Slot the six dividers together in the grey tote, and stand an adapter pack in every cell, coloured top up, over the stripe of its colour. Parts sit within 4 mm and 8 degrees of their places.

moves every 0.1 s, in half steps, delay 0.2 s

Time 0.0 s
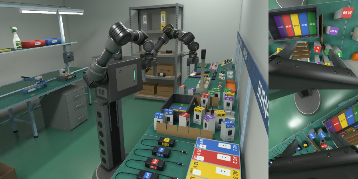C518 R519594585500600500569500573110e475517538 L612606654500600500569500573110e573524703

hold
R500498500 L500496500
R500490500e500490500 L500490500e500490500
R500480500e500478500 L500480500e500478500
R498468500e500468498 L498468500e500468500
R498460500e500462500 L498460500e500462500
R498450500e496454501 L500450500e498454498
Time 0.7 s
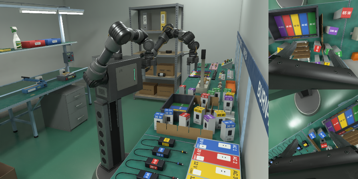C518 R519591585500600500569500573110e475513539 L612603654500600500569500573110e573520703

R500444500e494450503 L500444500e496450499
R500450498e498452500 L500448500e498452498
R500452500e500454500 L498452498e500454500
R500456500e500454500 L500456500e500454500
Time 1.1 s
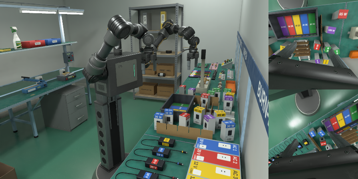C518 R519581585500600500569500573110e475503539 L612593654500600500569500573110e572510702

R500454500e500454500 L500454500e500454500
R500454500e500454500 L500454500e500454500
R498456500e502456500 L498456500e502456500
R498456500e500456500 L500456500e500456500
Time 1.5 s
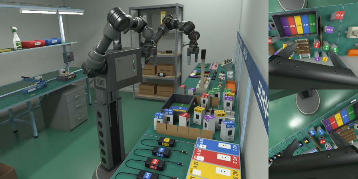C518 R519572585500600500569500573110e475494539 L612584654500600500569500573110e573501702

R500458500e500458500 L500456500e500458500
R500458500e500458500 L500458500e500458500
R500456500e500456500 L498456500e500456500
R500454500e500454500 L500456500e500456500
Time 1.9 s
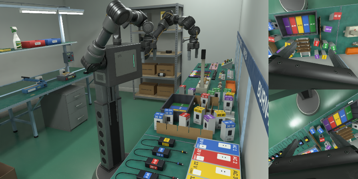C518 R519563585500600500569500573110e475485539 L612575654500600500569500573110e573492702

R500456498e500456500 L500456500e502456500
R498458498e502456498 L500458498e502456500
R498456500e500456498 L498454498e500454500
R500454500e500454500 L500452500e498454500
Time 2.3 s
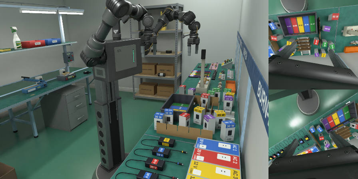C518 R519554585500600500569500573110e475476539 L612566654500600500569500573110e573483702

R500454500e500454500 L500454500e500456500
R500456500e500456500 L500456500e500456500
R500458500e500458500 L498458500e500458500
R500460500e500458500 L500458500e500458500
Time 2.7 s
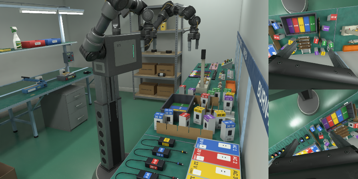C518 R519545585500600500569500573110e475467539 L612557654500600500569500573110e573474702

R500464500e504460497 L500464500e502460502
R498472500e507466495 L500472500e507466503
R498482500e506478497 L498482500e504478501
hold
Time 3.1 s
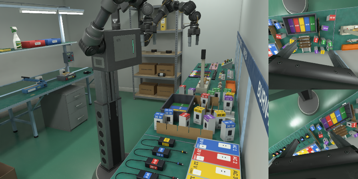C518 R519537585500600500569500573110e475459539 L612549654500600500569500573110e573466703

hold
hold
R500498498
hold
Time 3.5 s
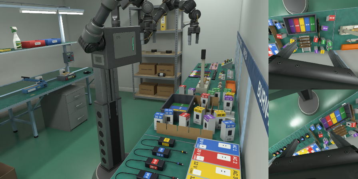C518 R519536586500600500569500573110e476458538 L612548654500600500569500573110e573465703

hold
L500500500
L501502504
L502502512498502500500
L501504520496502501500
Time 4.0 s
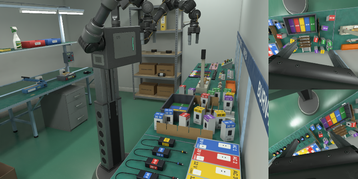C518 R519536585500600500569500573110e476458538 L612547654500600500569500573110e573465703

L500508528494502501500
L499512535494504501500e490516538
L498518539492504501500e488518542
L496522541492506501500
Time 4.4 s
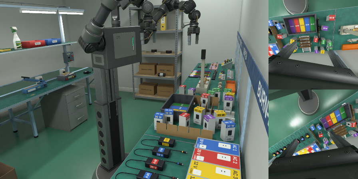C518 R519536585500600500569500573110e476458538 L612549658499600497570503572110e572468709

L494528539490508502500
L490536540488510502500
L488544538486514502500e489552562
L483552533484516504500e491558560
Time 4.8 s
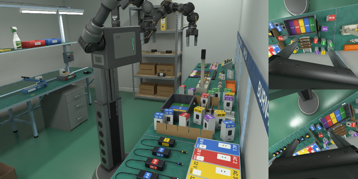C518 R519536585500600500569500573110e476458538 L611554666498600490573508568110e570476721

L479558523483520505500e494566556
L473566510481524505500e500576553
L469572497480528503500e505584546
L465574481478532503500e510590537
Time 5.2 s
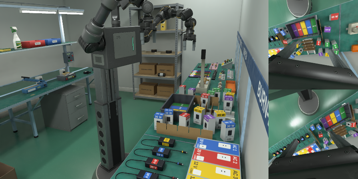C518 R519536586500600500569500573110e475458538 L608565672493598479580518557110e569489732

L461574468478536503500e516594526
L458574452476542502500e523598517
L454570436476546500500e531598503
L450564423475550498500e538594486
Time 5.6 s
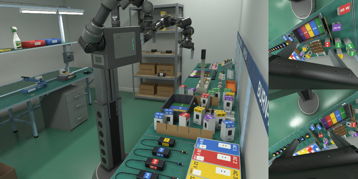C518 R519536585500600500569500573110e475458538 L601580668485593467591527533110e572508738

L446556413475554496500e545590475
L443546406474558492500e547580462
L441536404474562488500e551572452
L437528405475564486500e555564439
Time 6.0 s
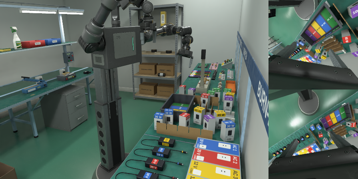C518 R519536586500600500569500573110e475458538 L590593652472587459596527493110e581526734

L437520407477566483500e557546426
L440512412479568481500e560524416
L441508422480570479500e555508412
L445504434484568476500e549494411
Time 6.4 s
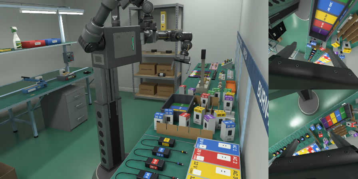C518 R519536586500600500569500573110e476458538 L578598633462583459584513448110e592536719

L451500445486568474500e546480408
L459498456487566472500e542470408
L468496466491564471500e534456410
L476496477493562471500e528446417
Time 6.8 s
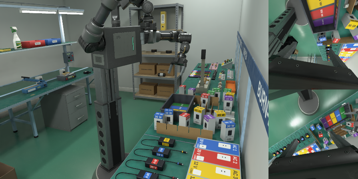C518 R519536585500600500569500573110e476458538 L567599620459586469550493414110e601533700

L486496486495558470500e518438422
L493494493497554470500e511434427
L502492500500550472500e504432433
L509492505502546473500e499432441
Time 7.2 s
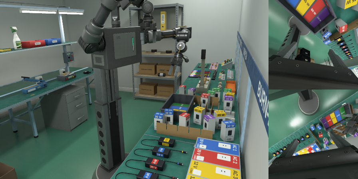C518 R519536585500600500569500573110e475458538 L563599616467593481507483402110e606521684

L515490508504542473500e496434450
L520488511506538475500e490434451
L520488513506534477500e487438457
L520488513505528481500e485444468
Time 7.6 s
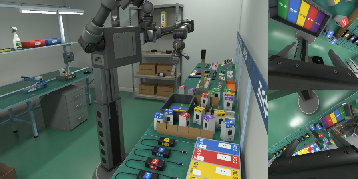C518 R519536585500600500569500573110e476458538 L565597617482598491472486405110e605508673

L520488511505524483500e486452474
L520488511506520485500e486460478
L516490510506516487500e491468481
L513490508504510489500e492474487
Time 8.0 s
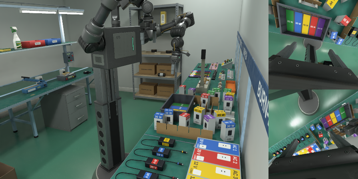C518 R519536585500600500569500573110e475458538 L569595619494600497453495412110e602498668

L509494505503506493500e495482491
Le497492496
L500500500500502500500
hold
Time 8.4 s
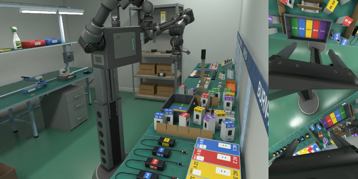C518 R519536585500600500569500573110e476458538 L572593621500600500447500415110e601494666

hold
hold
L500498500 B500500504
B500500511
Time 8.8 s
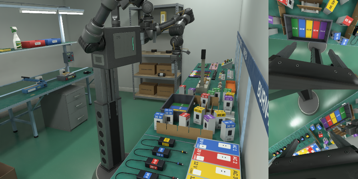C518 R519536585500600500569500573110e476458538 L572593621500600500447500415110e601494666

B500500520
L501500504 B500500529
B500500537
B500500545
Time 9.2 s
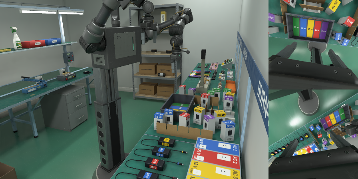C518 R521536588500600500565500576110e480458539 L572593626500600500451500413110e599494674

R501500504 B500500552
B500500558
B500500565
L498500502 B500500571
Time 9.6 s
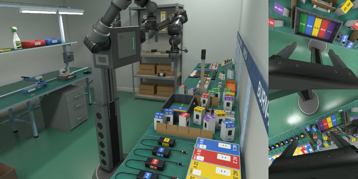C518 R527536599500600500553500585110e494458544 L572593644500600500464500407110e591494694

B500500575
B500500579
B500500581
B500500584
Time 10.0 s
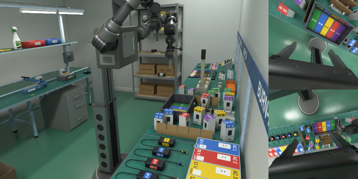C518 R533536615500600500534500594110e512458555 L567593669500600500485500401110e575494722

B500500585
B500500586
B500500586
B500500584
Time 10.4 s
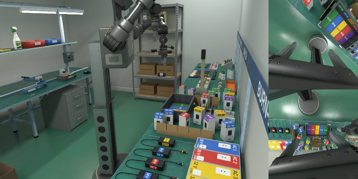C518 R534536635500600500510500600110e529458571 L554593696500600500510500401110e549494749

B500500581
B500500579
B500500575
B500500569
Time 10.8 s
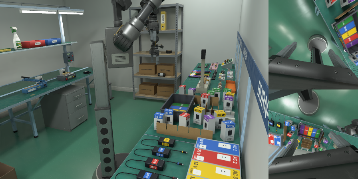C518 R532536654500600500486500599110e542458591 L536593718500600500534500406110e518494768

B500500564
B500500557
B500500552
B500500544
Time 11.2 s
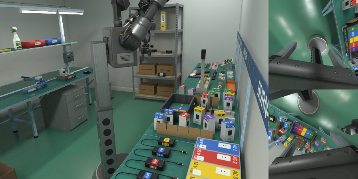C518 R526536668500600500467500594110e548458608 L519593731500600500551500414110e491494778

L502500498 B500500536
B500500527
B500500518
B500500510
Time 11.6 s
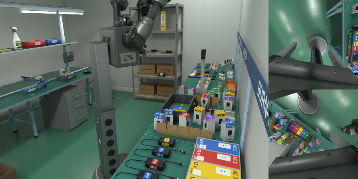C518 R521536676500600500457500590110e550458618 L507593738500600500560500420110e475494781

R504500497 L504498497 B503500503
B511500500
B524500499
B537500498
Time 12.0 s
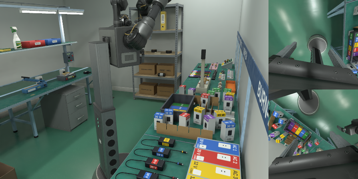C518 R522535677500600500455500589110e552458621 L507593739500600500561500421110e475494782

B548500498
B556500498
B563500498
B566500498
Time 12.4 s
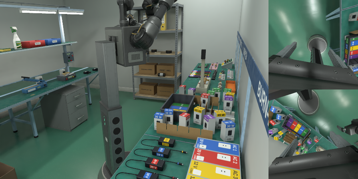C518 R539536685500600500456500590110e569458629 L524593747500600500561500421110e492494790

B566500498
B564500498
R498498498 B559500499
B551500499
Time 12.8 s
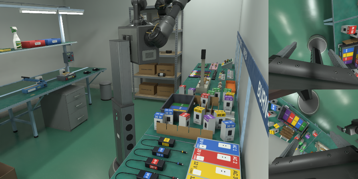C518 R564536697500600500456500590110e593458640 L550593759500600500561500420110e517494802

B541500499
B530500499
B517500500
B505500498
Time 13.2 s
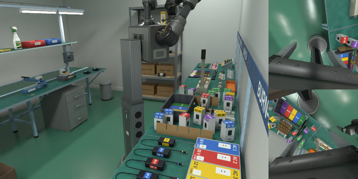C518 R582536706500600500456500590110e609458648 L567593768499600499560500420110e534494810

B500500493
L493498497 B499500483
B500500473
R508502499 B500500463
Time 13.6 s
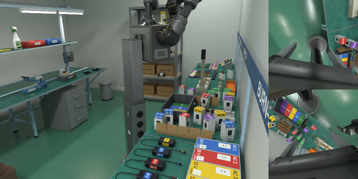C518 R582535704500600500458500591110e610458647 L569593767500600500559500419110e538494810

L508502499 B500500455
L506500497 B500500446
B500500440
B500500433
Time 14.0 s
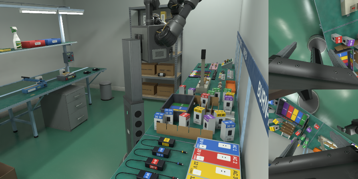C518 R588536696500600500470500595110e608458635 L583593759500600500548500412110e557494806

B500500428
B500500423
B500500419
L502500498 B500500417
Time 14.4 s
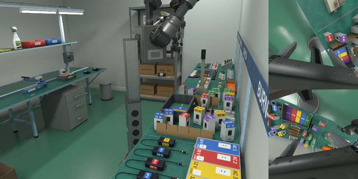C518 R592536680500600500490500600110e600458616 L601593743500600500529500404110e586494794

R499500496 B500500415
B500500416
L498498498 B500500416
B500500419
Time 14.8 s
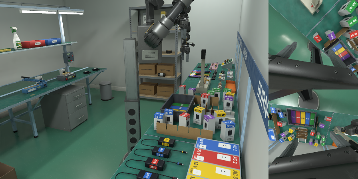C518 R595536660500600500515500599110e586458597 L618593719500600500505500400110e616494773

B500500422
B500500427
B500500432
B500500438
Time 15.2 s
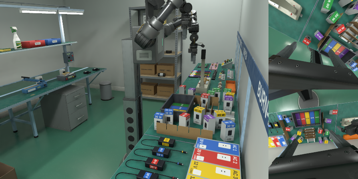C518 R592536642500600500537500593110e569458582 L628593694500600500482500402110e638494747

B500500445
L498500502 B500500454
B500500463
R501500504 B500500471
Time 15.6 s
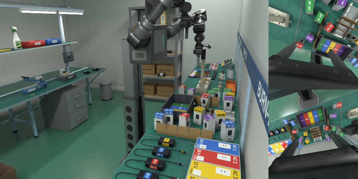C518 R587536629500600500552500586110e555458574 L632593675500600500466500406110e650494726

L501500504 B500500480
R501500504 B500500490
hold
hold
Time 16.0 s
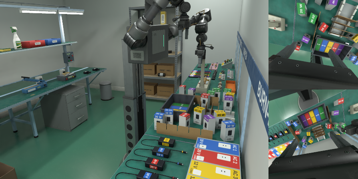C518 R585536625500600500557500582110e550458572 L633593668500600500460500408110e654494718

L500500502
hold
hold
hold
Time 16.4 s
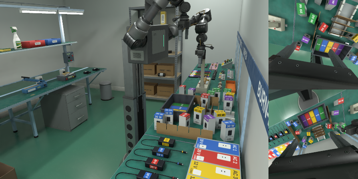C518 R585536626500600500557500582110e550458572 L633593669500600500460500408110e654494718

R499500494500504500460 L500510500500500500460
R496500488500510500460e487492494 L500524500500500500460
R495500479500520500460e478488487 L498546500500500500460
R493500469500528500460e476492477 L498566498500500500460e523562480
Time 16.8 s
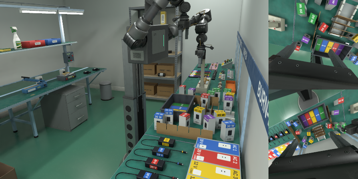C518 R585536625500600500559500580105e549458572 L633595669500600500460500408108e655496717

R492500459500536500460 L495586497500500500460e527588480
R493500455500540500460 L493596493500500500460
R493500453500540500463 L493602493500502500460
R491500453500540500500 L493602493500502498471e515596477
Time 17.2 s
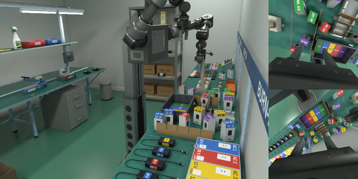C518 R584536617500600500576500565047e545457566 L632611668499600500460500408050e659511713

R489500453500542500500e490506475 L491602495e508604487
R489500453500542500500e478504465 L489602496
R489498455500540500500e465494471 L493602497
R489498453500540500500e461492474 L495602497498500500500
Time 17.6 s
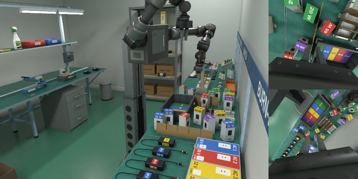C518 R582536608500600500592500540025e542458558 L630632667500600501459500409021e661531708

R489500453500542500500e468496475 L498600498
R491500453500542500500 L498600500
R491500455500542500500 L498590500
R491500455500540500500 L500574498
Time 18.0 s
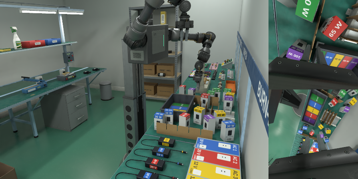C518 R580536598500600500599500512025e535458553 L630653667499600500459500409021e660547707

R491500453500540500500e474502476 L500552498e487548506
R491500453500542500500e463492485 L500534500500500500479e490538512
R489498455500542500500e466492487 L498516502
R490498459498538500500 L498504500
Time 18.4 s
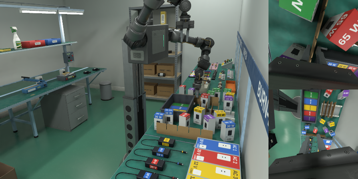C518 R578536589500600500599500483025e529458547 L630665666499600500459500409021e657557707

R494498473498524500500
hold
hold
R500500502
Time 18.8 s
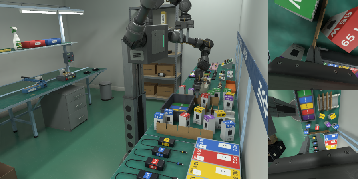C518 R576536583500600500594500465025e525458545 L629666666499600500459500409002e657558708

hold
hold
hold
hold
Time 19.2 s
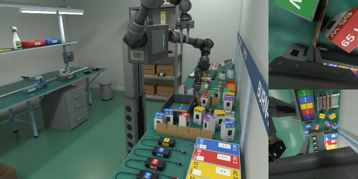C518 R577536583500600500594500465025e525458545 L630666667499600500459500409002e657558708

hold
R500500500
R500500498500502500500 L500498500
R495500483502516500500 L500492500
R492500463502532500500 L500484500
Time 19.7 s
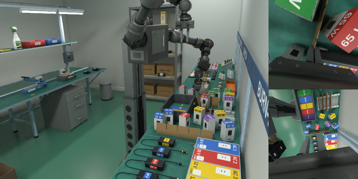C518 R577536583500600500594500465025e525458545 L630665667499600500459500409002e657558708

R489500453500540500500e466496487 L500472498
R488500451500542500500e463490494 L498458498
R489498453500542500500 L500440500
R491498455500542500500 L500428502
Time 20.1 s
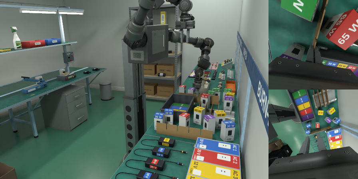C518 R575536575500600500582500443025e520458542 L630660666499600500459500409002e658554708

R491500455498542500500 L500420498500498500500
R491500455498540500500e474500490 L497418496500496500500
R491500453500540500500e469492499 L490422489500490500500
R491500453500542500500e471496496 L483430484500484500500
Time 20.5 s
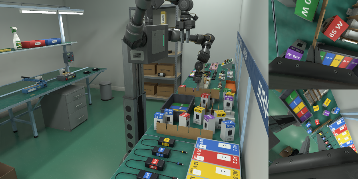C518 R573536566500600500562500422025e515459539 L629645666500600500461499408002e660544709

R489500453500542500500 L477448481502478500500
R489500453500540500500 L474466478502476500500
R491500453500540500500 L474482474500472500500
R493500453498542500500 L473492472500470500500
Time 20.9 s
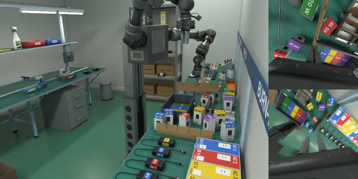C518 R571536556500600501537501407025e510460537 L625633663500600500474500404002e661537703

R493500455498542500500e485502492 L473496472500470500500
R491500455498540500500e480492501 L472498474500472500500
R489498455500540500500e480494501 L472500476500472500500
R489498455500540500500e483502497 L472502474500470500500
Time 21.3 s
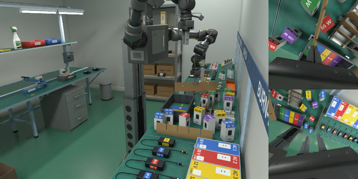C518 R569536547500600500509500400025e507460535 L620632657500600500494500400002e660537694

R491500455500542500500 L472500474500470500500
R491502453498542500500 L471500472500470500500
R491510455498540500500 L471500472500472502500e489498453
R492520459500536500500 L471500472500472502500
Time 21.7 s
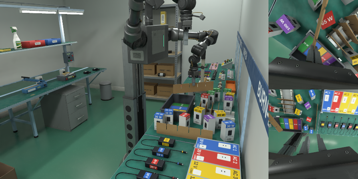C518 R567536538500600500480500402025e504462533 L614632652500600500515500401002e658538684

R493548469500528500500 L474498474500472500500
R495578479500518500500 L472500476500470500500
R498602490500510500500 L472500474500470500500
R499614496 L471500472500472500500
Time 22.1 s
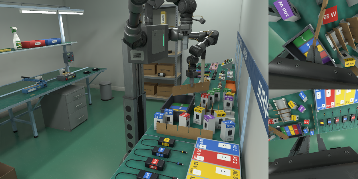C518 R566545531500600500460500408025e503468527 L609632647500600500535500406002e656538675

R500618500 L473500472500472500500
R500618502 L474500474500470500500
R500616502 L474500476500470500500e478486453
R500616502e527582463 L472500474500472500500e476476447
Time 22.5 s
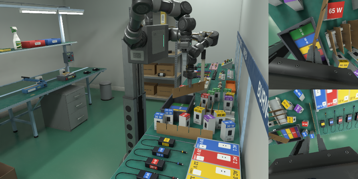C518 R566569530500600500459500409025e508480519 L603632641500600500553500415002e652539667

R500616500 L472498474500472500500e476480451
R498618498e523592468 L472500474500470500500
R500616498e522594472 L472498474500470500500
R500618502e521592477 L472500474500472500500
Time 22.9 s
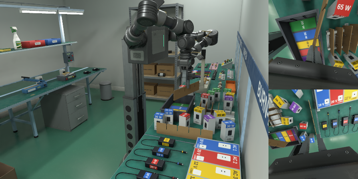C518 R566596530500600500459500409025e513497512 L597632635500600500572500430002e647536657

R500616502 L474500474500472500500
R500618502e525588490 L474502474500472500500
R500618500e517602491 L474508476500472500500
R500616500e511600494 L474516478498474500500
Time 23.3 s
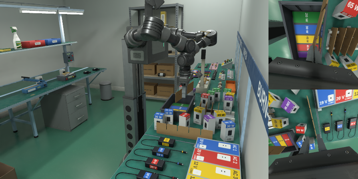C518 R566616530499600500459500409025e519515509 L592633630500600500583500444002e642537650

R498608500 L481528483498480500500
R500594500 L486534488500486500500
R500568500 L493530495
R500542502 L498520500
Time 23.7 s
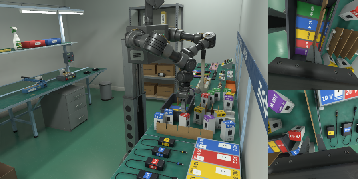C518 R566639530500600500459500409025e522533509 L587637626500600500590500457002e639542646

R500518502
L500502500
R500500500
hold
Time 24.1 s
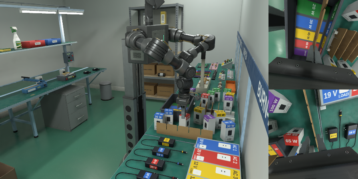C518 R566644530500600500459500409025e522537509 L587640626500600500590500457002e638545646

hold
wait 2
R498508500 L498504500504498497500
R498524500 L498508498508498497500
R498548498 L498512498
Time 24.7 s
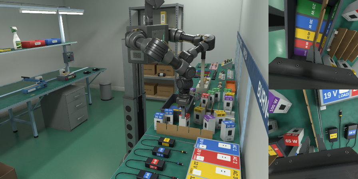C518 R566646530500600500459500409025e522537509 L587641626501600502591500458002e638545645

R497566496 L500514498
R500574498 L499514496
R500572500 L497510494498500500500
R500554502 L497510496494500501500
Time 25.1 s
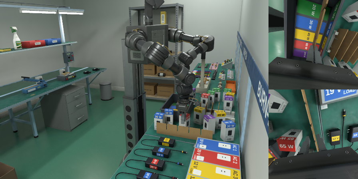C518 R565657530500600500459500409025e524546511 L587643626501600504591500458002e636547644

R498536500498500498475 L498514502492500503500
R500516500 L501524504
L501536504
L500558502
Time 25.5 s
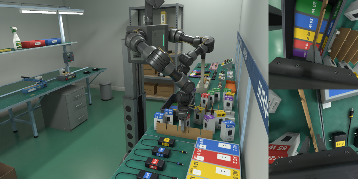C518 R565665530500600500459500409021e525552513 L587646626500600500591500458002e637550646

L500572500
L500576500e487554510
R500498502 L500568502e487544508
R500488502 L500546502
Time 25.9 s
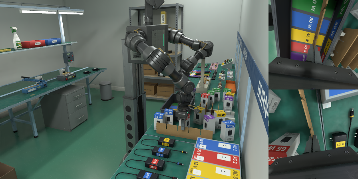C518 R565665530500600500459500409002e525552513 L587659626500600500591500458002e635560648

R502472500 L500522500500500500520
R502446500 L500508500
R500420502
R497400509500496502500
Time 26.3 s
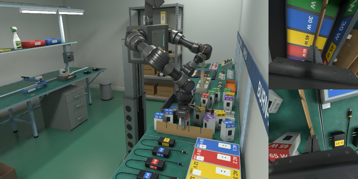C518 R565660530501600499459500409002e524548512 L587665626500600500591500458019e634564649

R495394519502488502500
R493402535502478502500 L500488500
R492418554500468500500 L500474500
R490448566500462502500e528464508 L502452500
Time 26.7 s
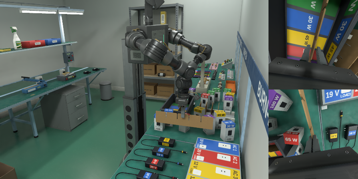C518 R565640534501600500466500406002e521535509 L587665626500600500591500458022e634563649

R491472572500460502500 L506434501500500500503
R494490576500460502500 L523424503
R496498578500460500500 L545428501
R498500581500460500500 L573446499
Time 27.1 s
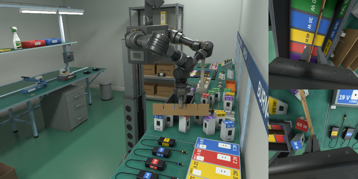C518 R563632547500600500493500400002e527531511 L588653626500600500591500458025e637555648

R501500585502458500500 L594466495e548446551
R504500588502458500500 L606484492
R504500588500460500500 L609494485
R504500590500460500500 L605500475
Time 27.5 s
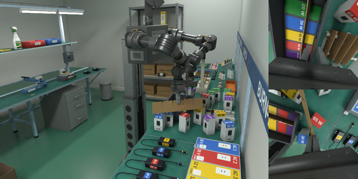C518 R563632564500600500522500402002e540533517 L606644625500600500591500458025e647544657

R507500594500460500500e589506567 L602500466
R509500596500460500500 L596500457
R509500600500460500500 L593500447
R512500601500460502500 L585500438e486492472
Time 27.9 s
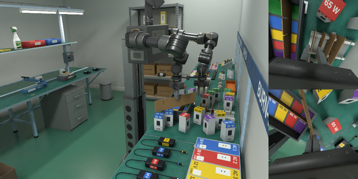C518 R565632583501600500548499412002e558534530 L627644618500600500591500458025e650541663

R514500605502460500500 L580500431e477496459
R515500607502460500500 L568498431e470500450
R517500611500460500500 L553498435e466504451
R520500612500460500500 L535498452
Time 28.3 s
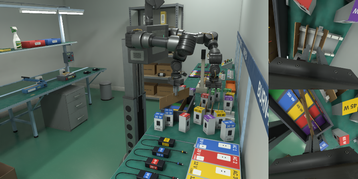C518 R567633604500600500571500429002e573537550 L643645605499600500591501458025e646541656

R520506612500460500500 L522502472
R518518600502466500500 L510500488
R517530582502474498500
R510536549500484498500
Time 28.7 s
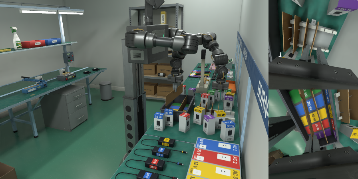C518 R572635628500600500588500453002e583540572 L648644598500600500591500458025e641542649

R505530521500492500500
R501518504
hold
hold
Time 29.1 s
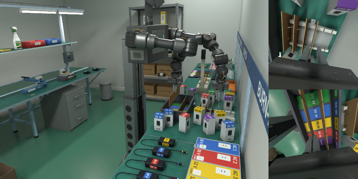C518 R573640633500600500591500458002e584545579 L648644598500600500591500458025e641542649

hold
hold
hold
hold
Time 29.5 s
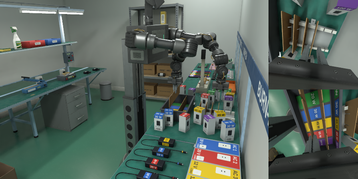C518 R573640633500600500591500458002e584545579 L648644598500600500591500458025e641542649

hold
R500500500
hold
R500502500502500498500 L500504500
R502506498506500497500 L500514500
R501510496506500497500 L498532498
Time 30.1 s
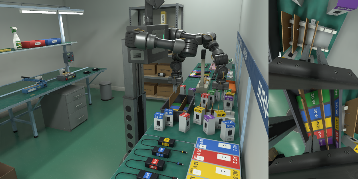C518 R573640633500600500591500458002e584545579 L648644598500600500591500458025e641542649

R500514498 L500554498
R498514498 L498568498
R497512496 L500572500
R499510494498500500500 L500562500
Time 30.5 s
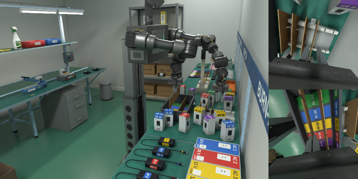C518 R573642632502600503591500458002e583548576 L648652598500600500591500458025e638549647

R500510498494500503500 L500546500
R500516500494500503500 L500524498500500498475
R500528502 L500510500
R500546502e488550502
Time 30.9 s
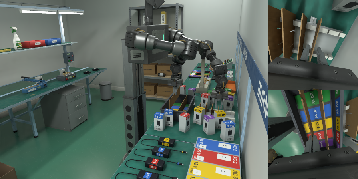C518 R573645632501600501591500458002e583549578 L648664598500600500591500458025e633558645

R500566500e479570497
R500576498e473580494 L500500498
R500576500e467582495
R500560500e471566494 L500494500
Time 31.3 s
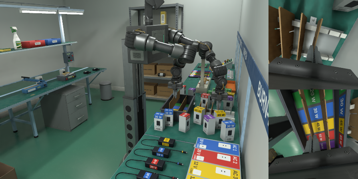C518 R573654632500600500591500458002e580561578 L648664598501600500591500458002e634558645

R500538500 L500484500
R500518500500500498520 L500462500
L500436500e528444514
L499414508500502502500e538424522
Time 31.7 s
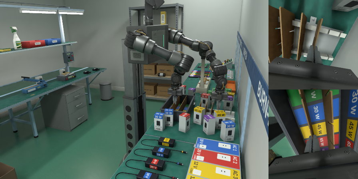C518 R573664632500600500591500458002e576570577 L648662598501600500591499458002e636555646

L497400519500508502500
R500496500 L492400538500516502500
R498490500 L485412559500528500500
R500476500 L477434574500536502500
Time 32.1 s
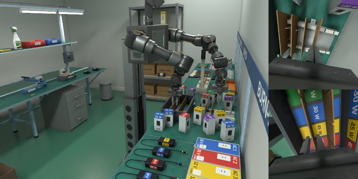C518 R573665632500600500591500458022e576570577 L648645600501600500589499455002e644539653

R500462500 L472460579500540502500
R500448498500500500503 L469482576502540502500e528466552
R498440488 L466494570502540500500e521474543
R496440472 L461500563502540500500e516484536
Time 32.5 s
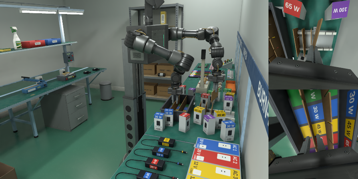C518 R573660632500600500591500458022e577565576 L643633614500600499575499434002e652529666

R492446449e507442454 L457500559500540500500e513490532
R489458431e501436439 L454502554500540502500
R487470419e489444427 L451498546500540502500
R489482415 L448500543502540500500
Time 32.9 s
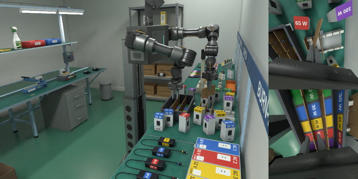C518 R572648625501600500591499458025e579554568 L635632627500600499554499416002e655526673

R492490412 L443500537500540500500
R498494409 L438500532500540500500
R502498411 L435500526500540500500
R510500411e442496414 L432500521502542500500
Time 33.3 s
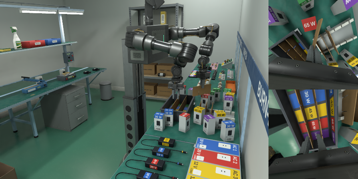C518 R570645608501600500591499458025e572549551 L625632635500600499529499404002e655526673

R517502414e444494424 L429500515502540500500
R530500418 L425500510500540500500
R545500426 L420500506500540502500
R559500440 L417502501500540502500e460508425
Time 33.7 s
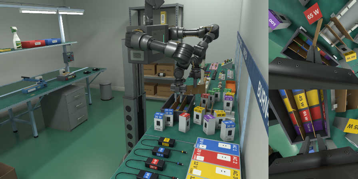C518 R573644590500600500591500458025e562546536 L611632639500600500501500400002e652527665

R573500460 L416502495500540500500e451512417
R574498478 L418510491500538500500e445520418
R566498494 L423526488500534502500
R551500500 L442536489500526500500
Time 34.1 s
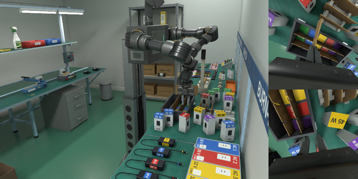C518 R585644579500600500591500458025e560543534 L594633639500600500472500404002e642530649

R535500505 L467536495500514500500
R519500505 L488526498
hold
R502500502
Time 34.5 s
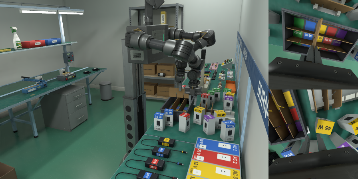C518 R594644579500600500591500458025e564543538 L584639637500600500458500409002e636538642

hold
hold
L500500500
hold
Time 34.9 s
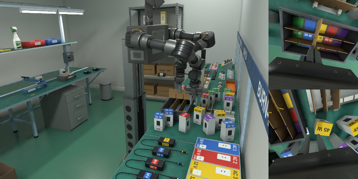C518 R595644579500600500591500458025e564543538 L584640637500600500458500409002e636538642

hold
R498500498 L502504500503500506500
R495500495 L502510498506500511500
R495500493 L502514498506500511500
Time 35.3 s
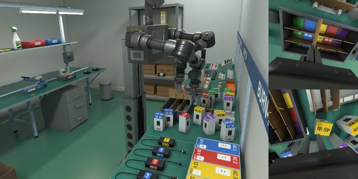C518 R595644579500600500591500458025e564543538 L584640637499600501458500409002e637539643

R495500493 L502516498
R492500489 L504512497498502500500
R487500484 L504510497497500494500
R484498478 L500510500496500490500
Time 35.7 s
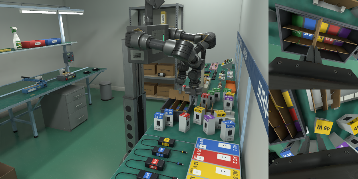C518 R594644577500600500591500458025e562543536 L585643637494600503458500409002e639541647

R482498474 L496514501496500488500
R482500473 L496528503
R481500471 L496544503e495552509
R484500474 L498558502498500500500e502574528
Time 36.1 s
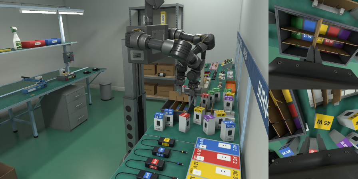C518 R590644573500600500591500458025e559542532 L584647637500600500458500409002e636545644

R484500476 L500568500e504588540
R487500480 L500568502e501584542
R489500483 L500564502e495568533
R497500496 L500546500e493544519
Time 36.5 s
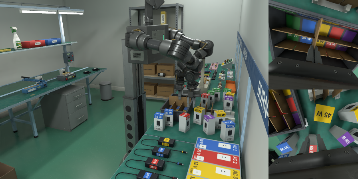C518 R587644568500600500591500458025e554542528 L584659637500600500458500409002e637560650

R505500509 L500524500500500500520
R513500520 L500510500
R516500524 L500504500
R518500527 L500488500
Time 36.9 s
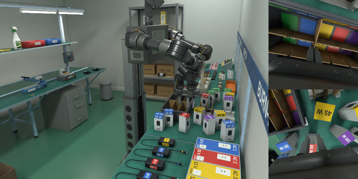C518 R588644568500600500591500458025e555542529 L584665637500600500458500409017e636566653

R521498529 L500470500
R521498533 L500444500
R524500535 L507422503500504500503
R524500539 L526416514500512500500
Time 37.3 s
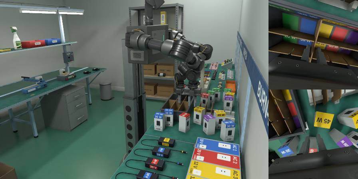C518 R592644574500600500591500458025e560543533 L584660637500600500458500409022e637562652

R524500539 L548426525502522500500
R524500539 L570452536502532500500
R526500538 L581476540500538500500
R526500536 L585494541500540500500
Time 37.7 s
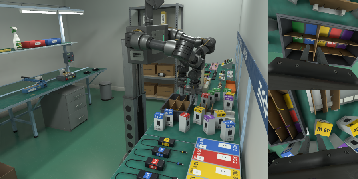C518 R597644582500600500591500458025e565544540 L593645641500600500446500416025e645548656

R526500536 L583500540500540500500e547474592
R524500537 L582500536500542500500
R524500537 L580500530500542500500
R524500537 L577500528500542500500
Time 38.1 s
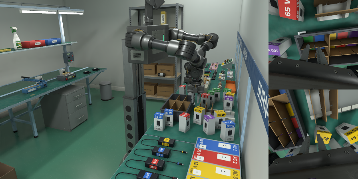C518 R602644589500600500591500458025e571545547 L610644649500600500424500435025e655543675

R524498537 L577500526500542500500e521488582
R526498536 L575500525500542500500e514498579
R524500537 L572500521500542500500e510494567
R524500535 L570500518500542500500e506490552
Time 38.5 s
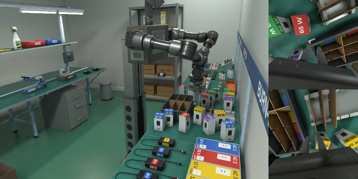C518 R607644597500600500591500458025e575546554 L625644654500600500409500459025e660540692

R524500535 L567500514500542500500
R523500533 L566500510500542500500
R521500533 L566498508500542498500
R519500529 L564500506500542498500e500500528
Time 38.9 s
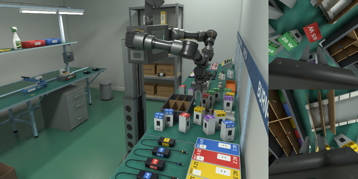C518 R612644604500600500591500458025e579546562 L639645657499600500401499487025e661538701

R516500528 L559500503500542500500e500506524
R516500522 L557500501500542500500e500500514
R513500518 L556498497500542500500e501492504
R508498513 L550498494500538500500e501486494
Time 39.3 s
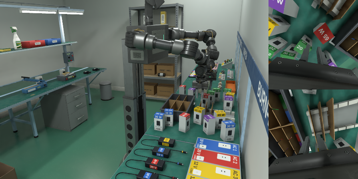C518 R616644609500600500591500458025e581547569 L652645658500600500401500517025e661538706

R505500507 L541500492500534500500e500492490
R503502506 L529500493500524498500e500500498
R505498507 L520498497500516498500e500502500
L510500500e500504500
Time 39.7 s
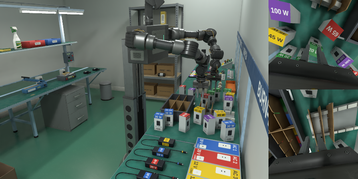C518 R617644611500600500591500458025e582547571 L661644657500600500408500539025e661536704

hold
hold
hold
hold
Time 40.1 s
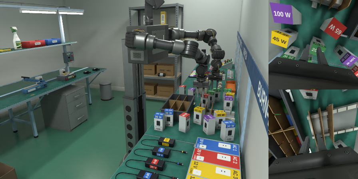C518 R618644612500600500591500458025e582547572 L662644657500600500409500542025e661537705

hold
R500510500
R500524500
R500546498
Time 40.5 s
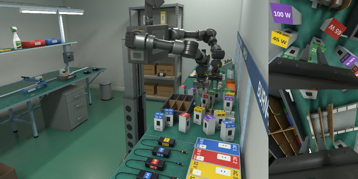C518 R618645612500600500591500458025e582547572 L662644657500600500409500542025e661537705

R500562498
R498570498
R500566500
R500552500e490544516 L503500504
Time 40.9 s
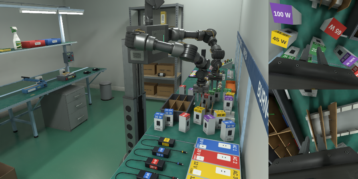C518 R618656612500600500591500458025e581555575 L662644657500600500409500542025e661537705

R500534500500500500475e489536510 L509500507
R498516498 L520500513
R500502500 L531498519
R500488500 L543500528
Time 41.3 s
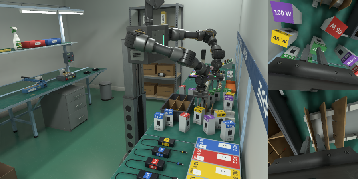C518 R618664612500600500591500458007e579562578 L664644658500600500409500542025e661536706

R500472500 L551500530
R498444500 L551500528e499506520
R496420499500504500500 L546498519e499512516
R488408498500512500500 L529498502e498510502
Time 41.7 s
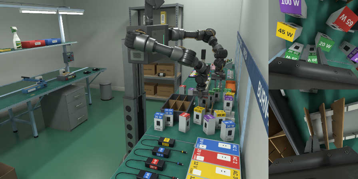C518 R618659612500600500591500458002e580558575 L674644664500600500409500542025e661536710

R477410495500522500500 L514498484500500500500
R465436495500532502500 L493500467
R456464493500538502500e493484467 L477500457
R454486493500542502500e491486469 L463500447
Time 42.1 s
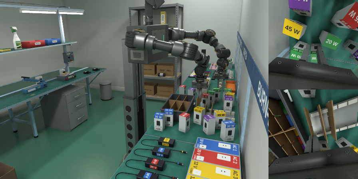C518 R614642611501600500584499446002e580549567 L677644662500600500409500542025e661538708

R454496493500540500500e494482475 L457500442
R454500493500540500500e495482479 L450500439
R455500495500542500500 L448500439
R455500495502542502500e491500479 L446498442
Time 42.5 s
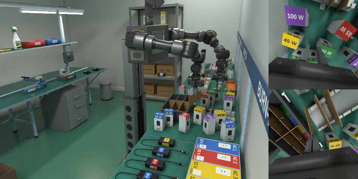C518 R604640610501600500565499424002e578545562 L669645650500600500409500542025e661539699

R455502495502542502500e493494483 L446500440
R454500493500542500500e493492483 L446500440
R454500493500542500500 L444500442
R454500493500542500500 L446498442
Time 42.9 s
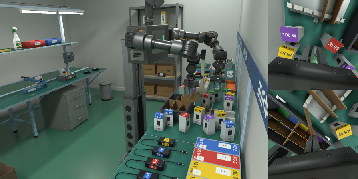C518 R595640609500600500540500408002e577545558 L658645638500600500409500542025e659541689

R455500495500540502500e494498487 L446500442
R455500495500540500500e499486492 L444500442
R457500495500540500500 L445500444
R456500493500542502500 L445498444
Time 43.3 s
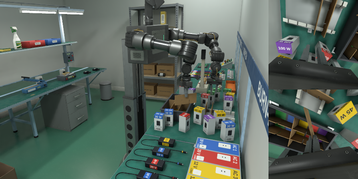C518 R586640608501600500513500401002e575544554 L647645627500600500409500542025e656543677

R454500493500542502500 L445500444
R454500493500542500500 L447500444
R457500495500540500500 L452500449
R459500494500538500500e497496496 L459498458
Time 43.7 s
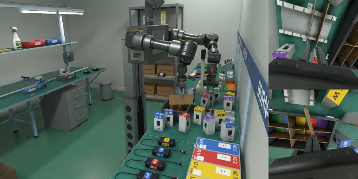C518 R577640606500600500483500401002e573546551 L636645615500600500409500542025e651545666

R463500496498534502500e507480503 L469500468
R473498498498524502500e507484505 L479500479
R484500499500516502500e500496500 L486500488
R492500499500508500500 L493500493
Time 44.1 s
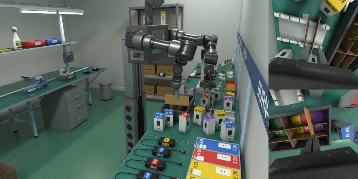C518 R570640605500600500461500408002e573545551 L629644608500600500409500542025e647546658

hold
hold
hold
hold
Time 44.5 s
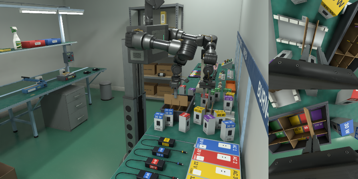C518 R569640605500600500458500409002e573545551 L628644607500600500409500542025e646546657

R502506498503500508500 L500510500
R502510498506500513500 L500522498
R502516498 L497544496
R500516498 L499562496
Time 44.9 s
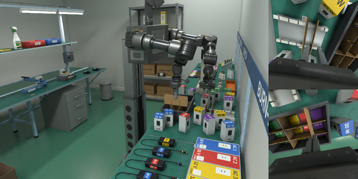C518 R569641605495600502458499409002e572545549 L628646607500600500409500542025e645547657

R502514498500500498500 L498572500
R504508499499500496500 L500566502
R502510500497500492500 L500552500
R498514500495500491500 L500534500500500500475
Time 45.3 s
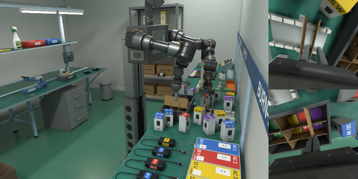C518 R570644605495600502458500409002e571548549 L628660607500600500409500542025e642556655

R496528501497500492500 L500516500
R496542503
R498558500
R500568500
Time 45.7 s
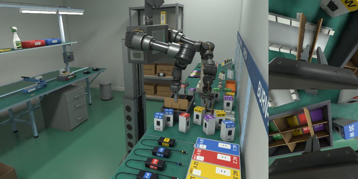C518 R569649605500600500458500409002e571553550 L628664607500600500409500542011e640559655

R500570500
R500564500e487544508 L500498498
R498546500 L500492500
R498526500500500500520 L500482500
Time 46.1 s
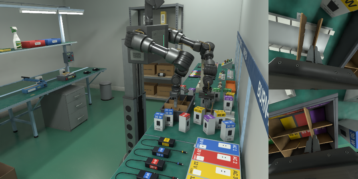C518 R569662605500600500458500409002e568562551 L628664607500600500409500542002e640559655

L500464500
L498446500
L500428502
R500496500 L499416506500496500500
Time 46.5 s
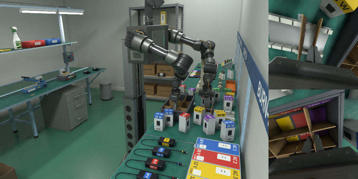C518 R569665605500600500458500409022e567565552 L627658607500600500409500542002e642555656

R500486500 L494410513500490500500
R500472500 L492414524500482500500
R500448500 L487430530500476500500e522454525
R503426495500498498503 L483450535500470500500e518466524
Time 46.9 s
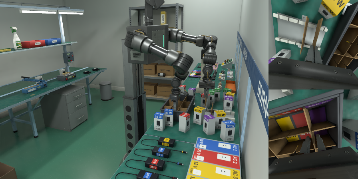C518 R569662605500600500458500409022e568563551 L626638610500600499406500534002e648544659

R509418478500490500500 L479470536502468502500e513472518
R514424459500480500500 L475482534502468502500e507478509
R523450438500470500500 L472492531500468500500e505486507
R531474426500464500500 L472498527500468500500
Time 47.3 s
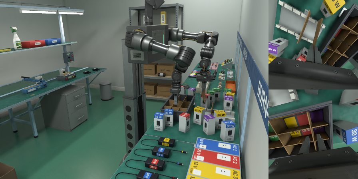C518 R570648601500600500464500407025e569550547 L623633616500600500401500515002e651538663

R536492421500462500500 L471500523500466500500
R539498427500460500500 L469500521500466502500e497502496
R542500433500460500500 L467500519500468500500e496490490
R545500436500460500500 L464500518500468500500e494488485
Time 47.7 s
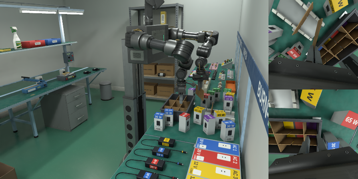C518 R577644586500600500489500401025e563542536 L617632621500600500400500492002e651538664

R549500440498460500500 L462500514500468500500e491498483
R550500444500460500500 L461500510502468502500
R555500449500458498500 L459500506502468502500e486498474
R557500453500458498500 L454500505500466500500e483490466
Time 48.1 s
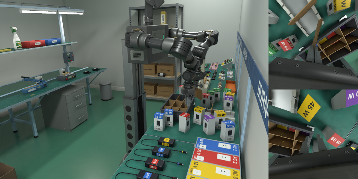C518 R587644574500600500517500401025e560538533 L610632624500600500405500470002e650537661

R560500458500460500500 L454500501500466498500e478492461
R563498462500460500500e515496516 L451500499500468500500
R566500467500460498500e515506518 L451500496500468500500
R567500473500460498500e522506525 L452500493500468500500
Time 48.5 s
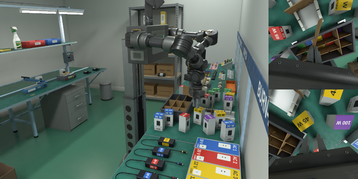C518 R599644565500600501544501410025e562536534 L600632625500600500414500449002e646536654

R565500478498464500500 L456500493500472500500
R560498483498468500500 L462498492500478500500e474496466
R543500489500476498500 L473500494500484500500e479486471
R527500494500484498500 L483500497500490500500e487482480
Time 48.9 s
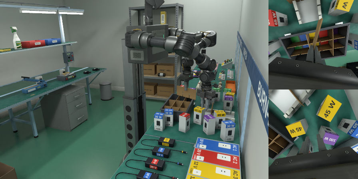C518 R612644560499600500566500424025e567537541 L591632623500600500426500433002e640538647

R512500496 Le495486491
hold
hold
R500500502
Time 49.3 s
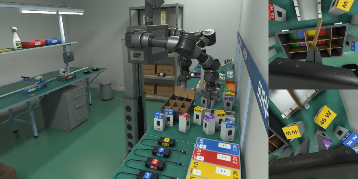C518 R615644559500600500571500429025e569537543 L589632623500600500429500429002e638535644

hold
B499500504
B498500516
B495500534
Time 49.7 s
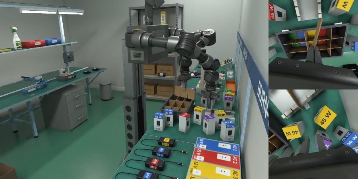C518 R616645559500600500571500429025e569537543 L589632623500600500429500429002e638535645

R503498506 B493500550
B491500562
L501500508498498500500 B490499568
B489499570
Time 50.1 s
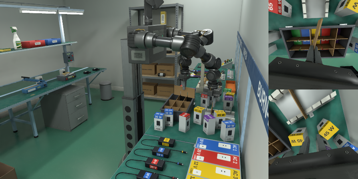C518 R626644574500600500579500439025e582537553 L591632634500600500439500421002e637535662

B490499564
L497498496 B492500554
B494500540
B497500524
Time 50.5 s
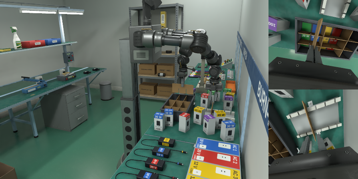C518 R637644599500600500589500455025e598537569 L592632652500600499455499410002e632535687

hold
R499500494 L499500496
hold
hold
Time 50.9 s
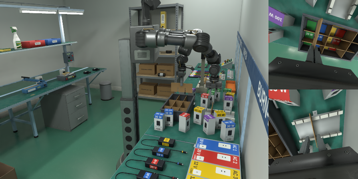C518 R639644605500600500591500459025e601537573 L592632655500600499459500409002e630535693

hold
L500500502
R500500502
hold
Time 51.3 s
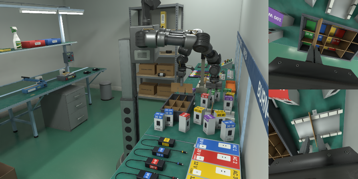C518 R639644604500600500591500459025e601537573 L591632655500600500459500409002e630535692

hold
hold
hold
hold
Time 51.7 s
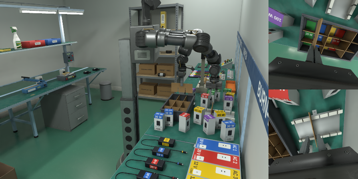C518 R639644604500600500591500459025e601537573 L592632654500600500459500409002e630535692

hold
hold
hold
R497510496 L500518498501500504500
R497522492500502500500 L501534496503502508500
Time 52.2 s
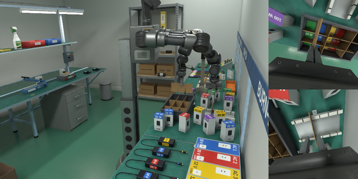C518 R639644604500600500591500459025e601537573 L592632655500600500459500409002e630535692

R496542490 L501544494503502508500
R499556492 L503542491503502508500
R497570496e492564511 L501534496
R498570498e490568514 L502524498
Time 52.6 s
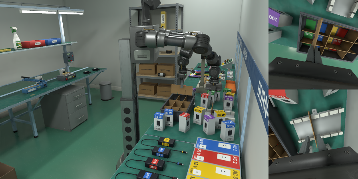C518 R638650603500600500591500458025e600543574 L592639654496600501458500409002e629542693

R498556498 L502514498
R500536500500500498475 L504510497499500496500
R500516500 L502508500497500492500
L498514502494500489500
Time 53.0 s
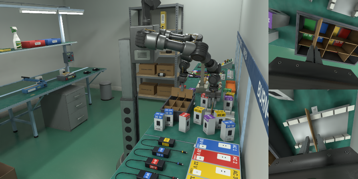C518 R638663602500600500591500458025e599553576 L592644653494600502458500409002e629545693

L496528503
L498544500
L500560500
L500570500
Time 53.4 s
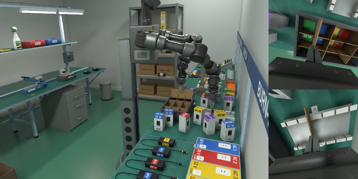C518 R638664602501600500591499458002e599554576 L592648653500600500458500409002e628549692

R500490500 L500570500
R500474500 L500564502e486542500
R502448500 L500546500e490528500
R500426500500502502500 L500524500500500500520
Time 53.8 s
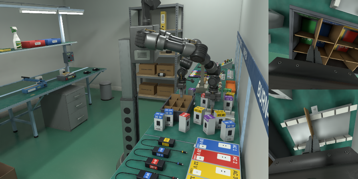C518 R638663603501600500591499458002e599552575 L592661653500600500458500409002e625559693

R492412501500506502500 L500510500
R481410505500514502500
R469430509500522500500
R457458513500530500500 L500496500
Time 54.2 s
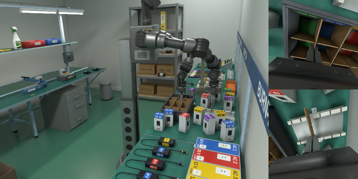C518 R637648603501600500590500455002e599540569 L592665653500600500458500409016e624561692

R448484516500536502500 L500486500
R448494516500540502500 L500472500
R446500517500540502500 L502446500
R446502517500540500500 L507426503500498500540
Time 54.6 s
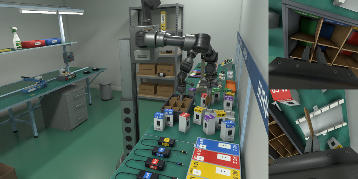C518 R628640605500600500578500437002e598538563 L592664653500600500458500409022e625559692

R444502517500538500500 L526420510500496500540
R444500517500540500500 L549426517500496500540
R446500517500540502500 L577450526500494500540
R448500518500540502500 L598474533500492500528
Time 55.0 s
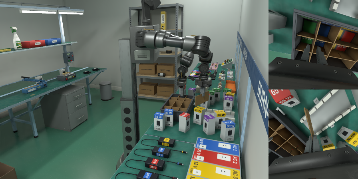C518 R617640609501600500557500418002e596541560 L595650654500600499460500409037e630547696

R448500516500538500500 L609492538500490500500e521468572
R448500516500538500500 L609498538500492500500
R444502515500540502500 L611500537500492500500
R444500515500540502500 L611500537500490500500
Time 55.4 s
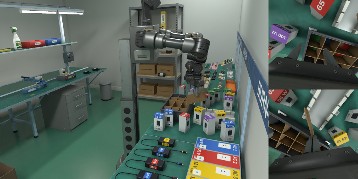C518 R607640612501600500533500406002e595544559 L615644661500600499465499406072e634540710

R446500517500540500500e504506512 L609500536500490500500
R446500519500540500500e509496519 L609500538500490498500
R446500517500540500500e512488526 L609500538500490498500
R446500517500538502500 L609500538500490500500
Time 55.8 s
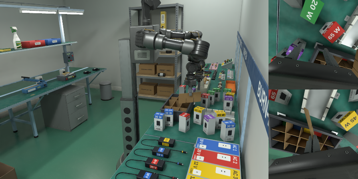C518 R596640615501600500505500400002e595546561 L637645668500600500471499404072e635539718

R446500515500540502500 L609498538500492500500
R446500515500540502500 L609500536500492498500
R452500514498536500500e513502530 L600500531500492498500
R455500513498530500500e516490540 L587500527500492498500
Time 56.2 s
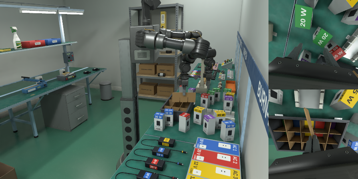C518 R585640619500600500478500402002e597547565 L659644676500600499477499403072e635539719

R467500511500522500500e513488530 L564498522
R481498507500514502500 L541500514502496500500
R492500501500508502500 L519500507502498500500
R496500501
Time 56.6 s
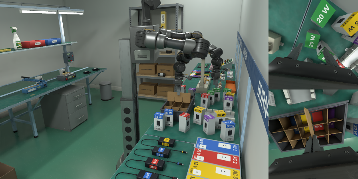C518 R577640621500600500460500408002e599545571 L675644681500600499481499402072e634542714

hold
hold
hold
hold
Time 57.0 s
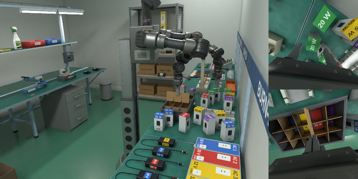C518 R576640621499600500457500409002e599545571 L677644681500600500482500402072e634542714

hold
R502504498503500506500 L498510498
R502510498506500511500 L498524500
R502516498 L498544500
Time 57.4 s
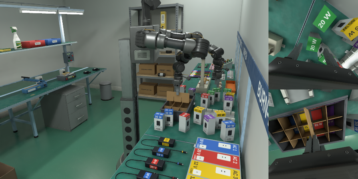C518 R576640621499600500458500409002e599546570 L677644681500600500482500402072e634542714

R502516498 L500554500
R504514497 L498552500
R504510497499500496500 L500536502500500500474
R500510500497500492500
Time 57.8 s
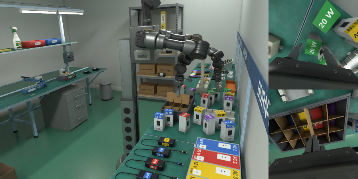C518 R577643621494600502458500409002e597548567 L676655681500600500482500402072e632550710

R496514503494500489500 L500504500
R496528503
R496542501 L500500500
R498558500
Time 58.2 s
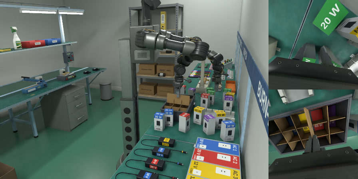C518 R577646621500600500458500409002e598551570 L676657681500600500482500402046e631552709

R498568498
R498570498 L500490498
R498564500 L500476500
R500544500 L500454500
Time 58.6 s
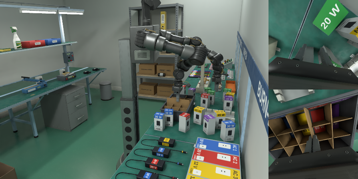C518 R577657621500600500458500409002e594562570 L676657681500600500482500402046e632552709

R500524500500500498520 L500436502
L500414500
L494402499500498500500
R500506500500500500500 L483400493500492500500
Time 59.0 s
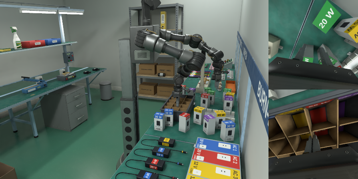C518 R577664621500600500458500409002e592566569 L677646681500600500482500402046e634542714

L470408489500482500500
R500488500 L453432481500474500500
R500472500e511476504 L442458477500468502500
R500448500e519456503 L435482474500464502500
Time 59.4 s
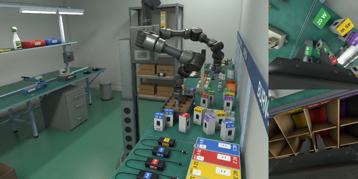C518 R577665621500600500458500409022e592566569 L672627680501600500490500401046e636529722

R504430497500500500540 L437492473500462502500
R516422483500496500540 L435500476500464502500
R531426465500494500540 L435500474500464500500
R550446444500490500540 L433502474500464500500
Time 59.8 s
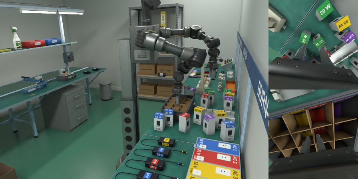C518 R577654621500600500458500409022e596555568 L660623675500600500515500401046e636528725

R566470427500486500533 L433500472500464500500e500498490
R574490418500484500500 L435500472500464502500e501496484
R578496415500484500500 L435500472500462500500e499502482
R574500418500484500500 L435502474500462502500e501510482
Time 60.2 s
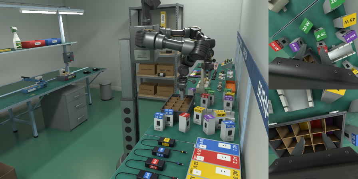C518 R588644609500600500465500406072e592544554 L646624670501600500539500408046e636529723

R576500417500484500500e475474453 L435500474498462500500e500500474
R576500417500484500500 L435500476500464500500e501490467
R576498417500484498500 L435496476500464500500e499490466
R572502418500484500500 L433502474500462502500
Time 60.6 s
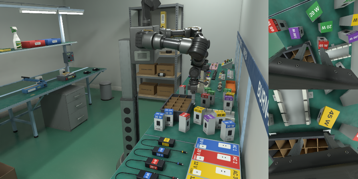C518 R603644592500600500476500403072e587539543 L633624664501600500562499421046e636529718

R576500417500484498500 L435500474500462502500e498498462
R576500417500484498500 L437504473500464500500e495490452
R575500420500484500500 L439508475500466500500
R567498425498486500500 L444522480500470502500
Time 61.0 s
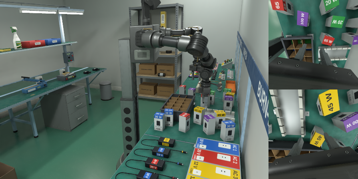C518 R618645575500600500487500401072e584537540 L620624659501600500580500440046e635528710

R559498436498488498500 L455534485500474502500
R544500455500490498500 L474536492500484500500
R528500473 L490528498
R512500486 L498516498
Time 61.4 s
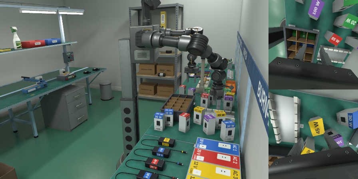C518 R631644560500600500496500400072e586537542 L610629655500600500590500457046e633534703

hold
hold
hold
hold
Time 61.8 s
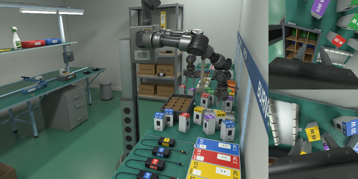C518 R634644558500600500498500400072e586537543 L609632655500600500591500458046e633536703

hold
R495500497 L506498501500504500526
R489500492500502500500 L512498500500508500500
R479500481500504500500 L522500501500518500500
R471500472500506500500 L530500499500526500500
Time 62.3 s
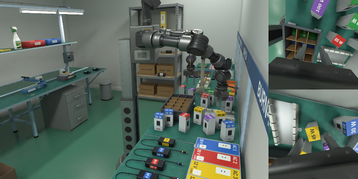C518 R633644557500600500498500400072e586537542 L610631655500600500590500456046e633535704

R459500460500510500500 L538500500500534500500
R450500453500512500500 L544500499500538500500
R443500446500514500500e444504442 L547500501500540500500
R439500445500514500500 L549500501500540500500
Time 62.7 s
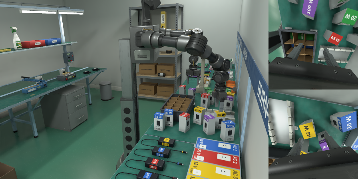C518 R627644551500600500492500400072e579536534 L617631655500600500580500440072e634534705

R439500445500514500500 L549498501500540500500e501484506
R446498450500512500500 L549498501500540500500
R455498456500512502500 L549500501500540500500
R464498465500510502500 L549500501500540500500
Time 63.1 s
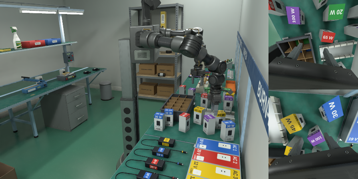C518 R615645540501600500483500402072e567537523 L626631655500600500560500420072e634531706

R474500478 L549500501498540500500
R484502486498502500500 L549500501498540500500e499486496
R493500493498502500500 L549500502500540498500e499486492
R498500498 L549500501500540498500e498486488
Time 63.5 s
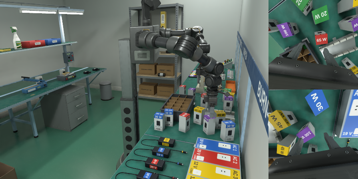C518 R608644534500600500477500403072e562536519 L636631654500600500536500407072e634529706

L547500501500540500500
L546500499500540500500
L548498499500540500500
L549502501500540500500
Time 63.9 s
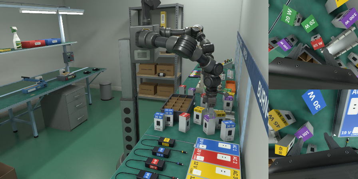C518 R607644533500600499477499403072e562536519 L646631655500600500508500400072e633527703

L547508501500540498500e500516490
L540520500500536498500e500536490
L531544501500526500500e495554491
L522560501500518500500
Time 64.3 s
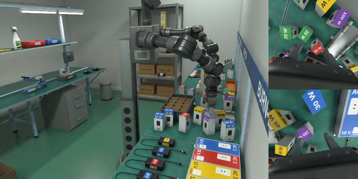C518 R607644533500600499477499403072e562536519 L655633654500600500480500402072e633530701

L510558502
L504536499
L500518500
L498506500
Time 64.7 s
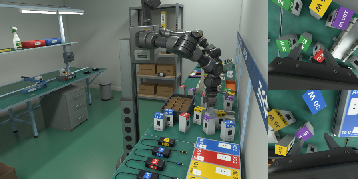C518 R608644533500600499477499403072e562536519 L660643654500600500469500405072e631539698

hold
hold
hold
B500500505
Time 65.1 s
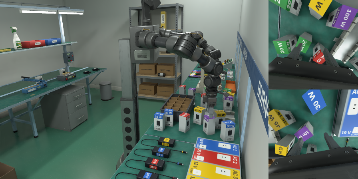C518 R607644533500600499477499403072e562536519 L659644654500600500470500405072e631540697

B500500519
B500500538
R503498506 L501500506 B500500553
R505498509 L502502510 B500500558
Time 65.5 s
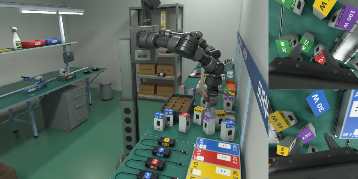C518 R614645538500600500482500402072e569536522 L659644662500600501475501403072e629540704

B500500555
B500500542
B500500522
R495500491 L497496492
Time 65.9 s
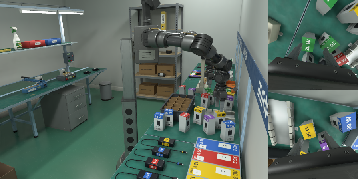C518 R633644558500600499497499400072e591536534 L659645687500600500490500400072e622540723

L498498490
hold
R500500502
hold
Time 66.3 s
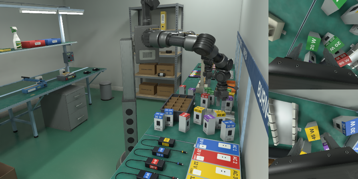C518 R633645557500600500498500400072e592536534 L658644686500600500491500400072e621540723

hold
hold
hold
R500500500 L500510500
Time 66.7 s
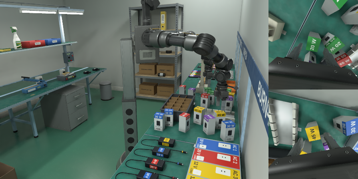C518 R633644558500600499498499400072e592536534 L658644687500600500491500400072e622540723

R502500502 L501524504
L501544506e493546495
L501554504
L498550500
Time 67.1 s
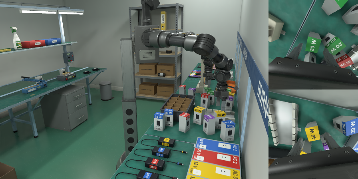C518 R634644558500600499498499400072e592536534 L659649687500600500491500400072e621544722

L500534498
L498518498
hold
hold
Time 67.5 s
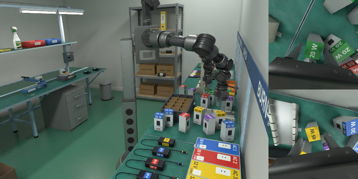C518 R634645558500600500498500400072e592536534 L658657687500600500491500400072e619551720

L500500502500500500474
R500500502
hold
hold
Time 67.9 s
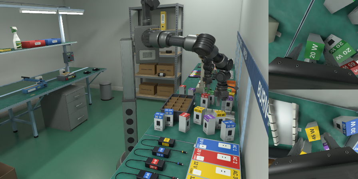C518 R634644558500600499498499400072e592536534 L658657688500600500491500400072e619551720

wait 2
L500498500
L500488500
L500472500
L500448500
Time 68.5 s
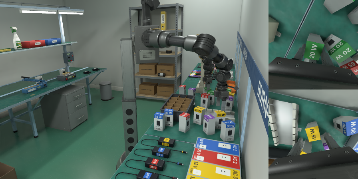C518 R634645558500600499498499400072e592536534 L658657688500600500491500400049e619551720

L500424500
L493404497500496500500
L487394494500490500500
L473400482500480500500
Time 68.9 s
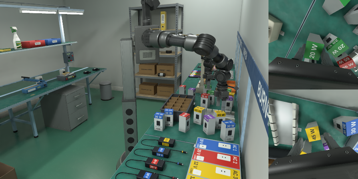C518 R634645558500600499498499400072e592536534 L658645687500600500491500400049e622540725

L460416474500470500500
L448444466500464502500
L446466464500462502500
L445486462500462502500
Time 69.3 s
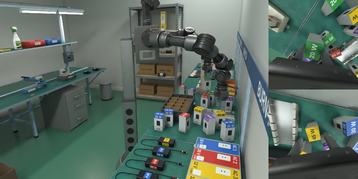C518 R634645558500600499498499400072e592536534 L652627684501600500507500400049e622529730

L446496464500462500500
L444500464500460500500e500502484
Re498498500 L445498462500460500500e500488476
L446498464500460500500e500492474
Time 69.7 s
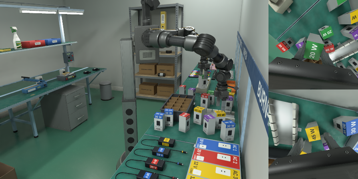C518 R634645558500600499498499400072e592536534 L641624676501600500533500406049e622530728

Re500502500 L445500462500460500500e498502476
L446500464500460502500e499496470
Re500496500 L446498464498462502500e497492466
Re500496502 L446498464500462500500e497500468
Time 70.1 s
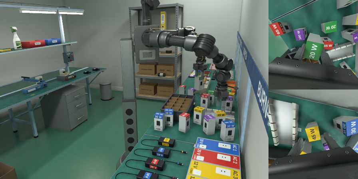C518 R634645558500600499498499400072e592536534 L630624669501600501558500419049e622529722

R498500500e502498502 L444502464500460500500e497512468
Re502502500 L444502462500460500500e494512462
Re498502498 L448504464500462500500e494498459
L453518469500466500500e492504461
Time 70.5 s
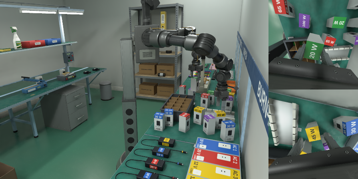C518 R634645558500600499498499400072e593536535 L619624661500600500578500438049e621530715

L462532476500472502500
L474536486500482502500
L491528493
L498518500
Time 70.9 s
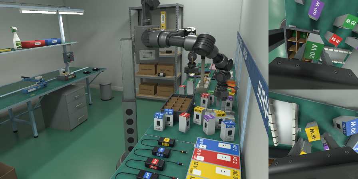C518 R634645558500600500498500400072e592536534 L610628655500600501590501457049e620533708

hold
hold
hold
hold
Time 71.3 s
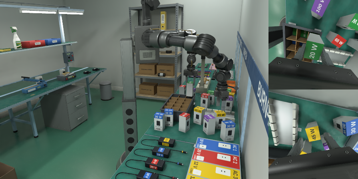C518 R634644558500600499498499400072e592536534 L609632655500600501591501458049e620535708

R500510500 L500510500
R500524500 L498526500
R498542500 L498552500
R498554500e502544510 L500572498
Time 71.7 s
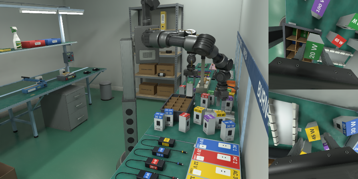C518 R634646558500600499498499400072e592538535 L609633655500600501591501458049e619537708

R498550500e502544510 L500586500
R500534500500500500475e499530506 L500582500498500498500
R502516500 L498564502
L498540502
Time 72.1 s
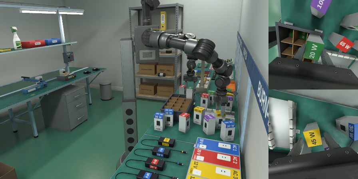C518 R634655558500600500498500400072e593545537 L609648655499600501591501458049e617549706

L500520500
R498500500 L500510500500500500513
hold
R498498500500500500497 L498500500
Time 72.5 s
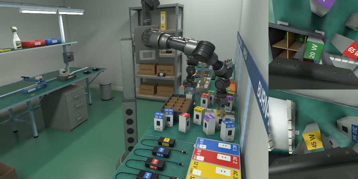C518 R634657558500600499498499400049e593546537 L609656655500600500591500458049e616553706

hold
hold
R500490500
R500478500 L500498500
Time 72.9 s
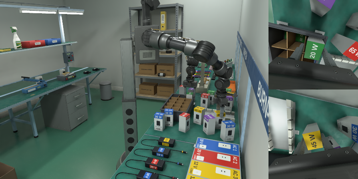C518 R633657558500600499498499400049e593546537 L609656655500600500591500458062e616553706

R500458502 L500488500
R499438506502502500500 L500474500
R494420513500506500500 L500454502
R489410522500510500500 L501442506500496500510e511456508
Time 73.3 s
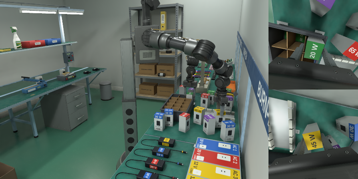C518 R633651558500600499498499400049e592541535 L609654655500600500591500458062e616552706

R483412537500516500500 L504452516500488500500e511464517
R477418550500522500500 L509474529500478500500e510480527
R471434563500528500500 L512492539500468500500
R471448571500532502500 L515498546500464500500
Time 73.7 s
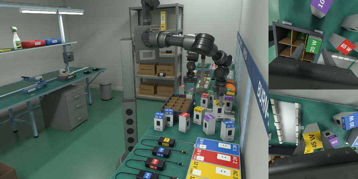C518 R631634563500600500489500401049e590532532 L610645657500600500593500463072e619545710

R467466574500534502500 L518500548500462500500
R465478576500534502500e526490524 L516500550500462500500
R465488576500536500500e529496530 L516500548500460500500
R465494576500536500500e534502535 L516500548500460500500
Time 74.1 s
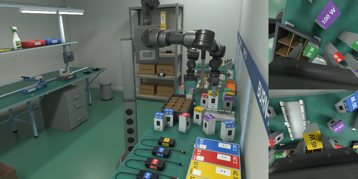C518 R625625577500600500467500405049e593529535 L613644665500600500599500487072e620546720

R465498574500534502500e534508539 L516500548500460500500
R467498574500534502500e537506545 L518500548500462500500
R465500576500536500500e538500551 L516500548500462502500
R466500578502536500500e542488560 L516500548500460500500e498500529
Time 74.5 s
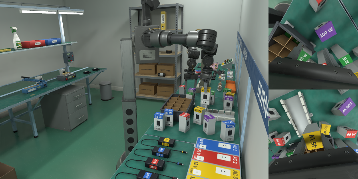C518 R618623592500600499446499416049e600530543 L616644675500600500599500516072e621547730

R465500576502534500500e540488565 L516500548500460500500e497500545
R465500572500534502500 L516500548500462500500e496504549
R465498574500536502500 L516500548500462500500
R465498576500536500500 L518500548500462500500
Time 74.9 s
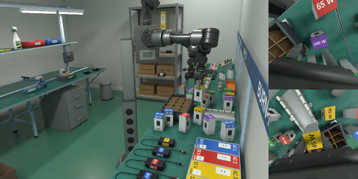C518 R611624608500600500427500432049e608529555 L620644685500600500591500542072e620547740

R465498576500536500500e535502582 L518500548500460500500
R465498576500534500500e532486590 L518498550500460500500e494500529
R467498574500534500500e526484591 L516500548500460500500e491498544
R465498574500536502500e522496590 L516500548500462500500e487504549
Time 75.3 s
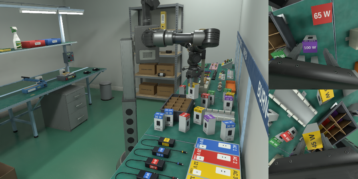C518 R604624623500600500412500452049e615529572 L624644694500600500576500565072e619547749

R465498574500536502500e518504588 L516500548500462500500e487504547
R465498574500536500500 L516498548500462500500
R465500574500534500500 L516500548500460500500
R467498572502534500500e504496590 L515500546500462500500
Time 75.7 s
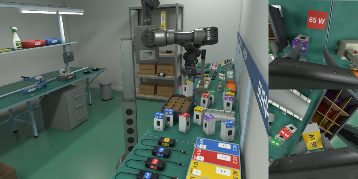C518 R598624638500600500403500475049e619529590 L627644704500600500555500583072e616547758

R470498565502530500500e499480585 L515500542500464500500e493498519
R476498552500526500500e497482571 L514498536500470500500e489500530
R481500535500518502500e495496547 L508500527500478498500e490504526
R489498522500510500500 L506498515500486498500
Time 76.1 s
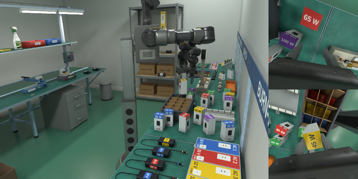C518 R592624652500600500400500497049e619527607 L630645713499600500532500595072e614547765

R496500511500504500500 L503500506
hold
hold
hold
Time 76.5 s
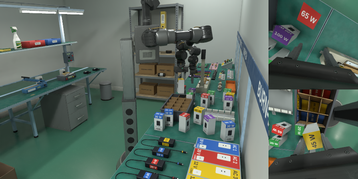C518 R589624657500600500400500504049e618527611 L631644716500600500523500597072e613547767

hold
B501500496
B504500484
B509500467
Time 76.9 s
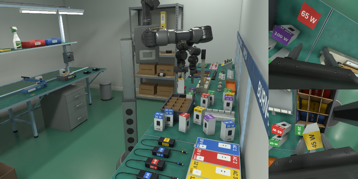C518 R590624656500600500400500504049e618527611 L631644716500600500524500597072e613547767

R503500495502502500500 L503500495 B513499452
R505500491 B516499440
L503500493 B518499432
B519499431
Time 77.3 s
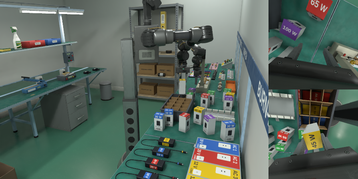C518 R593624646500600500402500518049e615527596 L642644700500600500536500593072e630547752

L498498498 B518499433
B516499440
B512499452
L499500504 B509499466
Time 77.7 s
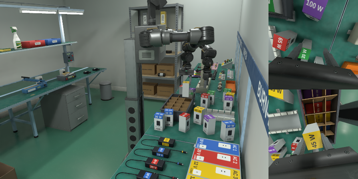C518 R595624628500600501407500536049e607527576 L653644672500600500553500585072e652547726

R499498504 B504500484
L497498509
hold
L499498504
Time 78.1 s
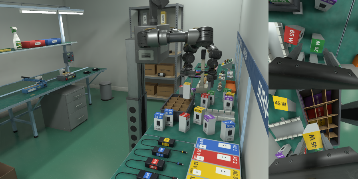C518 R594624623500600501409500542049e604527570 L656645662500600500559500581072e658547717

hold
hold
hold
hold
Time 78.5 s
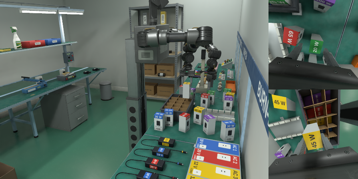C518 R594624623500600500409500542049e604527570 L656644663500600500558500581072e658547717

hold
hold
hold
hold
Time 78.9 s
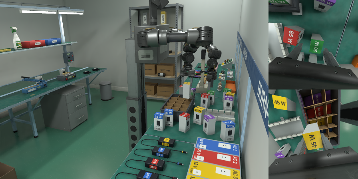C518 R594624624500600500409500542049e604527570 L656644663500600500559500581072e658547717

hold
hold
R500500500 L508500497
R500504498500502500500 L519500491
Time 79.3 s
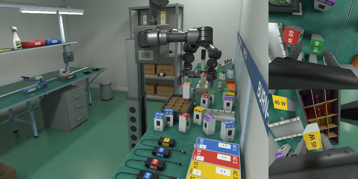C518 R594624623500600500409500542049e604527570 L656644663500600500559500581072e658547717

R499516496 L540500482
R499526496 L557498473
R500530498 L575498464
R500528500 L587500458
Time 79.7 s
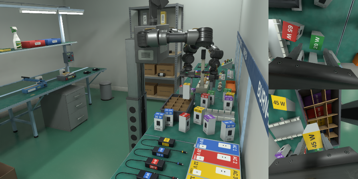C518 R594627623500600500410500543049e604530570 L663644660500600500558500581072e658547714

R500520500 L591500458
R498512500 L585500460e491494427
R498504500 L574498466497502494500
L560498472494502487500
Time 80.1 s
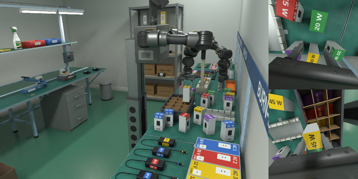C518 R594631623500600500410500543049e604534570 L680645652499600500559500581072e657547700

L548498480493500483500
L538500484493500483500
L528498487494500487500
L519500491496500490500
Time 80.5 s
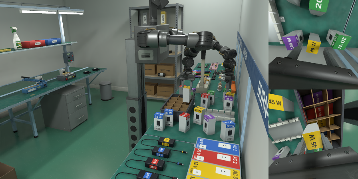C518 R594631623500600500410500543049e604534570 L691644647510599495559498581072e656547696

hold
R500500498
hold
hold
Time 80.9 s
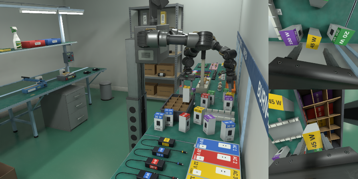C518 R594631623500600500410500543049e604534570 L693644646513599494559497581072e656547696

hold
R500510498 L500508500
R499526496 L500518498
R500552498 L498530498
R500572498 L498536498501500504500
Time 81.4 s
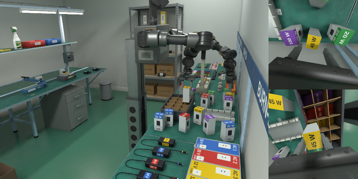C518 R594633623500600500410500543049e603536569 L693645646513599494559497581072e656548695

R500584500 L498536502503500508500
R500582500e489564508 L498528502506500511500
R500564500e491546509 L496524503508500515500
R500540498 L496518501506500515500
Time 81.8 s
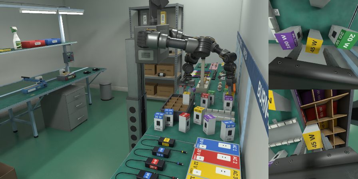C518 R594648622500600500410500543049e602550570 L693652646509599495559498581072e653553690

R498520498 L496516501504500510500
R498508500 L496512501503500506500
L498506500
R500500502
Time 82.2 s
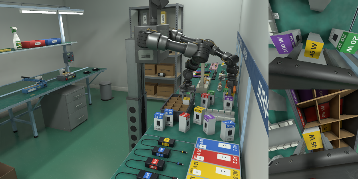C518 R594656622500600501410500543049e601554570 L692656646501600499559500581072e647558678

hold
R500500500500500500513 L500500500500500500474
hold
hold
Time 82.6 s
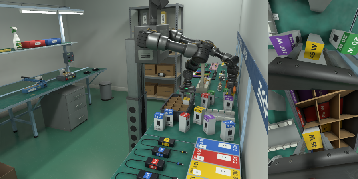C518 R594656622500600500410500543049e601554570 L692657646500600500559500581072e647558677

hold
hold
hold
hold
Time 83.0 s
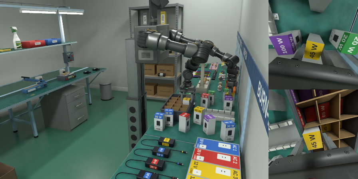C518 R594656622500600500410500543062e601554570 L692657646500600500559500581049e647558677

hold
R500498500
R500492500
R498482500
R498466500 L500496500500500498500
R500454498500500500510 L500488500497500494500
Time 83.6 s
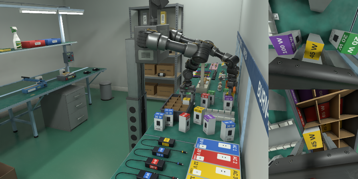C518 R594654622500600500410500543062e601553570 L692657646500600500559500581049e647558677

R506452489500502500500 L504476499494500487500
R508462476500508500500 L506464499491500481500
R515478455500514500500 L506446497491500483500
R522490434498518500500 L500432498495500491500
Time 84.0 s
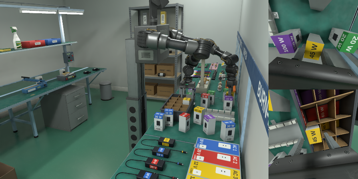C518 R595645620500600501411500545072e601546567 L693653646508600497559498581049e653554689

R530498418500522500500e475482431 L493408495498502498500e522436535
R531500412500524500500 L483398495503506504500e517428520
R533500410500526500500 L465402495508512511500e509432505
R531500412500526500500 L443424497511518519500e502446490
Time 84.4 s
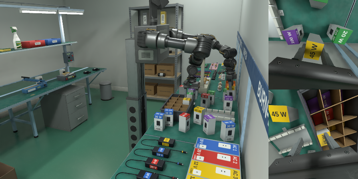C518 R601644605500600500418500557072e597542554 L692636645512599494560498580049e657542698

R531500414500526500500 L426448491509524517500e502450488
R531500412500526500500 L417470489506528513500e503460491
R533500412500526498500 L403484487503532508500e502470502
R533500412500524498500 L388494485503538504500e501472496
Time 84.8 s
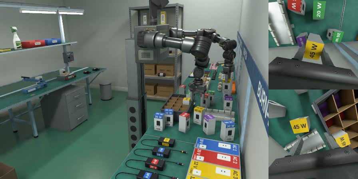C518 R607644587500600500430500571072e589540541 L679624644502600499572500569049e658532697

R533498412500524500500 L382498484502542500500e500476488
R531498412500526500500 L380498482500542502500
R531500412500526500500 L380500482500542502500
R533500412498526500500 L380500480500542502500
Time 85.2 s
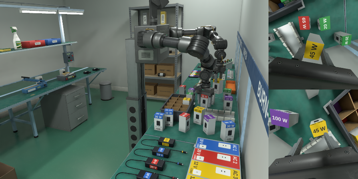C518 R614644569500600501443500582072e582538532 L656623641501600500588500547049e658528696

R533500412498526500500 L380500482500542502500
R531500414500524498500 L382500482500542502500e485500444
R531500412500524498500 L382500482500540500500e479500432
R531500412500524500500 L382498480500540500500e474502423
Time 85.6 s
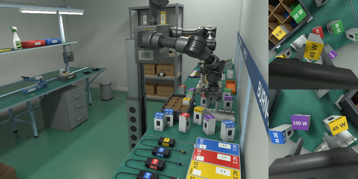C518 R620644551500600500459500591072e577538527 L632624637500600500598500519049e655529687

R531500410500526500500 L380498480500542502500e467500418
R533500414498526498500 L382498482500542502500e455482408
R529500425497522494500 L384500484500542500500e446484403
R526498435495518491500 L384500484500540500500e436496403
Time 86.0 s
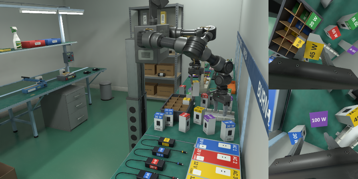C518 R626644534500600500476500597072e576539526 L608624633500600499600500491049e648528670

R520498446494514489500e493500493 L390498483500538500500
R518498459494512489500 L403498487500534500500
R514496472496508490500 L432496490500524500500
R508502485497506492500 L457500495500516502500
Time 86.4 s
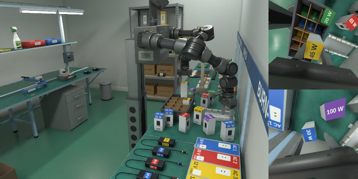C518 R631644522507600497487504599072e575540525 L586623630500600500593500464049e636527652

R505500495 L481500497
R502500500 L494500501
hold
hold
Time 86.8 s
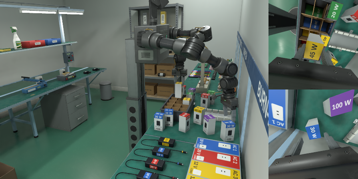C518 R632644520510599496490506599072e574540524 L580624629499600500591500458049e632528648

hold
R498510500 L500510500
R500522500 L500524500
R500536502500500502500 L500548498
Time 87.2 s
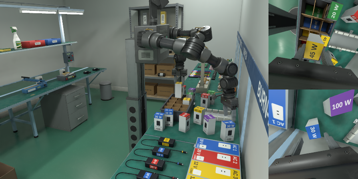C518 R632645520510599495490506599072e574540524 L580624629499600500591500458049e632529648

R500540502503500506500 L498566498
R498540502506500511500 L496580501
R496534501506500513500 L494584503e491584507
R496526503504500512500 L496586503e493594517
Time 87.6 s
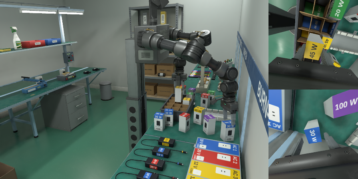C518 R632652520506600497489503599072e577547529 L580637629499600500591501458049e631540648

R498518502503500508474 L499582504500500498500e493586519
R498510502 L502562502e495562517
L504540499e499542516
L504520497e500528514
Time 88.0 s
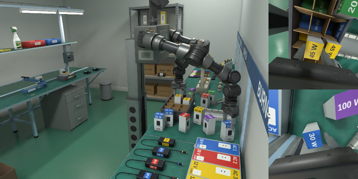C518 R631657520500600500489500599063e581552534 L579653630500600500591500458049e629557651

L500510498500500500510e502522512
R500498502 L498502500500500500505e501512506
hold
R502490500500500498500
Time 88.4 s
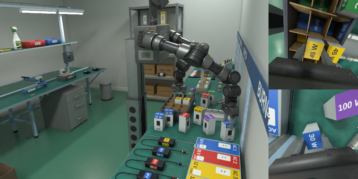C518 R631657520500600500489500599049e581551534 L580656629500600500591500458057e629561653

R502482498497500494500 L500498500
R504470497494500487500 L498488500
R502458498491500483500 L498474500
R502430500 L502454502
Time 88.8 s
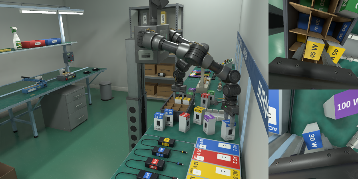C518 R632654520504600498489503599049e578548530 L580655629500600500591500458054e629561653

R499406504e475430468 L511444504500498500518
R497392517503496504500e489422479 L538454512500488500500
R489396536504492510500e496424490 L566474520500478500500
R484416563506484513500e505436503 L593490528500472500500
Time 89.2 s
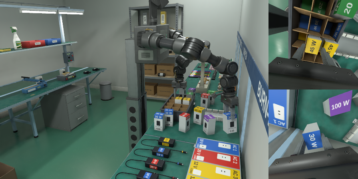C518 R631637521509600496489505599049e573536523 L583646630500600500592500460054e633554654

R477440585506480515500 L608496534500468500500
R474466603504476512500 L613500535500464502500
R471486612501472506500 L613502535500464500500
R470496616500470502500 L611500535500464500500
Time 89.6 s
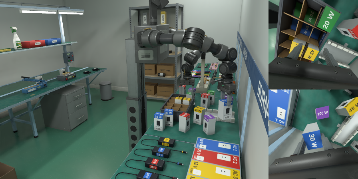C518 R627624536501600500476501597049e574525524 L603644636500600500598500482072e646550670

R468498616502472502500e524492523 L611498537500462500500
R470498616502472502500 L609500540500462500500e534478586
R471498616500472500500 L611500539500464498500
R471500616500472500500 L612500541500464498500
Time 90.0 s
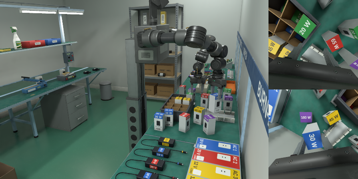C518 R621623559500600500457500590049e579524528 L626644643499600500600501508072e654547689

R471500614502472500500 L607500540500462500500
R470500616502470502500 L610500542500460500500
R469498614500472502500 L610498542500462500500
R469500614500472500500e553500579 L610500546500462498500
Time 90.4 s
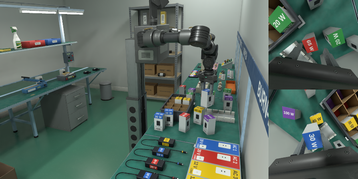C518 R616624583500600500440500580049e587525537 L648644651499600500594500534072e658545703

R471498616500472500500 L608500546500460498500
R471498616502472500500 L607500548500460498500
R470500616502470502500 L605500548500460500500
R471500614500472500500 L605498548500458500500
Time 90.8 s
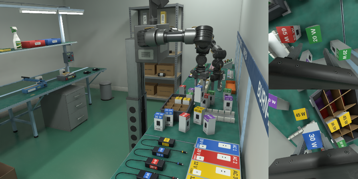C518 R610624606500600500425500566049e598526554 L670644660500600500581500558072e658544711

R471500612500472500500 L600500547500460498500
R472498604500474500500 L590500547499464496500
R474498593500476500500e520502592 L577500539499470496500
R482498568500484500500e513498571 L555498526497478494500e504498497
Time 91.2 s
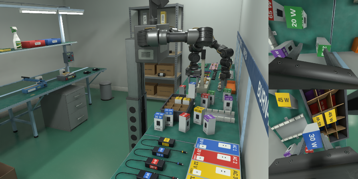C518 R604624629500600500414500550049e605528574 L691645670500600500562500578072e658545712

R488498542502490500500e507498543 L530498513497488494500e503496506
R495498517 L513496504
R497500505 L502500498500498498500
hold
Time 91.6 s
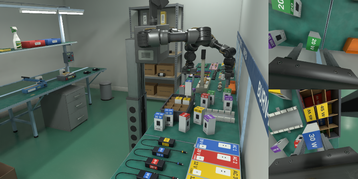C518 R602624639500600500410500543049e607528584 L699644674503600498554500584072e658545713

hold
hold
R500510500 L500510500
R500524500 L500524498
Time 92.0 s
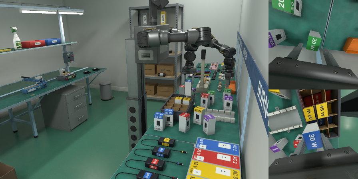C518 R602624639500600501410500543049e607528584 L699644674503600498553500585072e658545713

R500548498 L499544496502500502500
R501566496498498500500 L499554496503500504500
R501580496 L498550498503500506500
R500586500500500500500 L498534500503500504474
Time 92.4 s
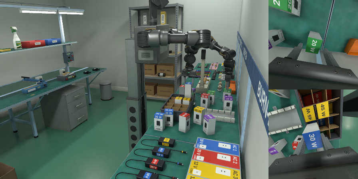C518 R602632639500600500409500542049e607535585 L699652673502600499553500585072e657551708

R498586502 L498516500
R498582500e484580499
R498562498e485564496 L500500500
R500540498e490540500
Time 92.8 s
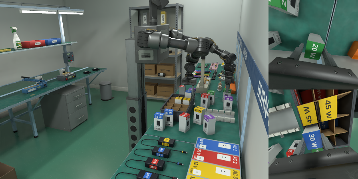C518 R602650639500600500409500542049e605550586 L698657673500600500553500585050e655555703

R502518500e494520503
R500508500500500500513e498506500
L500490500498500498500
L500478500
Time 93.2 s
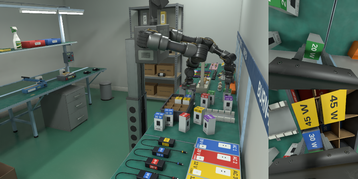C518 R602656639500600500409500542049e603556586 L699657673500600500553500585049e655555703

L502456500497500494500
R500498500 L500438498497502494500
R498488500 L493416495499506496500e516436538
R498476500 L484406490502512502500
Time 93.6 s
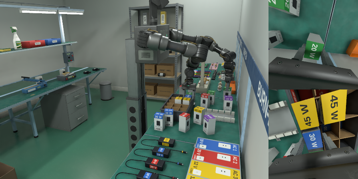C518 R602656638500600500409500542062e603556586 L699649673503600498554500584049e657549710

R498456498 L471404484503520506500
R499444492500504500510 L460416480503526506500
R496452476500512500500 L454434477503532504500
R494472459500522500500 L452452475500534502500
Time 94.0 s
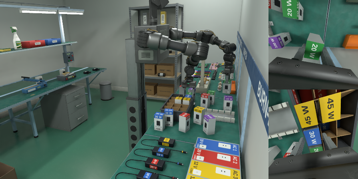C518 R602648638500600500410500543062e604550585 L694631670501600500564500577049e659536715

R488490439500530500500 L450470475500536502500
R489496427500536500500 L447482474500536502500
R488500421500538500500 L445492474500536502500
R488500421500538500500e478494424 L443496474500536500500e503486491
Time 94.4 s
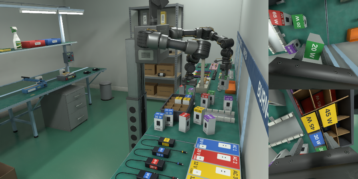C518 R600644627500600500420500559072e603548573 L684624666500600500581500559049e660530716

R486500421500540500500 L442498477500536500500
R486500423500540500500 L442498479500536500500
R486502423500540500500 L440500479500534502500
R488500423500538500500 L438500479500534502500
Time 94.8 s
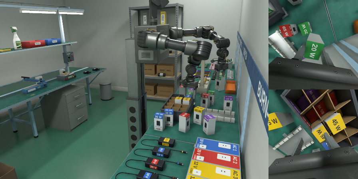C518 R597644611500600500439500579072e597548557 L672624661501600500593499537049e660528714

R488500421498538502500 L436500480500536500500
R488500421498538502500 L436498480500536500500
R486500423500540500500e453490432 L434498482500536500500
R486500423500540498500 L432500482500536502500
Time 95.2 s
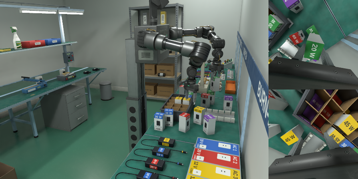C518 R595644596500600500463500593072e589547542 L660624657500600500599500513049e660528712

R486500423500538500500 L430500482500536502500
R486500421500538500500 L430500482500534500500e499496470
R488500421500540500500 L429498485500534500500e499494468
R488500425500538500500 L429498485500534500500e499498466
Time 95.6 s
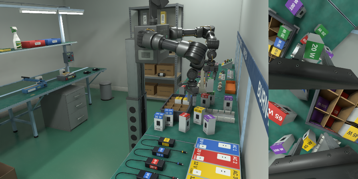C518 R592644580500600500489500599072e577546529 L646624653500600500599500488049e659528706

R489500429500536500500 L435498488500532500500e497500466
R488498439500530500500 L446500490500526500500e495500466
R493498457500522500500 L463500494500518502500
R496500474500514500500 L475500496500512502500
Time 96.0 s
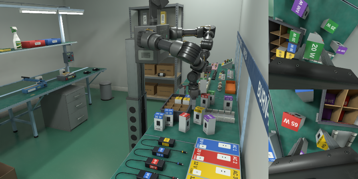C518 R590644566500600500514500599072e566544519 L633624651501600500594499467049e658528699

R498500488 L488500500
R500500498498502500500
hold
R500500502
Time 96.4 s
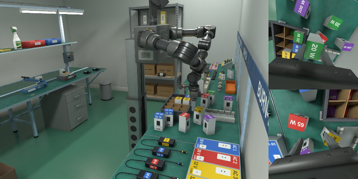C518 R589644562500600500521500598072e563544517 L630624650500600500592500462049e658528697

hold
B496500499
B485500497
L498498500 B469500494
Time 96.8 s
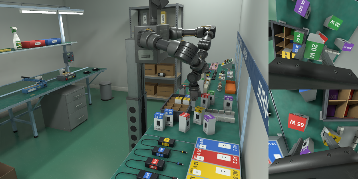C518 R589645562500600500521500598072e563544517 L629624650500600500592500462049e657528697

B455500493
B446500491
B444500490
B447500490
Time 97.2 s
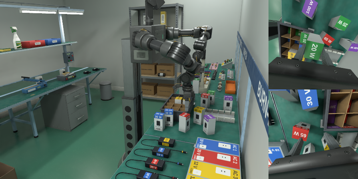C518 R572645567500600500523500597072e545544523 L615624655499600500592501460049e643528701

B457500492
B473500494
B489500497
hold
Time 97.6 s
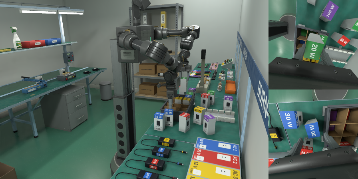C518 R551644575501600499525500597072e525544530 L596623661500600500591500458049e627528706

hold
hold
hold
hold
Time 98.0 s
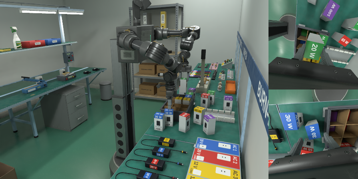C518 R553645574500600500525500597072e524544530 L597624660499600500591501458049e627528706

hold
hold
hold
hold
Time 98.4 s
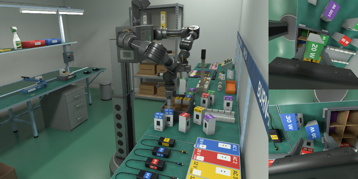C518 R552644574500600500525500597072e524544530 L596624660500600500591500458049e627528706

hold
hold
hold
hold
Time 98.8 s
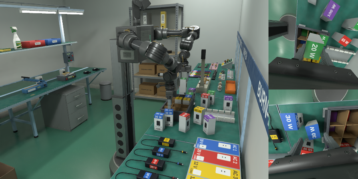C518 R552644574500600500525500597072e524544530 L596624660500600500591500458049e627528706

R496510503 L494508501
R492524503 L486520504
R490542504 L486542504
R492552503 L494560503
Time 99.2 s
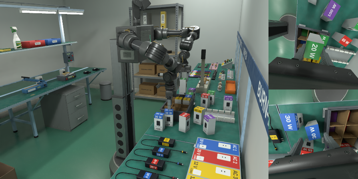C518 R551647575500600500525500597072e524545531 L595625661500600500591500458049e627530705

R496550503 L496578503
R500536500500500500474 L496586503
R500518500 L496592503
L498588502e487562496
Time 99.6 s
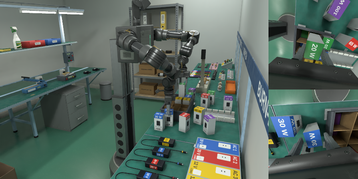C518 R551656575500600500525500597072e524552532 L594640661500600500591500458049e626542704

L502568500
L504542497
R500500500 L504522497
R500498500 L502510500500500500505
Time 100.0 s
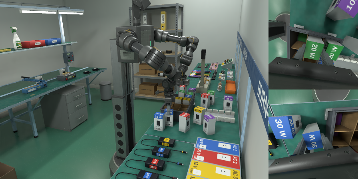C518 R550657575500600500525500597049e523553532 L595654661500600500591500458049e623552704

R500488500 L498504500
R502472502
R503444504500498500500e507458493
R503420508500496500500e511440492 L500498502
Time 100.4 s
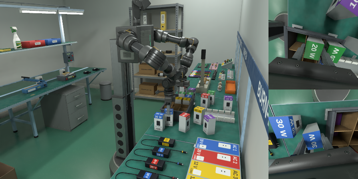C518 R550654575500600500525500597049e523551532 L595656661500600500591501458054e623553704

R509400519500490500500e520430499 L500492502
R517396534500482500500e531428507 L500484502
R526406551500472500500e550432525 L500472500
R532424564500464500500 L500462502500500500518
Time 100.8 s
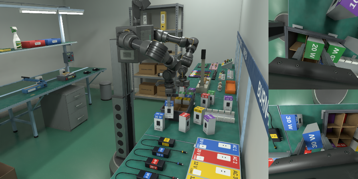C518 R552636578501600500519500598049e527538531 L595654661500600500591500458054e623552704

R537448571498460502500 L501458506
R538468573500458502500 L502460512
R538484573500458500500 L506470527
R538492573500460500500 L511482543
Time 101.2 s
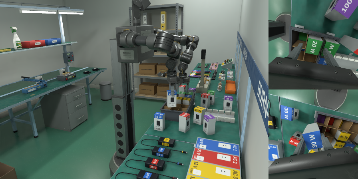C518 R559625592500600500492500600049e541530541 L595647662500600500591500458072e625547705

R538496575500460500500 L513494561500502500500
R538498573500460500500 L515498573e513490571
R538498573500460498500e549496567 L519500580500502500500e510490579
R538498573502458498500e547494570 L519500582500502500500e507490584
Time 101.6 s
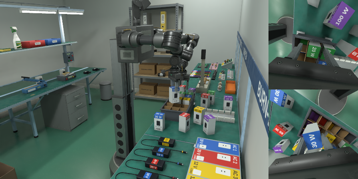C518 R567624606500600500464500593049e553530554 L597644673500600500590500457072e628544716

R536498573502458500500 L517500580500502500500
R535500571500460500500 L516500578500502500500
R535500571500460500500 L517500580500504500500
R538500573500460498500 L519500580
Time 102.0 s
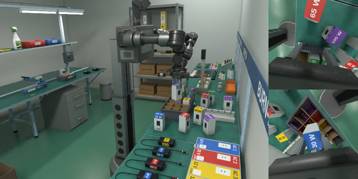C518 R575624621500600500439500579049e562529568 L601644689500600500590500456072e628543734

R538498573500460500500 L518500578
R538498573500460500500 L518500574500502500500
R534498565500462500500e521490572 L514500563e482488570
R529498556502468498500e517490560 L509500547
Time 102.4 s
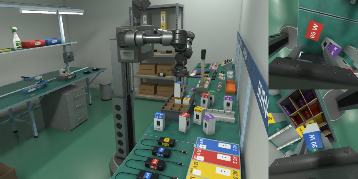C518 R583624636500600500419500559049e568529583 L605644705500600500589500454072e626542753

R521498541502476498500 L507498531
R512500524500484498500 L503500520502500500500
R506502511500492500500 L501502508
hold
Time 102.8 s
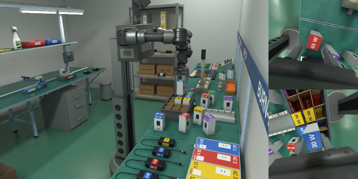C518 R587624645500600500410500543049e570528593 L607645713500600500589500453072e623539760

hold
hold
hold
R498510498 L500508502500504500500
R500524498 L504522501500508500500
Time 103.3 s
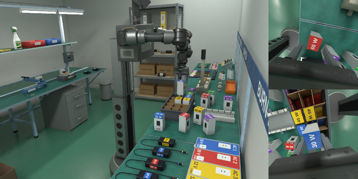C518 R588624645500600500409500542049e570528594 L607644713500600500589500453072e623539760

R499548496 L504540501500508500500
R499566496 L504552501500506500500
R496582499 L502550502500504500500
R494586501 L502536500500502500474
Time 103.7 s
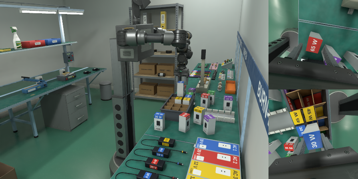C518 R588630645500600500409500542049e570535594 L608650713500600500586500450072e623544760

R494586501 L500520498
R498580500e485574508 L498506500
R502562498
R504542497
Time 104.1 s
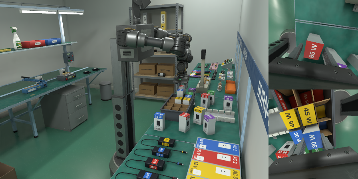C518 R587648645500600500409500542049e568549597 L608657713500600500586500448055e622547759

R504518497
R500508500500500500505 L500496500
R500502500 L500488500
R498500500 L500476498
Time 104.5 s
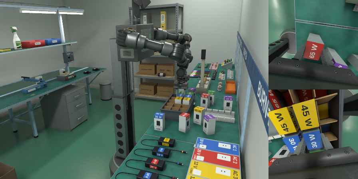C518 R588656645500600500409500542049e567554597 L608657713500600500586500449049e622547759

R498500500 L497456496
R498498500 L497434494
R500488500 L492416485
R500474500 L486408472
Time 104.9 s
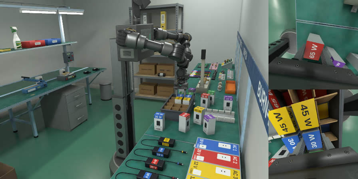C518 R588656645500600500409500542054e567554598 L608651713500600500586500449049e623542760

R500456498 L476412453500498500500
R499444494500498500518 L468422438
R504454475500490500500 L462438425500498500500
R510472458500480500500 L457452418500498500500
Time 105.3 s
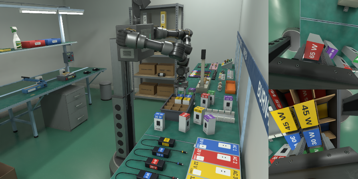C518 R587649645500600500409500542054e568549595 L604633706500600500586500449049e626533753

R517490439500470500500 L454468410e519478378
R519496428500464500500 L451480406500496500500e510486367
R521500424500462500500 L451488406e500494368
R521500424500462500500 L451494406e492496374
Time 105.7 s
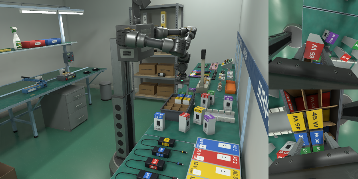C518 R590644636500600500404500527072e567544587 L596625690500600500587500450049e630528729

R520500422500462500500 L451498406500498500500
R520498422500462500500e490474459 L449498407498496500500
R520500422500460500500 L449498407498496500500
R521500424500460500500 L451498406
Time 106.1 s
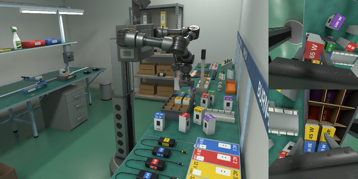C518 R594644620500600500400500501072e565539578 L586624671500600500588500452049e626528703

R521500424500462500500 L451498406500498500500
R523498424500462498500 L451500408500496500500
R523500424500462498500e485496466 L449500409e447490407
R520500422500460500500e485502468 L451498408500496500500e443474406
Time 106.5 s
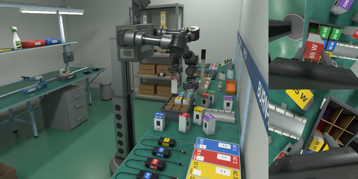C518 R598644605500600500403500474072e563536571 L576623652500600500589500454049e618530683

R519500424500460500500e486502472 L453496406e440478414
R519498424500462500500e486504474 L454498410498498500500e442494428
R520498432500466498500e491506479 L455498420498498500500
R517500443500470500500e490506485 L463498433
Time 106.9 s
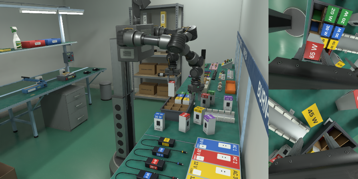C518 R602644589500600500414500448072e560536565 L566623633500600501590500456049e606527665

R512500460500478500500e495508491 L475498453498498500500
R506500475498486500500e493508493 L486500472
R502500490 L494498487
hold
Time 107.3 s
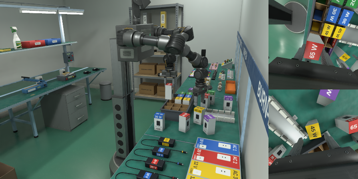C518 R605644578500600501426500433072e558537563 L559624621500600500591500457049e598527658

hold
hold
R500498500
hold
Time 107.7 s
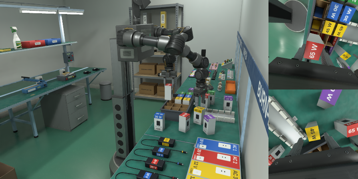C518 R606644577500600500427500432072e558538563 L558623620500600499591500458049e598527657

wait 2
R500510500 L500510502
R500524500 L500526500
R500544500 L498548500
R500554500 L498566500
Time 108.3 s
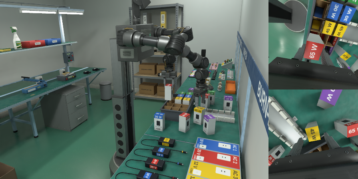C518 R606646577500600500427500432072e558539564 L558626620500600500591500458049e598529657

R500550500 L500580500e490580502
R500534500500500498474 L500586500e489588506
R500518500 L500588502e488594512
L500580502500500500500e486582512
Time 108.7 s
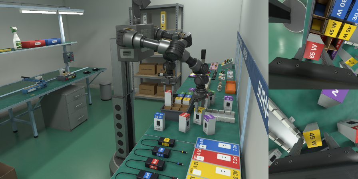C518 R606656577500600500427500432072e559547567 L558641620500600500591500458049e596543658

R500498500500500500500 L498560502
R500498500 L500538500
R500498500 L498520500
L500510500500500500513
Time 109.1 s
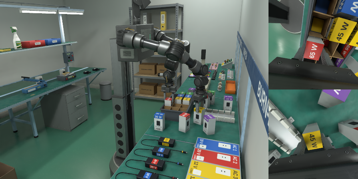C518 R606657577500600500427500432049e558548567 L558654620500600500591500457049e594556660

R500490500
R500478500
R500460500
R496444503 L500498500
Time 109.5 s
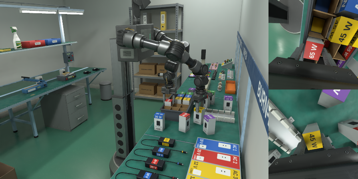C518 R606655577500600500427500432049e558546566 L558656620500600500590500457062e593557660

R490424504500504500500 L498486500
R485410508500510500500 L498472500
R474408512500516502500 L502454502500498500500
R463416520500522502500 L509446507500496500510
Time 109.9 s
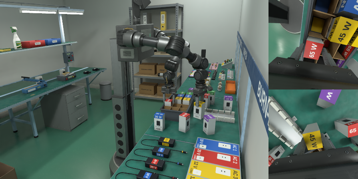C518 R604641578501600500424500434049e557536560 L558653620500600500590501457062e594555660

R454432527502528502500 L532456521500488500500
R450448532502532500500 L558474537500478500500
R449464538500534500500 L585490550500470500500
R452478542500534502500 L598496556500464500500e566486575
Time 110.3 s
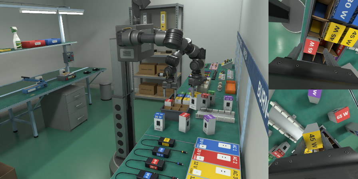C518 R596627582501600500414501449049e552526553 L564645623500600500594500465072e601550664

R454488546500534502500 L602500557500460500500
R455494548500534502500 L602500555500460500500
R455498551500534500500 L599500549500460500500
R456500555500534500500 L598500543500460500500
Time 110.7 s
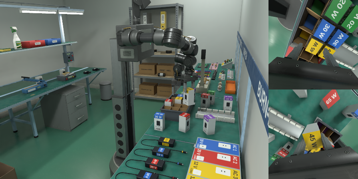C518 R586624591500600500404500471049e550526551 L585644634500600500600500491072e614548680

R459500559500534502500 L597500540500458500500
R461498563500534502500 L595500536500458500500
R464498566502534500500e525506531 L592500530500458500500e519492546
R466500570502534500500e529494542 L589500527500460500500e515490534
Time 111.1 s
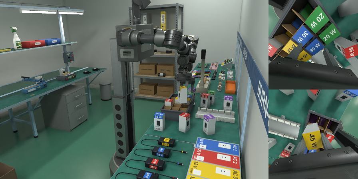C518 R578623603500600500400500495049e553529554 L604644642500600500598501520072e621547694

R467500572500534502500e537488557 L588498521500460498500
R467498576500534502500e538496563 L585500515500460498500
R470498580500534500500e536502565 L583500511500458500500
R472500579500532500500e532506564 L578500508500460500500
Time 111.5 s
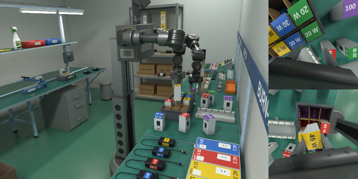C518 R572623617500600500402500519049e560528565 L622644647500600500588500547072e623546700

R477498572500528500500e531496568 L573498503500462500500
R481498562500524500500e526486563 L562498498500468498500
R487500545500518500500e518490548 L542502497500476498500
R492498528500510500500e511496531 L526500496500486498500
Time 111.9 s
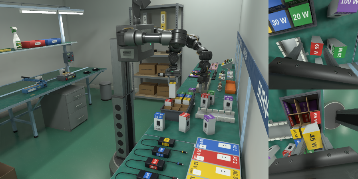C518 R567624632501600500407501538049e566528578 L637644648499600500573501568072e623546700

R496498513e504498514 L512498496500492500500
Re503498504
L500500500
hold
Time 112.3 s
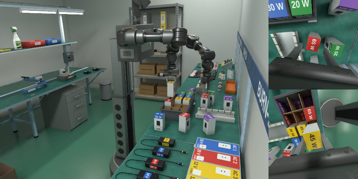C518 R566624636501600499409501542049e568527582 L641644647500600499568501574072e622547698

hold
hold
R500510500 L500510500
R500524500 L500524500
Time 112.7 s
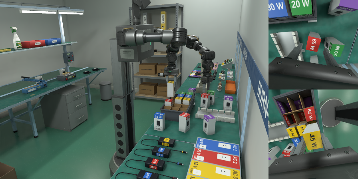C518 R566624636501600500409501542049e567527582 L641644647500600499568501573072e623547698

R500548498 L500544500502502500500
R499566496502502500500 L500554498
R498582498 L498550498
R498584498500500500500 L500534500500500500474
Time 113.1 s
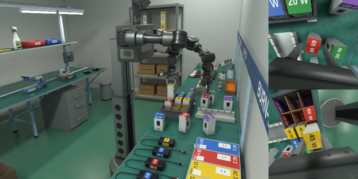C518 R566632636500600500409500542049e567535582 L641652647500600500568500573072e620552695

R498586502e492564513 L500516500
R498580502e490558512
R500560500e491544507
R502540498e492530503 L498502502
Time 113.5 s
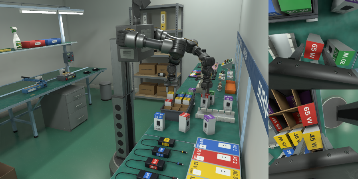C518 R566650636500600500409500542049e565548584 L641656647500600500568500573050e618555694

R504520497
R502510500500500500510
R498502500500500500505 L498494502
R496500503 L498486502
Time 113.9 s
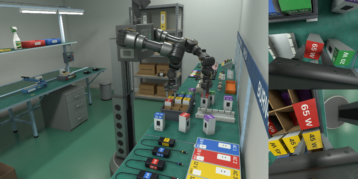C518 R566656635500600500409500542049e564553584 L641656647500600500568500573049e618555694

L500468500
R498498500 L499450496
R500486500 L495430495500502500500
R500472498 L487422494500506500500
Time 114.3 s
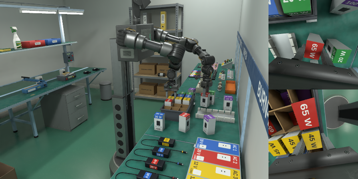C518 R566656636500600500409500542054e564553584 L641651647500600500568500573049e620551696

R498454498 L478416491500512500500
R495442493500496500518 L469418485500516500500e513442504
R488454478500486500500 L458428478500522500500e507440495
R482474460500476500500 L447440474500526500500e502440488
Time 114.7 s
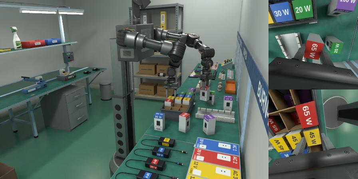C518 R566648635500600500409500541054e565547583 L637635645500600500573500568049e624541699

R475492443500468500500 L441454471500530500500e499454478
R472498436500462500500 L442466468500530500500e494466475
R469500430500460500500 L440480469500532502500
R469500432500460500500 L441488471500532502500
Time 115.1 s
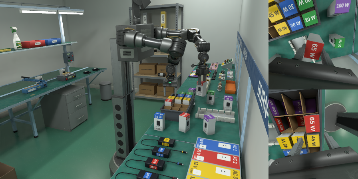C518 R561644625500600500402500522072e562543573 L626625640501600500585500552049e624531695

R469500434500460500500e468488440 L441494473500530500500
R469500432500460500500 L441494471500530500500
R469500432500460500500e453502430 L441498471500530500500
R469500432500460500500e444510428 L443498470500530500500
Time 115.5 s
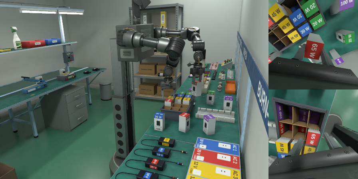C518 R555644611500600500400500493072e556540560 L614624634500600500595500532049e621530689

R469500432500460500500 L443498470500532500500
R469500432500460500500e437504433 L443498470500532500500
R469500432498460500500e431510434 L441500473500530500500
R469500434498458500500 L441500473500530502500
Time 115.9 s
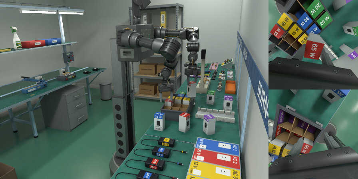C518 R549644597500600501406500466072e544541546 L602624628500600500599500511049e617530681

R469500434500458500500 L441498471500530502500
R471500432500460500500e424496443 L441498471500530500500
R469500432500460500500e414504445 L441498471500530500500
R469500432500458500500 L441498471500532500500
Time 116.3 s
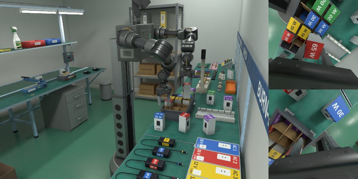C518 R543644584500600500420500441072e529541534 L590624622500600500599500490049e612530673

R469500432500458500500 L443498472500530500500
R471500434500460498500 L445498474500528500500
R472500438500464498500 L454498477500524500500
R476498447500468500500 L463498482498520500500
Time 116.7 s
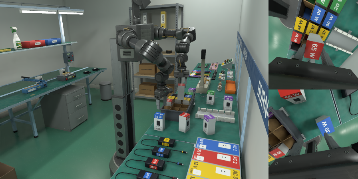C518 R536645570500600500440500420072e513540525 L579624616500600500595500469049e605529665

R482498460500476500500e451498485 L474500488498514500500
R490500477500484500500e464506489 L483500495500510500500
R495500491e479508495
Re492506499
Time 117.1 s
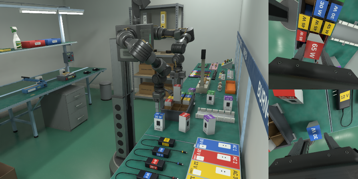C518 R532644561500600501455501411072e502540521 L573624613500600500591500458049e601530661

R500500500 L502498500
hold
hold
hold
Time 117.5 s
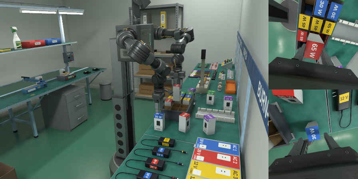C518 R532644561500600501455501410072e500540520 L573624613500600500591500458049e601529660

R500510500 L498510500
R500522500 L498524500
R500542502 L500548500e493530497
R500554500 L500566498e489542496
R500550500 L502580498e485554492
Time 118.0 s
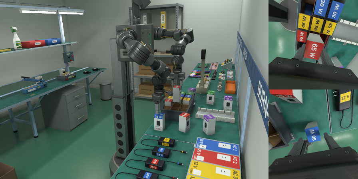C518 R532649561500600501455501411072e501543521 L572628613500600500591500458049e600533660

R500536500498500500474 L504586497e486572502
L504586499e487582510
R500504502 L502580502e483580509
L499562504e485560506
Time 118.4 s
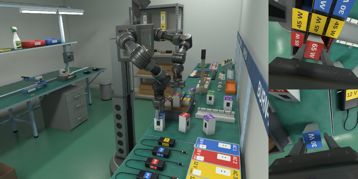C518 R532657561499600500455500410057e503548523 L573646612500600500591500458049e597547660

L494540503e489540506
L494518501e495524507
R500498500 L498508500500500500510e499514508
R500488500 L500504502500500500505e501508506
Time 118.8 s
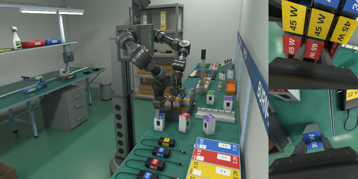C518 R532657561500600500455500410049e503548523 L573655613500600500591500458049e595556661

R500474500
R503450504
R505428507500502500500 L502496500
R509410517500508500500e511442492 L500486500
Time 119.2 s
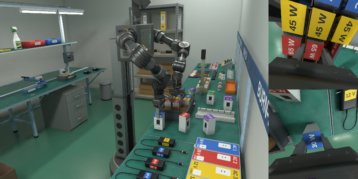C518 R532652561500600500455500410049e502545522 L573656613500600500591500458054e595558661

R511402529500514500500 L500472500
R520406550500522500500 L502454502
R528420564500530500500 L509442509500496500518
R534440576500536502500 L529454518500486500500
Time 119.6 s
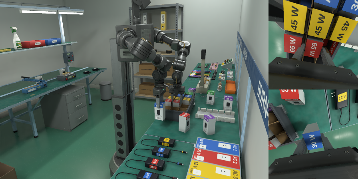C518 R535633566500600500447500415049e506534521 L573651613500600500591500458054e596554661

R537460579500538502500 L552476532500476500500
R537476581500540500500e601484553 L572492545500466500500
R537488581500540500500e599492562 L583498552500462500500
R535494582500540500500e595494566 L585500554500458500500
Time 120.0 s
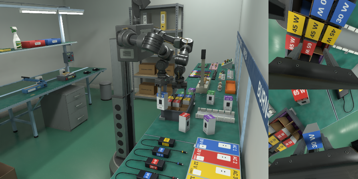C518 R542624582500600500428500431049e525529530 L582644618500600500596500472072e604551669

R535498582500538502500 L585500554500458500500
R535498580502538500500 L585500554500458500500
R535498580502540500500 L587498553500460500500
R533500580500540500500 L585500554500460500500
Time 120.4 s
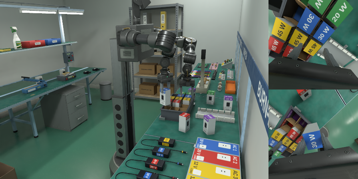C518 R549624598500600500412500453049e543529544 L599644629500600500600500501072e614551682

R535500580500538500500 L585500554500458500500e529492558
R535498582500538500500e559492582 L585500554500458500500
R535498580500538500500e558474586 L587500553500458500500
R535500580500538500500e550480587 L585500552500460500500
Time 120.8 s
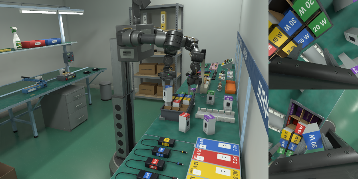C518 R556624614500600500402500479049e556529559 L617644640500600500596500529072e620550694

R537498579500538500500e541492579 L585500554500460500500
R535498580502540500500e534502576 L585498554500460500500
R534498578502540500500e527506571 L585498552500458500500
R534500578500538500500 L585498552500458498500
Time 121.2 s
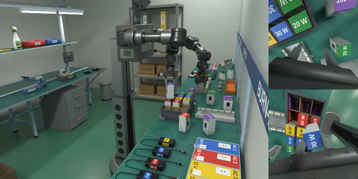C518 R564624630500600500400500506049e565527576 L634645650499600500583501555072e624549704

R534500578500536500500 L585500552500460498500
R531498572500534498500 L578500549500462500500
R526498563500530500500 L570500544500466500500
R519498544500522500500 L549500531502476500500
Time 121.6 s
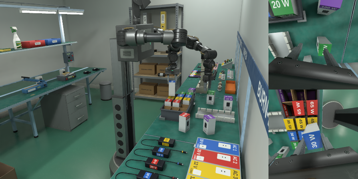C518 R571624645500600500405500531049e570529591 L652644661500600500564501577072e625549708

R512500526502514500500 L531500519502486498500
R504498510502506498500 L513498506500494498500
R500498502
hold
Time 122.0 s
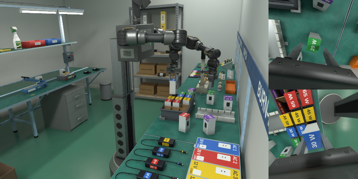C518 R573624652500600500409500542049e571530597 L659644665500600500554500584072e625550708

hold
hold
hold
hold
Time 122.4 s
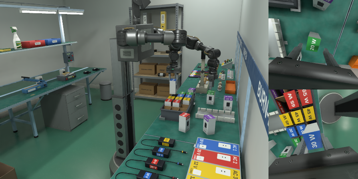C518 R574623652500600500409500542049e571530597 L659644665500600500554500584072e625550708

hold
R498510500 L500510500
R500526500 L500524498
R500550498 L500544498
R501566496 L502556498
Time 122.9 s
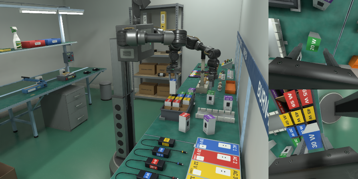C518 R573625652500600500409500542049e571532597 L659646665500600500554500584072e624551707

R498580498500502500500e495552509 L500550500
R496586501 L500536500500500500474
R496586503 L500516500
R498580502e485570506
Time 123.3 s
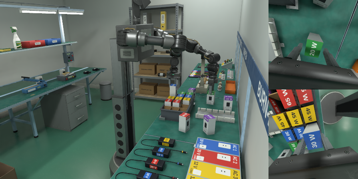C518 R573639652500600500409500543049e570543599 L659655665500600500554500584072e621557702

R502562498e484562500
R501540496e488544498
R502520498e492526499
R500510500500500500505 L500498500
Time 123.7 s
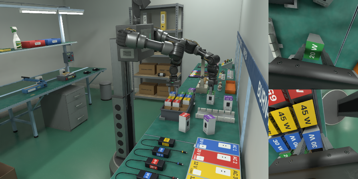C518 R573654652500600500409500543049e567555599 L659657665500600500554500584049e620558702

L500488500
R498500500 L498474500
L498448500
R498498500 L494426501500502500500
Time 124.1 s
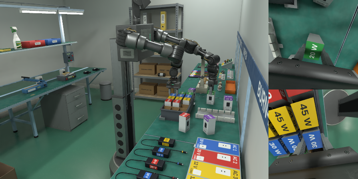C518 R574656652500600500409500542054e566557599 L659655665500600500554500584049e621556703

R498488500 L484406500500508500500e529438546
R498474500 L470400501500516500500e528432548
R500456498 L452404501500524500500e522430551
R499446492500500500518 L438418502500532500500e518426540
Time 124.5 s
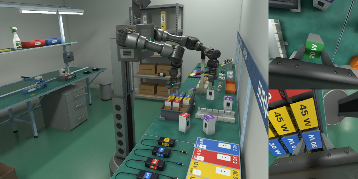C518 R573654652500600500410500543054e567555599 L657640665500600500557500582049e626545712

R500454472500502500500 L428440503500538502500e513424528
R500472445500504500500 L424462504500540502500e509444519
R501488415500508500500 L424480504500540502500e505470517
R500496397500510500500 L423490502502540502500
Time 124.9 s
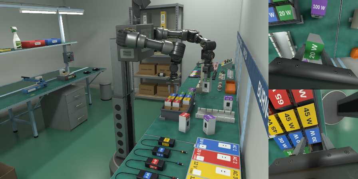C518 R573645648500600500410500543064e568549592 L645625666501600500574500567049e629531720

R501498387500510500500 L425496502500538502500
R501500387500510500500 L425498502500538502500
R499500389500510500500e459484407 L426500503500538502500
R499500389500510500500e456480412 L423500502500540500500
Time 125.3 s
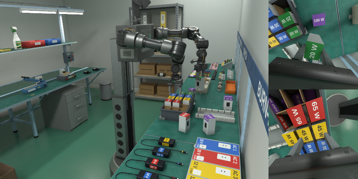C518 R573644628500600500413500549072e562546573 L630624666500600500590500545049e629530722

R501500387500510500500 L425500502500540500500
R501502389500510500500 L425500502500538500500
R501500387500510500500 L426498503500538500500
R501500389498508500500 L425500502500538502500e497486468
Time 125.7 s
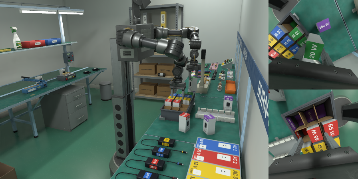C518 R573644605500600500417500555072e551543555 L615624667500600500598500518049e629530720

R501498387498510500500 L426500503500540502500e496474458
R499500389500510500500 L426498503500540500500e493482457
R499500387500510500500 L424498504500538500500e491500455
R501500389500510500500 L425498502500538502500e492504451
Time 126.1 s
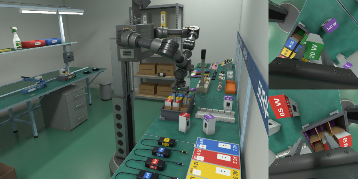C518 R573644582500600500420500561072e540540542 L600624667500600500600500491049e628527712

R500500399500508500500e460486466 L434500502502536502500e488506451
R501498413500508500500 L444500503500530500500e489506457
R503498439 L458498503500522500500
R500500462498504500500 L472500504500514500500
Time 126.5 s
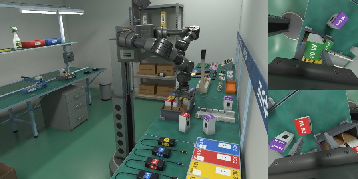C518 R573644561500600500424500565072e531537534 L586623668500600500594500466049e626528703

R500498484 L488500502
R501498494
L500500500
hold
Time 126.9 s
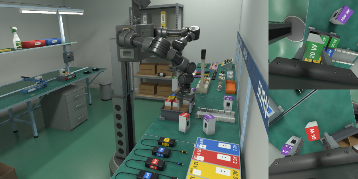C518 R573644554500600500426500567072e530537533 L581624668500600500591500458049e625529700

hold
hold
R498512502 L500510500
R500524502 L500526500
R500544502 L500548500
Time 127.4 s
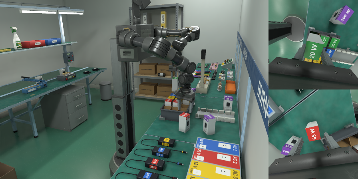C518 R573644554500600500426500567072e530538533 L581624668500600500591500458049e625529700

R502554500 L500566500
R500550500 L498580500
R500536500500500498474 L498586502
L498586502
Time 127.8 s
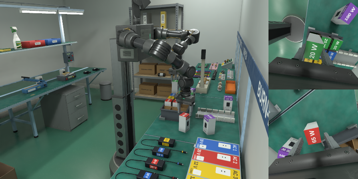C518 R573653554500600500426500567072e531544536 L581635668500600500591500458049e624541701

R498506500 L498584502e487562508
L500562500e489544506
L502540500
L502518498
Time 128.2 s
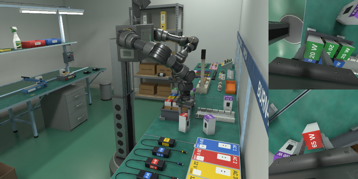C518 R573657554500600500426501567050e531546536 L581652668500600500591500458049e622554702

R500498500 L500508500500500500505
R500490500 L498502500
R500476500
R500452502 L498500500
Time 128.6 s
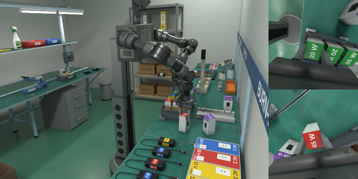C518 R573657554500600500426500567049e531546536 L581656668500600500591500458050e621556703

R501430508 L498498500
R505414519500496502500e505440493 L498486500
R507406533500494502500e510434498 L500472502
R512410553500490500500e522438509 L503454504
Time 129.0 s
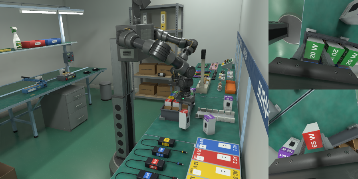C518 R574646555500600500426501567049e530538533 L581656668500600500591500458054e621556703

R517422570500490500500 L511444506500502500518
R521438586502486500500 L535454517500506500500
R523454594502484502500 L563476529500510500500
R526470599500484502500 L587492541500514500500
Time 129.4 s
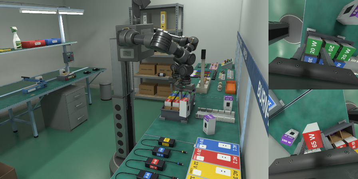C518 R576629566500600500422500562049e536527537 L582646669500600500590500457064e624548705

R527482605498484500500 L601498549500516500500
R527490607500484500500e563496565 L607500552500516500500e514470593
R524494604500484500500e561498569 L607500552500516500500e509470584
R522496592502484500500e553500567 L600498547500516500500e505472570
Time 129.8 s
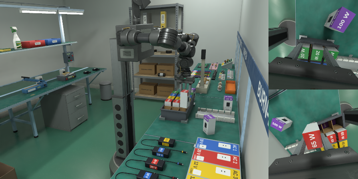C518 R582624586500600500415500553049e548526548 L600644677500600500586500448072e628542723

R518500578502486500500e541506556 L587498541500514500500
R513500557502490500500e529500544 L563498529500512500500
R507500533e518500526 L539500518
R504498514500498498500e508498511 L520500509
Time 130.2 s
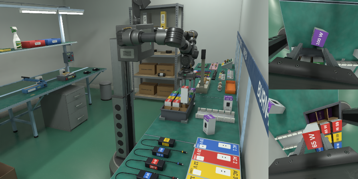C518 R586624604500600500410500544049e557526560 L619644686500600500580500440072e629538734

Re502504502
hold
L498498498
hold
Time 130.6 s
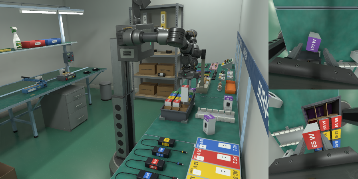C518 R587624607500600500409500542049e558526561 L623645688500600500579500438072e629537736

L500500500500502500500
hold
R498498500
hold
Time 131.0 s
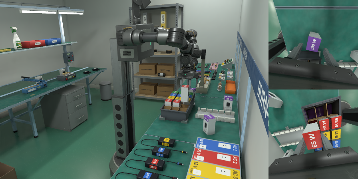C518 R587624607500600500409500542049e558526561 L623644688500600500578500438072e629537735

R500504500 L498504500
R500514500 L498516500
R500534500 L500534500
R502556498 L500550500
R502576498 L500554500
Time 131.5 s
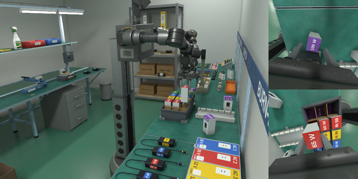C518 R587626607500600500409500542049e558529562 L623647688500600500578500438072e628540735

R504584497 L500544500
R502588500e503560520 L500526500500502498474
R502586500e501558520
R498572500e501548518 L498502500500500500500
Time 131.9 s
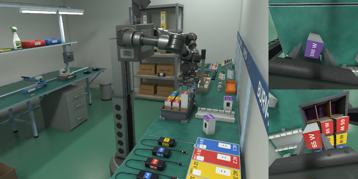C518 R587641606500600500409500542049e558541564 L623656687500600500578500438072e627546733

R496550501e498536510
R496526503500500500500
R498514500
R500506500500500500510 L500492500
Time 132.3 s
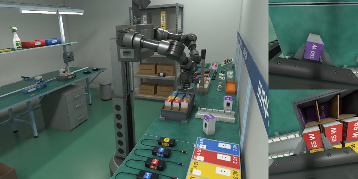C518 R587654606500600500409500542049e558549567 L623657688500600500578500437049e627546733

R502500498500500500505 L500480500
L500456498
L500428498e508446513
R500494500 L495404493500498500500e509430509
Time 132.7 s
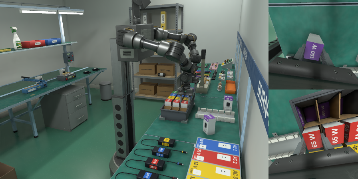C518 R587656607500600500409500542057e558549567 L623654688500600500578500437049e628544734

R498480500 L484392486500496500500e507428505
R500462500 L465396469500492500500e506434485
R504444497500498500500 L446412450500488500500e505446457
R511448492500490500518e505474493 L429438434500486500500e503466427
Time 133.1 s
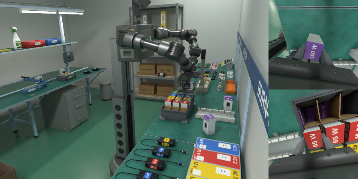C518 R587653606500600500409500542054e558546566 L621635686500600500579500439049e629530735

R526464482500480500500e503466495 L421460421500482500500e500482407
R536486474500470500500e507474505 L416480416500480502500e493496392
R546494469500464500500e512478514 L414490414500480502500e486506385
R550500468500460500500 L414498416500480500500e480512382
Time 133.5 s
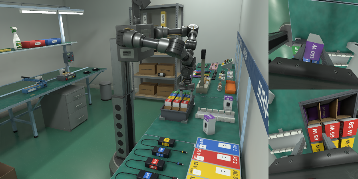C518 R591645604500600500406500534072e559540565 L607624672501600500586499448049e629525717

R551500466500458500500 L412500419500480500500e469512381
R551500466500458498500 L410498417498480500500e462512385
R551498466500458498500 L412498417498480502500e454510388
R551498466500458500500 L412498417500480500500e447512391
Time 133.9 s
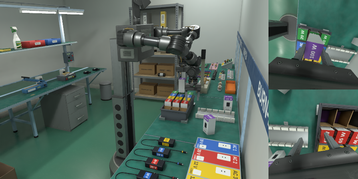C518 R601645597499600500400499506072e561538569 L589624655500600500592500461049e623528693

R552498468500458500500e513508530 L414498416500480500500e441498392
R550502470500460498500e510518527 L417500422498482500500e435488397
R544502471500464498500e508524525 L424498427498484500500e438490413
R536498474498472498500e508520525 L438498443500486500500e447500435
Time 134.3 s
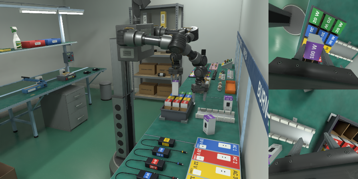C518 R611644591499600500403500477072e564539575 L572624639500600500597500474049e611528671

R524498486498480500500e506520523 L457498460500490500500e463504457
R513500494500488500500e504510514 L479498481
R508500499e501502506 L493498493
R502500500
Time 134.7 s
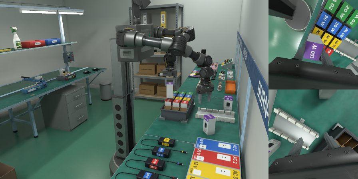C518 R618644586500600500409500460072e565542579 L560624628500600500598500482049e602528662

hold
L498498500
L498498500500498500500
hold
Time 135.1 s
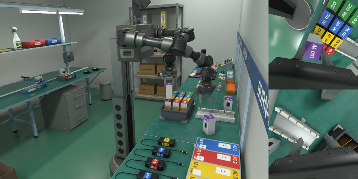C518 R618644586500600500409500459072e565542579 L560624628500600500598500482049e602528661

B503500495
L500498500 B512500482
R500500498 B524499463
R503504491500500500500 B535498447
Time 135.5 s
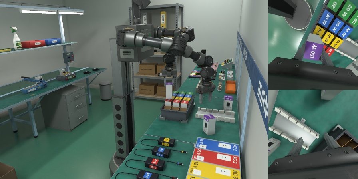C518 R618644585500600500409500459072e565542577 L560623627500600500598500482049e604528659

R504508487 B541498439
L502502490 B542498440
L500500498500502500500 B537498446
B528499458
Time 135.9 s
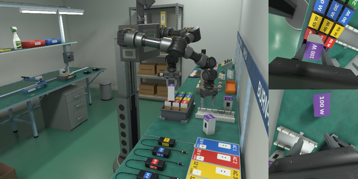C518 R615645558500600500403500474072e561542558 L564624609500600500595500467049e612528632

B515500477
hold
R500494510
hold
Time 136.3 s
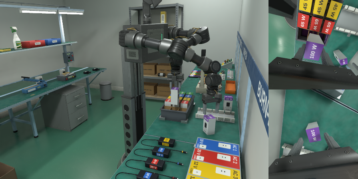C518 R611645540500600501401500484072e558542549 L565624596500600500590500457049e615528619

hold
hold
hold
L500498500
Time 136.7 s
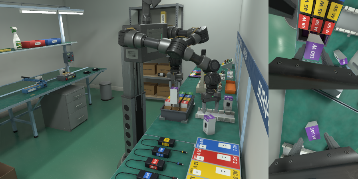C518 R611644542500600500401500484072e558542549 L565624597500600500590500457049e615528619

hold
hold
hold
hold
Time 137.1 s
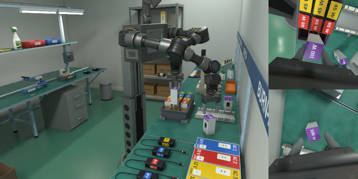C518 R611644542500600500401500484072e558542549 L565624597500600500590500457049e615528619

hold
hold
hold
hold
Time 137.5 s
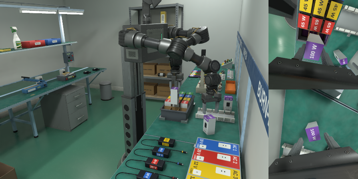C518 R611644542500600500401500484072e558542549 L565624597500600500590500457049e615528619

R500510502 L500510502
R500524502 L500524500
R498544502e503546520 L498548502
R500554502 L498566502
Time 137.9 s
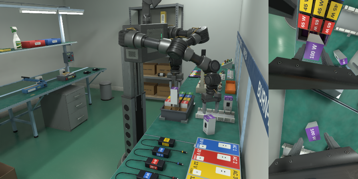C518 R611646542500600500401500484072e558544550 L565625597500600500590500457049e615530619

R498550502 L498580502
R500534502500500500474 L500584500
R500518500 L500586502e494580513
L500582502e493584517
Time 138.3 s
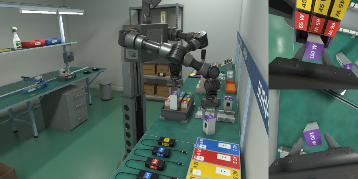C518 R611655542500600500401500484072e559553556 L565639597500600500590500457049e613542619

L500562502e495566517
L500538500e496544513
L500518500e500528510
L500510500500500500513e501520508
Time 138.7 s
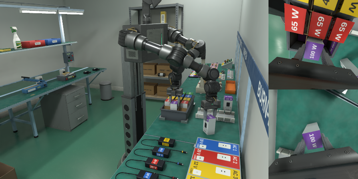C518 R611657542500600500401500484050e559554557 L565654597500600500590500457049e612556622

R500494500
R500486500
R500472500e493480481
R498460500e489474471 L500498502
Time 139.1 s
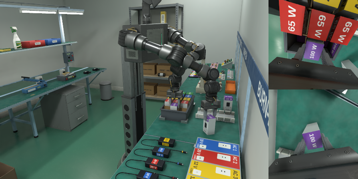C518 R611656542500600500401500484049e559553556 L565656597500600500590500457061e612558623

R496444503e486458462 L498488502
R493434507500502500500 L498476502
R488426514500504500500 L500456500500498500500
R479428521500506500500 L507446503500496500510
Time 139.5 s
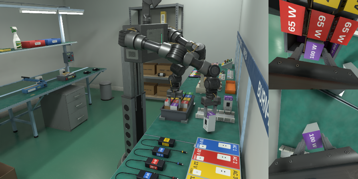C518 R610648542500600500401500484049e557546549 L565654597500600500590500457062e613557623

R470430529500508500500 L525452506500488500500
R463438536500510500500 L547472515500480500500
R458448545500512500500 L572488519500470500500
R455458550500514500500 L585496523500466500500
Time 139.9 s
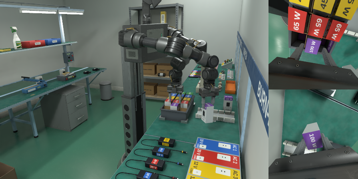C518 R606634547500600500401500489049e551536539 L568645598500600500593500462072e619551625

R451468552502514502500 L591500526500462500500e567488552
R448474555502514502500 L591500526500460500500e566492559
R444482557502514502500e486486486 L591500524500460500500e562490559
R442490558500516500500e493478493 L589500525500462500500e556494560
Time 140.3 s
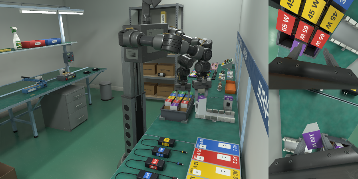C518 R597626557501600500400501498049e545532533 L586644603500600500599500486072e632550635

R442494558500516500500e495482495 L593500526500462500500
R444496557500516502500e495498497 L591500526500462500500
R444498557502516502500e502502502 L593500526500460500500
R444500557502516502500e511486508 L591500524500460500500
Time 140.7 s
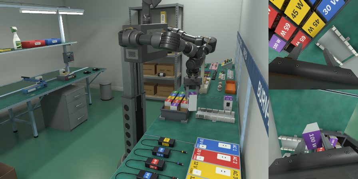C518 R585624568501600499400501509049e544530532 L604644608500600500599500513072e643548648

R442500558500516502500e514486512 L591500524500460500500
R444498557500516502500e517500516 L591498524500462500500
R442498560500516500500e517508516 L593498526500462498500
R444498557500516500500e524496523 L591500526500462500500
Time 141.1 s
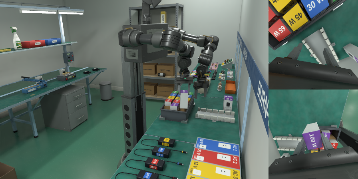C518 R574624580500600500402500520049e546528534 L622644612500600500592500540072e651547660

R444500557500516500500e535484531 L589500525500462500500
R444498557500516502500e538486539 L591500524500460500500
R446500555500516502500 L591500526500460498500
R449498550500514502500 L591498526500460498500
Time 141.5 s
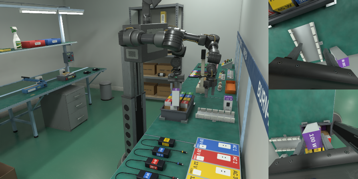C518 R563624591501600499405501531049e552527540 L641644617500600500578500563072e655546670

R458498543500512500500 L589500525500462500500
R467498534500510500500 L591500524500462500500
R477500524 L591500524500462500500
R486500514502504502500 L589500525500462498500
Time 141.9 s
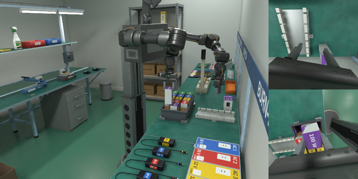C518 R554623601501600499408501540049e558529548 L660644623500600500557500582072e657546676

R493498507 L574500519497470492500
R496498501 L554498512494478489500
L533498507494486489500e506494513
L521498505497490492500
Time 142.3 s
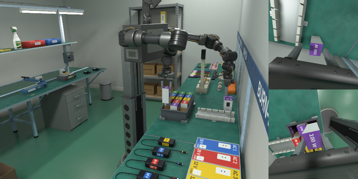C518 R551624604500600500409500542049e559530549 L676645627502600499536500593072e658546679

L509500503
L504500499
L500500500500500498500
hold
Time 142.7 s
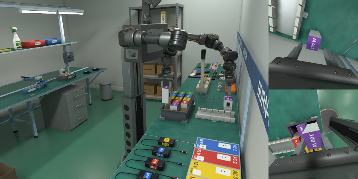C518 R551624604500600500409500542049e559530549 L680644628507600497531501595072e658545680

hold
hold
R500510500 L500508498
R500524500 L500518498
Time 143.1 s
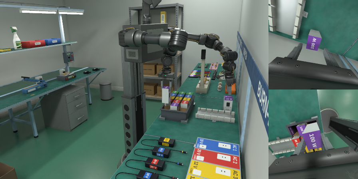C518 R551624604500600500409500542049e559530549 L680644628508600497531501595072e658545680

R500548500 L500532500500500502500
R502566500 L498540500501502504500
R498580500 L498542500503500508500
R496584501498500498500e486576504 L496536501504500510500
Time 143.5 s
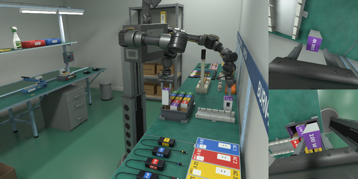C518 R551630604500600500409500542049e558539549 L680649628507600497531501595072e657549678

R496586501e484572504 L496528501504500510500
R500580500e480566501 L498518500503500506474
R502560500e480552499 L498510502
R502538498e486532500
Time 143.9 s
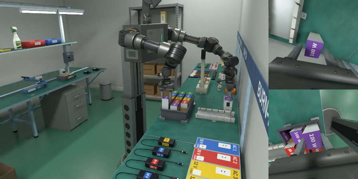C518 R551648604500600499409500542049e554554549 L680656627501600499531501595072e654554673

R502518500e494512499
R500510500500500500505e498504498
hold
R498500502 L500498500
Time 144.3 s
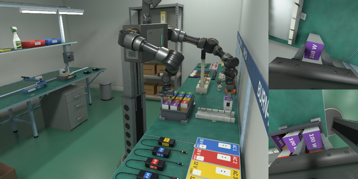C518 R551656604500600499409500542049e552559549 L679657628500600500531500595049e654554672

R498500502 L502490500500500498500
L502478500497500494500
R498492500 L502460498496500490500
R498484500 L498442498495502491500
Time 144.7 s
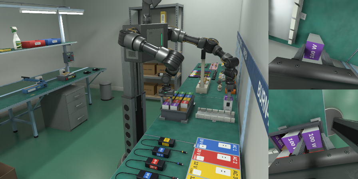C518 R551656604500600499409500542054e553559549 L680656628501600500531500595049e655553674

R498472500 L487416496497506496500
R498460498 L474400492503512504500e517436516
R497442494 L457400482505520509500e510434496
R496432484 L440410477506528511500e506442485
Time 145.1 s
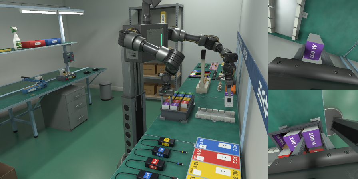C518 R551652604500600499409500542054e554555549 L678643627506600497533501594049e658543680

R487432470 L425432473505534507500e500456488
R481440454 L418452470502538502500e499472480
R476454439 L416470469500540500500e496482476
R473468429 L418480468500540502500e493486469
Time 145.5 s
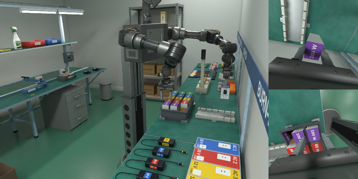C518 R549639600500600499409501542054e554543544 L666627623500600500551500586049e659534678

R468484426 L416494469500540502500e491492465
R468494422 L416496467500540500500e487482455
R470500422 L418498468500540500500e484482452
R470500422 L420498470500538500500e482490452
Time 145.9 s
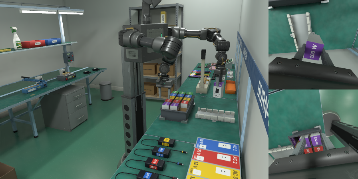C518 R544633586500600500409500542054e540537529 L650624617500600500573500568049e657531671

R470500426 L418500470500538502500e480498448
R473500429 L416498471500540502500e477500445
R476500439 L418498470500540500500e473496443
R480500450 L418498470500540500500
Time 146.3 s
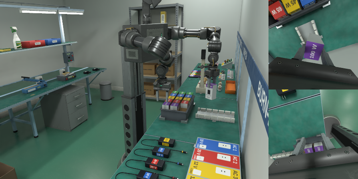C518 R538633570500600500409500542054e521535517 L633624610500600500589500546049e653530660

R487498468 L420498470500538500500
R491502481 L419500472500538500500
R496498490 L418498470500540500500
L418498470500540502500
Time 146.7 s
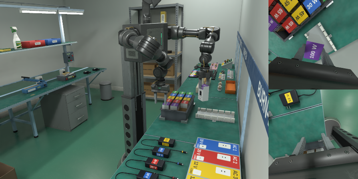C518 R534633561500600500409500542054e511533513 L617624604500600500598500519049e646530649

L418498470500538502500
L418498470498540500500
L418500470498540500500e446496440
L420500470500538500500
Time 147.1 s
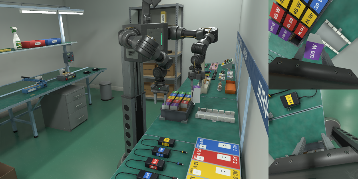C518 R534633560500600499409500542054e510533513 L600623598500600500600500492049e637531637

L427498473500534500500
L435496476500532500500
L455498483500522500500
L472498490500514500500
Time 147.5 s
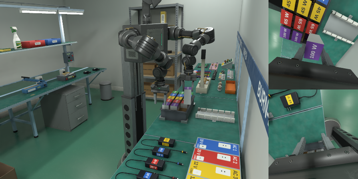C518 R534633560500600499409500542054e510533513 L585624592500600500594500466049e626530627

L487498496
hold
hold
hold
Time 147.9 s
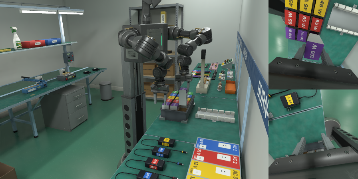C518 R534633560500600499409500542054e510533513 L579624590500600500591500458049e623530624

L500510502
L500524502
L500548502
L500566500
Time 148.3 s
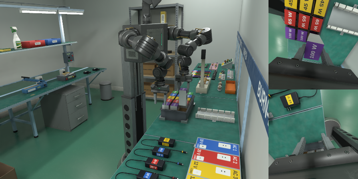C518 R534633560500600499409500542054e510533513 L579626590500600500591500458049e623532624

L502580500
L502584500e486556500
L500586500e484558502
L500582500e482556503
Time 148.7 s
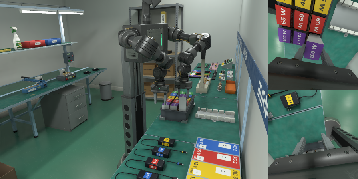C518 R534633560500600499409500542054e510533513 L580641590500600500591500458049e621543624

L500562502e486542502
L498540502
L498518500
L498508500500502500510
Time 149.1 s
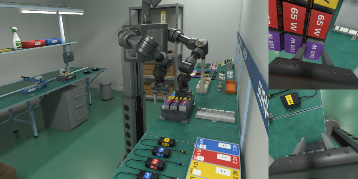C518 R534633560500600499409500542054e510533513 L579655590500600500591500458049e618552625

L500502500500502500505
L500498500500500500500
L500488502
L502474502
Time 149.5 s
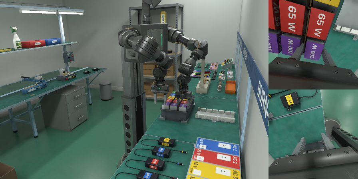C518 R534633560500600499409500542054e510533513 L579656590500600500590500457055e617553625

L505448503
L509426507
L525416520
L546420537e560434533
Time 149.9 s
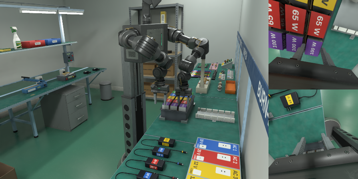C518 R534633560500600499409500542054e510533513 L580646591500600500590500457054e621547625

L567442554e570446550
R502500502 L581462566e577458565
L589484575
L588494573
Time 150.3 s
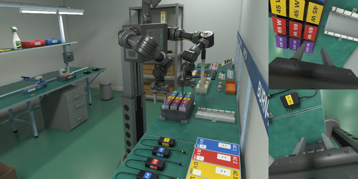C518 R534633560500600500409500542054e510534513 L592634601500600500591500458054e634536634

L588500573
L588502573
L589500575e558488598
L589500575e550486598
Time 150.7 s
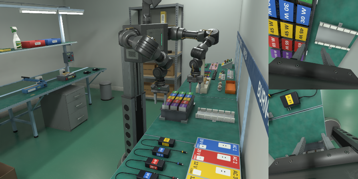C518 R534633560500600499409500542054e510533513 L610633615500600500591500457054e648534652

L588500573e544486600
L586502574e535488598
L588500573e530486599
L588500571e523488598
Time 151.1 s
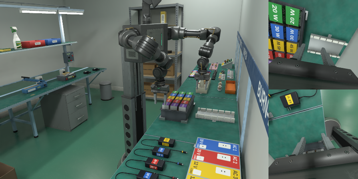C518 R534633560500600499409500542054e510533513 L628633630500600500590500457054e658531672

L581498566e518488592
L570498558e510492575
L549500543e506492554
Re500496500 L530498526e503494532
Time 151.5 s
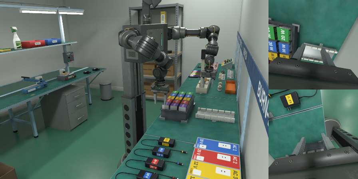C518 R534633561500600499409500542054e510534513 L645633644500600500590500457054e662529691

L514502512
hold
hold
hold
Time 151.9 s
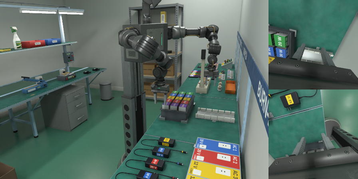C518 R534633560500600499409500542054e510533513 L649633647500600500590500457054e662529695

hold
hold
hold
hold
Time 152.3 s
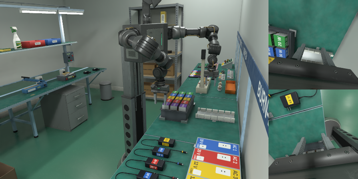C518 R534633560500600499409500542054e510533513 L649633647500600500590500457054e662529695

hold
hold
hold
hold
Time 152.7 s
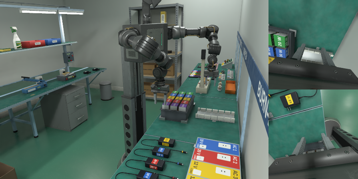C518 R534633560500600499409500542054e510533513 L649633647500600500590500457054e662528695

done
